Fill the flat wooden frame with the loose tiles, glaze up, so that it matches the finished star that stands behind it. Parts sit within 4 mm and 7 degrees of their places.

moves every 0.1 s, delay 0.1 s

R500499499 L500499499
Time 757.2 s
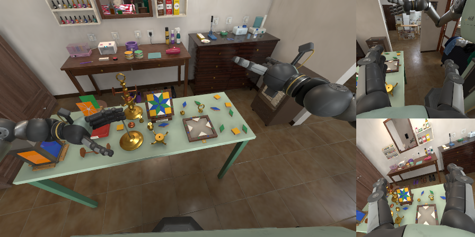C548 R566555368464507593590530533126t500425645i523574647m500574647r477574647e640586253 L449591320600507504503508400126t500576645i523426647m500426647r477426647e368596240

L501497501500500503500
L502493505499500508500
L504489509499500513500
L505487512498500515500
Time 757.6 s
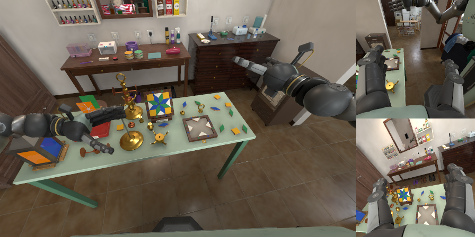C548 R566555368464507593590530533126t500425645i523574647m500574647r477574647e640586253 L450589322599515503502507400126t500576645i523426647m500426647r477426647e367594243

L506485513498499516500
L505485513498499517500
L505485512499499517500
L505486512499499516500
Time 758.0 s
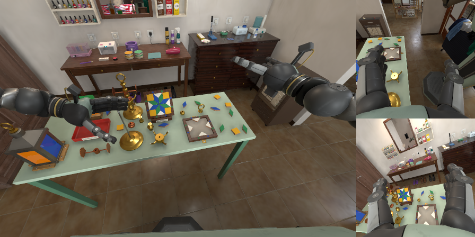C548 R566555368464507593590530533126t500425645i523574647m500574647r477574647e640586253 L452584328592539503502504400126t500576645i523426647m500426647r477426647e364583256

L506486512499499516500e507476538
L506486512499499515500e507470536
L506486511499499515500e506463531
L505487510499499514500e505458526
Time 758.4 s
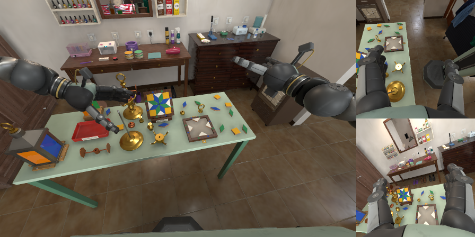C548 R566555368464507593590530532126t500425645i523574647m500574647r477574647e640586253 L454579333581559503502502400126t500576645i523426647m500426647r477426647e366572271

L505487509499499514500e506454521
L504488508499499512500e506457517
L504490507500499510500e508464513
L502494505500499507500e507476509
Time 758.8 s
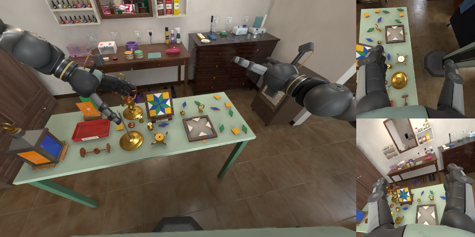C548 R566555368464507593590530533126t500425645i523574647m500574647r477574647e640586253 L455575338568574502503500400126t500576645i523426647m500426647r477426647e368554280

hold
hold
hold
hold
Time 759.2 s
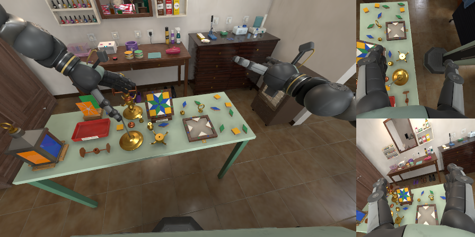C548 R566554368464507593590530533126t500425645i523574647m500574647r477574647e640586253 L456573339564577503504500400126t500576645i523426647m500426647r477426647e370547282

hold
L500499498
L500498497
hold
R500499498
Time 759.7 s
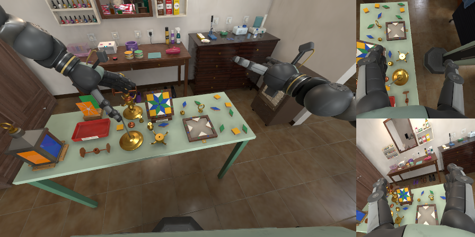C548 R566555368464507593590530533126t500425645i523574647m500574647r477574647e640586253 L456573339564577503504500400126t500576645i523426647m500426647r477426647e370547282

hold
hold
B500501500
B502506502
B505515504
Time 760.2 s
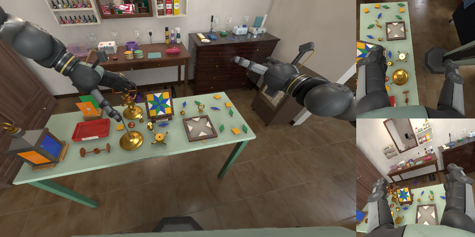C548 R566555368464507593590530533126t500425645i523574647m500574647r477574647e640586253 L456573338564577503504500400126t500576645i523426647m500426647r477426647e369547282

B508525507
B511535510
L494501500 B513544512
B515550514
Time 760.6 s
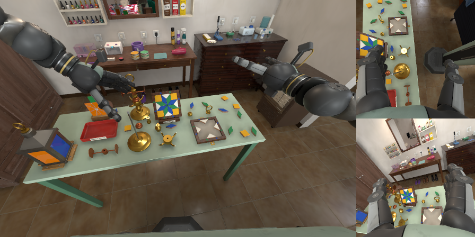C548 R565555368464507593590530533126t500425645i523574647m500574647r477574647e641585252 L455573339564577503504500400126t500576645i523426647m500426647r477426647e371547282

B517555516
B518559517
B519562517
B520565518
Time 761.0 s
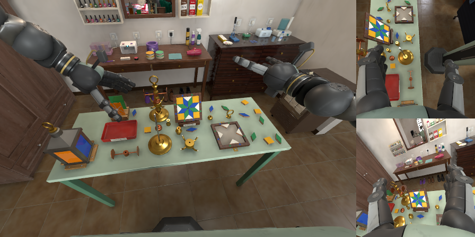C548 R566555368464507593590530533126t500425645i523574647m500574647r477574647e643586251 L456573339564577503504500400126t500576645i523426647m500426647r477426647e373547282

B519563518
B518563518
B518560517
B517555515
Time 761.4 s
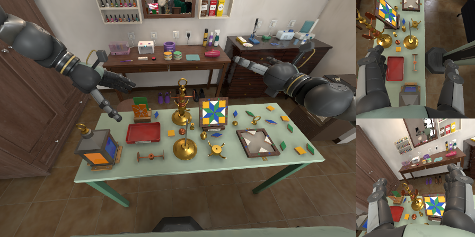C548 R566554367464507593590530533126t500425645i523574647m500574647r477574647e644586251 L456573338564576503504500400126t500576645i523426647m500426647r477426647e374547281

B516550514
B513544512
B511535510
B509527508
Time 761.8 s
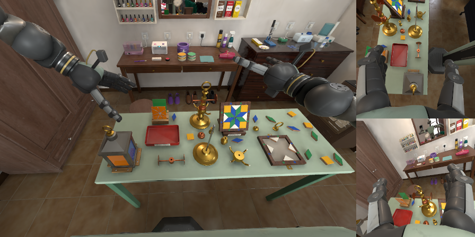C548 R566554367464507593590530532126t500425645i523574647m500574647r477574647e643586251 L456573338564576503504500400126t500576645i523426647m500426647r477426647e373547281

B506517505
B502508503
hold
hold
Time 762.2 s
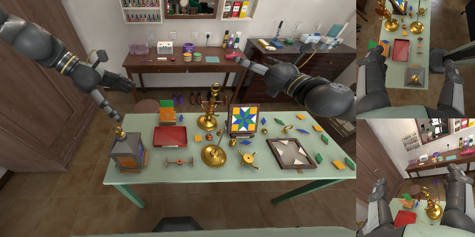C548 R567554367464507593590530532126t500425645i523574647m500574647r477574647e641586252 L456573338565576503504500400126t500576645i523426647m500426647r477426647e371547282

hold
hold
hold
hold
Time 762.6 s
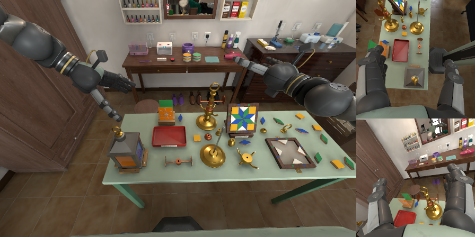C548 R566555368464507593590530533126t500425645i523574647m500574647r477574647e640586253 L456573339564577503504500400126t500576645i523426647m500426647r477426647e369547282

hold
hold
hold
hold
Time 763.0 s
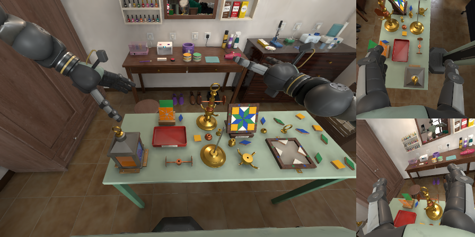C548 R566554367464507593590530533126t500425645i523574647m500574647r477574647e640586253 L456573339564577503504500400126t500576645i523426647m500426647r477426647e370547282

Ri500504499r500504499
Ri500512494r500512494
Ri500518490r500518490
Ri500517490r500517490
Ri500513491r500513491
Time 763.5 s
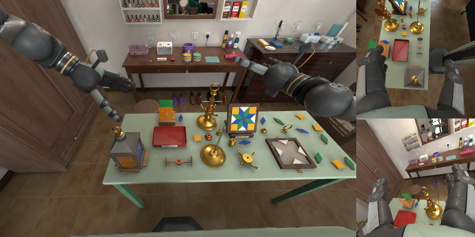C548 R566555368464507593590530533126t500425645i523584642m500574647r477584642e640586253 L456573339564577503504500400126t500576645i523426647m500426647r477426647e370547282

Ri500511492r500511492
Ri500508493r500508493
Ri500506495r500506495
Rt500501500i500503498m500499500r500503498
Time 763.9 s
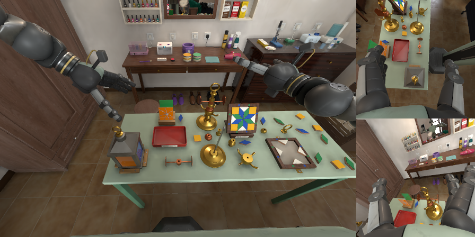C548 R566554368464507593590530533126t500424645i523600631m500574647r477600631e640586253 L456573339564577503504500400126t500576645i523426647m500426647r477426647e370547282

R496506503498503499500t500505500m500496500
R491515509496507498500t500508500m500493500
R488521511495511500500t500510500m500491500
R487525510496513503500t500510500m500490500
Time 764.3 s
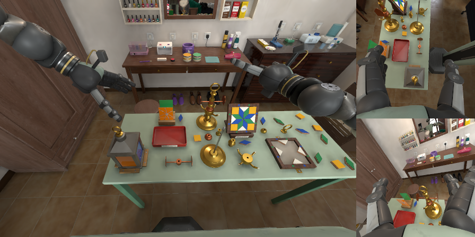C548 R564558370469510594592530527122t500429645i523603629m500569647r477603629e640583257 L456573339564577503504500400126t500576645i523426647m500426647r477426647e369547282

R485526507496513506500t500509500m500489500
R484525504494512508500t500507499m500490499
R485521502492510509500t500506499m500489499
R487519500490508509500t500506500m500489500e477508538
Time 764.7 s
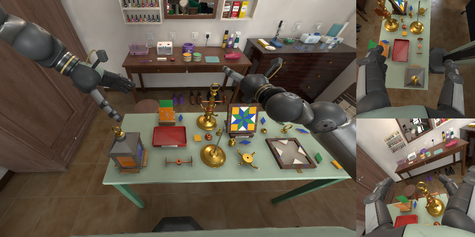C548 R559569374486516598592539507098t500440645i523603629m500556647r477603629e631595268 L456573338564577503504500400126t500576645i523426647m500426647r477426647e370547282

R489516500490507508500t500507500m500489500e478497543
R492512500491505506500t500508500m500489500e479493542
R493507500493503504500t500509500m500489500e482487537
R491505499494502503500t500509500m500489500e497464533
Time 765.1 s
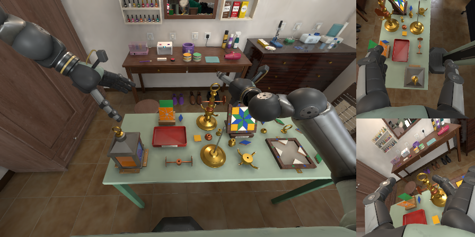C548 R554577374493527596587549492078t500447645i523603629m500543646r477603629e622595284 L456573338564577503504500400126t500576645i523426647m500426647r477426647e370547282

R495506499493503503500t500509500m500495500e512440527
R499508499493503503500t500509500m500496500e513435518
R500508498493503504500t500509500e508441513
R497509498492504505500t500509500m500498500e500441514
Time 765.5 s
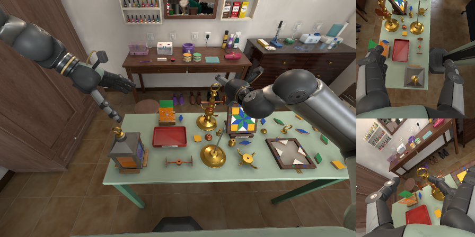C548 R551580374495535593584552485059t500457645i523603629m500534646r477603629e624574295 L456574338564577503504500400126t500576645i523426647m500426647r477426647e370547281

R495509499491505505500t500502499m500495499e493446515
R494509499491505505500t500509498i500498502m500483496r500498502e489455513
R493511499491504505500t500502500i500499500m500501500r500499500e489466511
R492514499490506507500t500504500m500499500e485472512
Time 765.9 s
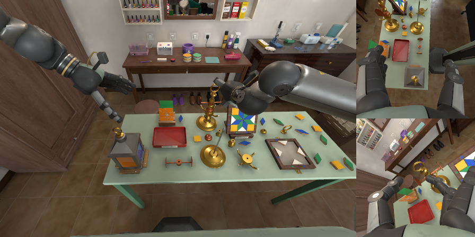C548 R549585374498546589579556473045t500464645i523602629m500527645r477602629e622552301 L456574338564577503504500400126t500576645i523426647m500426647r477426647e370548281

R489518499487508509500t500500501i500502498m500508502r500502498e479476516
R486524498485509511500i500502498r500502498e479480515
R485525498486510513500e482484512
R485525498487511514500i500504496r500504496e486487509
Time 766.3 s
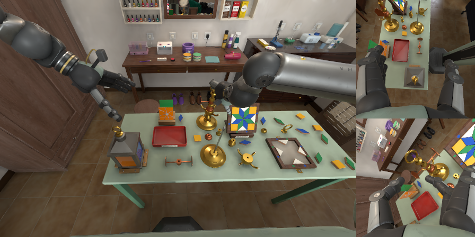C548 R545593374501561579567558454046t500466645i523599632m500530646r477599632e615540306 L456573338564577503504500400126t500576645i523426647m500426647r477426647e370547282

R486525498489511514500i500504496r500504496e488489507
R487526498490510511500e483489509
R488525498491510507500e476486512
R487525498492510502500e466483516
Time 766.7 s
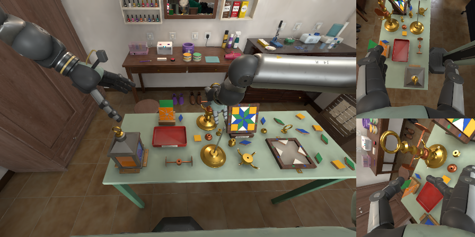C548 R538605373499574567546560434047t500466645i523599633m500531647r477599633e608534310 L456573338564577503504500400126t500576645i523426647m500426647r477426647e370547281

R487525498492510496500e455482519
R489525497492509493500e449487519
R490525498492509493500e450492516
R492525497491509494500e452497513
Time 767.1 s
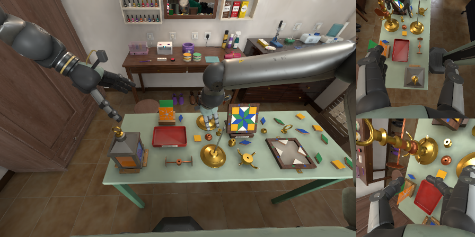C548 R533617373511582557537550421047t500466645i523599633m500531647r477599633e590527317 L456573338564577503504500400126t500576645i523426647m500426647r477426647e370547281

R494525497491509495500e456500510
R496525496491509495500e457505509
R497524496491509495500e464511508
R497525496491509496500e470517507
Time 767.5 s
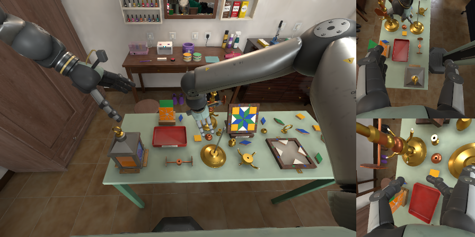C548 R531629372525587543528535411047t500466645i523599633m500531647r477599633e571527322 L456573338564577503504500400126t500576645i523426647m500426647r477426647e370547281

R498525495490508497500
R500525494490508498500
R501525493490508498500e476517503
R501526493491508499500e476517502
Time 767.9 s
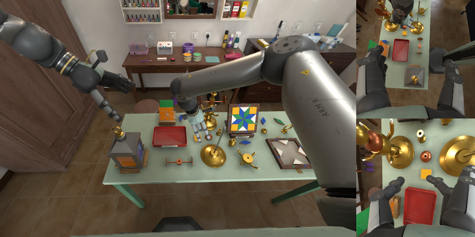C548 R530640370535590525518520404047t500466645i523599633m500531647r477599633e560535324 L456573338564577503504500400126t500576645i523426647m500426647r477426647e370547281

R501526493491508499500e481524502
R502526492491506499500e483528502
R502522493491504498500e480524500
R502514495494502498500
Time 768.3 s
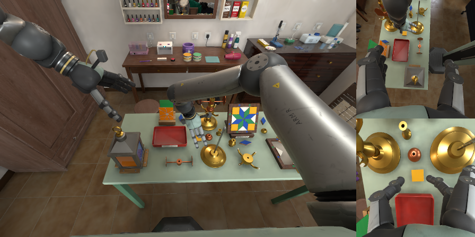C548 R530652367539592508507506400047t500466645i523599633m500531647r477599633e551544325 L456573338564577503504500400126t500576645i523426647m500426647r477426647e370547281

hold
hold
R501499498500500500500
R501499499
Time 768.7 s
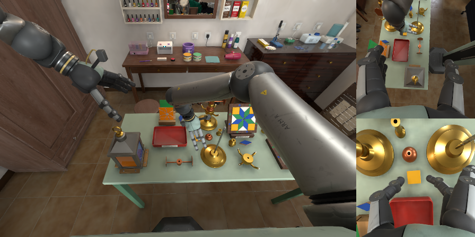C548 R530655365540591502505500400047t500466645i523599633m500531647r477599633e548547325 L456573338564576503504500400126t500576645i523426647m500426647r477426647e370547281

hold
hold
hold
hold
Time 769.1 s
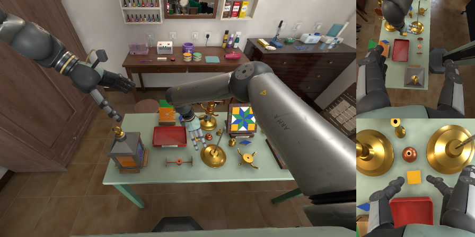C548 R530655365541591502505500400047t500466645i523599633m500531647r477599633e547547325 L456573338564576503504500400126t500576645i523426647m500426647r477426647e370547281

R502498498
hold
R502499498
hold
hold
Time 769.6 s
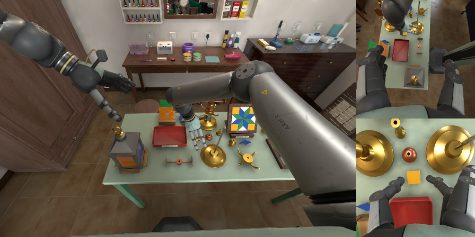C548 R530655365541591502505500400047t500466645i523599633m500531647r477599633e548547325 L456573338564577503504500400126t500576645i523426647m500426647r477426647e370547281

R499512501t500503500m500498500
R498523502500499500500t500506500m500495500
R498522501
R500514500t500506500m500495500
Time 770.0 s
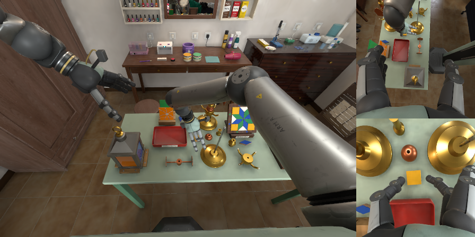C548 R530660366541591502506500400043t500468645i523599633m500529647r477599633e545551325 L456573338564577503504500400126t500576645i523426647m500426647r477426647e370547281

R501509498t500506500m500495500
R501505498t500506500m500495500
R501502498t500506500m500495500
R501500499t500506500m500495500
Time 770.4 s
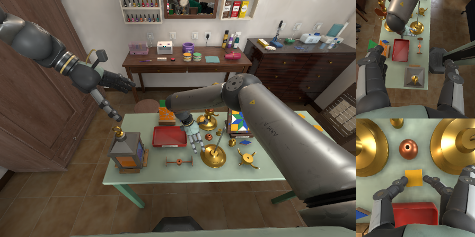C548 R529665366541591502506500400031t500475645i523599633m500523647r477599633e544555324 L456573338564577503504500400126t500576645i523426647m500426647r477426647e370547281

Rt500506500m500495500
Rt500506500m500495500
Rt500501500m500499500
Rt500507497i500503497m500490496r500503497
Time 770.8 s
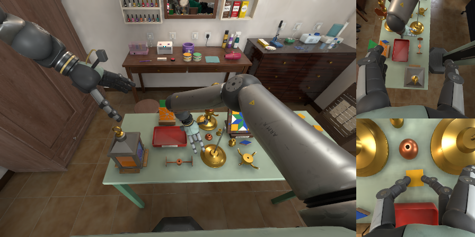C548 R529665366541591502506500400022t500480646i523598633m500519647r477598633e544555324 L456573338564576503504500400126t500576645i523426647m500426647r477426647e370547281

Rt500513494i500499500m500480491r500499500
Rt500518492i500497503m500473488r500497503
Ri500496503r500496503
R501494499i500496503r500496503
R502486499i500496503r500496503
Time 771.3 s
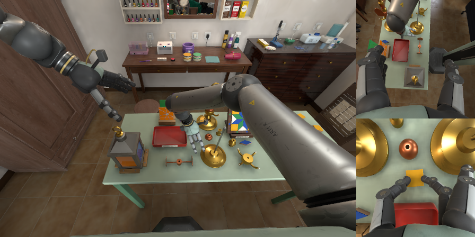C548 R529665366541591502506500400021t500480645i523593637m500519647r477593637e544555324 L456573338564577503504500400126t500576645i523426647m500426647r477426647e370547281

R503476502i500495503r500495503
R506467505
R515460509
R524459511500499500500i500496502r500496502
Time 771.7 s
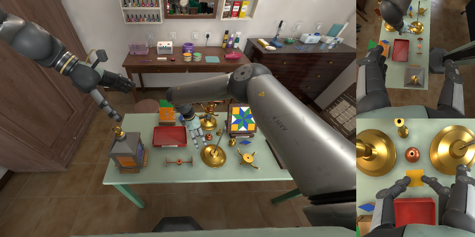C548 R531654368541591503506500400021t500480645i523588640m500519647r477588640e547548325 L456573338564576503504500400126t500576645i523426647m500426647r477426647e370547281

R534464511i500495503r500495503
R542471510500499500500
R547482506i500496502r500496502
R551490501e535486496
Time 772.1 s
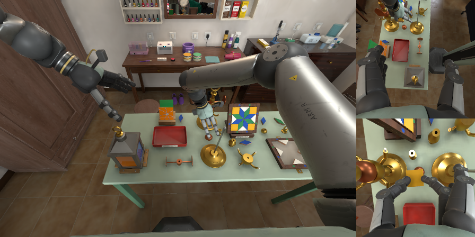C548 R546640373540591503508500400021t500480645i523583643m500519647r477583643e559537325 L456573338564576503504500400126t500576645i523426647m500426647r477426647e370547281

R552497495
R552502490i500498501r500498501
R550507484
R548509481
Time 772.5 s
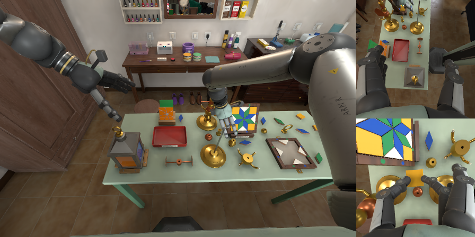C548 R569639371541591503508500400021t500480645i523581644m500519647r477581644e576532322 L456573338564576503504500400126t500576645i523426647m500426647r477426647e370547281

R547510479500501500500
R547510478
R546510478500501500500e539509485
R546509479e542515482
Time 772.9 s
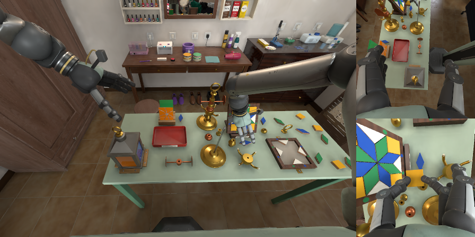C548 R589644362540591503507500400021t500480645i523580645m500519647r477580645e594532317 L456573338564576503504500400126t500576645i523426647m500426647r477426647e370547281

R548509479500501500500e543516478
R547508479500501500500e537512477
R548507479e536514474
R547505480500501500500e534513472
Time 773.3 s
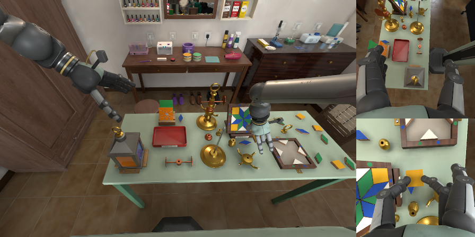C548 R610649354540591502506500400021t500480645i523580645m500519647r477580645e613538307 L456573338564577503504500400126t500576645i523426647m500426647r477426647e369547281

R548504479e534514468
R547502480e530513468
R547501479500501499500e527513467
R548499479e525512465
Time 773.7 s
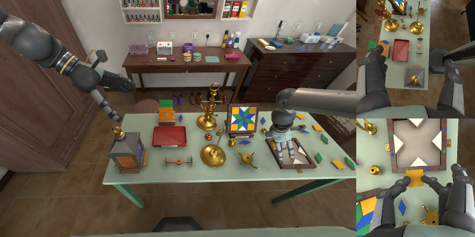C548 R631650345540592502505500400021t500480645i523580645m500519647r477580645e629543292 L456573338564577503504500400126t500576645i523426647m500426647r477426647e369547281

R547498480e521509466
R547497481e519512465
R547499481e515510468
R545504480e512510472
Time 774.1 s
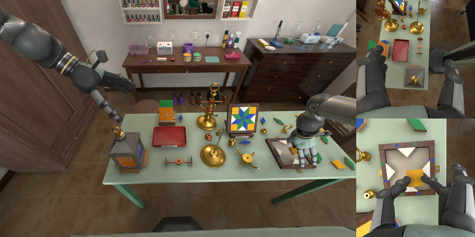C548 R652650337541591502504500400021t500480645i523580645m500519647r477580645e639549276 L456573338564577503504500400126t500576645i523426647m500426647r477426647e369547281

R535510485e507509483
R524513490e504508492
R512508495
hold
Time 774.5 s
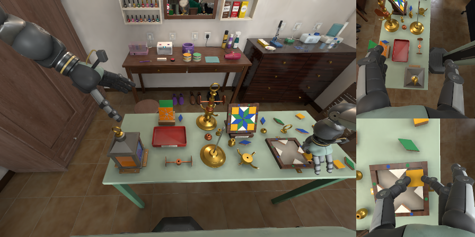C548 R666655332541591501504500400021t500480645i523580645m500519647r477580645e643552267 L456573339564577503504500400126t500576645i523426647m500426647r477426647e369547282

hold
hold
hold
hold
R498499499
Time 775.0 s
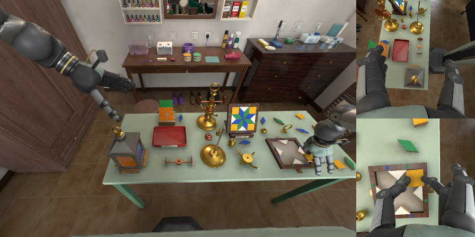C548 R667655332541591502504500400021t500480645i523580645m500519647r477580645e643553267 L456573338564577503504500400126t500576645i523426647m500426647r477426647e369547282

R497499500
hold
hold
hold
R501505499500501500500
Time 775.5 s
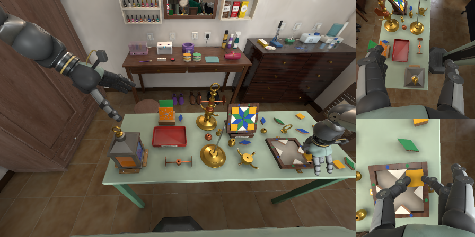C548 R666655332541591502504500400021t500480645i523580645m500519647r477580645e643553267 L456573338564577503504500400126t500576645i523426647m500426647r477426647e369547282

R502510500500502500500
R501510500
R499506500
R499504499
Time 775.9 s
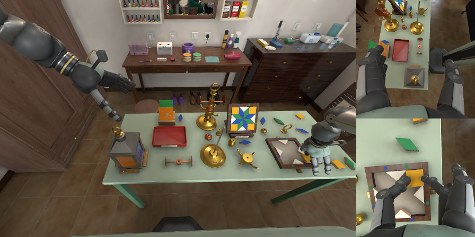C548 R667659332541591501502500400021t500480645i523580645m500519647r477580645e642554269 L456573338564577503504500400126t500576645i523426647m500426647r477426647e369547282

R500504499
R500503498
R499502498
R499501498
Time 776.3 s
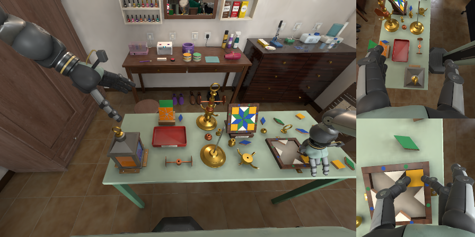C548 R667661332541591501502500400021t500480645i523580645m500519647r477580645e642554270 L456573338564577503504500400126t500576645i523426647m500426647r477426647e369547282

hold
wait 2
Rt500516493i500501499m500476489r500501499
R499499499t500507497i500510494m500487495r500510494
R499498499t500497499i500515491m500501499r500515491
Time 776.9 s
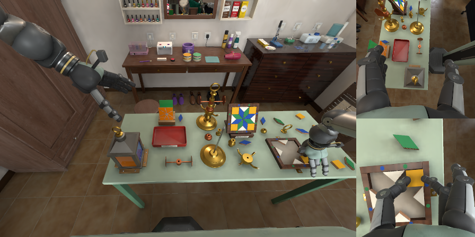C548 R667662332541591501502500400021t500480645i523580645m500519647r477580645e642554270 L456573338564577503504500400126t500576645i523426647m500426647r477426647e369547282

R499495499t500493500i500517489m500506500r500517489
R500491499t500493500i500514490m500507500r500514490
R500489499500499500500i500509493r500509493
R504488500500495499500i500505496m500502500
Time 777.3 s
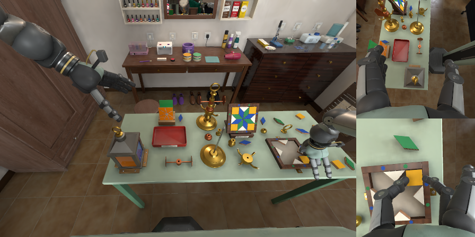C548 R667660332541591501502500400030t500475645i523598633m500523647r477598633e642554269 L456573338564577503504500400126t500576645i523426647m500426647r477426647e369547282

R509487500501491497500t500499500r500502498
R514487501501487496500
R517488501501485495500
R519492501501484494500r500502498
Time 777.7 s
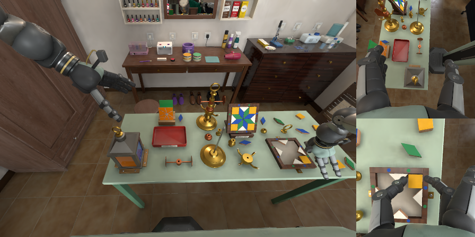C548 R671655332544590507515500401035t500473645i523602630m500525647r477601630e644553263 L456573338564577503504500400126t500576645i523426647m500426647r477426647e369547282

R520495502502483495500
R520498503502483495500
R520499502502484495500
R519504501503484496500
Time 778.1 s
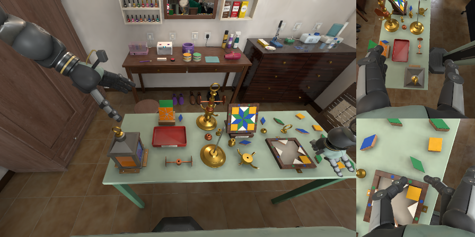C548 R680653334547586520539500408035t500473645i523602630m500525647r477601631e646555254 L456573338564577503504500400126t500576645i523426647m500426647r477426647e369547282

R517507501503484496500
R513508500503487496500
R509507500503490497500
R504504499502494498500
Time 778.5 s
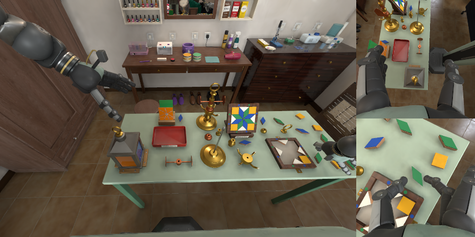C548 R687656336546582533558500419035t500473645i523602630m500525647r477601631e647557247 L456573339564577503504500400126t500576645i523426647m500426647r477426647e369547282

R501500499
R499498499500500500500
hold
hold
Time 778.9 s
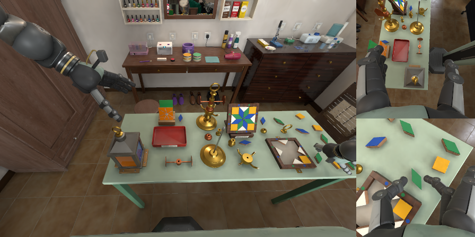C548 R689657336546581537563500422035t500473645i523602630m500525647r477601631e647557245 L456573339564577503504500400126t500576645i523426647m500426647r477426647e369547282

R501510499500502500500t500502500m500498500r500502498
R503520499500504500500t500505500m500495500
R502519499500503500500m500495500
R500513499t500505500m500495500
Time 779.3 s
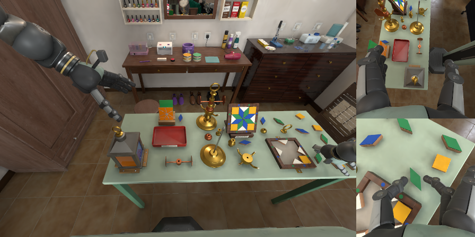C548 R689662336547581535560500420031t500474645i523602630m500524647r477600631e647557250 L456573339564577503504500400126t500576645i523426647m500426647r477426647e369547282

R499508499t500505500m500495500
R498505498t500505500m500495500
Rt500505500m500495500
Rt500505500m500495500
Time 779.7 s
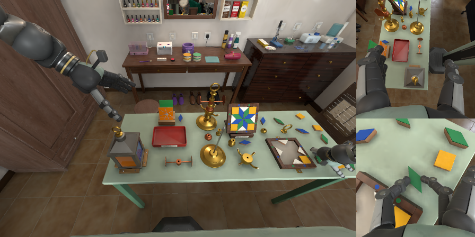C548 R690667336547581535559500420019t500480645i523602630m500517647r477600632e646557253 L456573338564577503504500400126t500576645i523426647m500426647r477426647e369547282

Rt500505500m500499500
Rt500506500
Rt500506500
R500500499t500506500
Rt500506500
Rt500506500
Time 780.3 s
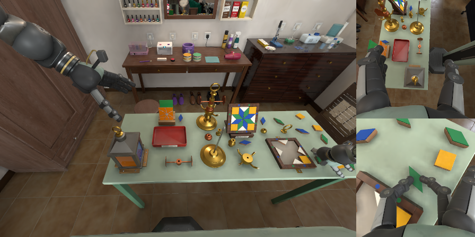C548 R690666336547581535559500420010t500488646i523602630m500516647r477600632e646557253 L456573339564577503504500400126t500576645i523426647m500426647r477426647e370547282

R500500498t500504498m500494498
R501495498t500510495i500498502m500484494r500500499
R499489498t500515491i500494505m500475488r500497503
R489480499500499500500t500515492i500492507m500476489r500494505
R479474499500498500500t500510495i500493506m500483493r500494505
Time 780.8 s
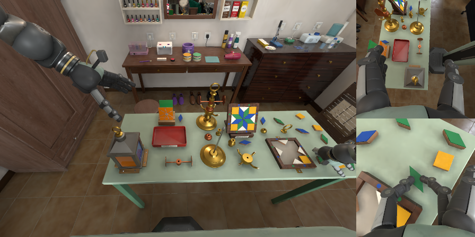C548 R689664335547581535560500420010t500489645i523599633m500517647r477597634e646557251 L456573339564577503504500400126t500576645i523426647m500426647r477426647e369547282

R471470498500496500500t500508497i500494505m500486495r500494504
R464470498500495500500t500509496i500494504m500485494r500495503
R458481498500495500500t500511495m500482492r500496502
R453494498500494500500t500512494i500497502m500479491r500494503
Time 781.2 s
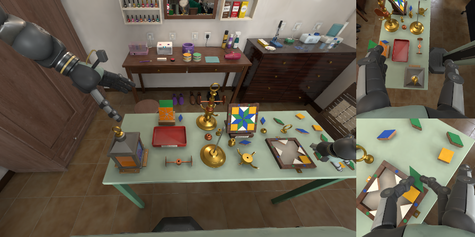C548 R675652335545581538564500423010t500489645i523590639m500517647r477589639e647557241 L456573339564577503504500400126t500576645i523426647m500426647r477426647e369547282

R453502498500494500500t500514494i500496503m500477490r500493504
R454505499500494500500t500512494m500480491r500493504
R464510498500495500500t500508497i500498501m500486495r500494503
R477515498500497500500i500501499
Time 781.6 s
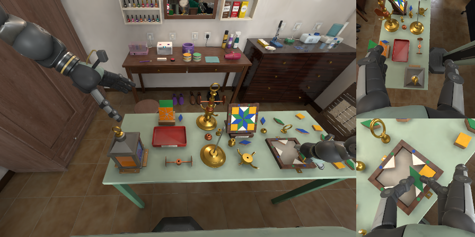C548 R655653335541581542571500430010t500489645i523587642m500517647r477582644e647556240 L456573339564577503504500400126t500576645i523426647m500426647r477426647e369547282

R489511498500498500500r500497501
Rt500508496r500498501
hold
R499498499
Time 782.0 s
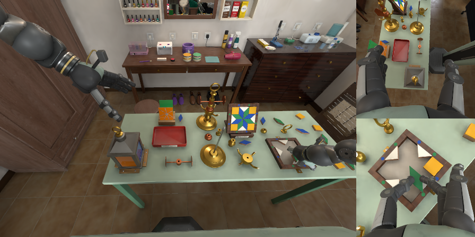C548 R651657334541581542573500431010t500489645i523584643m500516647r477578645e647557243 L456573339564577503504500400126t500576645i523426647m500426647r477426647e369547282

hold
R499499501498500502500
R498500503496500504500
R498500503495500505500
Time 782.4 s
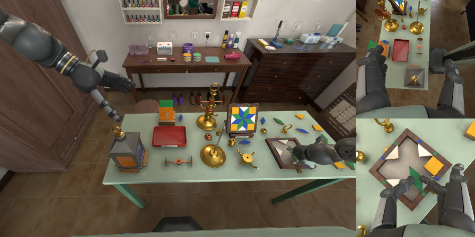C548 R651657335539583541573500431010t500488645i523584643m500516647r477578645e647557244 L456573339564577503504500400126t500576645i523426647m500426647r477426647e369547282

R498500502495501504500
R499502501497501503500
R499504500499500501500
R499505498
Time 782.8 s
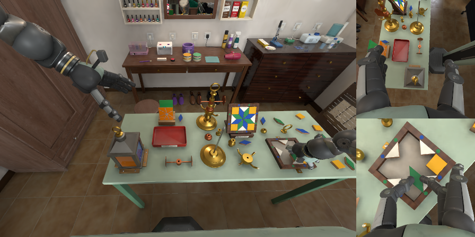C548 R650658336534587536572500431010t500488645i523584643m500516647r477578645e647556248 L456573339564577503504500400126t500576645i523426647m500426647r477426647e369547282

R500504499
R500505499
R499505499
R499504498
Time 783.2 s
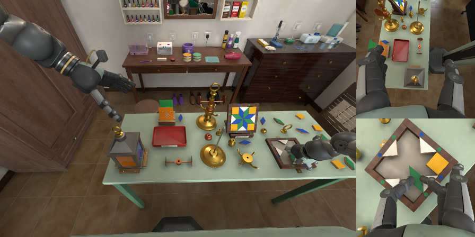C548 R651661336534587536572500431010t500488645i523584643m500516647r477578645e647556249 L456573339564577503504500400126t500576645i523426647m500426647r477426647e369547282

R500503498
R500502498
hold
hold
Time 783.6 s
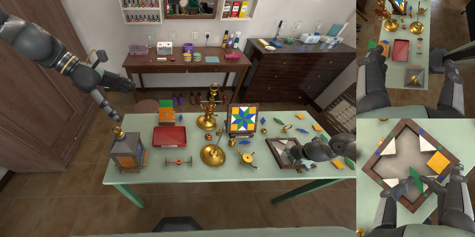C548 R651663335534587536572500431010t500488645i523584643m500516647r477578645e647557250 L456573339564577503504500400126t500576645i523426647m500426647r477426647e369547282

hold
R499499499t500506497i500506496m500489495r500502499
Rt500495499i500507496m500499498r500512494
R499498499t500483500i500513491m500511499r500518489
R500495499t500481500i500517487m500516500r500516490
R500492499t500483500i500512490m500515501r500512491
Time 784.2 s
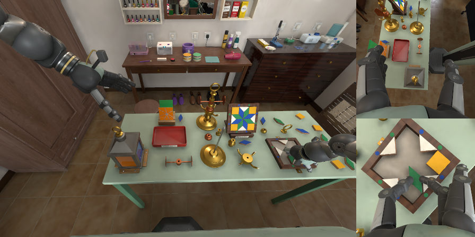C548 R650663335534587536572500431016t500484645i523590639m500517646r477588640e647557250 L456573339564577503504500400126t500576645i523426647m500426647r477426647e369547282

R501488499500501500500i500507494r500509493
R511482497501505500500i500503497m500503500r500506495
R523478495501508499500
R537483493501512498500
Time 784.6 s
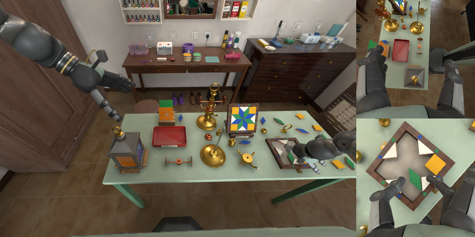C548 R653658335535587535570500429046t500468645i523602630m500531647r477602630e647556247 L456573339564577503504500400126t500576645i523426647m500426647r477426647e369547282

R546490493502516497500
R551496492502517497500
R550498492502516497500
R552498491502517497500
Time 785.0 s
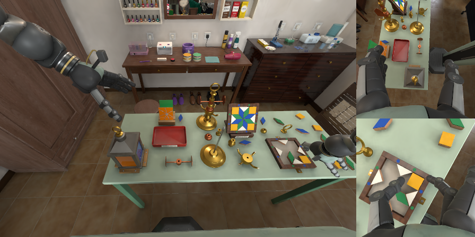C548 R672653332545585528553500415047t500467645i523602629m500531647r477603629e647556246 L456573339564577503504500400126t500576645i523426647m500426647r477426647e369547282

R550499491501516497500
R551500491501516496500
R548503492501515496500
R538508494501513497500
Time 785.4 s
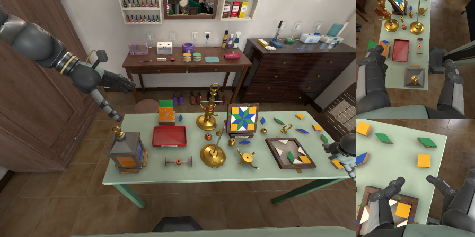C548 R695653329554582518531500405047t500467645i523602629m500532647r477603629e647556251 L456573339564577503504500400126t500576645i523426647m500426647r477426647e369547282

R525512496501509498500e496502527
R512508497
R503500499500501499500
R499499498
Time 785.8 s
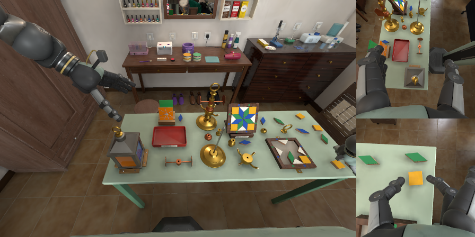C548 R707658327558580511518501402047t500467645i523602629m500532647r477603629e645557259 L456573338564577503504500400126t500576645i523426647m500426647r477426647e369547282

hold
hold
R501509499500498499500t500501500m500498500
R503518499500497499500t500505500m500495500
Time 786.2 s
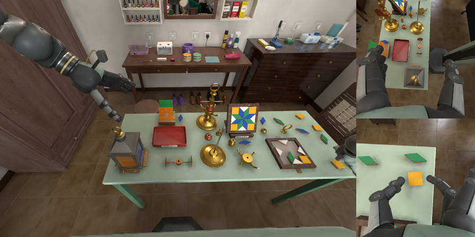C548 R708658327559580510517500402047t500467645i523602629m500532647r477603629e645557260 L456573339564577503504500400126t500576645i523426647m500426647r477426647e369547282

R502517499
R499513499m500495500
R499508499t500504500m500495500
R499505499t500505500m500495500
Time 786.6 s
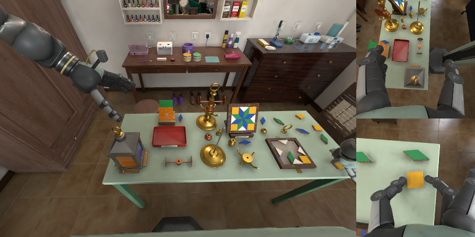C548 R708665327559580512520500402038t500471645i523602629m500527646r477603629e643559264 L456573338564577503504500400126t500576645i523426647m500426647r477426647e369547282

Rm500495500
Rt500504500m500495500
Rt500504500m500495500
Rt500505500m500495500
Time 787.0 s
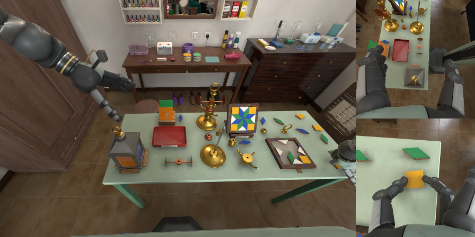C548 R708667327559580512520500402029t500474645i523602629m500521647r477603629e643560265 L456573338564577503504500400126t500576645i523426647m500426647r477426647e369547282

Rt500505500m500495500
Rt500505500m500495500
Rt500505500m500499500
Rt500501500m500498499
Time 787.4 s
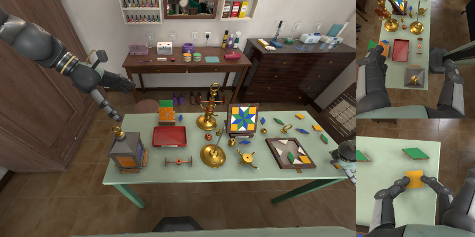C548 R709667327559580512520500402022t500479645i523602629m500518647r477603629e643560265 L456573339564577503504500400126t500576645i523426647m500426647r477426647e369547282

Rt500506498i500498502m500488496r500499501
R499494499t500512495i500495505m500478491r500496504
R498487499t500517493i500494505m500472487r500492506
R489478500500501500500t500515494i500494505m500476489r500493506
R478472500500502500500t500510497i500494505m500483494r500494505
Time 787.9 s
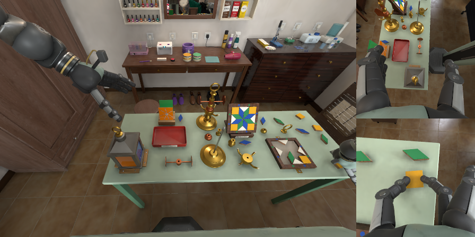C548 R708664327559580512520500402021t500479645i523599633m500518647r477598633e644559263 L456573338564577503504500400126t500576645i523426647m500426647r477426647e369547282

R466469502500503500500t500509497i500493505m500485494r500493505
R457471502500504500500t500511496i500493505m500482493
R450483503500505500500t500512495m500480491
R447496503500505500500t500514494i500495503m500477490r500496503
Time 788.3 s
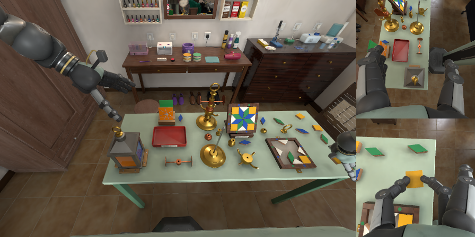C548 R695652328559580510516500401021t500479645i523591639m500518647r477590639e646556257 L456573339564577503504500400126t500576645i523426647m500426647r477426647e369547282

R445501504500504500500t500516494m500475489r500495503
R445501504500504500500t500518493i500497502m500473487r500497502
R444499503500504500500i500497502r500500499
R444499502499504500500r500500499
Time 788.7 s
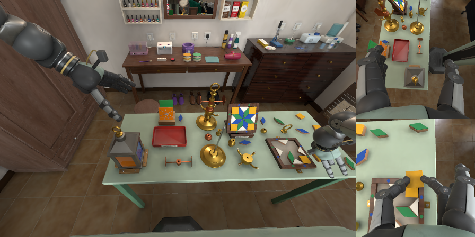C548 R672652329560580506510501400021t500479645i523586642m500518647r477585642e644556263 L456573339564577503504500400126t500576645i523426647m500426647r477426647e369547282

R445502503499504501500i500499500r500498501
R448507503500503501500r500495503e481496542
R460514502500502500500t500515494i500499500m500476489r500494503
R476515501500502500500t500517494i500497501m500474488r500497501
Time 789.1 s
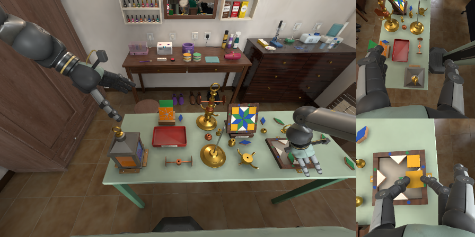C548 R648653331560580503505501400021t500479645i523584643m500518647r477584643e638555278 L456573338564577503504500400126t500576645i523426647m500426647r477426647e369547282

R487512498t500515494i500496502m500476489r500498501
Rt500510497i500496502m500484494r500497501
Rt500508497i500496502m500486495
hold
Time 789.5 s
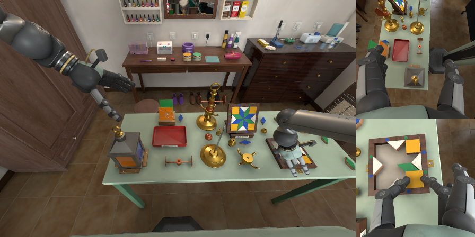C548 R641657331560580502503500400021t500479645i523580644m500518647r477579645e635556284 L456573338564577503504500400126t500576645i523426647m500426647r477426647e370547281

hold
hold
R499502500
R499504500
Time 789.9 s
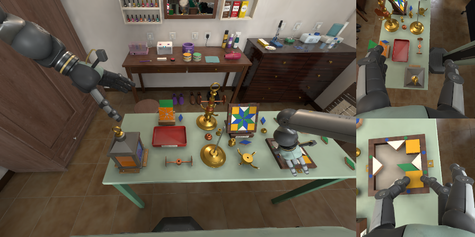C548 R642657331560580502503500400021t500479645i523578645m500518647r477577645e635556284 L456573338564577503504500400126t500576645i523426647m500426647r477426647e370547282

R499505499
R499505499
R499505499
R499505499
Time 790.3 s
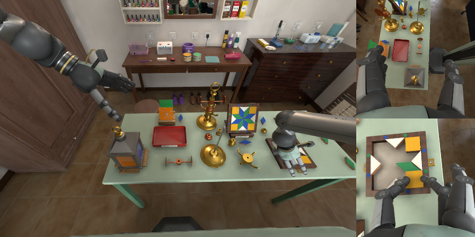C548 R641660331560580502503500400021t500479645i523578645m500518647r477577645e634558285 L456573338564577503504500400126t500576645i523426647m500426647r477426647e370547282

R499504498500501500500
R499503498
hold
R500500499
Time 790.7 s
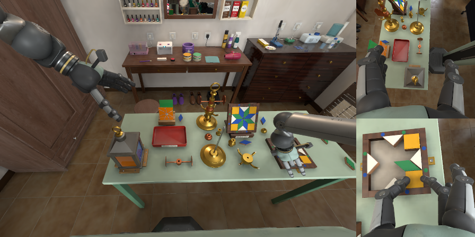C548 R641662331560580502502500400021t500479645i523578645m500518647r477577645e634559286 L456573338564577503504500400126t500576645i523426647m500426647r477426647e370547282

hold
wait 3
Rt500507498i500502499m500488496r500503499
R500500499t500502499i500512493m500496498r500512494
R500498499t500497500i500516491m500504499r500514492
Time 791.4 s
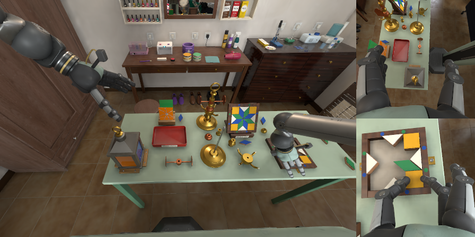C548 R641663331560580502502500400021t500479645i523579645m500518647r477579645e634559286 L456573338564577503504500400126t500576645i523426647m500426647r477426647e370547282

R499495499t500495500i500520487m500507499r500517490
R499492499t500494500i500514490m500508500r500515489
R498489500t500496500i500509492r500511491
R490483506500497500500m500502500e498491505
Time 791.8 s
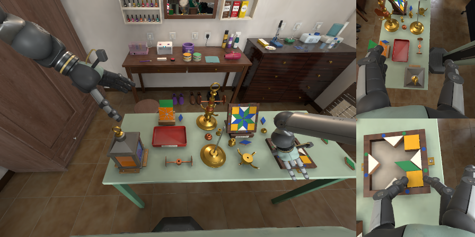C548 R641661331560580502502500400032t500474645i523599632m500524646r477598633e634558286 L456573338564577503504500400126t500576645i523426647m500426647r477426647e370547282

R479478514500492500500e494485512
R470477521504489503500r500502499e496484508
R464478525507488506500i500501500
R462480526508487508500
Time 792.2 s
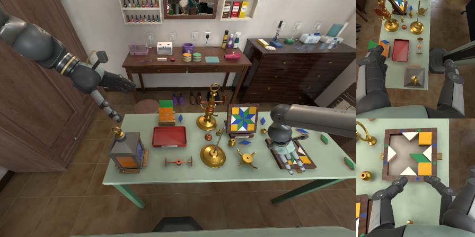C548 R631652338556582512515504401035t500473645i523602629m500525646r477603628e633553288 L456573338564577503504500400126t500576645i523426647m500426647r477426647e370547281

R460483528508486508500
R459486529507486507500
R458487530504485504500
R458488530502485502500
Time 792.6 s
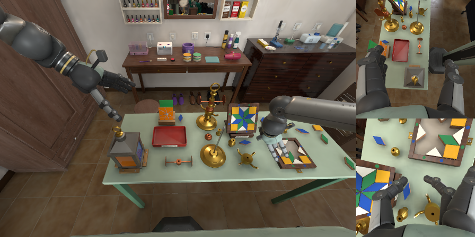C548 R613645352543585531534517407035t500473645i523603629m500525646r477603629e633550288 L456573338564577503504500400126t500576645i523426647m500426647r477426647e369547282

R457488529502485500500e481492524
R457488527501486499500
R456487526501485499500
R454488524501485499500
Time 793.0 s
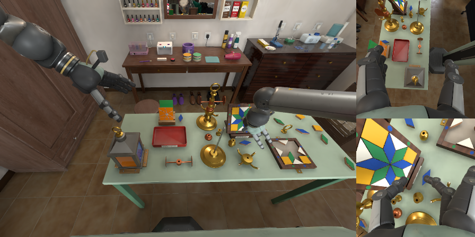C548 R594640365535584541554518418035t500473645i523603629m500525646r477603629e625547298 L456573338564577503504500400126t500576645i523426647m500426647r477426647e370547281

R454489522500485498500
R452490520500485497500
R451491516500485498500e471495522
R450492512500485497500e471494519
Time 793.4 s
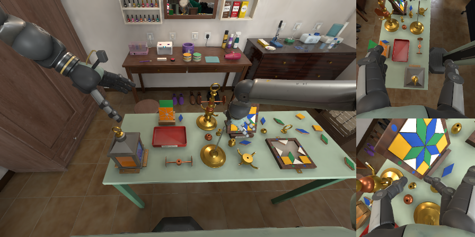C548 R572636374527583548572516432035t500473645i523603629m500525646r477603629e614546308 L456573338564577503504500400126t500576645i523426647m500426647r477426647e370547281

R450494508501484497500e470497519
R448497504502483496500e468497518
R448499501502483496500e467499517
R447501499501483496500
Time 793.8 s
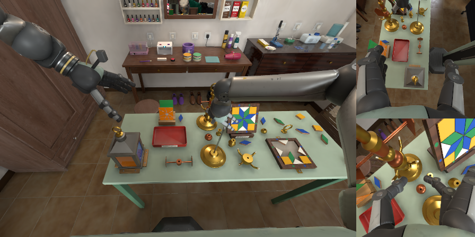C548 R550634378519581555587512452035t500473645i523603629m500525646r477603629e600543316 L456573338564577503504500400126t500576645i523426647m500426647r477426647e370547281

R448503499501482495500
R450506499501481494500
R451508500500481495500
R454511502500481496500
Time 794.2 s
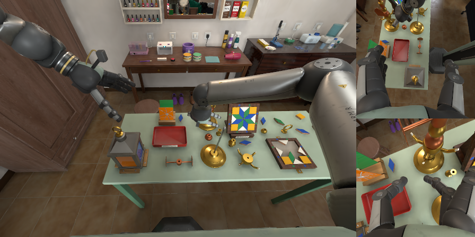C548 R527636378510579560597505478035t500473645i523603629m500525646r477603629e586544322 L456573338564577503504500400126t500576645i523426647m500426647r477426647e370547281

R458514504501481497500
R467516509501482498500
R476517514500482499500
R487520520500481500500
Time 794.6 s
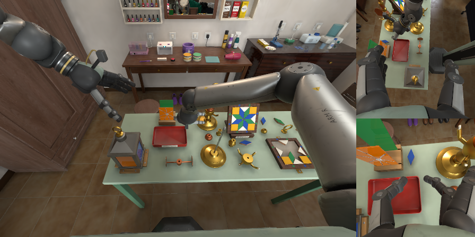C548 R509643381497579561600499506035t500473645i523603629m500525646r477603629e576548325 L456573338564577503504500400126t500576645i523426647m500426647r477426647e370547281

R497522526500481501500
R507524535500483501500
R513523541500485501500
R514519538500489501500
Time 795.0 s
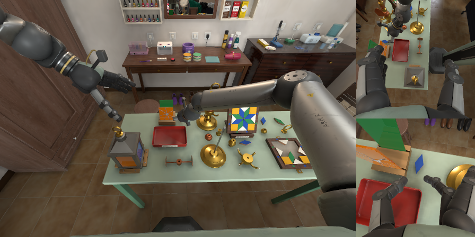C548 R507653394482579558595499532035t500473645i523603629m500525646r477603629e578553325 L456573338564577503504500400126t500576645i523426647m500426647r477426647e370547281

R512513528501493501500
R508506514501496501500
R504501503
hold
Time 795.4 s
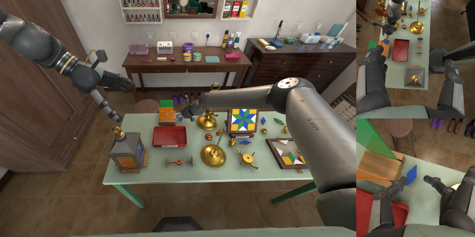C548 R511658404475579556591500541035t500473645i523603629m500525646r477603629e578558324 L456573338564577503504500400126t500576645i523426647m500426647r477426647e370547281

hold
hold
hold
R502500499
R503500499
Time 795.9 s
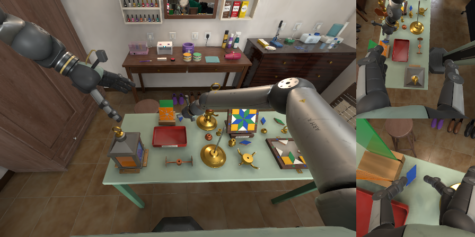C548 R511658405475579556591500541035t500473645i523603629m500525646r477603629e578558324 L456573338564577503504500400126t500576645i523426647m500426647r477426647e370547281

hold
hold
hold
R493505503t500504500m500497500
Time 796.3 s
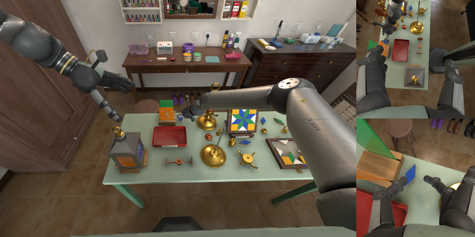C548 R511658405475579556591500541035t500473645i523603629m500525646r477603629e578558324 L456573338564577503504500400126t500576645i523426647m500426647r477426647e370547281

R487510507t500502500
R491513505t500508498i500498502m500489497r500498502
R498512501t500502500i500499500m500499500r500499500
R501510499t500504499m500496499
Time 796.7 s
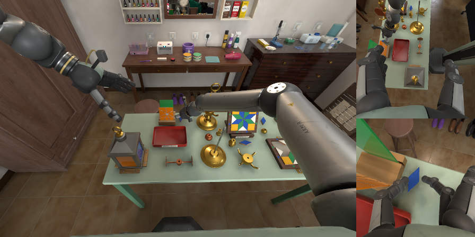C548 R508663407475579556591500541024t500477644i523602630m500519645r477602630e573562325 L456573338564576503504500400126t500576645i523426647m500426647r477426647e370547281

R502507499t500509498i500498502m500488497r500498502
R501504499t500499500i500502498m500502501r500502498
R500502498t500497501i500504496r500504496
R501501499
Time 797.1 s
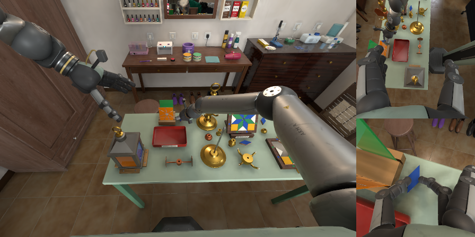C548 R507666407475579556591500541017t500481644i523599633m500516645r477599633e571564325 L456573338564577503504500400126t500576645i523426647m500426647r477426647e370547281

hold
Rt500497501
hold
hold
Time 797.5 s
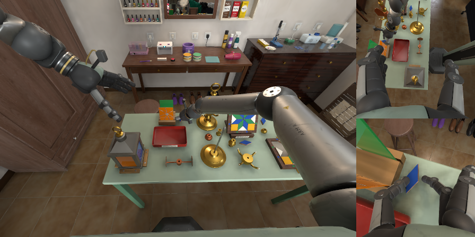C548 R508666407475579556591500541026t500477645i523598633m500521646r477598633e572565325 L456573338564577503504500400126t500576645i523426647m500426647r477426647e370547281

hold
hold
Rt500502500m500498500
Rt500505500m500496500
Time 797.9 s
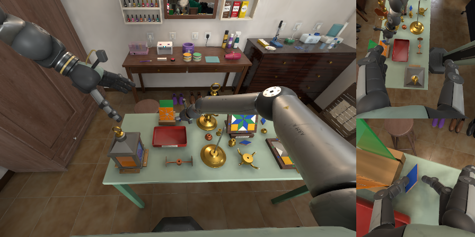C548 R508666407475579556591500541026t500477645i523598633m500521646r477598633e572565325 L456573338564576503504500400126t500576645i523426647m500426647r477426647e370547281

Rm500496500
Rt500504500m500496500
Rt500504500m500496500
Rt500504500m500496500
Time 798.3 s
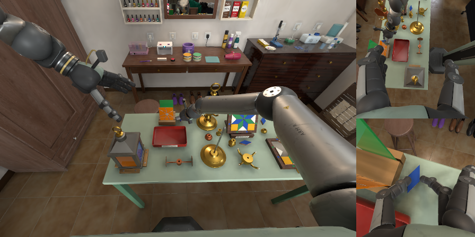C548 R508666407475579556591500541017t500482644i523598633m500516646r477598633e572565325 L456573338564577503504500400126t500576645i523426647m500426647r477426647e370547281

R501500499m500496500
Rt500504500m500496500
R502500499500500500500t500504500m500495500
Rt500499500m500495500
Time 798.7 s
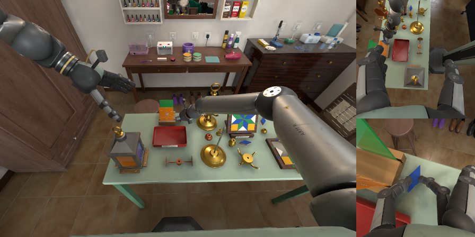C548 R507666407475579556591500541011t500484645i523598633m500513647r477598633e572565325 L456573338564576503504500400126t500576645i523426647m500426647r477426647e370547281

Rm500494500
Rm500494500
Rm500493500
Rt500506498m500492496
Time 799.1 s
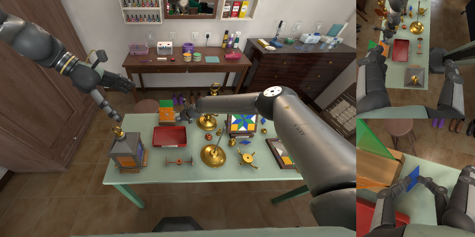C548 R508666407475579556591500541010t500482645i523598633m500510648r477598633e572565325 L456573338564577503504500400126t500576645i523426647m500426647r477426647e370547281

Rt500513495i500501499m500483491r500501499
Rt500519492i500498502m500475485r500498502
Rt500519492i500495504m500474485r500495504
Ri500495504r500495504
Ri500495504r500495504
Rr500496503
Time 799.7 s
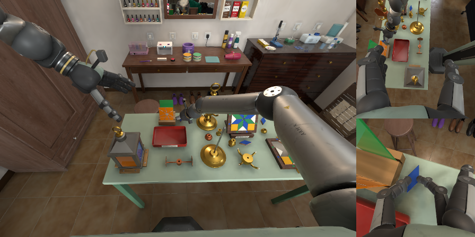C548 R508666407475579556591500541010t500482645i523594637m500509647r477594637e572564325 L456573338564577503504500400126t500576645i523426647m500426647r477426647e370547281

hold
R500500499
R500496499i500498501r500499501
R500490498
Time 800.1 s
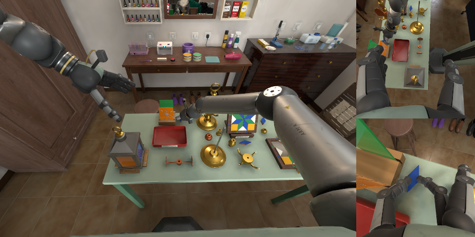C548 R508666407475579556591500541010t500482645i523590639m500509647r477590640e572564325 L456573338564577503504500400126t500576645i523426647m500426647r477426647e370547281

R503483496t500516494i500498501m500478488
R506482494t500510496i500496502m500486493r500499500
R505489495t500509497i500495503m500487494
Ri500495502r500498501
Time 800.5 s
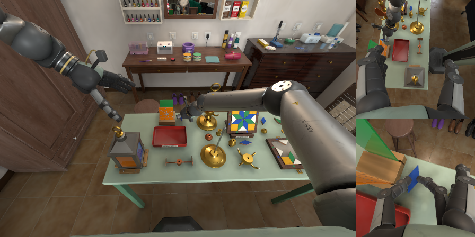C548 R509660405475579556591500541010t500482645i523586641m500509647r477588641e575560325 L456573338564576503504500400126t500576645i523426647m500426647r477426647e370547281

Ri500496502r500495503
Ri500497501
R499496495i500496502
R495486485500501500500
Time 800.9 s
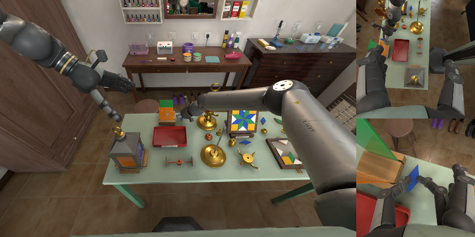C548 R509660405475579556591500541010t500482645i523581644m500509647r477584643e576560324 L456573338564576503504500400126t500576645i523426647m500426647r477426647e370547281

R491477474500502500500e504482500
R490471465500503500500e506476500
R492469459500504500500t500510497i500499500
R499472456500505500500t500512496m500484492
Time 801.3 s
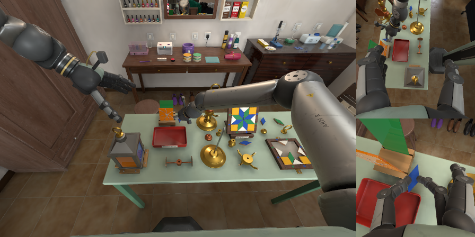C548 R505651393477579557593500538010t500482645i523578645m500509647r477583643e579553324 L456574338564576503504500400126t500576645i523426647m500426647r477426647e370547281

R510475457500507500500t500513495m500482490
R525477465500508500500t500515494m500479489
R539479476499509500500t500517493m500477487
R547479488498509500500t500518492m500474485
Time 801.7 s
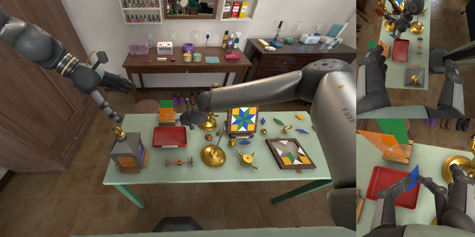C548 R512640377483579559596500528010t500482645i523577645m500509647r477583643e587545322 L456574338564576503504500400126t500576645i523426647m500426647r477426647e370547281

R549480498498508500500
R551481504498509499500t500519492
R551485505498509499500t500516494m500478489
R551488505498509500500t500514495m500481490e527491481
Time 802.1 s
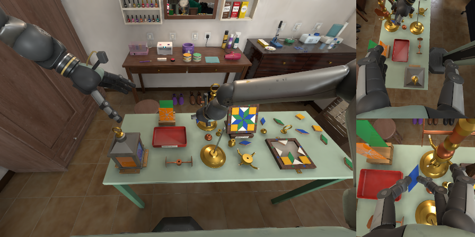C548 R533632377491580559599500515010t500482645i523578645m500509647r477583643e601539315 L456574338564576503504500400126t500576645i523426647m500426647r477426647e370547281

R551492503499509500500t500509497i500499500m500487494r500499500
R552496498500509499500
R554501494501509499500r500499500
R551507489502509500500i500501500r500498501
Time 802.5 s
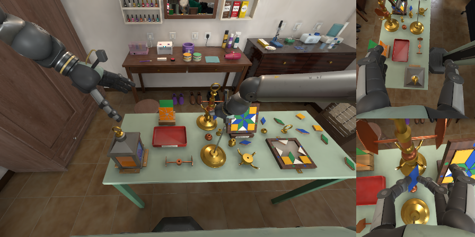C548 R556629377499581559600500501010t500482645i523576645m500509647r477582644e615536305 L456573338564576503504500400126t500576645i523426647m500426647r477426647e370547281

R549511485502509500500e531518472
R548514482502509500500r500497501e530521470
R546515481502509499500
R546516480501510499500
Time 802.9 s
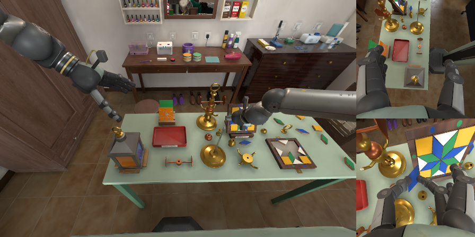C548 R578634371507579561599500487010t500482645i523578645m500509647r477579645e629543292 L456573338564577503504500400126t500576645i523426647m500426647r477426647e369547281

R545517478500510500500e522519469
R544517477500510500500e520519467
R546516477500510500500
R545513478500510500500
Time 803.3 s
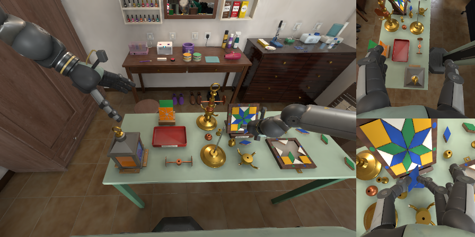C548 R598642362517579559596500473010t500482645i523578645m500509647r477578645e639550278 L456573338564577503504500400126t500576645i523426647m500426647r477426647e370547281

R545512478500511500500
R546511477500511500500
R545510478501510499500
R546509477500511499500
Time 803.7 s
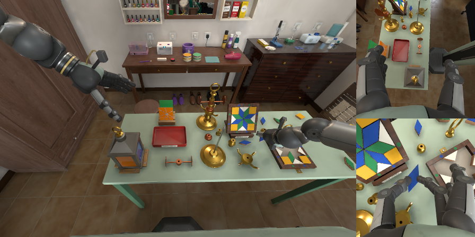C548 R619648353526579555590500457010t500482645i523578645m500509647r477578645e644554263 L456573338564577503504500400126t500576645i523426647m500426647r477426647e369547282

R545508477500511500500
R544510477500511500500
R541514477500511500500
R531516483500509500500
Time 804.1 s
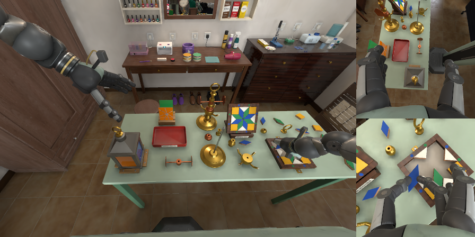C548 R639653343535579550582500443010t500482645i523578645m500509647r477578645e647556249 L456573339564577503504500400126t500576645i523426647m500426647r477426647e369547282

R519516489500507499500
R508509496
hold
R498498499
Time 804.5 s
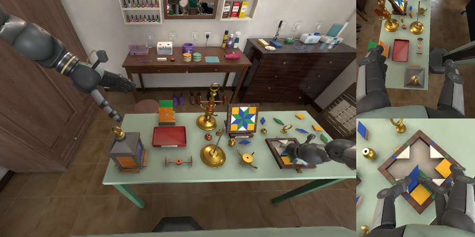C548 R646658340540579547577499436010t500482645i523578645m500509647r477578645e647557248 L456573339564577503504500400126t500576645i523426647m500426647r477426647e369547282

hold
hold
hold
R498499499
hold
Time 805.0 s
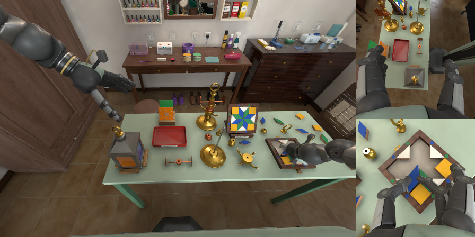C548 R646658340540579547577499436010t500482645i523578645m500509647r477578645e647557248 L456573339564577503504500400126t500576645i523426647m500426647r477426647e369547282

hold
R499498499
hold
Ri500503499r500503498
Ri500510495r500510495
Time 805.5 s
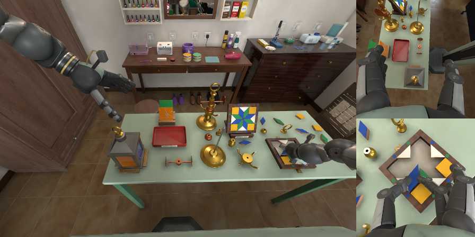C548 R646658340540579547577499436010t500482645i523578645m500509647r477578645e647557248 L456573339564577503504500400126t500576645i523426647m500426647r477426647e369547282

Ri500510495r500510495
Ri500510494r500510494
Ri500510494r500510494
Ri500509493r500509493
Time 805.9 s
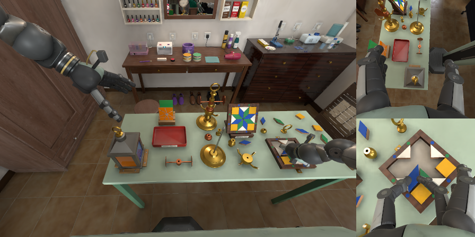C548 R646658340540579547577499436010t500482645i523589639m500509647r477589639e647557248 L456573339564577503504500400126t500576645i523426647m500426647r477426647e369547282

Ri500508494r500509493
Rr500508493
hold
hold
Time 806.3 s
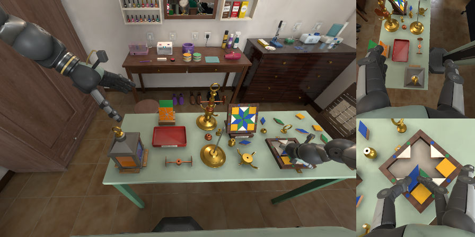C548 R646658340540579547577499436010t500482645i523596635m500509647r477600631e647557248 L456573339564577503504500400126t500576645i523426647m500426647r477426647e369547282

R500499500498500503500
R501498500495500505500
R502497500494501505500
R502498499494501504500
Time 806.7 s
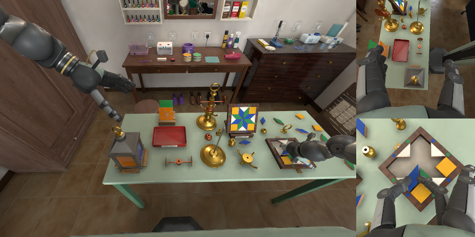C548 R646658340536583543577500436010t500482645i523597634m500509647r477602629e647557249 L456573339564577503504500400126t500576645i523426647m500426647r477426647e369547282

R501501498496500503500
R500503499
R499505499
R499505499
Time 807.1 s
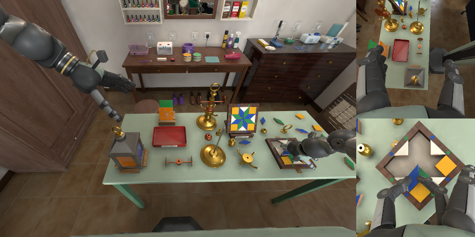C548 R646659340533586539577500436010t500482645i523597634m500509647r477602629e647556250 L456573339564577503504500400126t500576645i523426647m500426647r477426647e369547282

R500504499
R500503499
R498502498500503500500
R497502497500505500500
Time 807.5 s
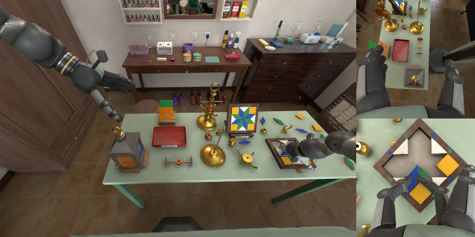C548 R647661339533586539576500435010t500482645i523597634m500509647r477602629e646556252 L456573339564577503504500400126t500576645i523426647m500426647r477426647e369547282

hold
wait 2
R499499499t500507498m500490496
R499500499t500502500i500501499m500497499
Rt500499500i500501500m500501500
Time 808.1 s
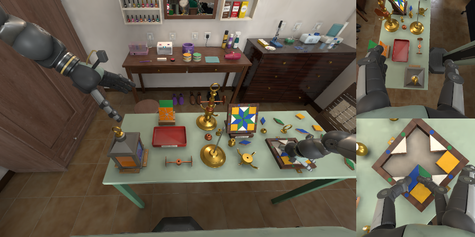C548 R646662339535586538574500433010t500482646i523597634m500510647r477602629e646557254 L456573339564577503504500400126t500576645i523426647m500426647r477426647e369547282

hold
Rt500498500i500501499m500502500
Rt500497500i500503498m500506500
R500497499t500494499i500504497m500509499
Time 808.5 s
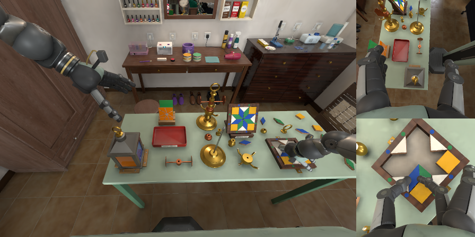C548 R646662339535586538574500433012t500481646i523597634m500511647r477602629e646557254 L456573339564577503504500400126t500576645i523426647m500426647r477426647e369547282

R500495499t500492499i500504497m500511499
R499492499t500491500m500511500
R499488501t500494500i500501498
R499483512501496499500t500497500m500504500
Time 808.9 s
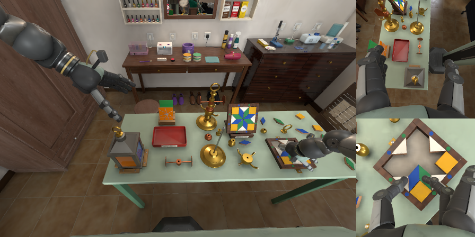C548 R646660339535586537574500433032t500473645i523601631m500523647r477602629e646556253 L456573339564577503504500400126t500576645i523426647m500426647r477426647e369547282

R498480524501491499500t500500499i500503497
R498481537501487499500t500502500
R498483547502484499500i500504496
R498485552502483499500i500504496
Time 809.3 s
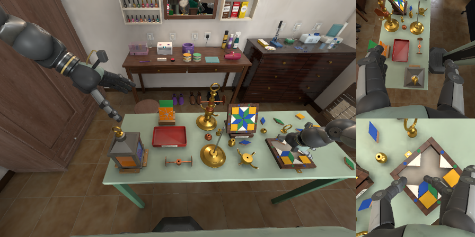C548 R645652352529585544583500445035t500472645i523600632m500525647r477602629e646556255 L456573339564577503504500400126t500576645i523426647m500426647r477426647e369547282

R498487550502483499500
R498486550502484499500i500504496
R498487550503484500500
R498490552503483500500e485497538
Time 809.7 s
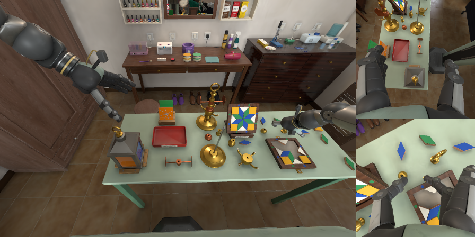C548 R644647375518583552594500467034t500473645i523599632m500525647r477602629e643555267 L456573338564577503504500400126t500576645i523426647m500426647r477426647e369547282

R499496551503483499500e481499542
R500509546503484499500
R500523538503485500500
R500529522503489500500
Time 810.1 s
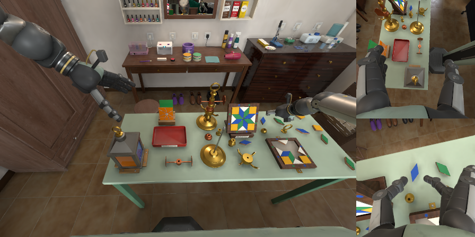C548 R644648397504581558600500492034t500473645i523599632m500525647r477602629e635555284 L456573338564577503504500400126t500576645i523426647m500426647r477426647e370547281

R499528508503494500500
R500517500
hold
hold
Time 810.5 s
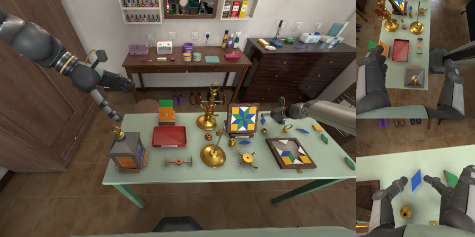C548 R643658402499580561600501501034t500473645i523599632m500525647r477602629e629562292 L456573338564577503504500400126t500576645i523426647m500426647r477426647e369547281

hold
R500509499500500499500t500502500i500503497m500498500
R501517499t500505500m500495500
R500516499t500505500
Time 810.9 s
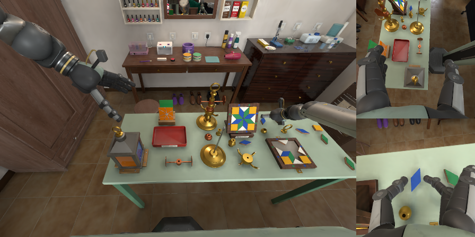C548 R644661402500580560600500501032t500474645i523599632m500524647r477602629e628564293 L456573338564577503504500400126t500576645i523426647m500426647r477426647e369547282

R499512499t500505500m500495500
R500508498t500505500m500495500
R499505498t500505500i500504496m500495500
R499501499t500505500m500495500
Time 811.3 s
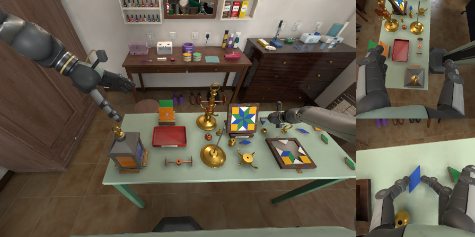C548 R644666401500580561600500501020t500480645i523598633m500518647r477602629e626568294 L456573338564577503504500400126t500576645i523426647m500426647r477426647e369547281

Rt500505500m500495500
Rt500505500m500495500
Rt500506500m500494500
Rt500506500m500494500
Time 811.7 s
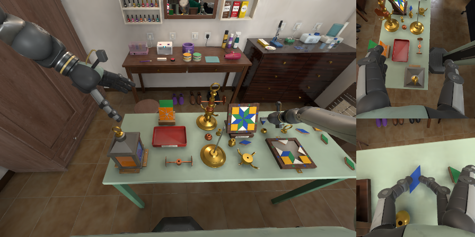C548 R644666402500579561600500501011t500485645i523598633m500514647r477602629e626568294 L456573338564577503504500400126t500576645i523426647m500426647r477426647e370547282

Rt500501499m500498499
Rt500507497i500503497m500489495r500499501
Rt500513494i500501500m500479490r500497503
Rt500518492i500497502m500473486r500494505
R499495499i500495504r500494505
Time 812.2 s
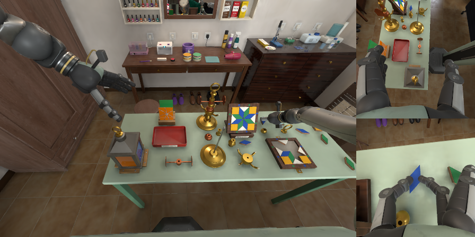C548 R644666402500579561600500501010t500486645i523598634m500513647r477601630e626568294 L456573338564577503504500400126t500576645i523426647m500426647r477426647e370547282

R499488499500501500500i500494505r500494505
R500476502500503500500t500515493i500493505m500476488r500494505
R501467502500505500500t500510496m500484493r500493505
R503460494500507500500t500509496m500486494r500493504
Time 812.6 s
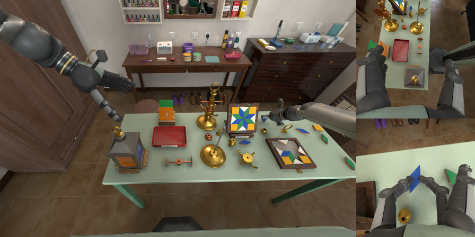C548 R644659402502580561600500497010t500486645i523590639m500513647r477593637e627565293 L456573338564577503504500400126t500576645i523426647m500426647r477426647e369547281

R505460482500510500500i500497502r500493504
R507467469500513500500i500497502m500485493r500493504
R508480460499514500500t500511495m500482492r500493504
R509493456500514500500t500513494m500480490r500493504
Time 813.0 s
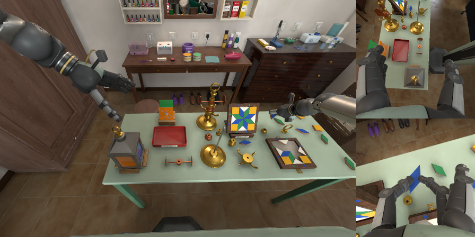C548 R647645393512580559598500481010t500486645i523587641m500513647r477585642e636556283 L456573338564577503504500400126t500576645i523426647m500426647r477426647e369547281

R510503455500514500500t500515494m500477489r500495503
R511509454500514500500t500513495m500480491r500496502
R513511454500514500500t500509496m500486494
R515511455500514500500r500499500
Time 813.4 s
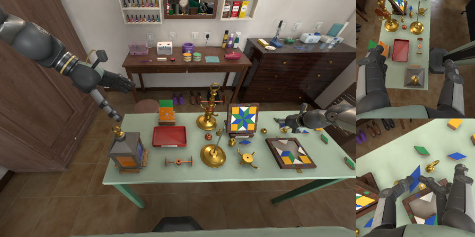C548 R652647373524579556592500460010t500486645i523586642m500513647r477578645e643555267 L456573338564577503504500400126t500576645i523426647m500426647r477426647e369547282

R516509458500514500500m500485493r500499500
R517511458500515500500m500486494
R517513461500515500500
R513516470500513500500
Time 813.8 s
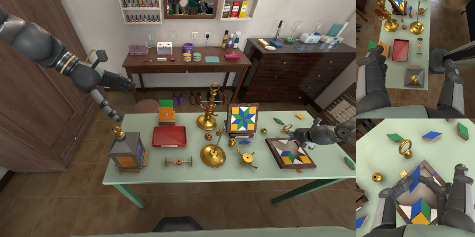C548 R660652355536579549581500441010t500486645i523586642m500513647r477577645e646556255 L456573338564577503504500400126t500576645i523426647m500426647r477426647e369547282

R508516479500510500500
R503510490499505499500
R500503497499502499500
R499499499
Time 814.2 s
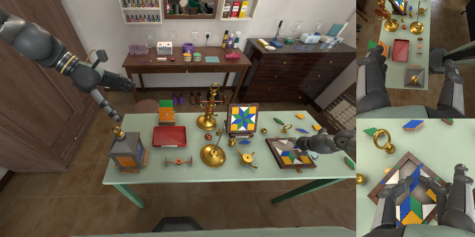C548 R663658348542579544573499432010t500486645i523586642m500513647r477577645e646557253 L456573339564577503504500400126t500576645i523426647m500426647r477426647e369547282

hold
hold
hold
Ri500504497r500510495
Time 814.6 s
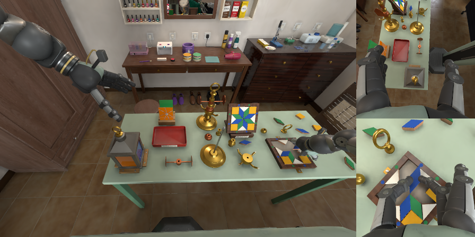C548 R663658347542580544573499431010t500486645i523586642m500513647r477577645e646557253 L456573339564577503504500400126t500576645i523426647m500426647r477426647e369547282

Ri500506496
Ri500507496r500510495
Ri500507495r500510494
Rr500510494
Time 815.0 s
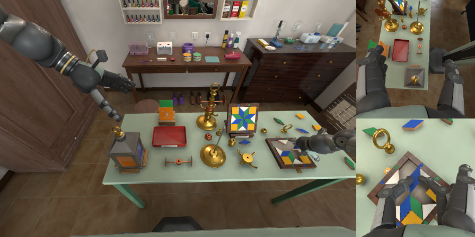C548 R663658347542580544573499431010t500486645i523593637m500513647r477588640e646557253 L456573339564577503504500400126t500576645i523426647m500426647r477426647e369547282

Ri500504497r500509493
Rr500507495
Rr500506495
hold
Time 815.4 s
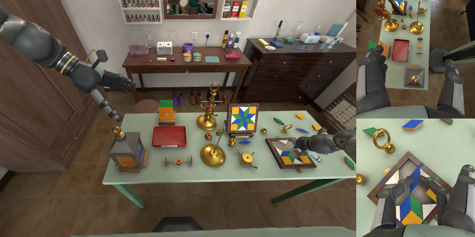C548 R663658347542580544573499431010t500486645i523596635m500513647r477599633e646557253 L456573339564577503504500400126t500576645i523426647m500426647r477426647e369547282

hold
R498501499
R496503499
R497504499
R499505499
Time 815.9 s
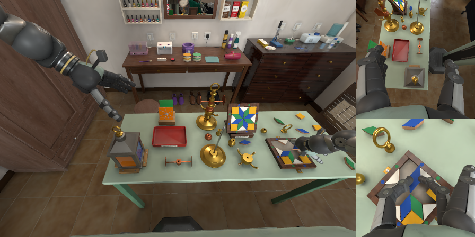C548 R663659348542580544573499431010t500486645i523597634m500513647r477601630e646557254 L456573339564577503504500400126t500576645i523426647m500426647r477426647e369547282

R499505499
R499504500
R500503499
R500503497
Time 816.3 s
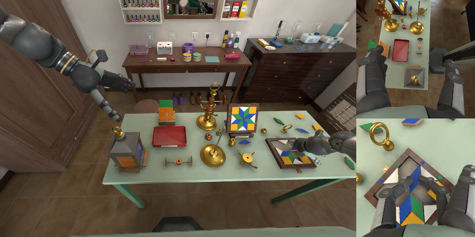C548 R663661348542580544573499431010t500486645i523597634m500513647r477601630e646558255 L456573339564577503504500400126t500576645i523426647m500426647r477426647e369547282

hold
hold
R499499499
hold
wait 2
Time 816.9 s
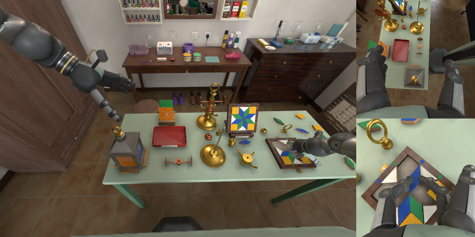C548 R663663347542580544573499431010t500486645i523597634m500513647r477601630e646558255 L456573339564577503504500400126t500576645i523426647m500426647r477426647e369547282

hold
R498499498
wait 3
Rt500505498i500502499m500493497r500501499
R499499499t500501500i500501500m500499500r500501500
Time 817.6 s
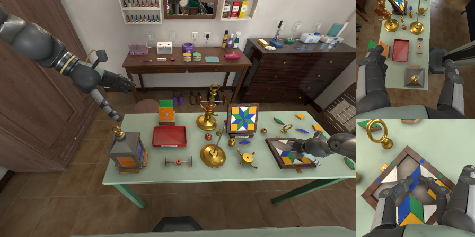C548 R662663347542580544573499431010t500486645i523597634m500513647r477601630e646558255 L456573339564577503504500400126t500576645i523426647m500426647r477426647e369547282

Rt500499500i500499500m500501500
Ri500499500r500499501
Rt500498500i500499501m500502500
Rt500496500i500504498m500504500r500500499
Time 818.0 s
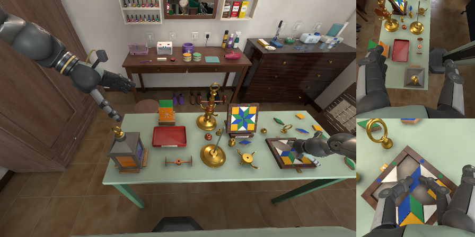C548 R662663347542580544573499431011t500485645i523596634m500514647r477601630e646558255 L456573339564577503504500400126t500576645i523426647m500426647r477426647e369547282

R500497499t500493500i500504497m500507500r500501499
R500495499t500490500i500504496m500509500r500502498
R499492499t500489499i500503497m500510499r500504496
R500488498m500508499
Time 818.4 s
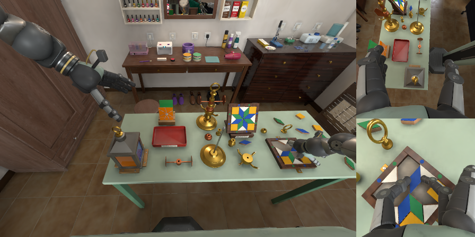C548 R663662347542580544573499431023t500479645i523599633m500520647r477600632e646558255 L456573339564577503504500400126t500576645i523426647m500426647r477426647e369547282

R506482496501501500500t500495500i500503498
R513475494502502499500
R518468492502503498500i500504496
R519465491502504498500
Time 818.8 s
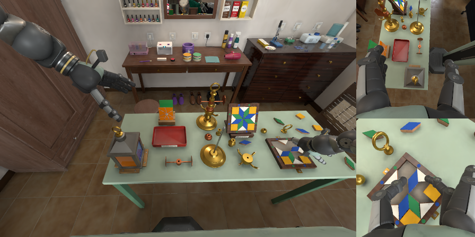C548 R665655346543579544572500430038t500471645i523600632m500528646r477600632e647556249 L456573338564577503504500400126t500576645i523426647m500426647r477426647e369547282

R517469492502504499500i500502498
R513476494501503499500
R506487497
hold
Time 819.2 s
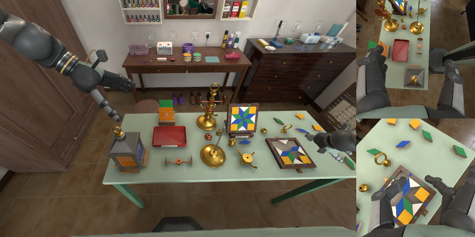C548 R673642343547577544568500427039t500471645i523602629m500528646r477600632e647555242 L456573339564577503504500400126t500576645i523426647m500426647r477426647e369547282

hold
hold
hold
B500498500
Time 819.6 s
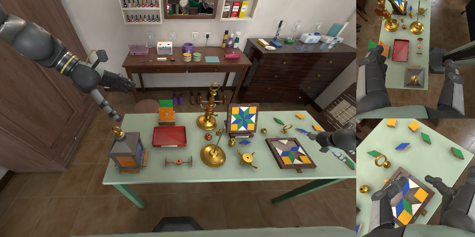C548 R673641343547577544568500427039t500471645i523603629m500528646r477600632e647555241 L456573339564577503504500400126t500576645i523426647m500426647r477426647e369547282

B500494500
B500489500
B500485500
B500481500
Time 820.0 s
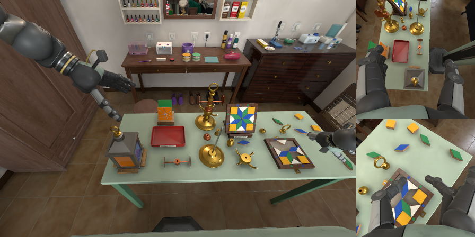C548 R674641343547577544568500427039t500471645i523603629m500528646r477600632e647555241 L456573339564576503504500400126t500576645i523426647m500426647r477426647e369547282

B500476499
B500472499
R501500499 B500469500
B500465500
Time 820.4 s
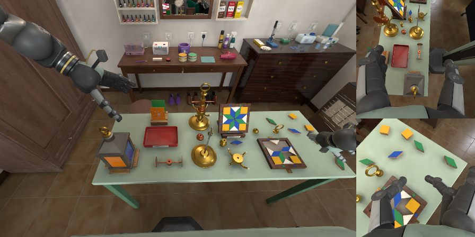C548 R674641343547577544568500427039t500471645i523603629m500528646r477600632e646555241 L456573339564577503504500400126t500576645i523426647m500426647r477426647e368547282

B500461499
B500458499
B499453499
B499450500
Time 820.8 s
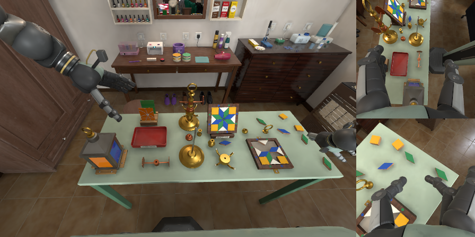C548 R674641343547577544568500427039t500471645i523603629m500528646r477600632e645555241 L456573339564576503504500400126t500576645i523426647m500426647r477426647e367547282

B500448499
B500445499
B500442499
B500440499
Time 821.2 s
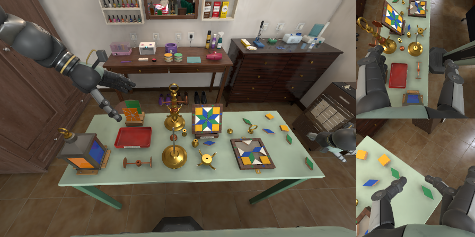C548 R674641343547577544568500427039t500471645i523603629m500528646r477600632e645555241 L456573339564577503504500400126t500576645i523426647m500426647r477426647e367547282

B500437499
B500434499
B500433499
B499432499
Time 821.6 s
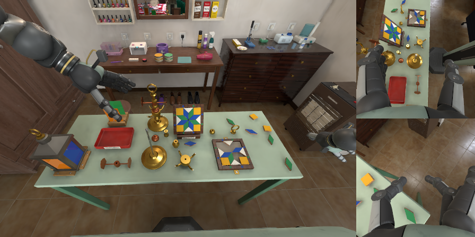C548 R674641343547577544568500427039t500471645i523603629m500528646r477600632e644555241 L456573339564577503504500400126t500576645i523426647m500426647r477426647e366547282

B499430499
B500429499
B500429499
B500430499
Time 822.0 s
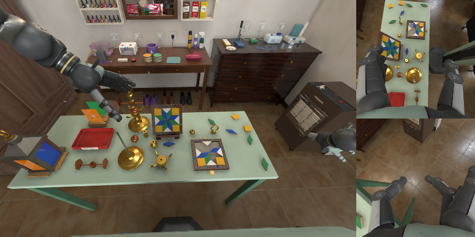C548 R673641343547577544568500427039t500471645i523603629m500528646r477600632e644555241 L456573339564577503504500400126t500576645i523426647m500426647r477426647e366547282

B499427499
B500428499
B500428499
B500430499
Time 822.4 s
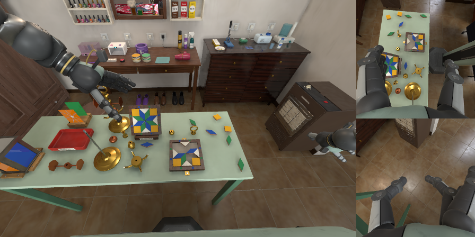C548 R674641343547577544568500427039t500471645i523603629m500528646r477600632e644555241 L456573339564577503504500400126t500576645i523426647m500426647r477426647e366547282

B499430498
B499431499
B500433499
B500435499
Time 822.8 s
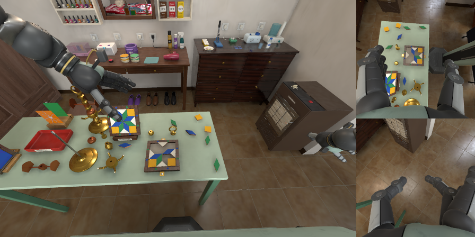C548 R673641343547577544568500427039t500471645i523603629m500528646r477600632e643555241 L456573339564577503504500400126t500576645i523426647m500426647r477426647e365547282

B500436499
B500437499
B500440499
B499443499
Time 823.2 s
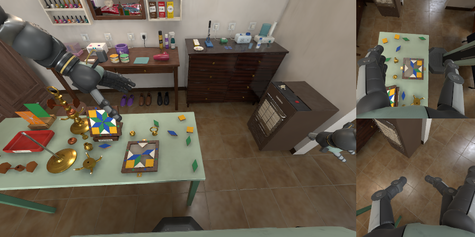C548 R673641343547577544568500427039t500471645i523603629m500528646r477600632e644555241 L456573339564577503504500400126t500576645i523426647m500426647r477426647e366547282

B499447499
B500449499
B500452499
B500455499
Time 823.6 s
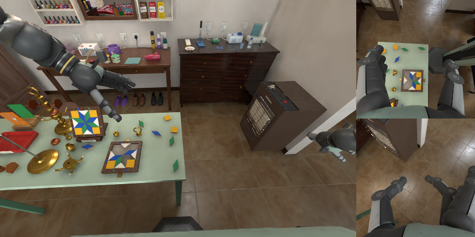C548 R673641343547577544568500427039t500471645i523603629m500528646r477600632e644555241 L455573339564577503504500400126t500576645i523426647m500426647r477426647e366547282

B500459500
B500463500
B500466499
B500471499
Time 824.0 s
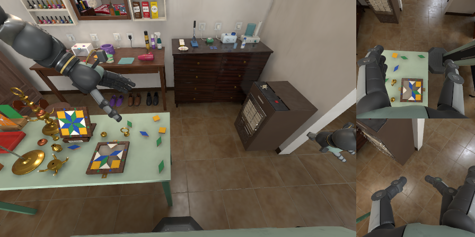C548 R673641343547577544568500427039t500471645i523603629m500528646r477600632e645555241 L455573339564577503504500400126t500576645i523426647m500426647r477426647e367547282

B500475500
B500478500
B500482500
B500487500
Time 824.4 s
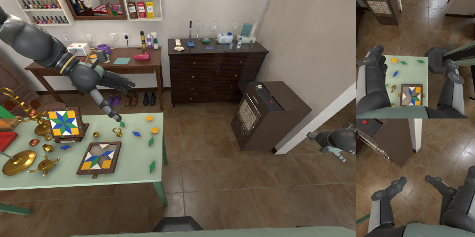C548 R673641343547577544568500427039t500471645i523603629m500528646r477600632e646555241 L455573339564577503504500400126t500576645i523426647m500426647r477426647e368547282

B500492500
B500496500
hold
hold
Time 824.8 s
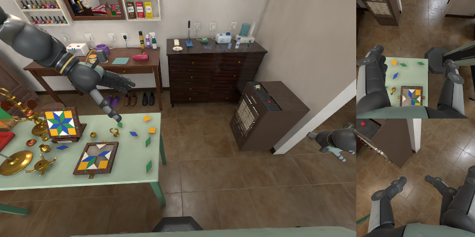C548 R673641343547577544568500427039t500471645i523603629m500528646r477600632e647555241 L455573339564577503504500400126t500576645i523426647m500426647r477426647e369547282

hold
hold
hold
Li500498499r500498499
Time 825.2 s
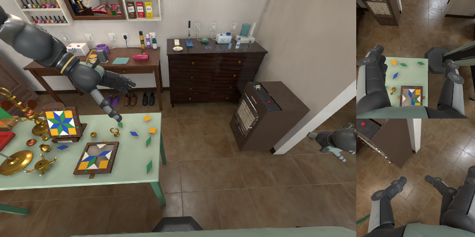C548 R674641343547577544568500427039t500471645i523603629m500528646r477600632e647555241 L456573339564577503504500400126t500576645i523426647m500426647r477426647e369547282

Li500490495r500490495
Li500486493r500486493
Li500481489r500481489
Li500485491r500485491
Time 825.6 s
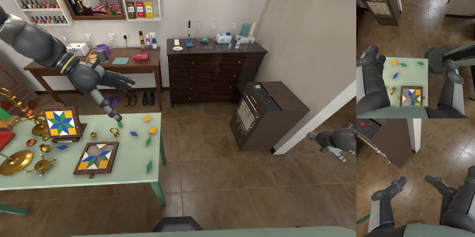C548 R673641343547577544568500427039t500471645i523603629m500528646r477600632e647555241 L456573339564577503504500400126t500576645i523415641m500426647r477415641e369547282

Li500488492r500488492
Li500491493r500491493
hold
hold
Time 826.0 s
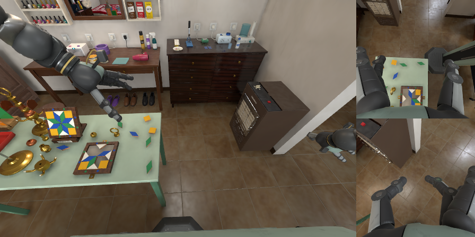C548 R673641343547577544568500427039t500471645i523603629m500528646r477600632e647555241 L456573339564577503504500400126t500576645i523400631m500426647r477400631e369547282

L498505503501497500500t500496500m500504500
L497514509502493500500t500493500m500508500e497505494
L497521514512501502500t500490500m500510500e494505492
L496524518527516506500t500489500m500510500
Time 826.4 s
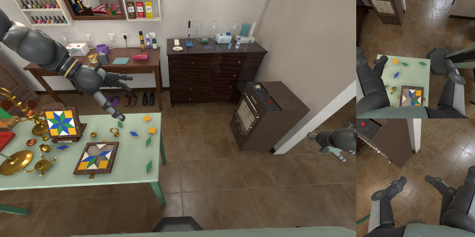C548 R673641343547577544568500427039t500471645i523603629m500528646r477600632e647555241 L455577342564577508509504400120t500570645i523398629m500432647r477398629e368548281

L497525519536527510500t500491500m500510500
L497525518538531512500t500492500m500510500
L497525518538531515500t500494500m500511500
L498525517537531518500t500494499m500511500
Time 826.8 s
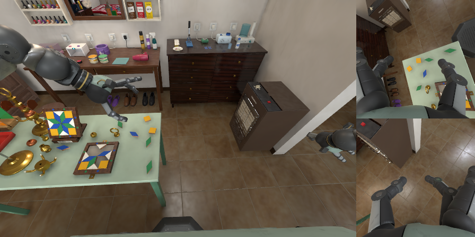C548 R673641343547577544568500427039t500471645i523603629m500528646r477600632e647555241 L454589351558578525467550420097t500560646i523398629m500445647r477398629e367551278

L498525517535531520500t500493499m500511500
L498525518533531522500t500493499m500511500
L498526519531532525500t500492500m500511500e505503508
Re500501501 L498525518529531527500t500491500m500511500e505502509
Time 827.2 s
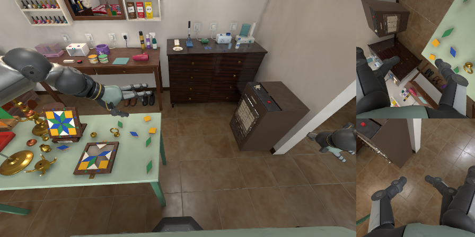C548 R673641343547577544568500427039t500471645i523603629m500528646r477600632e647555241 L453600359548578540423559478076t500552645i523398629m500458647r477398629e367555278

L497526519528531529500t500491500m500505500e507504511
L497527519526531531500t500491500m500505500
L498526520524532532500t500491500
L498526518520532533500t500491500
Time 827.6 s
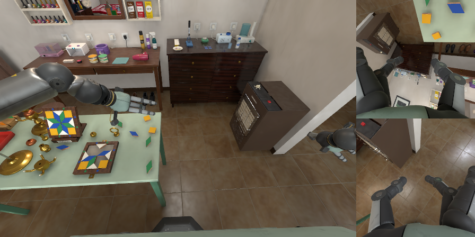C548 R673641343547577544568500427039t500471645i523603629m500528646r477600632e647555241 L452611369535579551408517536059t500543645i523398629m500466647r477398629e370556283

L497526519518532535500t500498500m500506499
L497526520516532536500t500489498i500504503m500518495r500504503
L497527520514532537500t500498500i500499500m500499500r500499500e518501521
L497526520511532537500t500496499i500499499m500499500r500499499e520498522
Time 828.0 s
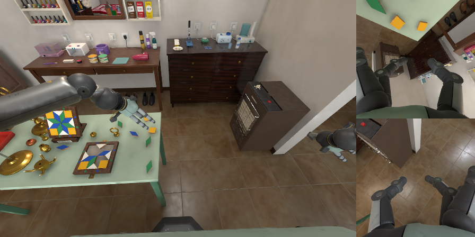C548 R673641343547577544568500427039t500471645i523603629m500528646r477600632e647555241 L451624378519579558443461572039t500534645i523400631m500478645r477400631e376558291

L497525520508532537500t500500501m500491502e523496524
L497526519505532538500i500499499r500499499
L497525520502533539500
L497524520500532538500
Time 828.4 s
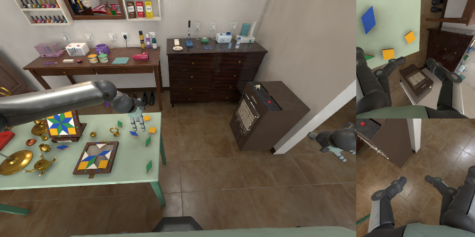C548 R673641343547577544568500427039t500471645i523603629m500528646r477600632e647555241 L449635387503580560513440579047t500534645i523398629m500470646r477398629e386557301

L497525520497533538500
L497525519495533538500
L498524520493531536500
L498526521490529534500
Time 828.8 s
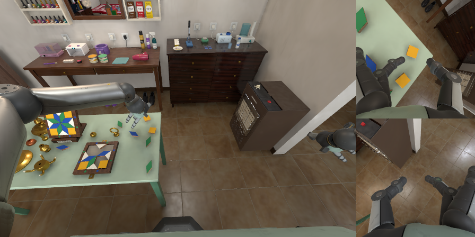C548 R673641342547577544568500427039t500471645i523603629m500528646r477600632e647555241 L447647396486580558576471558047t500534645i523398629m500469647r477398629e401555311

L498525519491518524500
L498522515496503511500
L498514508499495502500
L498505502
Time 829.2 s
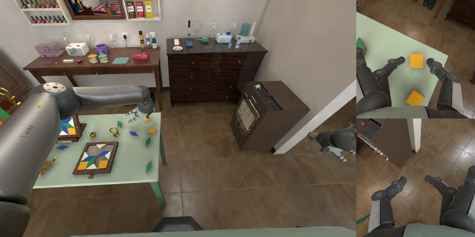C548 R673641342547577543568500427039t500471645i523603629m500528646r477600632e647555240 L446657404473580553590501544047t500534645i523398629m500469647r477398629e420558318

hold
hold
hold
hold
hold
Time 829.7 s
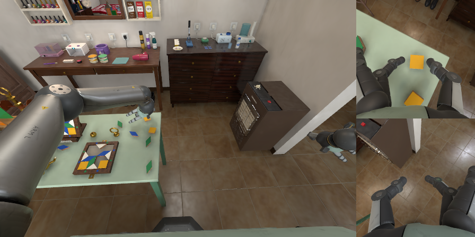C548 R673641342547577544568500427039t500471645i523603629m500528646r477600632e647555240 L446658405473580553589500546047t500534645i523398629m500469647r477398629e422560319

L499499499
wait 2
L500510499t500497500m500502500
L501520499501501500500t500494500m500505500
L500520499
L500513499t500494499m500505500
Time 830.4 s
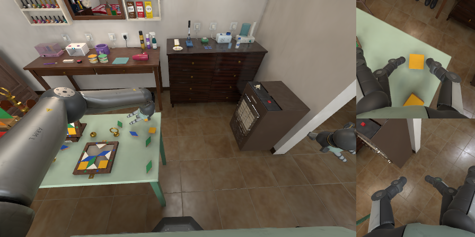C548 R673641342547577544568500427039t500471645i523603629m500528646r477600632e647555241 L446662405473580553589500545043t500532645i523398629m500471647r477398629e423563319

L499509498t500494499m500505500
L499505499t500494500m500505500
L499502499t500495500m500505500
Lt500495500m500505500
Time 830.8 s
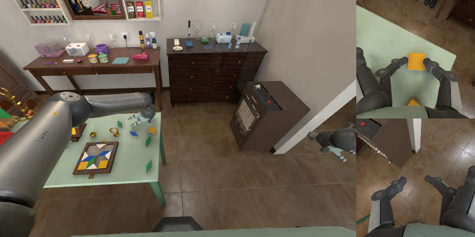C548 R673641342547577544568500427039t500471645i523603629m500528646r477600632e647555240 L447667405473580554589500545031t500525645i523398629m500477647r477398629e425566319

Lt500495500m500505500
Lt500495500m500505500
Lt500495500m500505500
Lt500495500m500506500
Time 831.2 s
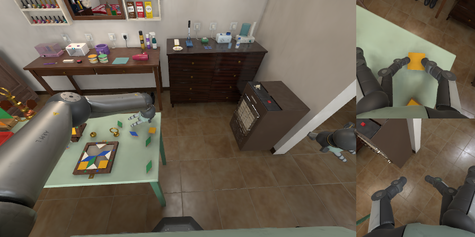C548 R673641342547577544568500427039t500471645i523603629m500528646r477600632e647555241 L447667405473580554589500545023t500521645i523398629m500481647r477398629e425566319

Lt500497499m500505498
L499502499t500490496i500503503m500515494r500503503
L499501499t500484493i500505504m500524489r500505504
L499496499t500482492i500506505m500527487r500506505
L497489498i500506505r500506505
L490480493500502500500t500484494i500506505m500524490r500506505
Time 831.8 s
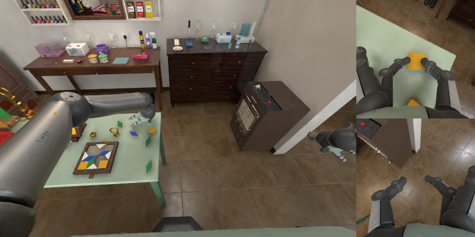C548 R673641342547577544568500427039t500471645i523603629m500528646r477600632e647555241 L447666405473580554589500545022t500520645i523402633m500481647r477402633e425566319

L482474487500504500500t500490496i500507505m500516494r500507505e471476495
L474469482500506500500t500491497i500507504m500514495r500507504e462469491
L471466480500507500500i500507504r500507504e458469486
L468468477500507500500i500507504m500515494r500507504
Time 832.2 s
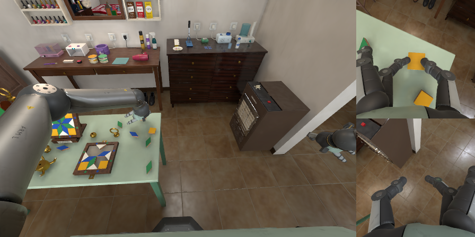C548 R673641342547577544568500427039t500471645i523603629m500528646r477600632e647555240 L440657400476580555592500540022t500520645i523410639m500481647r477410639e412556316

L466471476500506499500t500489496i500507504m500518493r500507504
L464478472499506500500t500487495i500507504m500520492r500507504
L464485469499505500500t500485494i500506503m500523490r500506503
L463490467500505500500t500491496i500505502m500515494r500505502e454502462
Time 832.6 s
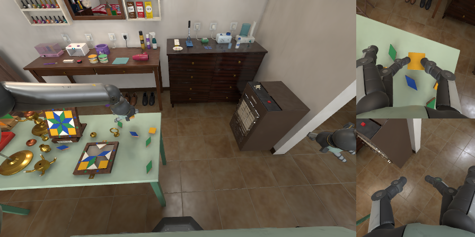C548 R673641342547577544568500427039t500471645i523603629m500528646r477600632e647555241 L426645390482580557595500531022t500520645i523418643m500481647r477418643e392545305

L462494467500505500500t500491497m500514495
L460498466500505500500m500515495
L462501467501505500500m500514495e463511452
L463506467501505500500e467516448
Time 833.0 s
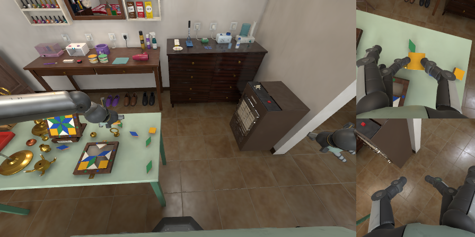C548 R673641343547577544568500427039t500471645i523603629m500528646r477600632e647555241 L410642375486580558597500523022t500520645i523423645m500481647r477423645e373546287

L462510468500505500500e473513451
L463513468500506500500e479510451
L463515469500506500500
L464517470500506499500
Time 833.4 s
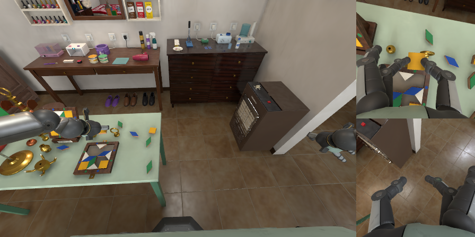C548 R674641343547577544568500427039t500471645i523603629m500528646r477600632e648555241 L394646361491580559599500515022t500520645i523423645m500481647r477423645e361552264

L467519471500506499500
L472519476500505500500
L480516484500503501500
L490509492
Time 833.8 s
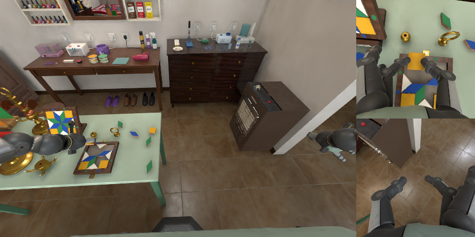C548 R674641343547577544568500427039t500471645i523603629m500528646r477600632e648555242 L381654349496580560600500507022t500520645i523423645m500481647r477423645e357556247

hold
L500500499500500500500
hold
hold
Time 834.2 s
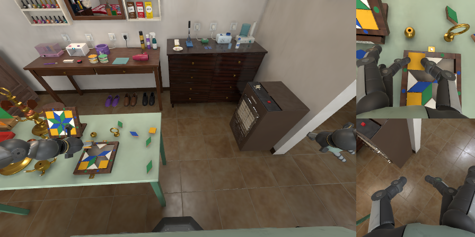C548 R674641343547577543568500427039t500471645i523603629m500528646r477600632e648555241 L378657347496580560600500506022t500520645i523423645m500481647r477423645e356556245

L501503497
L502507495
L501507495
L500506498
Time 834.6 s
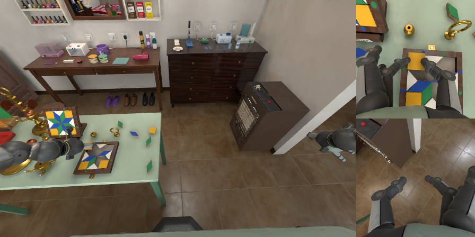C548 R674641343547577544568500427039t500471645i523603629m500528646r477600632e648555241 L379659346496580560600500506022t500520645i523423645m500481647r477423645e356556246

L500505499
L500505499
L500505499
L500505499e502504503
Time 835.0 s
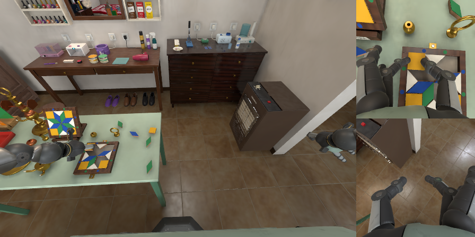C548 R674641343547577544568500427039t500471645i523603629m500528646r477600632e648555241 L378661346496580560600500506022t500520645i523423645m500481647r477423645e356557247

L499505499e501505502
L498505499
hold
hold
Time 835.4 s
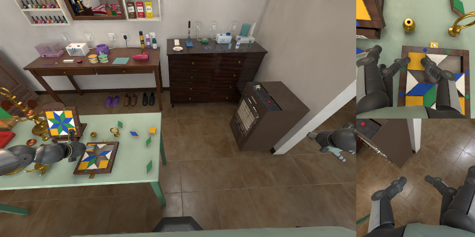C548 R674641343547577544568500427039t500471645i523603629m500528646r477600632e648555241 L378664346496580560600500506022t500520645i523423645m500481647r477423645e357558248

hold
L500500499t500493497i500497499m500512495r500497499
Lt500498499i500488494m500505498r500488494
Lt500504500i500482490m500497499r500482490
Lt500506500m500493500
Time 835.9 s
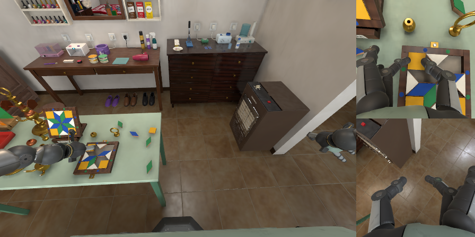C548 R674641343547577544568500427039t500471645i523603629m500528646r477600632e648555241 L378664346496580560600500506022t500521645i523416642m500482647r477416642e357558248

L500498499t500506500i500487491m500492500r500487491
L500495499t500504500i500490492m500495500r500490492
L500492499
L501489499500499500500
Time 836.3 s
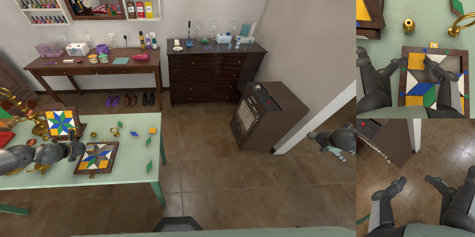C548 R674641343547577544568500427039t500471645i523603629m500528646r477600632e648555241 L378663346496580560600500506035t500527645i523399631m500475647r477399631e357558247

L507485502500494500500
L515481506499489499500
L521482509499484499500m500501500
L524486509499481499500
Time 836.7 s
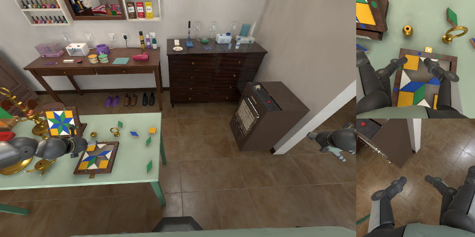C548 R674641343547577544568500427039t500471645i523603629m500528646r477600632e648555242 L383656348490581558598499518035t500527645i523398629m500474647r477398629e357557248

L526490510500482500500
L525494510500483501500
L525497510500483500500
L526497510500482498500e525499554
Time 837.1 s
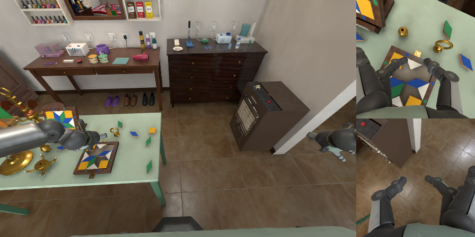C548 R673641343547577543568500427039t500471645i523603629m500528646r477600632e647555241 L393652353475581554590499543034t500527645i523398629m500475646r477398629e361557265

L527498510501481496500e527501551
L526498510503481494500e528503542
L526499509503480492500
L525499510503480490500
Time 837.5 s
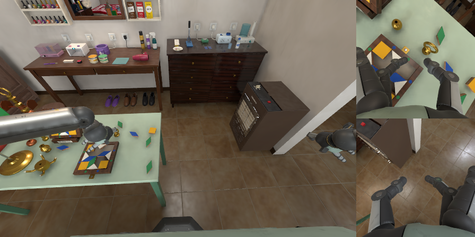C548 R673641343547577543568500427039t500471645i523603629m500528646r477600632e647555241 L405652357467581548575492566034t500527645i523398629m500475646r477398629e371557285

L524500511503481489500
L523501511502482490500
L523501513501483491500e527497526
L523501513499484494500e532493529
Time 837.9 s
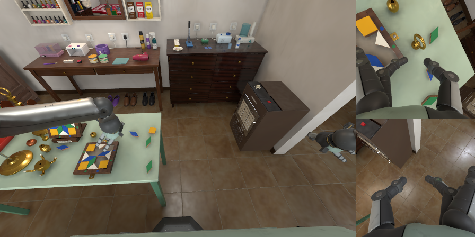C548 R673641343547577544568500427039t500471645i523603629m500528646r477600632e647555241 L416652363467585541551480584034t500527645i523398629m500475646r477398629e382560297

L524501514496484499500e547490536
L523504513493483504500e563491540
L523505514492483508500e573494537
L522508513491483509500e580502530
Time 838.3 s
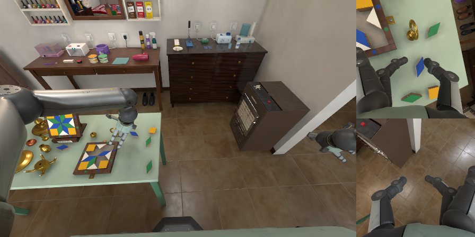C548 R673641343547577543568500427039t500471645i523603629m500528646r477600632e647555241 L426654369457587526528486595034t500527645i523398629m500475646r477398629e401555312

L518511510492486508500e577509521
L512511507493489507500e568515512
L506506504496494505500e544512504
hold
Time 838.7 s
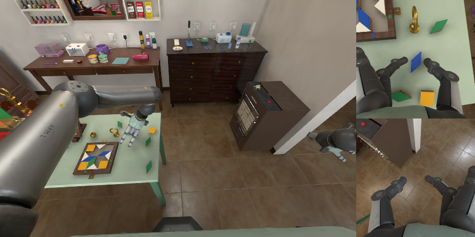C548 R673641342547577544568500427039t500471645i523603629m500528646r477600632e647555240 L432658373444583506510500599034t500527645i523398629m500475646r477398629e432558321

L498500498
hold
hold
hold
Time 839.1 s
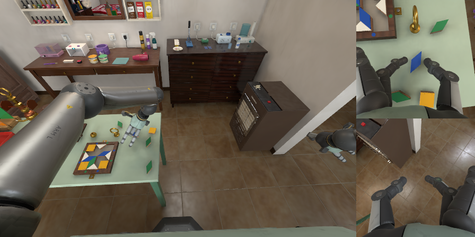C548 R673641342547577544568500427039t500471645i523603629m500528646r477600632e647555241 L432659373443582506510500600034t500527645i523398629m500475646r477398629e436560321

L501508499500501500500t500496500m500503500
L502517499t500495500m500505500
L501518498500501500500t500495500
L500514498t500495500m500505500
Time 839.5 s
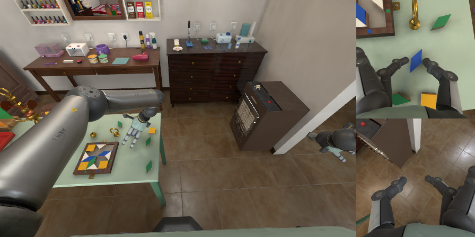C548 R673641342547577544568500427039t500471645i523603629m500528646r477600632e647555241 L433663373443582506511500599028t500524645i523398629m500478646r477398629e438562321

R499498499 L499509499t500495500m500505500
L499506499t500495500m500505500
L499502499t500495500m500505500
Lt500495500m500505500
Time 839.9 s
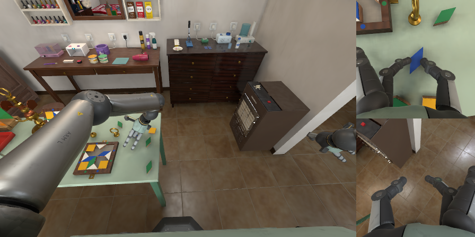C548 R673641342547577544568500427039t500471645i523603629m500528646r477600632e647555241 L433667373443582507511500599017t500519645i523398629m500484647r477398629e439566321

Lt500495500m500505500
Lt500494500m500505500
Lt500494500m500503500
Lt500499499m500502499
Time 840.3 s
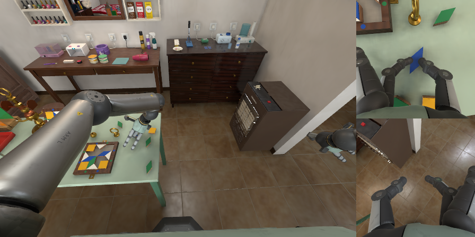C548 R673641343547577544568500427039t500471645i523603629m500528646r477600632e647555241 L433667374443582507511500599010t500514646i523398629m500487648r477398629e439566321

Lt500493497i500501501m500512495r500501501
Lt500487494i500504503m500521490r500504503
Lt500482492i500507506m500527486r500507506
L499495499i500506505r500506505
L498488498i500506505r500506505
L493479492500503500500t500487495i500506505m500520491r500506505
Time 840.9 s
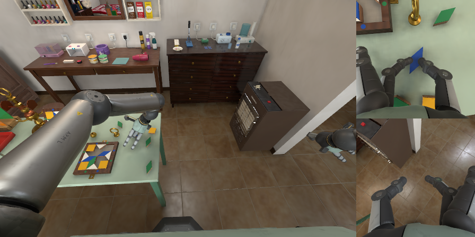C548 R673641342547577544568500427039t500471645i523603629m500528646r477600632e647555241 L433666373443582507512500599010t500514645i523403634m500487647r477403634e439565321

L487475484500507499500t500492496i500506504m500514494r500506504e471466501
Re501500503 L481474478502510496500e455459495
L477474474503511493500i500504502r500504502
L476481470503512493500t500490496i500505503m500517493r500505503
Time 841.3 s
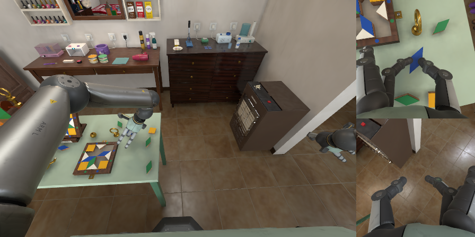C548 R673641342547577544568500427039t500471645i523603629m500528646r477600632e647555240 L428657368446583513521498598010t500514645i523410639m500487647r477410639e425552320

L473491465503512495500t500488495i500506503m500519491r500505503
L470499461502512497500t500492497i500506503m500514494r500506503
L470501460500512500500r500504502
L470500460499512503500i500504502r500503501
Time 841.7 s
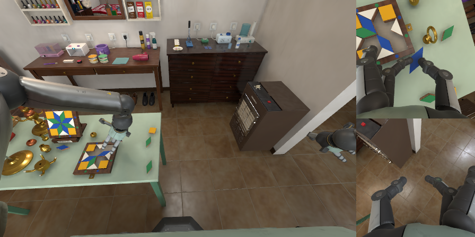C548 R673641343547577544568500427039t500471645i523603629m500528646r477600632e647555241 L418652353456586526538492592010t500514645i523417643m500487647r477416643e399543310

L469499460499512504500i500504502r500503501
L469501462499512504500
L470507462499513505500r500503501e462514465
L474512467499512505500e464525464
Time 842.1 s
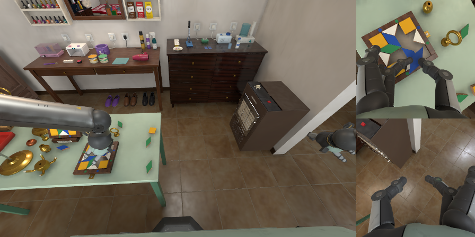C548 R673641343547577544568500427039t500471645i523603629m500528646r477600632e647555241 L405652336458585532554495584010t500514645i523421645m500487647r477421644e383542297

L481517477499509504500t500491496i500501500m500515493e475525472
L489515487499505503500t500492497m500514494e487518485
Re500500502 L496507495500502501500e496507495
Le499501499
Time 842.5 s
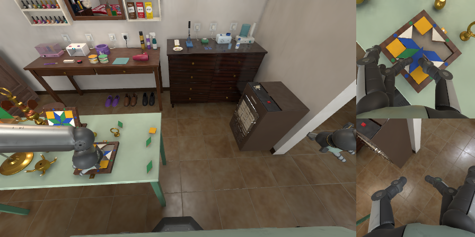C548 R674642343547577544568500427039t500471645i523603629m500528646r477600632e648555242 L397659326457583537566500575010t500514645i523422645m500487647r477422645e372552286

hold
hold
hold
hold
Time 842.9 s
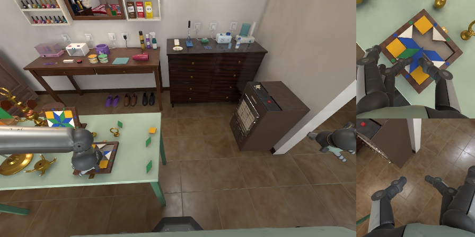C548 R673641343547577544568500427039t500471645i523603629m500528646r477600632e647555241 L396659326458582537566500575010t500515645i523422645m500487647r477422645e371551285

hold
hold
L500503499500501499500
L501505499499502499500e496507494
L500506499e497510495
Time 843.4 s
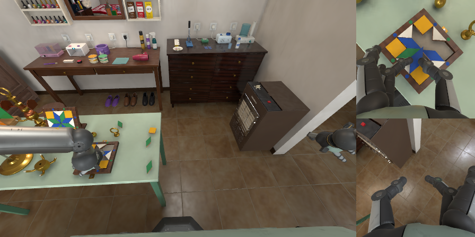C548 R673641343547577544568500427039t500471645i523603629m500528646r477600632e647555241 L397659326458583538567500575010t500515645i523422645m500487647r477422645e371552284

L500506499500501500500e497510497
L499505499e498508496
L499504499e498506497
L500505498500498499500e500506500
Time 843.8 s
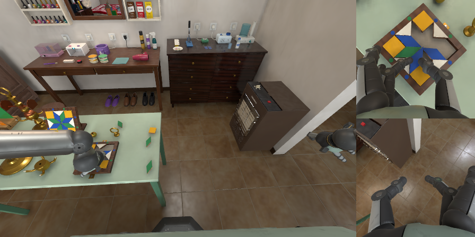C548 R673641343547577544568500427039t500471645i523603629m500528646r477600632e647555241 L397662326459583538568500573010t500515645i523422645m500487647r477422645e369556282

L500505498500497499500e503508501
L500502498e502505501
Le501501501
hold
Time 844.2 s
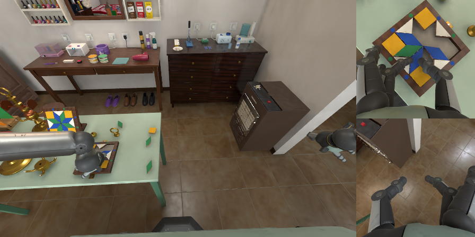C548 R673641343547577544568500427039t500471645i523603629m500528646r477600632e647555241 L397664325459583536566500575010t500515645i523422645m500487647r477422645e370558282

hold
hold
hold
L499501499t500493497i500498499m500511495r500497499
Lt500501499i500488494m500502498r500489494
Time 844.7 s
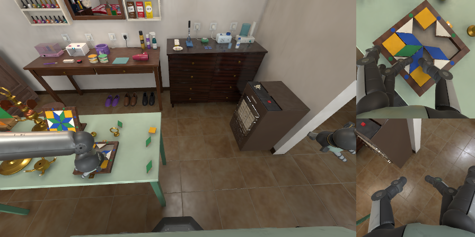C548 R673640343547577544568500427039t500471645i523603629m500528646r477600632e647555241 L397663325459583536566500575010t500515645i523422645m500487647r477422645e370558282

L499499499t500509500i500484491m500492499r500480488
L499496499t500512500i500482489m500488500
L500492499i500486490m500488501r500488492
L498489500500499500500i500490492r500492494
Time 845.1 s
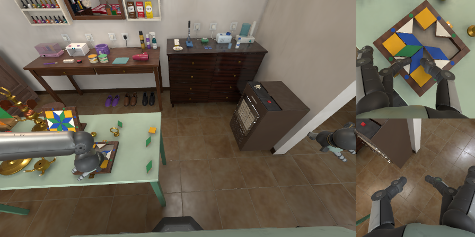C548 R673640343547577544568500427039t500471645i523603629m500528646r477600632e647555241 L397663325459583536566500575022t500521645i523407637m500481646r477405635e369557282

L491484503500494500500
L483481506500489500500t500501500m500499500
L475483510500485500500
L470489512500482500500
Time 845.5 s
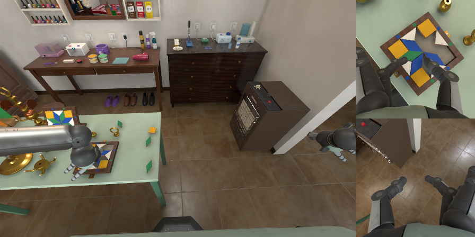C548 R673640343547577544568500427039t500471645i523603629m500528646r477600632e647555241 L393656327456583533559500580034t500527645i523398630m500475647r477398630e369555281

L468495514500482501500
L467498514500482501500
L466499514500481501500
L467500514500481500500
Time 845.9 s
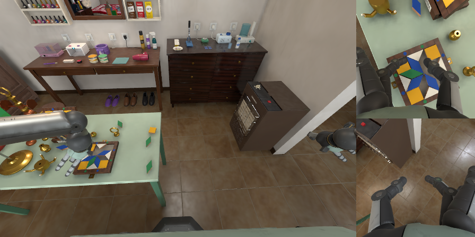C548 R673640343547577544568500427039t500471645i523603629m500528646r477600632e647555241 L380654333448583520536500593034t500527645i523398630m500475647r477398630e369553282

L467500514500482500500
L466500514500482501500
L466499515501482501500e511500515
L466499514501482500500
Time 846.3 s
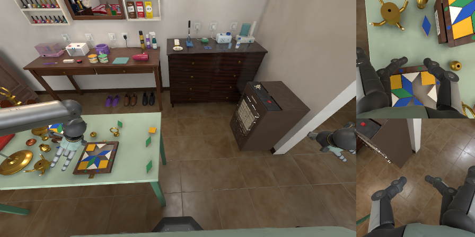C548 R673640343547577544568500427039t500471645i523603629m500528646r477600632e647554241 L365654339444583504508501600034t500527645i523398630m500475647r477398630e372554286

L466499514500482500500
L467501513500482501500
L467503514500482501500
L468506513500482500500
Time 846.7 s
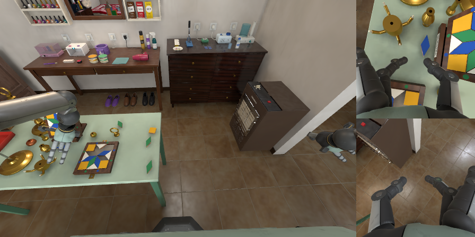C548 R674641343547577544568500427039t500471645i523603629m500528646r477600632e648555241 L350654345445582489480500598034t500527645i523398630m500475647r477398630e378556293

L474509510500485501500
L481512507500489501500
L490508504501494501500
L496501500501498501500
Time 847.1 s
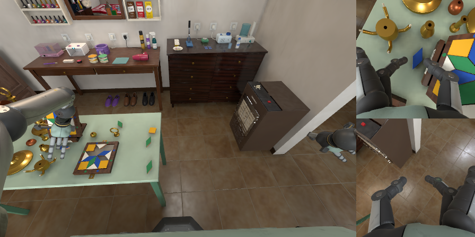C548 R674641342547577543568500427039t500471645i523603629m500528646r477600632e648554241 L339658350448582476459501591034t500527645i523398630m500475647r477398630e392566304

L498498498
hold
hold
hold
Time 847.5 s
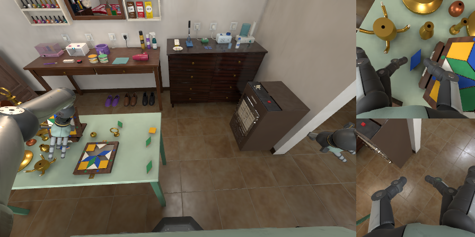C548 R674641342547577544568500427039t500471645i523603629m500528646r477600632e647554241 L338659350448582476457500590034t500527645i523398630m500475647r477398630e394567306

hold
L500499498
hold
hold
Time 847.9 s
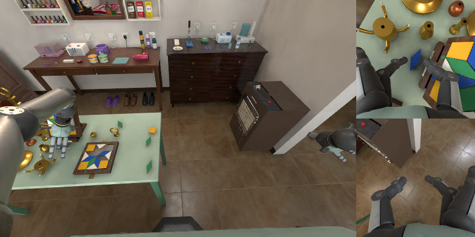C548 R673641342547577544568500427039t500471645i523603629m500528646r477600632e647554241 L338659350448582476457500591034t500527645i523398630m500475647r477398630e394567305

L500499498
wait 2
L499508497500499500500t500496500m500504500
L498517496t500495500m500505500
L498518496t500495500m500505500
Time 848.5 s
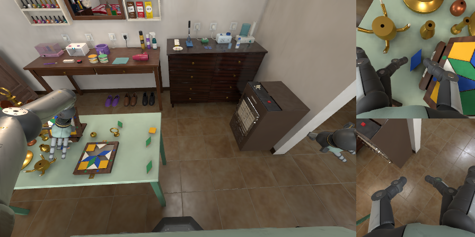C548 R674641343547577544568500427039t500471645i523603629m500528646r477600632e647554241 L338661350448582475457500590031t500525645i523398630m500477647r477398630e395569306

L499513497t500495500m500505500
L500509498t500495500m500505500
L500506498t500495500m500505500
Lt500495500m500505500
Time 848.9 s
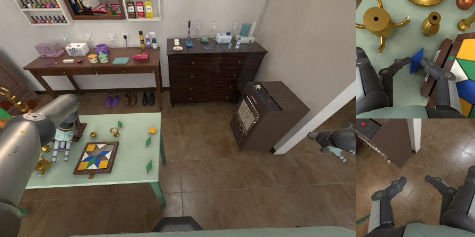C548 R674641342547577544568500427039t500471645i523603629m500528646r477600632e648555241 L337667350448582475457500590019t500520645i523398630m500483647r477398630e400575307

Lt500495500m500506500
Lt500494500m500500499
Lm500500499
L500502497t500493499
Lt500493499
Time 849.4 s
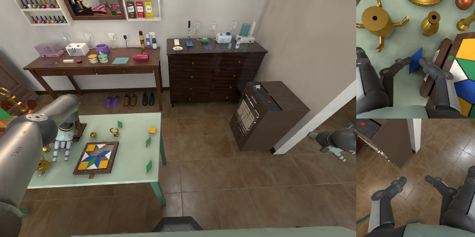C548 R673641343547577544568500427039t500471645i523603629m500528646r477600632e647555241 L337667350448582475457499590016t500516646i523398630m500483647r477398630e401576308

Lt500493499m500501500
Lt500493499
L501502496t500493499
L501500497t500496500
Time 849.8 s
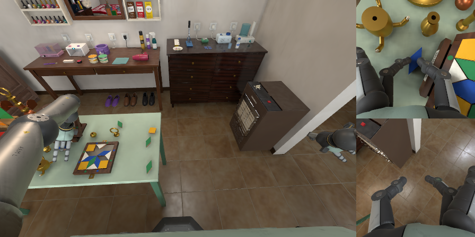C548 R673641343547577544568500427039t500471645i523603629m500528646r477600632e647555241 L337666350447582476457499590011t500512646i523398630m500483647r477398630e401576308

L500499497t500493497i500501500m500510496r500501500
L500499498500499499500t500488494i500504503m500520492r500504503
Lt500483491i500506505m500527487r500506505
Lt500485492i500506505m500525489r500506505
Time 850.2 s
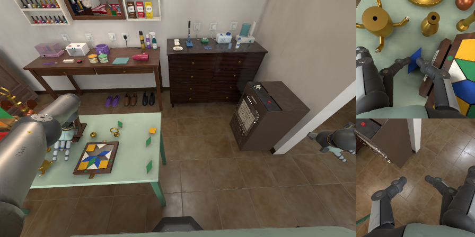C548 R673641343547577544568500427039t500471645i523603629m500528646r477600632e647554241 L337666350448582475456500590010t500511645i523403634m500483647r477401632e403577308

L500499497t500490495i500505503m500517493r500506505
Lt500492496i500504503m500513495r500507505
Li500503502r500507504
Li500505503r500507504
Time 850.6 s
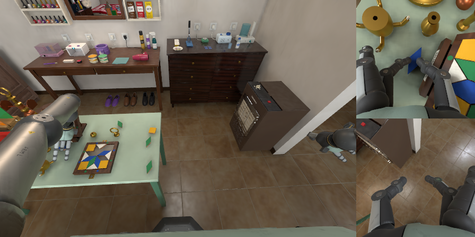C548 R673641343547577544568500427039t500471645i523603629m500528646r477600632e647554241 L337666350448582475456500590010t500511645i523410639m500483647r477408638e403577308

Li500502501r500507504
L500499497i500502501r500507504
L500499496i500503502r500507504
hold
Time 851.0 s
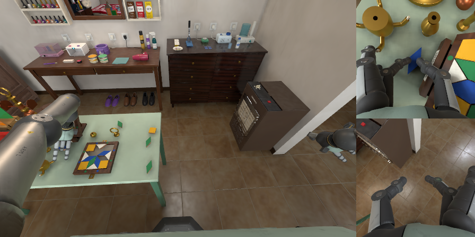C548 R673641342547577544568500427039t500471645i523603629m500528646r477600632e647554241 L337666350448582475456500590010t500511645i523413641m500483647r477417643e403577308

Lr500504502
Li500501500m500515494
Lt500490495i500499499m500517493
Lt500491496i500501500m500515494r500502500
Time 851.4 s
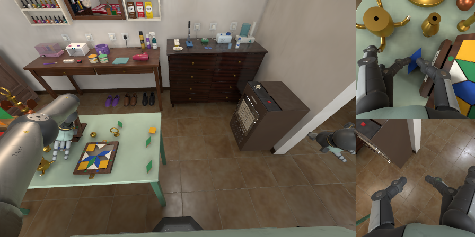C548 R674641342547577544568500427039t500471645i523603629m500528646r477600632e647555241 L337666350448582475456500590010t500511645i523415642m500483647r477421645e401576308

Lt500492497i500503501m500513495
L500496498i500504502
L500490498i500504502
L503485496500502500500i500504502r500499500
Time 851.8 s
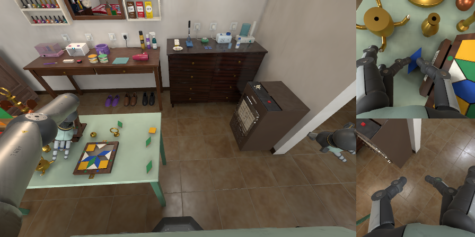C548 R673641342547577544568500427039t500471645i523603629m500528646r477600632e647554241 L337665350448582475456500590010t500511645i523418643m500483647r477423645e401575308

L507482493500504500500
L511481493500506500500
L515480494500509500500e477474487
L520480496500513499500
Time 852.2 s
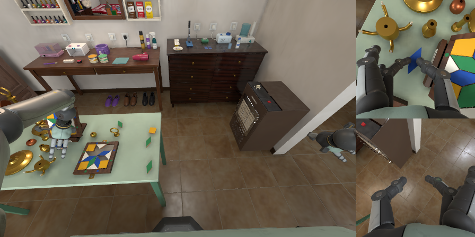C548 R674641342547577544568500427039t500471645i523603629m500528646r477600632e648555241 L341658348447582479463500593010t500511645i523421645m500483647r477422645e389565302

L523483496500516499500
L524489496500517500500
L524495496500517500500
L525499496500517500500
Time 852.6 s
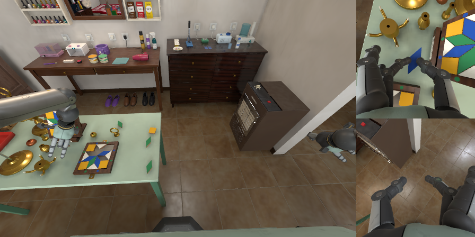C548 R674641343547577544568500427039t500471645i523603629m500528646r477600632e647555241 L351652347443582492486500599010t500511645i523421645m500483647r477422645e379555294

L526500495500516500500
L526500494500516500500
L527500495500517499500
L526499495500517499500
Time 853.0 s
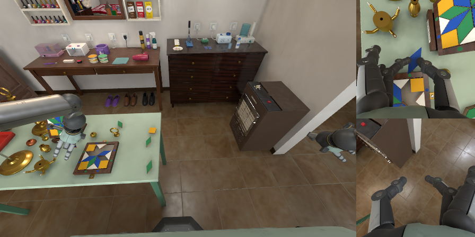C548 R674641343547577544568500427039t500471645i523603629m500528646r477600632e647555241 L363652346443582506511500599010t500511645i523421645m500483647r477422645e374553289

L526499495500517500500
L527499494500517500500
L526499494500517500500
L525500495500517500500e497497496
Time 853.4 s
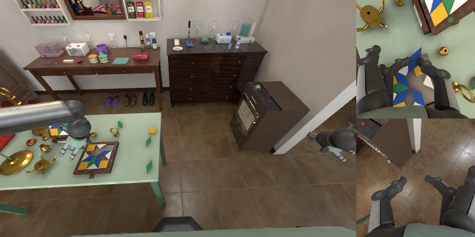C548 R673641343547577544568500427039t500471645i523603629m500528646r477600632e647555241 L375652344447582521537500593010t500511645i523421645m500483647r477422645e372552285

L523504495500517500500e497501494
L522510496500517499500e495506492
L518514496500515499500e495507493
L513513497500512500500t500491496i500501500m500515494e497508495
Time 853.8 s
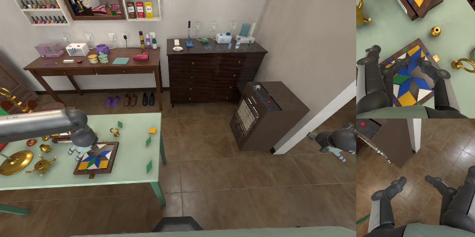C548 R673641343547577544568500427039t500471645i523603629m500528646r477600632e647555241 L385655343454582533559500581010t500511645i523421645m500483647r477422645e370553283

L507509497500507500500t500492496m500513495e498506497
Li500501500e498503498
L500500499501501499500
hold
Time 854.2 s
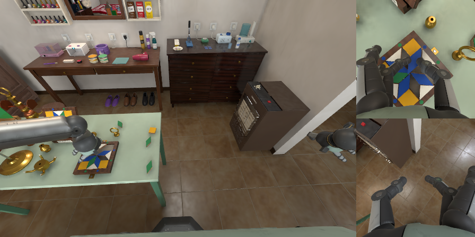C548 R673641343547577544568500427039t500471645i523603629m500528646r477600632e647555241 L388658343457582537566500575010t500511645i523423645m500483647r477422645e369555281

L499500499500500500500
Li500490495r500490495
hold
Li500490495r500490494
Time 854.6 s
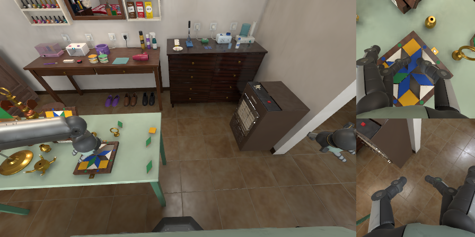C548 R673641343547577544568500427039t500471645i523603629m500528646r477600632e647555241 L388658343457582538566500575010t500511645i523418643m500483647r477417643e368555281

Li500490494r500490494
Li500491494r500491494
Li500491493r500491493
Li500491493r500492493
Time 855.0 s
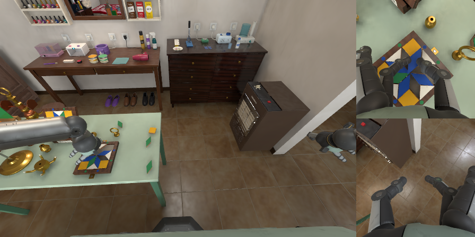C548 R673641343547577544568500427039t500471645i523603629m500528646r477600632e647555241 L388658343457582538566500575010t500511645i523406636m500483647r477406636e368555281

Li500492493r500492493
hold
hold
hold
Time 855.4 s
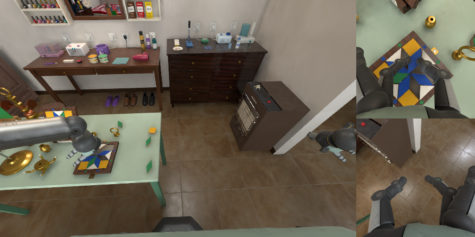C548 R673641343547577544568500427039t500471645i523603629m500528646r477600632e647555241 L388658343457582538566500575010t500511645i523398629m500483647r477397629e368555281

hold
L499500500
hold
L500500500
hold
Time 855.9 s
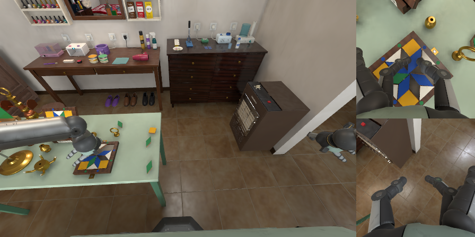C548 R673641343547577544568500427039t500471645i523603629m500528646r477600632e647555241 L388658343457582538566500575010t500511645i523397628m500483647r477397628e368555281

hold
L502500500
L504501501
L503504501
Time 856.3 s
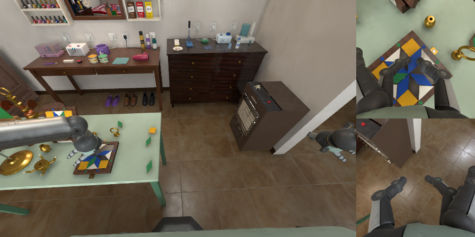C548 R673641343547577544568500427039t500471645i523603629m500528646r477600632e647555241 L389659343457582538566500575010t500511645i523397628m500483647r477397628e369555281

L500505500
L499505499
L499506498
L499506499
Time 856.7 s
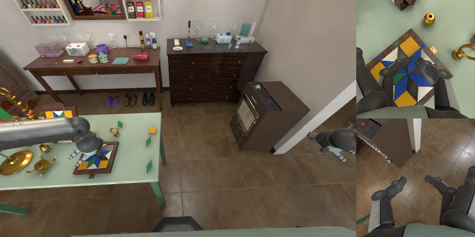C548 R673641343547577544568500427039t500471645i523603629m500528646r477600632e647555241 L389661344457582538566500575010t500511645i523397628m500483647r477397628e370556283

L499505499
L499504500
L499504500
hold
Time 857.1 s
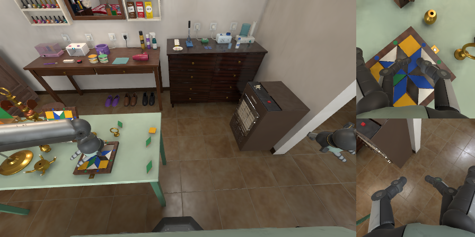C548 R673641343547577544568500427039t500471645i523603629m500528646r477600632e647555241 L389663344457582538566500575010t500511645i523397628m500483647r477397628e370558283

hold
hold
Lt500496499m500507498
L500499500t500499500m500500501
Lt500501500m500499500
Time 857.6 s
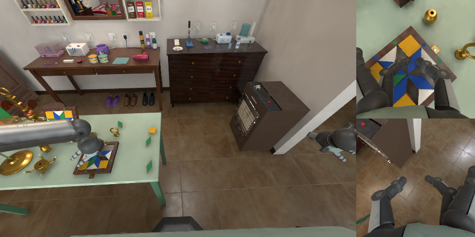C548 R673641343547577544568500427039t500471645i523603629m500528646r477600632e647555241 L389664344457582538566500575010t500510645i523397628m500482647r477397628e370558283

hold
L499499499t500503500m500499499
Lt500503500m500498500
L499497499t500507500m500495500
L499495499t500512500m500492500r500500501
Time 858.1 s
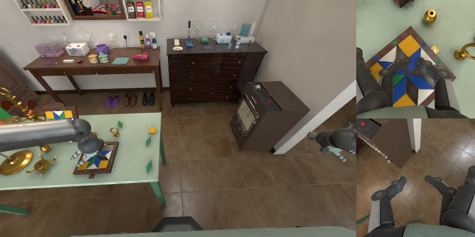C548 R673641343547577544568500427039t500471645i523603629m500528646r477600632e647555241 L389664344457582538566500575013t500512645i523397628m500481647r477397628e370558283

L499494499t500513500i500500501m500491499
L500492501t500510500m500495499
L501484510499504499500m500499500r500501501
L502477521498508498500m500501500e499486498
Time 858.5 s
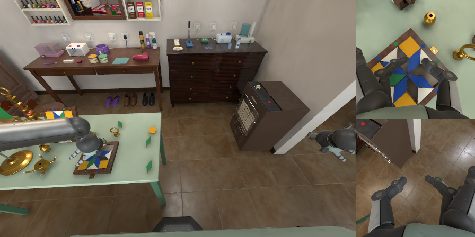C548 R673641343547577544568500427039t500471645i523603629m500528646r477600632e647555241 L389661344457582538566500575034t500524645i523396628m500473646r477397628e370557283

L502475532497512497500m500502500e499484500
L504476540497514497500
L506479545497515497500
L507484547496516497500
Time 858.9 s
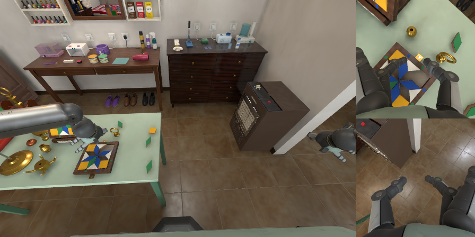C548 R674641343547577544568500427039t500471645i523603629m500528646r477600632e647555242 L391651358467585541578500563035t500526645i523397629m500474647r477397629e370551283

L511495546496516498500
L516506545496516498500
L519516540496517498500
L520521535496517498500
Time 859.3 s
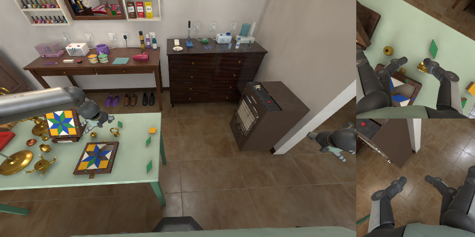C548 R673641343547577544568500427039t500471645i523603629m500528646r477600632e647555241 L396649379480589541591501542035t500527645i523397629m500474646r477397629e377550292

L517521526497514498500
L513518517498510499500
L506510508
hold
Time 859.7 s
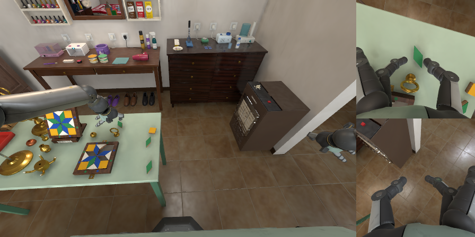C548 R673641342547577543568500427039t500471645i523603629m500528646r477600632e647554241 L404658391491591539598501522035t500527645i523397629m500474646r477397629e387555301

hold
hold
hold
L500509499t500497500m500503500
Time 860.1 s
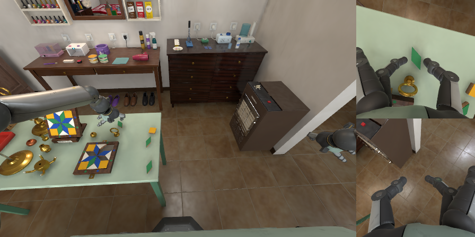C548 R673641342547577544568500427039t500471645i523603629m500528646r477600632e647555241 L404659392491591540598500521035t500527645i523397629m500474646r477397629e388556302

L500517498500499499500t500495500m500505500
L500517498e507508505
L499512499t500495500m500505500
L500508499t500495500m500505500
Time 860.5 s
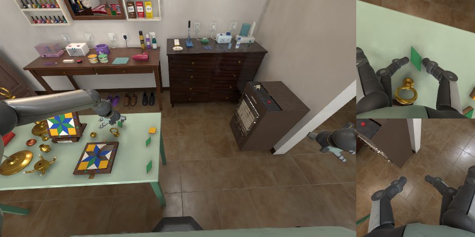C548 R673641342547577544568500427039t500471645i523603629m500528646r477600632e647555241 L404665392491592539597500522027t500523645i523397629m500478646r477397629e389558303

L499506498t500495500m500505500
L499502499t500495500m500505500
Lt500495500m500505500
Lt500495500m500499500
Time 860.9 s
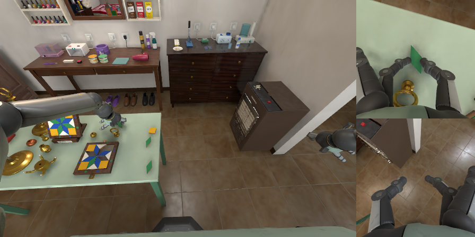C548 R673641342547577544568500427039t500471645i523603629m500528646r477600632e647555241 L404667392491591540597500522017t500518645i523397629m500483647r477397629e390560304

Lt500495500m500499500
L499501499t500495500
Lt500495500
Lt500495500
Lt500497499m500506498r500501501
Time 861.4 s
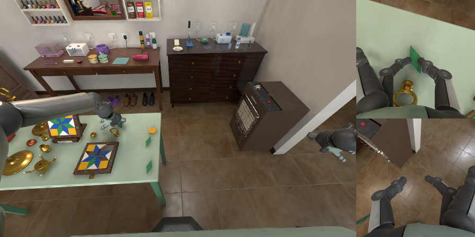C548 R673641343547577544568500427039t500471645i523603629m500528646r477600632e647555241 L404667392491591540598499522011t500512645i523397629m500483647r477397629e390560304

L498500498t500492496i500503503m500515494r500504503
L498496498t500486492i500506505m500524489r500506505
L497489499500499500500t500484492i500507506m500526488r500506505
L491479498500497500500t500489495i500506505m500519492r500506505
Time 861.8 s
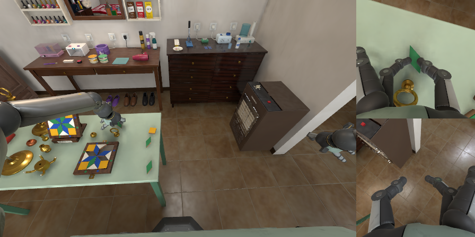C548 R673641343547577544568500427039t500471645i523603629m500528646r477600632e647555241 L404666392491591539597500522010t500512645i523401632m500484647r477402633e390559303

L483473494500494500500t500493497i500506505m500512495r500506505
L476470485500491500500i500507505r500507505
L473471476500490500500r500507504
L475477466500490500500r500504503
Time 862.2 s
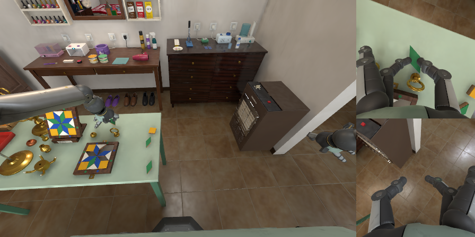C548 R673641342547577544568500427039t500471645i523603629m500528646r477600632e647555241 L396655388487591538595500532011t500512645i523409638m500484647r477409639e384554299

L480484459500490500500t500491496i500504502m500515494r500505503
L491492455500489500500t500490495i500504502m500517493r500505503
L500498453500489500500t500488494i500504502m500520491r500502501
L508503452500489500500t500486493i500505503m500522490r500502501
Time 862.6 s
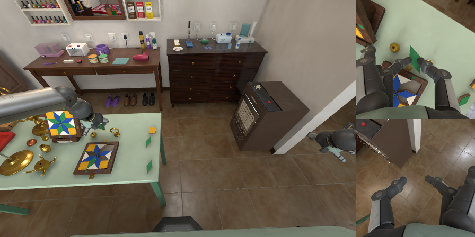C548 R674641343547577544568500427039t500471645i523603629m500528646r477600632e648555241 L391649370481591536588499547011t500512645i523414641m500484647r477415642e373550287

L512506453500489500500t500485493i500505503m500525489e492500489
L514506454499489500500t500484492m500526488r500502501
L514505453499488500500r500502501
L513507454500488500500
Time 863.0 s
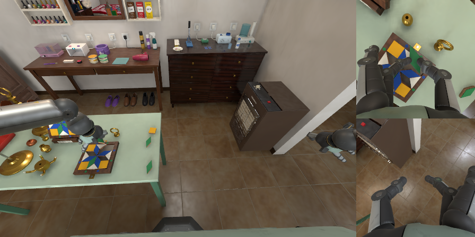C548 R673641343547577544568500427039t500471645i523603629m500528646r477600632e647555241 L396652349475591532579500561010t500512645i523419644m500484647r477417643e368550280

L512511456500488500500
L508515467499490500500
L505517479499493500500
L503511490500496500500t500486494m500522490r500502501
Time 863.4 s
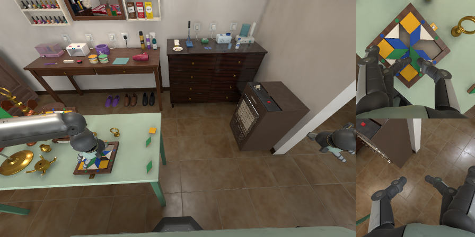C548 R673641343547577544568500427039t500471645i523603629m500528646r477600632e647555242 L401657333470591528568500573010t500512645i523419644m500484647r477417643e368553280

L501504496t500491496m500515494
Lt500493497m500512495
hold
Li500495497r500494496
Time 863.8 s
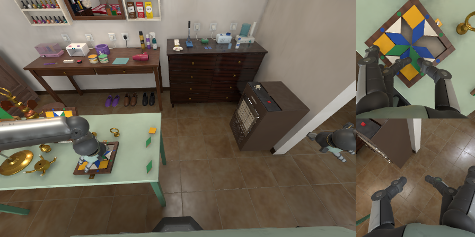C548 R673641343547577544568500427039t500471645i523603629m500528646r477600632e647555241 L401659331470591527566500575011t500512645i523419644m500484647r477419644e368554281

Li500491495r500490494
Li500490494r500490494
Li500491494r500490494
Li500493495r500491493
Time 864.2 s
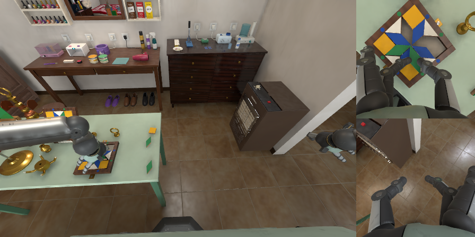C548 R673641343547577544568500427039t500471645i523603629m500528646r477600632e647555241 L401659331470591527566500575011t500512645i523410639m500484647r477409639e368554281

Li500493495r500493495
Li500494495
Li500495496
hold
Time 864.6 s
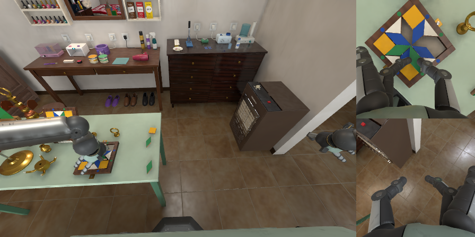C548 R673641343547577544568500427039t500471645i523603629m500528646r477600632e647555241 L401659331470591527566500575011t500512645i523402634m500484647r477403634e368554281

hold
L501502500499500499500
L502504500498500498500
L501506500
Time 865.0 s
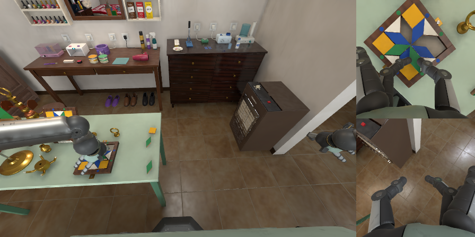C548 R673641343547577544568500427039t500471645i523603629m500528646r477600632e647555242 L402660332471592526566500575011t500512645i523400631m500484647r477402633e369554281

L500506499
L499505499
L499503499
L499503499
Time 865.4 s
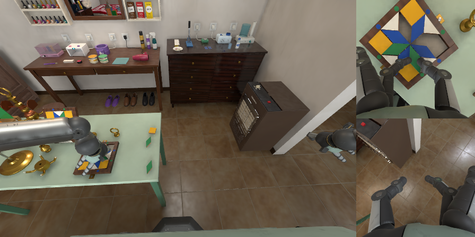C548 R673641343547577544568500427039t500471645i523603629m500528646r477600632e647555241 L402662332471592526566500575011t500512645i523400631m500484647r477402633e369556281

L500503499
hold
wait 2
L499500499t500496499i500498498m500506498r500498498
L499501499t500500501i500499500m500501500r500499500
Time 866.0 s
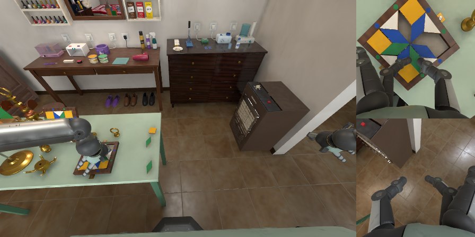C548 R673641343547577544568500427039t500471645i523603629m500528646r477600632e647555241 L402663332471592526566500575011t500512645i523400631m500484647r477402633e369556282

Lt500501500i500501500m500499500
Li500501500
Lt500503499i500499500m500497500r500499499
Lt500508500m500494500r500497498
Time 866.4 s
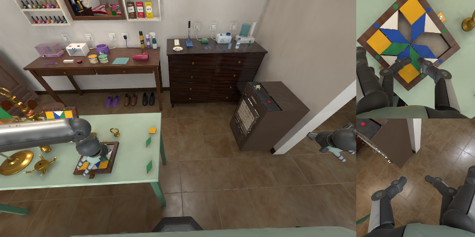C548 R673641343547577544568500427039t500471645i523603629m500528646r477600632e647555241 L402664332471592526566500575012t500513645i523401632m500483647r477402633e369556282

Lt500511500i500498499m500492500r500497497
Lt500512500i500498499m500491500r500497498
L499498499m500495500
L499495499m500498500
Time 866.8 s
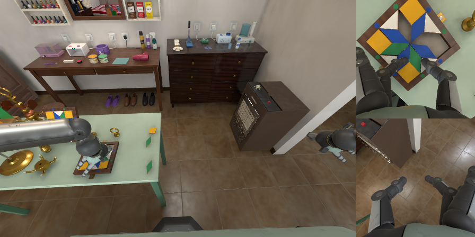C548 R673641343547577544568500427039t500471645i523603629m500528646r477600632e647555241 L402664332471592526566500575031t500524645i523398630m500475647r477398630e369556282

L499492499i500499499m500501500e501493501
L501489499i500498498
L511485498500503501500
L522483496501507501500
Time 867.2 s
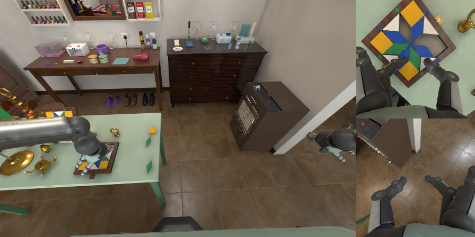C548 R674642343547577544568500427039t500471645i523603629m500528646r477600632e647555242 L403660332471592526567500574035t500527645i523399631m500475647r477398629e369554282

L533487496502510501500i500497497
L541493494503511500500
L545498493504511498500
L546500493504512497500e519503523
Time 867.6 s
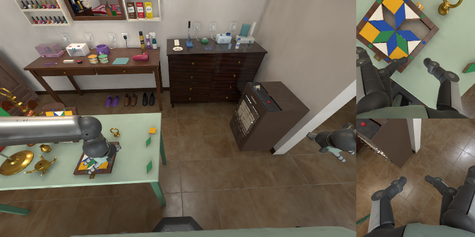C548 R673642343547577543568500427039t500471645i523603629m500528646r477600632e647555242 L418656330475591533577498564035t500527645i523399631m500475647r477398629e374553288

L545500493504511496500
L544500494503510495500
L545500493503511495500
L545499493503511496500
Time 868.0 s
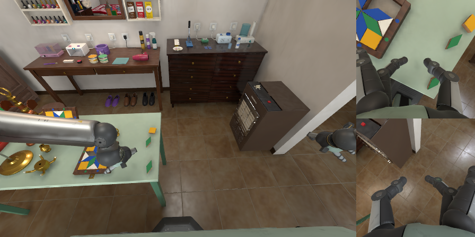C548 R673641343547577544568500427039t500471645i523603629m500528646r477600632e647555241 L439655328487590541586490550035t500527645i523399631m500475647r477398629e382555298

L545500492503513501500
L542503490503515507500e563500540
L533508489504514510500e573495540
L521511488505512510500e572497528
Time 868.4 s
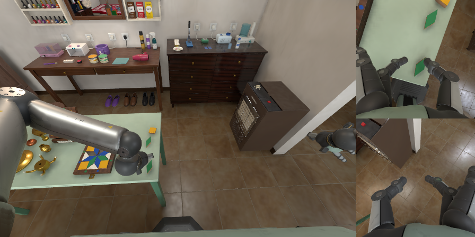C548 R673641343547577544568500427039t500471645i523603629m500528646r477600632e647555241 L458656325492588547595493530034t500527645i523399631m500475647r477398629e401557311

L510508491504508507500e549501515
L502502496
hold
hold
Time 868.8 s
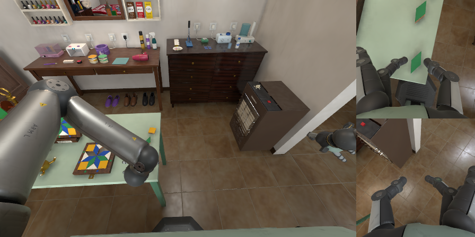C548 R673641343547577544568500427039t500471645i523603629m500528646r477600632e647555241 L462659322489585552598500521034t500527645i523399631m500475647r477398629e421556319

L500509497500499500500t500499500i500498498m500502500e510502502
L502517494t500495500m500505500e521502504
L502516495500499500500m500505500e520501503
L500512498t500495500m500505500e511501501
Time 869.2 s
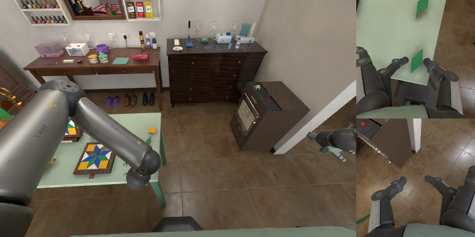C548 R673641343547577544568500427039t500471645i523603629m500528646r477600632e647554241 L462664321488585552598500522029t500525645i523400631m500478647r477398629e426557320

L499509499t500495500m500505500e506500501
L498506498t500495500m500505500e505499501
L499503499t500495500m500505500
Lt500495500m500505500
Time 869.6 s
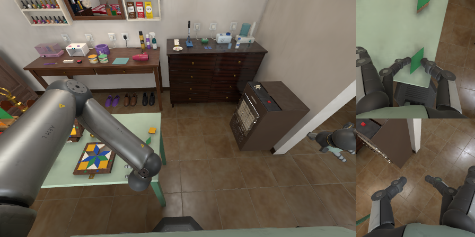C548 R673641343547577544568500427039t500471645i523603629m500528646r477600632e647554241 L462667321488585552597500522018t500519645i523400632m500484647r477398629e430557321

Lt500495500m500505500
Lt500495500m500500499
Lt500495500m500500499
Lt500495500
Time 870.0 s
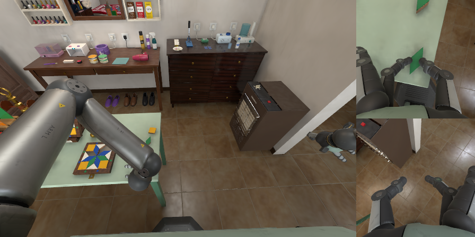C548 R673641343547577544568500427039t500471645i523603629m500528646r477600632e647555241 L462667321488585552597500522013t500516645i523400632m500485647r477398629e430557321

Lt500495500
Lt500494500
L498500498t500496498m500505498
L498495498t500491495i500500499m500515494r500503503
L498489501t500485492i500503503m500524489r500506505
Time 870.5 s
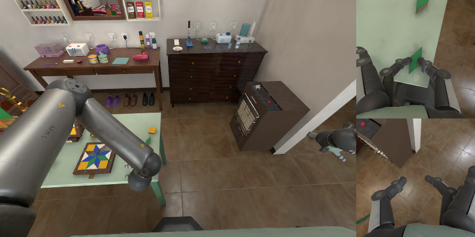C548 R673641343547577544568500427039t500471645i523603629m500528646r477600632e647555241 L462667321489585552597499522011t500512646i523400632m500484647r477398629e430557321

L496480510499499500500t500488495i500506505m500519492r500506505
L491475519499498500500t500493497i500506505m500513495r500506505
L484472527i500506504r500506505
L475472530i500505503r500507505
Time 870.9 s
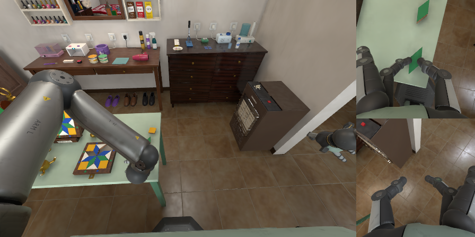C548 R673641343547577544568500427039t500471645i523603629m500528646r477600632e647555241 L461660325488585551597500524010t500512645i523406636m500484647r477404635e424549320

L463482525500501500500i500504503e434488474
L453494517501503500500i500506503e425503465
L447501510501504500500t500492497i500505503m500514495r500504502
L446500507501504500500t500490495i500502501m500516493r500504502
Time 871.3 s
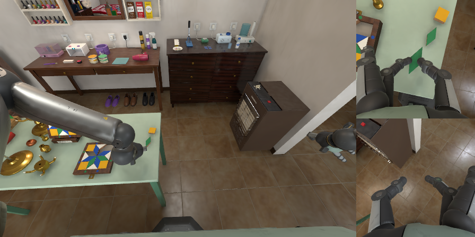C548 R673641343547577544568500427039t500471645i523603629m500528646r477600632e647555241 L446653336488585551597500523011t500513645i523412641m500485647r477411640e397543309

L448499505500504500500t500488495i500503502m500519492r500504502e438507441
L451499505500505500500t500486493m500522490r500505503e444518432
L449499506500505500500t500487494i500502501m500520491r500505503e451525428
L446499506500505500500t500486493m500522490r500504502e464523430
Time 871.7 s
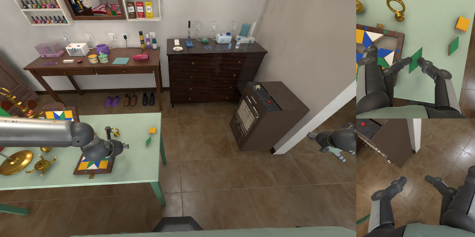C548 R674641343547577544568500427039t500471645i523603629m500528646r477600632e647555241 L424653339491585552599500517010t500513645i523417643m500485647r477416642e370547283

L446501507501506500500t500484492m500525488e476516440
L448505507501506501500i500501500m500526487e484509455
L460511506500504501500r500501500e492509474
L475516504500503500500t500485493i500502501m500523489r500502500e497508489
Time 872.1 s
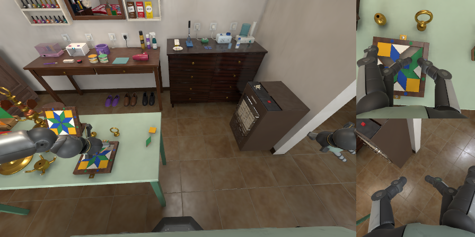C548 R674641343547577544568500427039t500471645i523603629m500528646r477600632e648555242 L401653343495585552600500509010t500512645i523418643m500485647r477420644e358554257

L488513501t500487494i500503501m500521491r500502501
Lt500492497i500503501m500513495r500502501
Li500503501m500512495
hold
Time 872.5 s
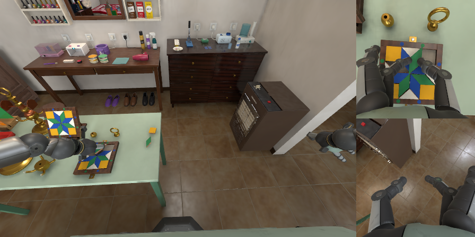C548 R674641343547577543568500427039t500471645i523603629m500528646r477600632e648555241 L394659344497585552600500506010t500512645i523421645m500485647r477422645e358556253

L500500499
hold
Li500490495r500490495
hold
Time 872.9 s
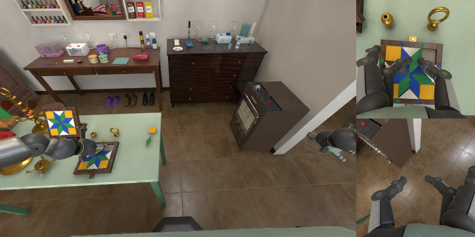C548 R674641343547577544568500427039t500471645i523603629m500528646r477600632e648555242 L395659344497585553600500506010t500513645i523422645m500485647r477423645e358556254

Li500490494r500490494
Li500490494r500490494
Li500491494r500490494
Li500491493r500491493
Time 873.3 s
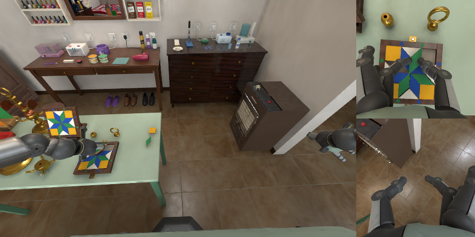C548 R674641343547577544568500427039t500471645i523603629m500528646r477600632e648555242 L395659344497585552600500506010t500513645i523410639m500485647r477411639e358556254

Li500492494r500494495
Li500492493r500495496
hold
hold
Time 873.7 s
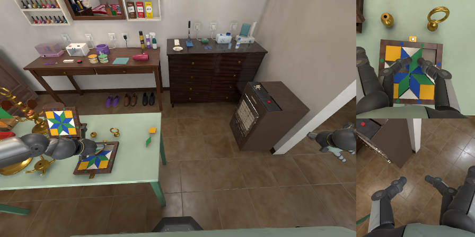C548 R674641343547577544568500427039t500471645i523603629m500528646r477600632e648555242 L395659344497585552600500506010t500513645i523398630m500485647r477401632e358556254

L502499501499504500500
L504500502497507500500
L502503501498505500500
L500505500
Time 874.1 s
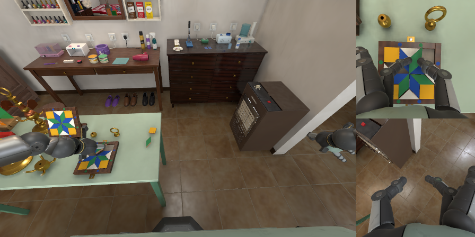C548 R674641343547577544568500427039t500471645i523603629m500528646r477600632e648555242 L396659344499586551600500501010t500513645i523401632m500485647r477399631e358556255

L500505499
L500505499
L500505499
L499504499
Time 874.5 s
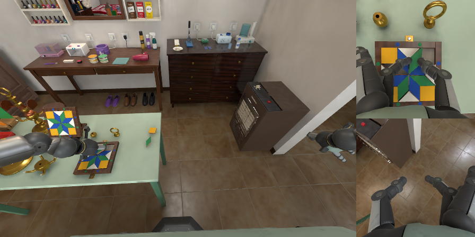C548 R674641343547577544568500427039t500471645i523603629m500528646r477600632e648555242 L396661345500586550600500499010t500513645i523401632m500485647r477399631e358557256

L498503498500497500500
L498503496500495500500
L498502497500496500500
hold
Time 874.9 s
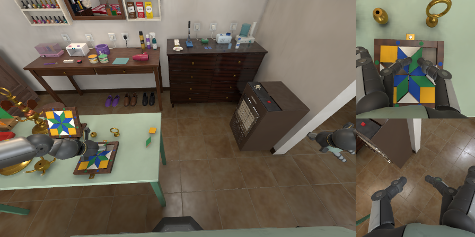C548 R674641343547577544568500427039t500471645i523603629m500528646r477600632e648555242 L395663344498586550600500503010t500513645i523401632m500485647r477399631e358557257

hold
L500498499t500494498i500497498m500509497r500498498
Lt500498499i500499499m500503499r500499499
Lt500501500i500501500m500499500r500501500
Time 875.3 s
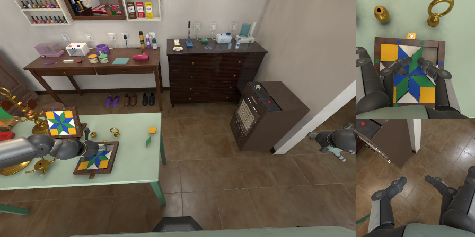C548 R674641343547577544568500427039t500471645i523603629m500528646r477600632e648555242 L395663344497586550600500505011t500513645i523400631m500485647r477399631e358557257

Li500501501
Lt500502500m500498500r500499499
Lt500506500i500499499m500496500r500496497
L499497499t500509500i500498499m500493500
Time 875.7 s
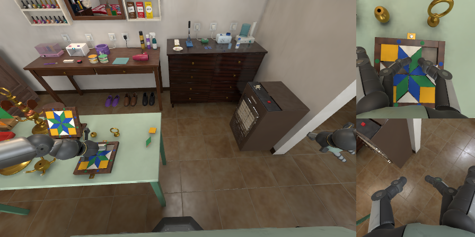C548 R674641343547577544568500427039t500471645i523603629m500528646r477600632e648555242 L395663344497586550600500504013t500514645i523400632m500483647r477403634e358557257

L499495499t500511500i500498498m500491500r500496496
L500493499t500509500i500497497
L502491500r500498498
L510486502500503500500m500499500
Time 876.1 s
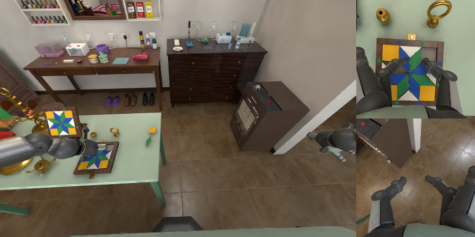C548 R674641343547577544568500427039t500471645i523603629m500528646r477600632e648555242 L395661344497586550600500504032t500525645i523399630m500475647r477399630e358557256

L520483505501507500500i500499499
L533486508501511500500
L542492510501513500500
L545495512501513500500e509497531
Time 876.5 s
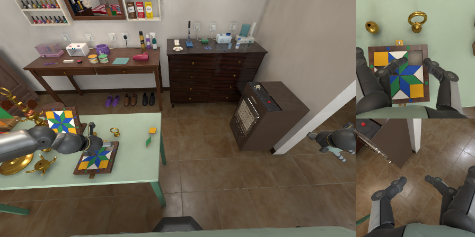C548 R674641343547577544568500427039t500471645i523603629m500528646r477600632e648555242 L406655347504586551600500492035t500526645i523398629m500474647r477398629e359556259

L545498511501513499500e513499531
L545499511502514499500e514500530
L544500510502513499500
L544499511501513499500
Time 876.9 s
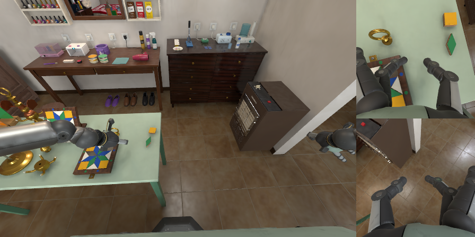C548 R673641343547577544568500427039t500471645i523603629m500528646r477600632e647555241 L426655352514585551596500472035t500526645i523397629m500474647r477397629e364555271

L545499512501513499500
L544501512502513499500
L543505511502513499500
L533509508501511499500
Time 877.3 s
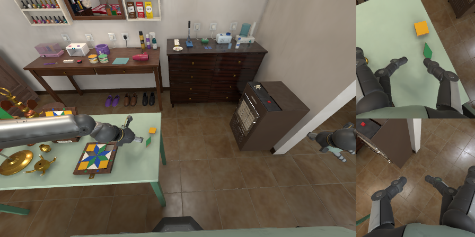C548 R673641343547577543568500427039t500471645i523603629m500528646r477600632e647555241 L446655358525584549589500454035t500527645i523397629m500474647r477397629e371557285

L522512505501508499500e516505518
L509508502e508503509
hold
L499499498
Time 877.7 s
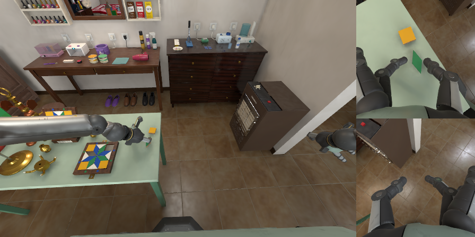C548 R673641343547577544568500427039t500471645i523603629m500528646r477600632e647555241 L455659360530583547584500446035t500527645i523397629m500474647r477397629e377559292

hold
hold
hold
L500509498500502500500t500496500m500503500
L501517497t500494500m500505500
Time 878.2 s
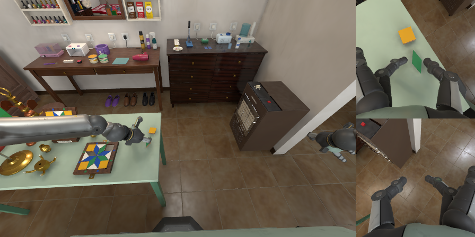C548 R673641343547577544568500427039t500471645i523603629m500528646r477600632e647555241 L455659360531583547584500445035t500526645i523397629m500474647r477397629e377559292

L500517497500502500500m500505500
L500512499t500494500m500505500
L499509499500500500500t500494500m500505500e504503504
L499506499t500494500m500505500e504498505
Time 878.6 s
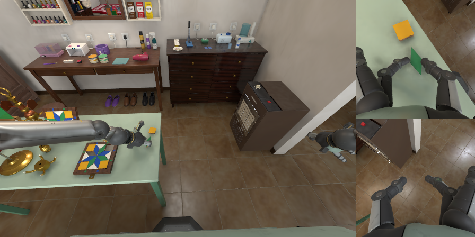C548 R673641343547577544568500427039t500471645i523603629m500528646r477600632e647555241 L456667359532583546582500443022t500520645i523397629m500480647r477397629e379563293

Lt500494500m500505500e503499503
Lt500494500m500505500
Lt500494500m500505500
Lt500494500m500506500
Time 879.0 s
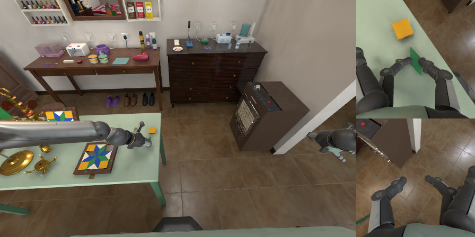C548 R673641343547577544568500427039t500471645i523603629m500528646r477600632e647555242 L455668360532583546582500443012t500514645i523397629m500485647r477397629e379563294

Lt500494500m500501500
Lt500493497i500502502m500510496r500502501
Lt500487494i500505504m500520491r500506505
Lt500482490i500506505m500528485r500506505
L498501499i500506505m500527486r500506505
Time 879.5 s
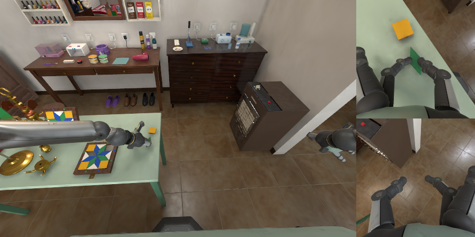C548 R673641343547577544568500427039t500471645i523603629m500528646r477600632e647555242 L455667360532583546582500443010t500513646i523401632m500485647r477401632e379563294

L498496499t500482491i500506505r500506505
L497489499500499500500i500507505r500507505
L492480497500495500500t500485492i500507505m500524488r500507504
L484475494500489500500t500490495i500507504m500516493r500507504
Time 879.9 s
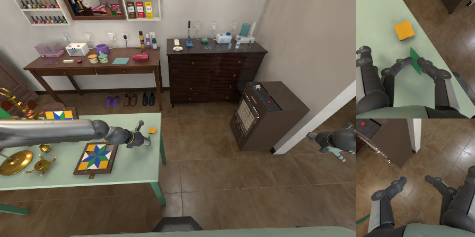C548 R673641343547577543568500427039t500471645i523603629m500528646r477600632e647555241 L455665359531583546583500445010t500513646i523408638m500485647r477409638e379561293

L477473491499482498500t500491496i500507504m500514494r500507504
L472477490499478497500i500507504r500507504
L469483490500479499500i500507504m500515494r500507504
L467491490500484502500t500489495m500518492r500506503
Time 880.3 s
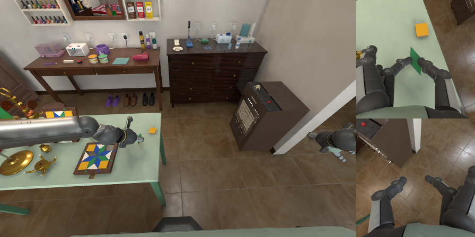C548 R673641343547577544568500427039t500471645i523603629m500528646r477600632e647555241 L444654356519583553595497470010t500513645i523416642m500485647r477417643e372557286

L467497490500486502500t500490496m500515494r500505502
L466500489500484502500t500491496i500502501m500514494
L465501488500482501500e494499488
L465501489501482500500m500515494e494497488
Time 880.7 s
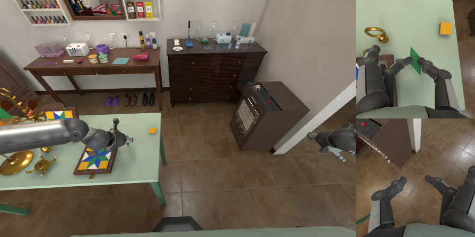C548 R673641343547577544568500427039t500471645i523603629m500528646r477600632e647555241 L429653351504583555600500494010t500513645i523420645m500485647r477423645e367556279

L466501489500482500500m500514494r500499500e493499490
L466499489500482500500e496499491
Re500501501 L466499490500482501500t500490496m500515494e497500493
L467499490500481501500t500489495m500518492e497501495
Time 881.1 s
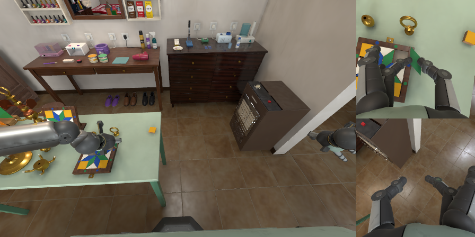C548 R673639343547577544568500427039t500471645i523603629m500528646r477600632e647554241 L414651347489583555598500521010t500513645i523421645m500485647r477422645e364553273

L467499490500481500500t500490496i500501500m500515494r500501500e500498496
L467500490500482500500t500491496m500514494
L468498491500482500500i500501500
L469499491500481500500
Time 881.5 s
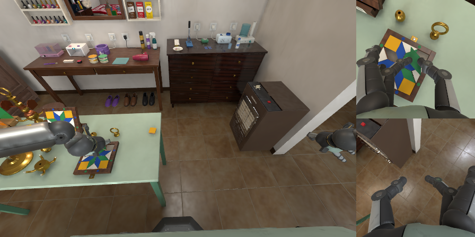C548 R673641343547577544568500427039t500471645i523603629m500528646r477600632e647555242 L400653343474583549588500548010t500513645i523422645m500485647r477423645e363555270

L470503491500481501500
L471508491500482501500
L476513493500485500500
L482516495500489500500
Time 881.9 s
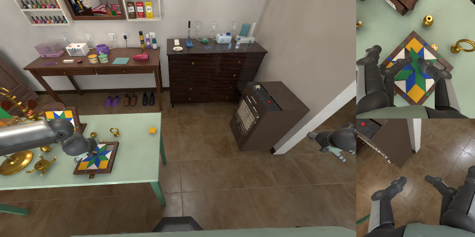C548 R673641343547577544568500427039t500471645i523603629m500528646r477600632e647555241 L387655339461583540572500570010t500513645i523422645m500485647r477423645e363556270

L491510496500494500500
L497503498
hold
hold
Li500493497r500493497
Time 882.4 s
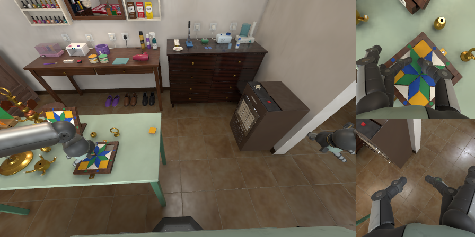C548 R673641343547577544568500427039t500471645i523603629m500528646r477600632e647555241 L383659338458583537566500575010t500513645i523422645m500485647r477423645e364557272

Li500490495r500490495
Li500490495r500490495
Li500490494r500490494
Li500490494r500490494
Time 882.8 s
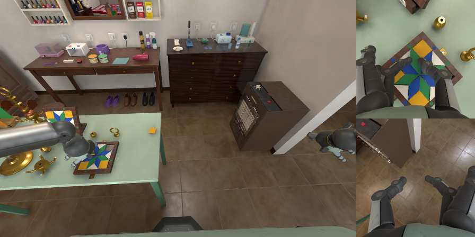C548 R674641343547577544568500427039t500471645i523603629m500528646r477600632e647555241 L383659338458583537566500575010t500513645i523412640m500485647r477413640e364557272

Li500491494r500491493
Li500493495r500491493
Lr500492493
hold
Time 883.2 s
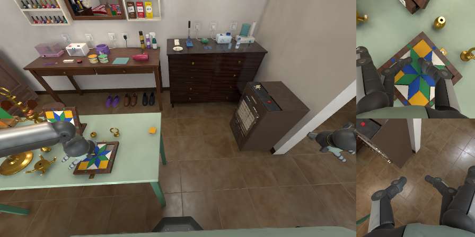C548 R673641343547577544568500427039t500471645i523603629m500528646r477600632e647555241 L383659338458583537566500575010t500513645i523402633m500485647r477402633e364557272

hold
L500501498501500500500
L501502498503500501500
L501504498
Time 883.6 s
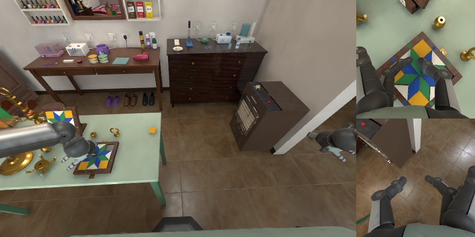C548 R673641343547577544568500427039t500471645i523603629m500528646r477600632e647555241 L383659338458582538566499575010t500513645i523401632m500485647r477398629e364557271

L500505499
L500506500
L500505499
L500505499
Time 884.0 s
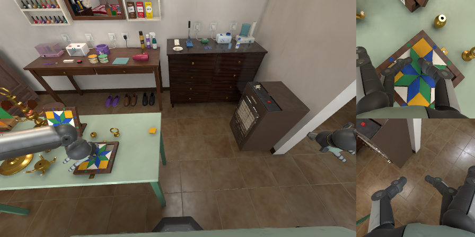C548 R674641343547577544568500427039t500471645i523603629m500528646r477600632e647555241 L384662338457582539566499575010t500513645i523401632m500485647r477398629e364559272

L499504499
L499502499
hold
hold
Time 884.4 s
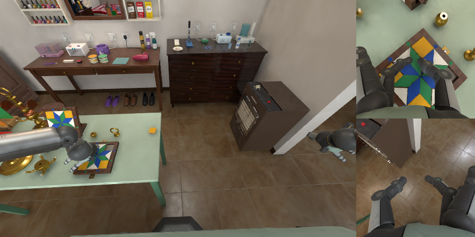C548 R673641343547577544568500427039t500471645i523603629m500528646r477600632e647555241 L384663338457582539566499575010t500513645i523401632m500485647r477398629e364559272

L500500499t500493497i500498498m500511496r500499500
L500501499t500498499i500499499m500504499
Lt500501500i500500501m500499500r500501500
Lr500501500
Lt500502500m500498500r500501500
Lt500504500i500499499m500497500r500499500
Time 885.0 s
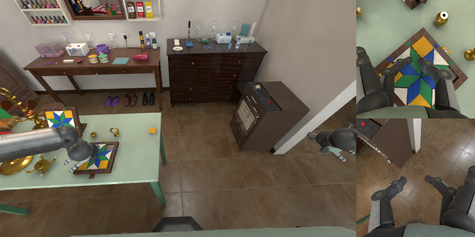C548 R673641343547577544568500427039t500471645i523603629m500528646r477600632e647555241 L384664338457582539566499575011t500513645i523400632m500485647r477398629e364560272

L499497499t500507500m500495500
L499495499t500510500i500496497m500492499
L500492500t500511500m500490499
L501489500500501500500t500512500i500497497m500489500e500494501
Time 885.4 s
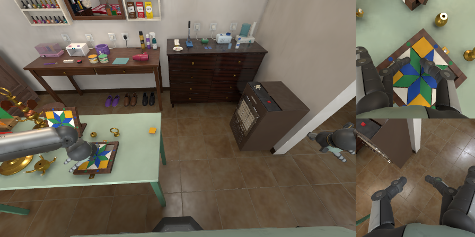C548 R673641343547577544568500427039t500471645i523603629m500528646r477600632e647555241 L384663338457582539566499575022t500520645i523401632m500480647r477397629e364559272

L509484504500504500500t500511500m500491500e502492504
L519481509500508500500
L531484516500513500500
L538491520499516500500
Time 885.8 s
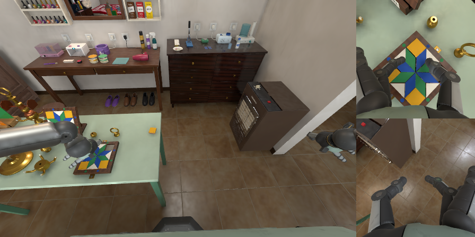C548 R674641343547577544568500427039t500471645i523603629m500528646r477600632e648555242 L388656340460582542571499570045t500532645i523398629m500469647r477397629e364556273

L541496521499516500500
L543499522500516500500
L542500521500516500500e516499524
L542500522500516500500e517498525
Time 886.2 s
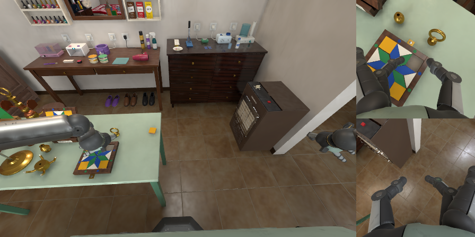C548 R673641343547577543568500427039t500471645i523603629m500528646r477600632e647555241 L406654350471582549586500551048t500534645i523398629m500468647r477397629e369556282

L541499522500515500500e517501523
L542500521500515499500e517501521
L542500521500516499500
L541499522501516500500
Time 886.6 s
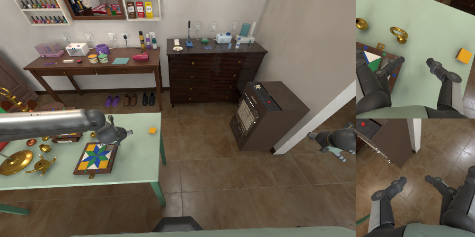C548 R673641343547577544568500427039t500471645i523603629m500528646r477600632e647555241 L425654360483582554595500530048t500534645i523398629m500468647r477397629e377556293

L542499522501516500500
L541500522500515500500
L541502523500516500500
L540505523500516500500
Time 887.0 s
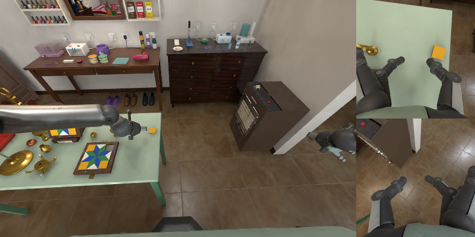C548 R673641343547577544568500427039t500471645i523603629m500528646r477600632e647555241 L444655371496582557600500507048t500534645i523398629m500468647r477397629e386557301

L531510517500513499500
L520512511501509499500
L508508505
hold
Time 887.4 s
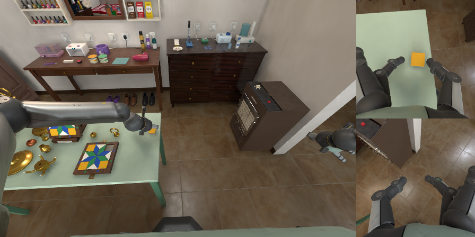C548 R673641342547577543568500427039t500471645i523603629m500528646r477600632e647555241 L458659379507582557599500487048t500534645i523398629m500468647r477397629e394560307

L499500498500500500500
hold
L499501499t500497500m500502500
L500508499t500494500m500505500
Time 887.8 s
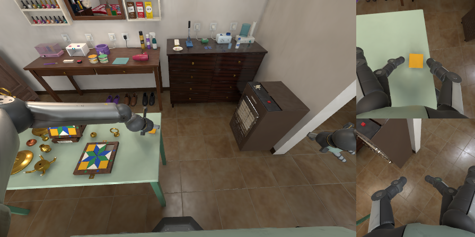C548 R673641343547577544568500427039t500471645i523603629m500528646r477600632e647555241 L459660379508582557599500486048t500534645i523398629m500468647r477397629e395560307

L500515499500499499500m500505500e507508503
L500516499t500494500m500505500e509507504
L499512499t500494500m500505500e506508502
L500509499500500500500t500494500m500505500e505507502
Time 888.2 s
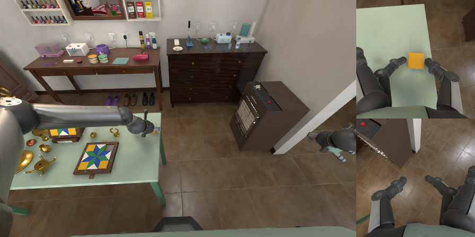C548 R673641343547577544568500427039t500471645i523603629m500528646r477600632e647555241 L459665379508582557599500487038t500528645i523398629m500473647r477397629e397562308

L499506499t500494500m500505500
L499502499t500494500m500505500
Lt500494500m500501500
Lt500493499
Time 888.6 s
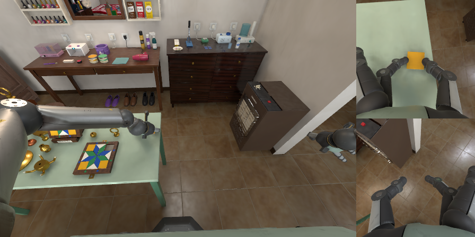C548 R673641343547577544568500427039t500471645i523603629m500528646r477600632e647555241 L459667380508582557599500487028t500523646i523398629m500477647r477397629e397564309

Lt500493499
Lt500493499
Lt500494500
Lt500497499m500505499
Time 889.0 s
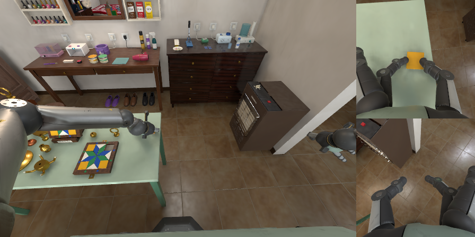C548 R673641343547577544568500427039t500471645i523603629m500528646r477600632e647555241 L459667380508582557599499487023t500517646i523398629m500477647r477397629e397564309

Lt500491496i500504503m500515495r500502502
L497501499t500485493i500506505m500524491r500506505
L497496499t500482492i500506505m500527489r500508506
L496489498i500506505r500507505
L490480495500499500500t500485494i500506505m500523491r500506505
L481474489500498500500t500490496i500507505m500515495r500507504
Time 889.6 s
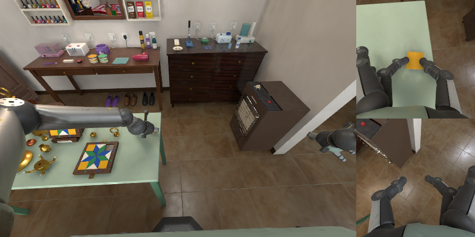C548 R673641343547577543568500427039t500471645i523603629m500528646r477600632e647555241 L459665379508582557599500487022t500517645i523404635m500478647r477405635e396562308

L472470483501497500500t500492497i500507504m500513496r500507504
L466472477500497500500i500507504r500504503
L461484474500496500500t500491496i500507504m500514495
L457495472500496500500t500489496i500507504m500517494
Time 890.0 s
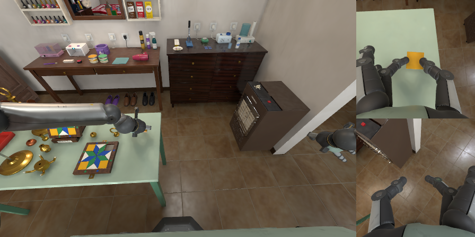C548 R673641343547577544568500427039t500471645i523603629m500528646r477600632e647555241 L448654372505582557600500491022t500517645i523413640m500478647r477415642e385555300

L456501472500496500500t500487495i500506503m500519493
L454501473500496500500t500486494i500504502m500522491
L454500475500496500500t500491496i500504502m500514495e473498460
L453500476500496500500t500492497m500513496e475498458
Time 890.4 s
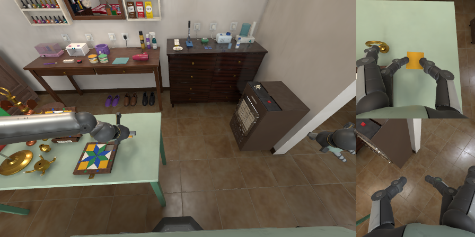C548 R673641343547577544568500427039t500471645i523603629m500528646r477600632e647555241 L429653360502582557600500497022t500517645i523420644m500478647r477411640e371554284

L453502477500496500500e478500457
L456506479500496500500i500501500
L466512484500496500500
L477516489
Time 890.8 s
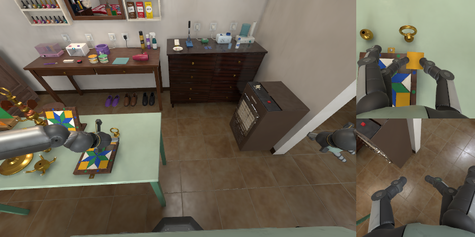C548 R674641343547577544568500427039t500471645i523603629m500528646r477600632e648555242 L409654351498582557600500503022t500517645i523423646m500478647r477411640e361555265

L489511495500499501500
hold
hold
hold
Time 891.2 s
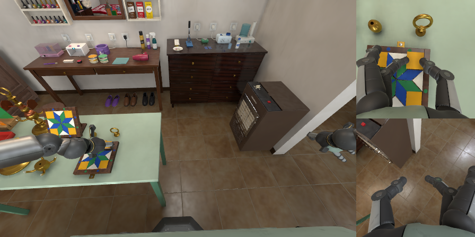C548 R674641343547577544568500427039t500471645i523603629m500528646r477600632e648555242 L403659348496582557600501506022t500517645i523423645m500478647r477411640e360556261

L499499499
hold
Li500490495r500496497
hold
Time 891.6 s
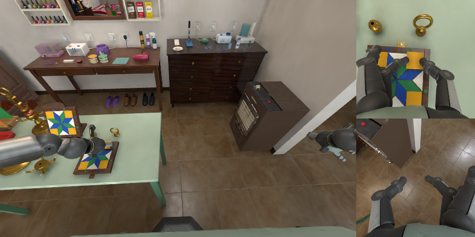C548 R673641343547577544568500427039t500471645i523603629m500528646r477600632e648555242 L403659348496582557600501506022t500517645i523423645m500478647r477411640e360556261

Li500490495
Li500490494r500496497
Li500491494
Li500491493
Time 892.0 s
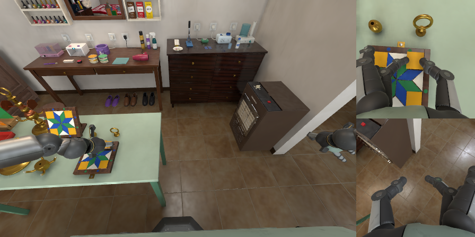C548 R673641343547577544568500427039t500471645i523603629m500528646r477600632e647555241 L403659348496582557600501506022t500517645i523411639m500478647r477410640e360556261

Li500491493
Li500491493
hold
hold
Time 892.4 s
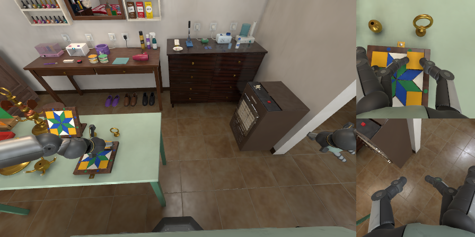C548 R674641343547577544568500427039t500471645i523603629m500528646r477600632e648555241 L403659348496582557600501506022t500517645i523399631m500478647r477409639e360556261

L502502497501500499500
L503504496502501499500
L502505497
L501505498
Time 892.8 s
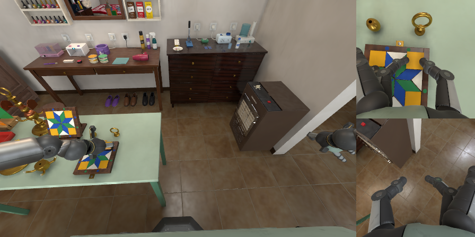C548 R673641343547577544568500427039t500471645i523603629m500528646r477600632e647555241 L404660347497581558600500505022t500517645i523396628m500478647r477409639e359557261

L500505499
L499504500
L499503499
L500503499e500506499
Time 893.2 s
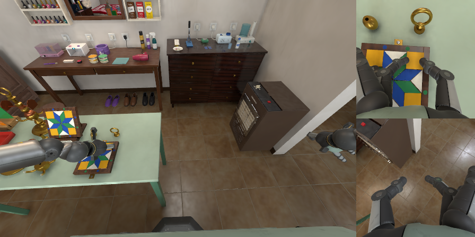C548 R674641343547577544568500427039t500471645i523603629m500528646r477600632e647555241 L404662347497581559600500505022t500517645i523396628m500478647r477409639e360558262

Le499504499
hold
Li500499499r500496497
hold
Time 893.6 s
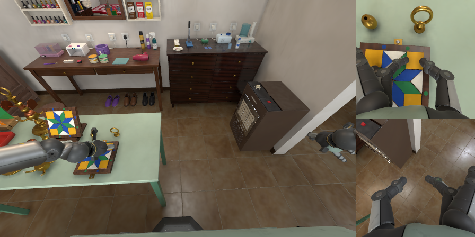C548 R673641343547577544568500427039t500471645i523603629m500528646r477600632e647555242 L404663347497581559600500505022t500517645i523396628m500478647r477408638e360559261

Lt500494498m500510497r500498499
L499500499t500498499i500501500m500503499r500501500
Lt500501500i500501501m500499500r500501501
Lr500501501
L500500499t500502500m500498500r500502502
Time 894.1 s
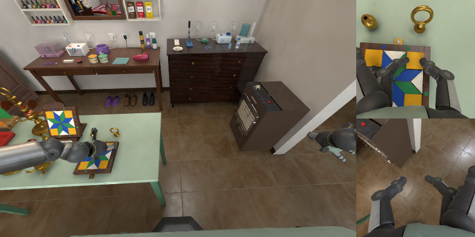C548 R673641343547577544568500427039t500471645i523603629m500528646r477600632e647555242 L404663347497581559600500505022t500518645i523396628m500478647r477407637e360559261

Lm500498500r500501501
Lt500504500m500496500r500502501
L499498499t500509500m500494500r500498498
L499496499t500512500i500501501m500491500r500497498
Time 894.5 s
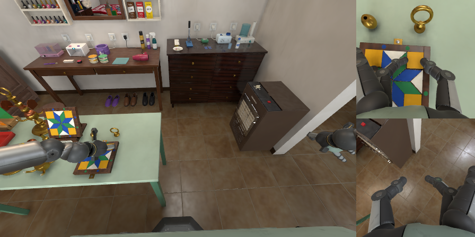C548 R673641343547577544568500427039t500471645i523603629m500528646r477600632e647555242 L404663347497581559600500505027t500520645i523396628m500475647r477408638e360559262

L500493499t500513500m500490500r500490492
L499489498t500513500m500489500r500492494
L495480491t500513500m500489500r500496496
L491472483t500513500m500489500r500496496
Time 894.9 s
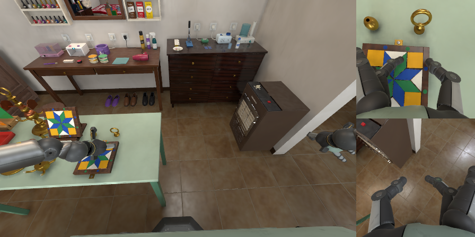C548 R674641343547577544568500427039t500471645i523603629m500528646r477600632e648555241 L404660347497581559600500505051t500533645i523397629m500465647r477404635e359558260

L488464477t500513500m500489500r500495495
L487460473t500510500m500491500r500495496
L486458472m500495499
L486459473m500499499
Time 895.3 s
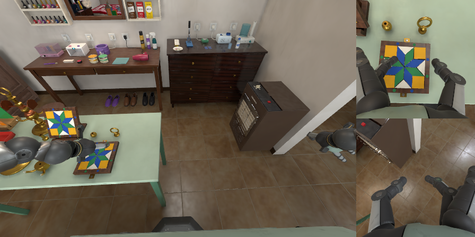C548 R674641343547577544568500427039t500471645i523603629m500528646r477600632e648555242 L400646338498581559600499505078t500547645i523397629m500452647r477399630e356556242

L488466477
L491476483m500501500
L495486491
hold
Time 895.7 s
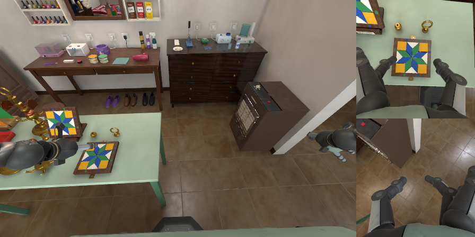C548 R674641343547577544568500427039t500471645i523603629m500528646r477600632e647555242 L395631329498581559600499505081t500550645i523397629m500451646r477398629e356556225

hold
hold
hold
hold
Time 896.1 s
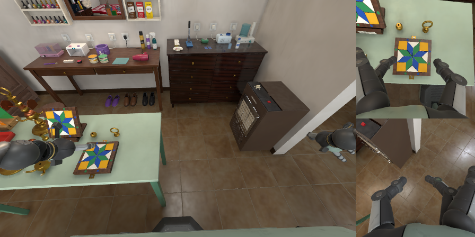C548 R673641343547577543568500427039t500471645i523603629m500528646r477600632e648555242 L395630328498581559600499505081t500550645i523397629m500451646r477398629e356556224

hold
hold
hold
L499499499
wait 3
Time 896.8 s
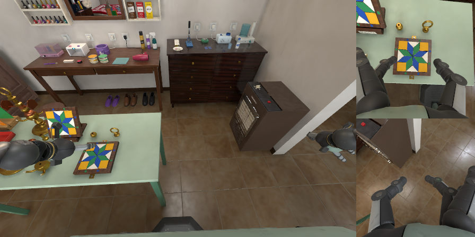C548 R674641343547577544568500427039t500471645i523603629m500528646r477600632e648555242 L395630328498581559600499505081t500550645i523397629m500451646r477398629e356556224

hold
hold
hold
hold
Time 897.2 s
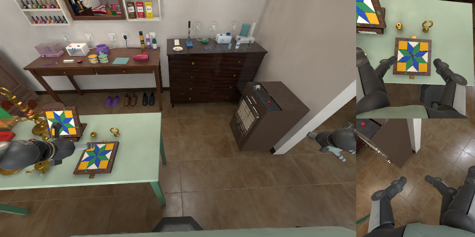C548 R674641343547577544568500427039t500471645i523603629m500528646r477600632e648555242 L395630328498581559600499505081t500550645i523397629m500451646r477398629e356556224

done
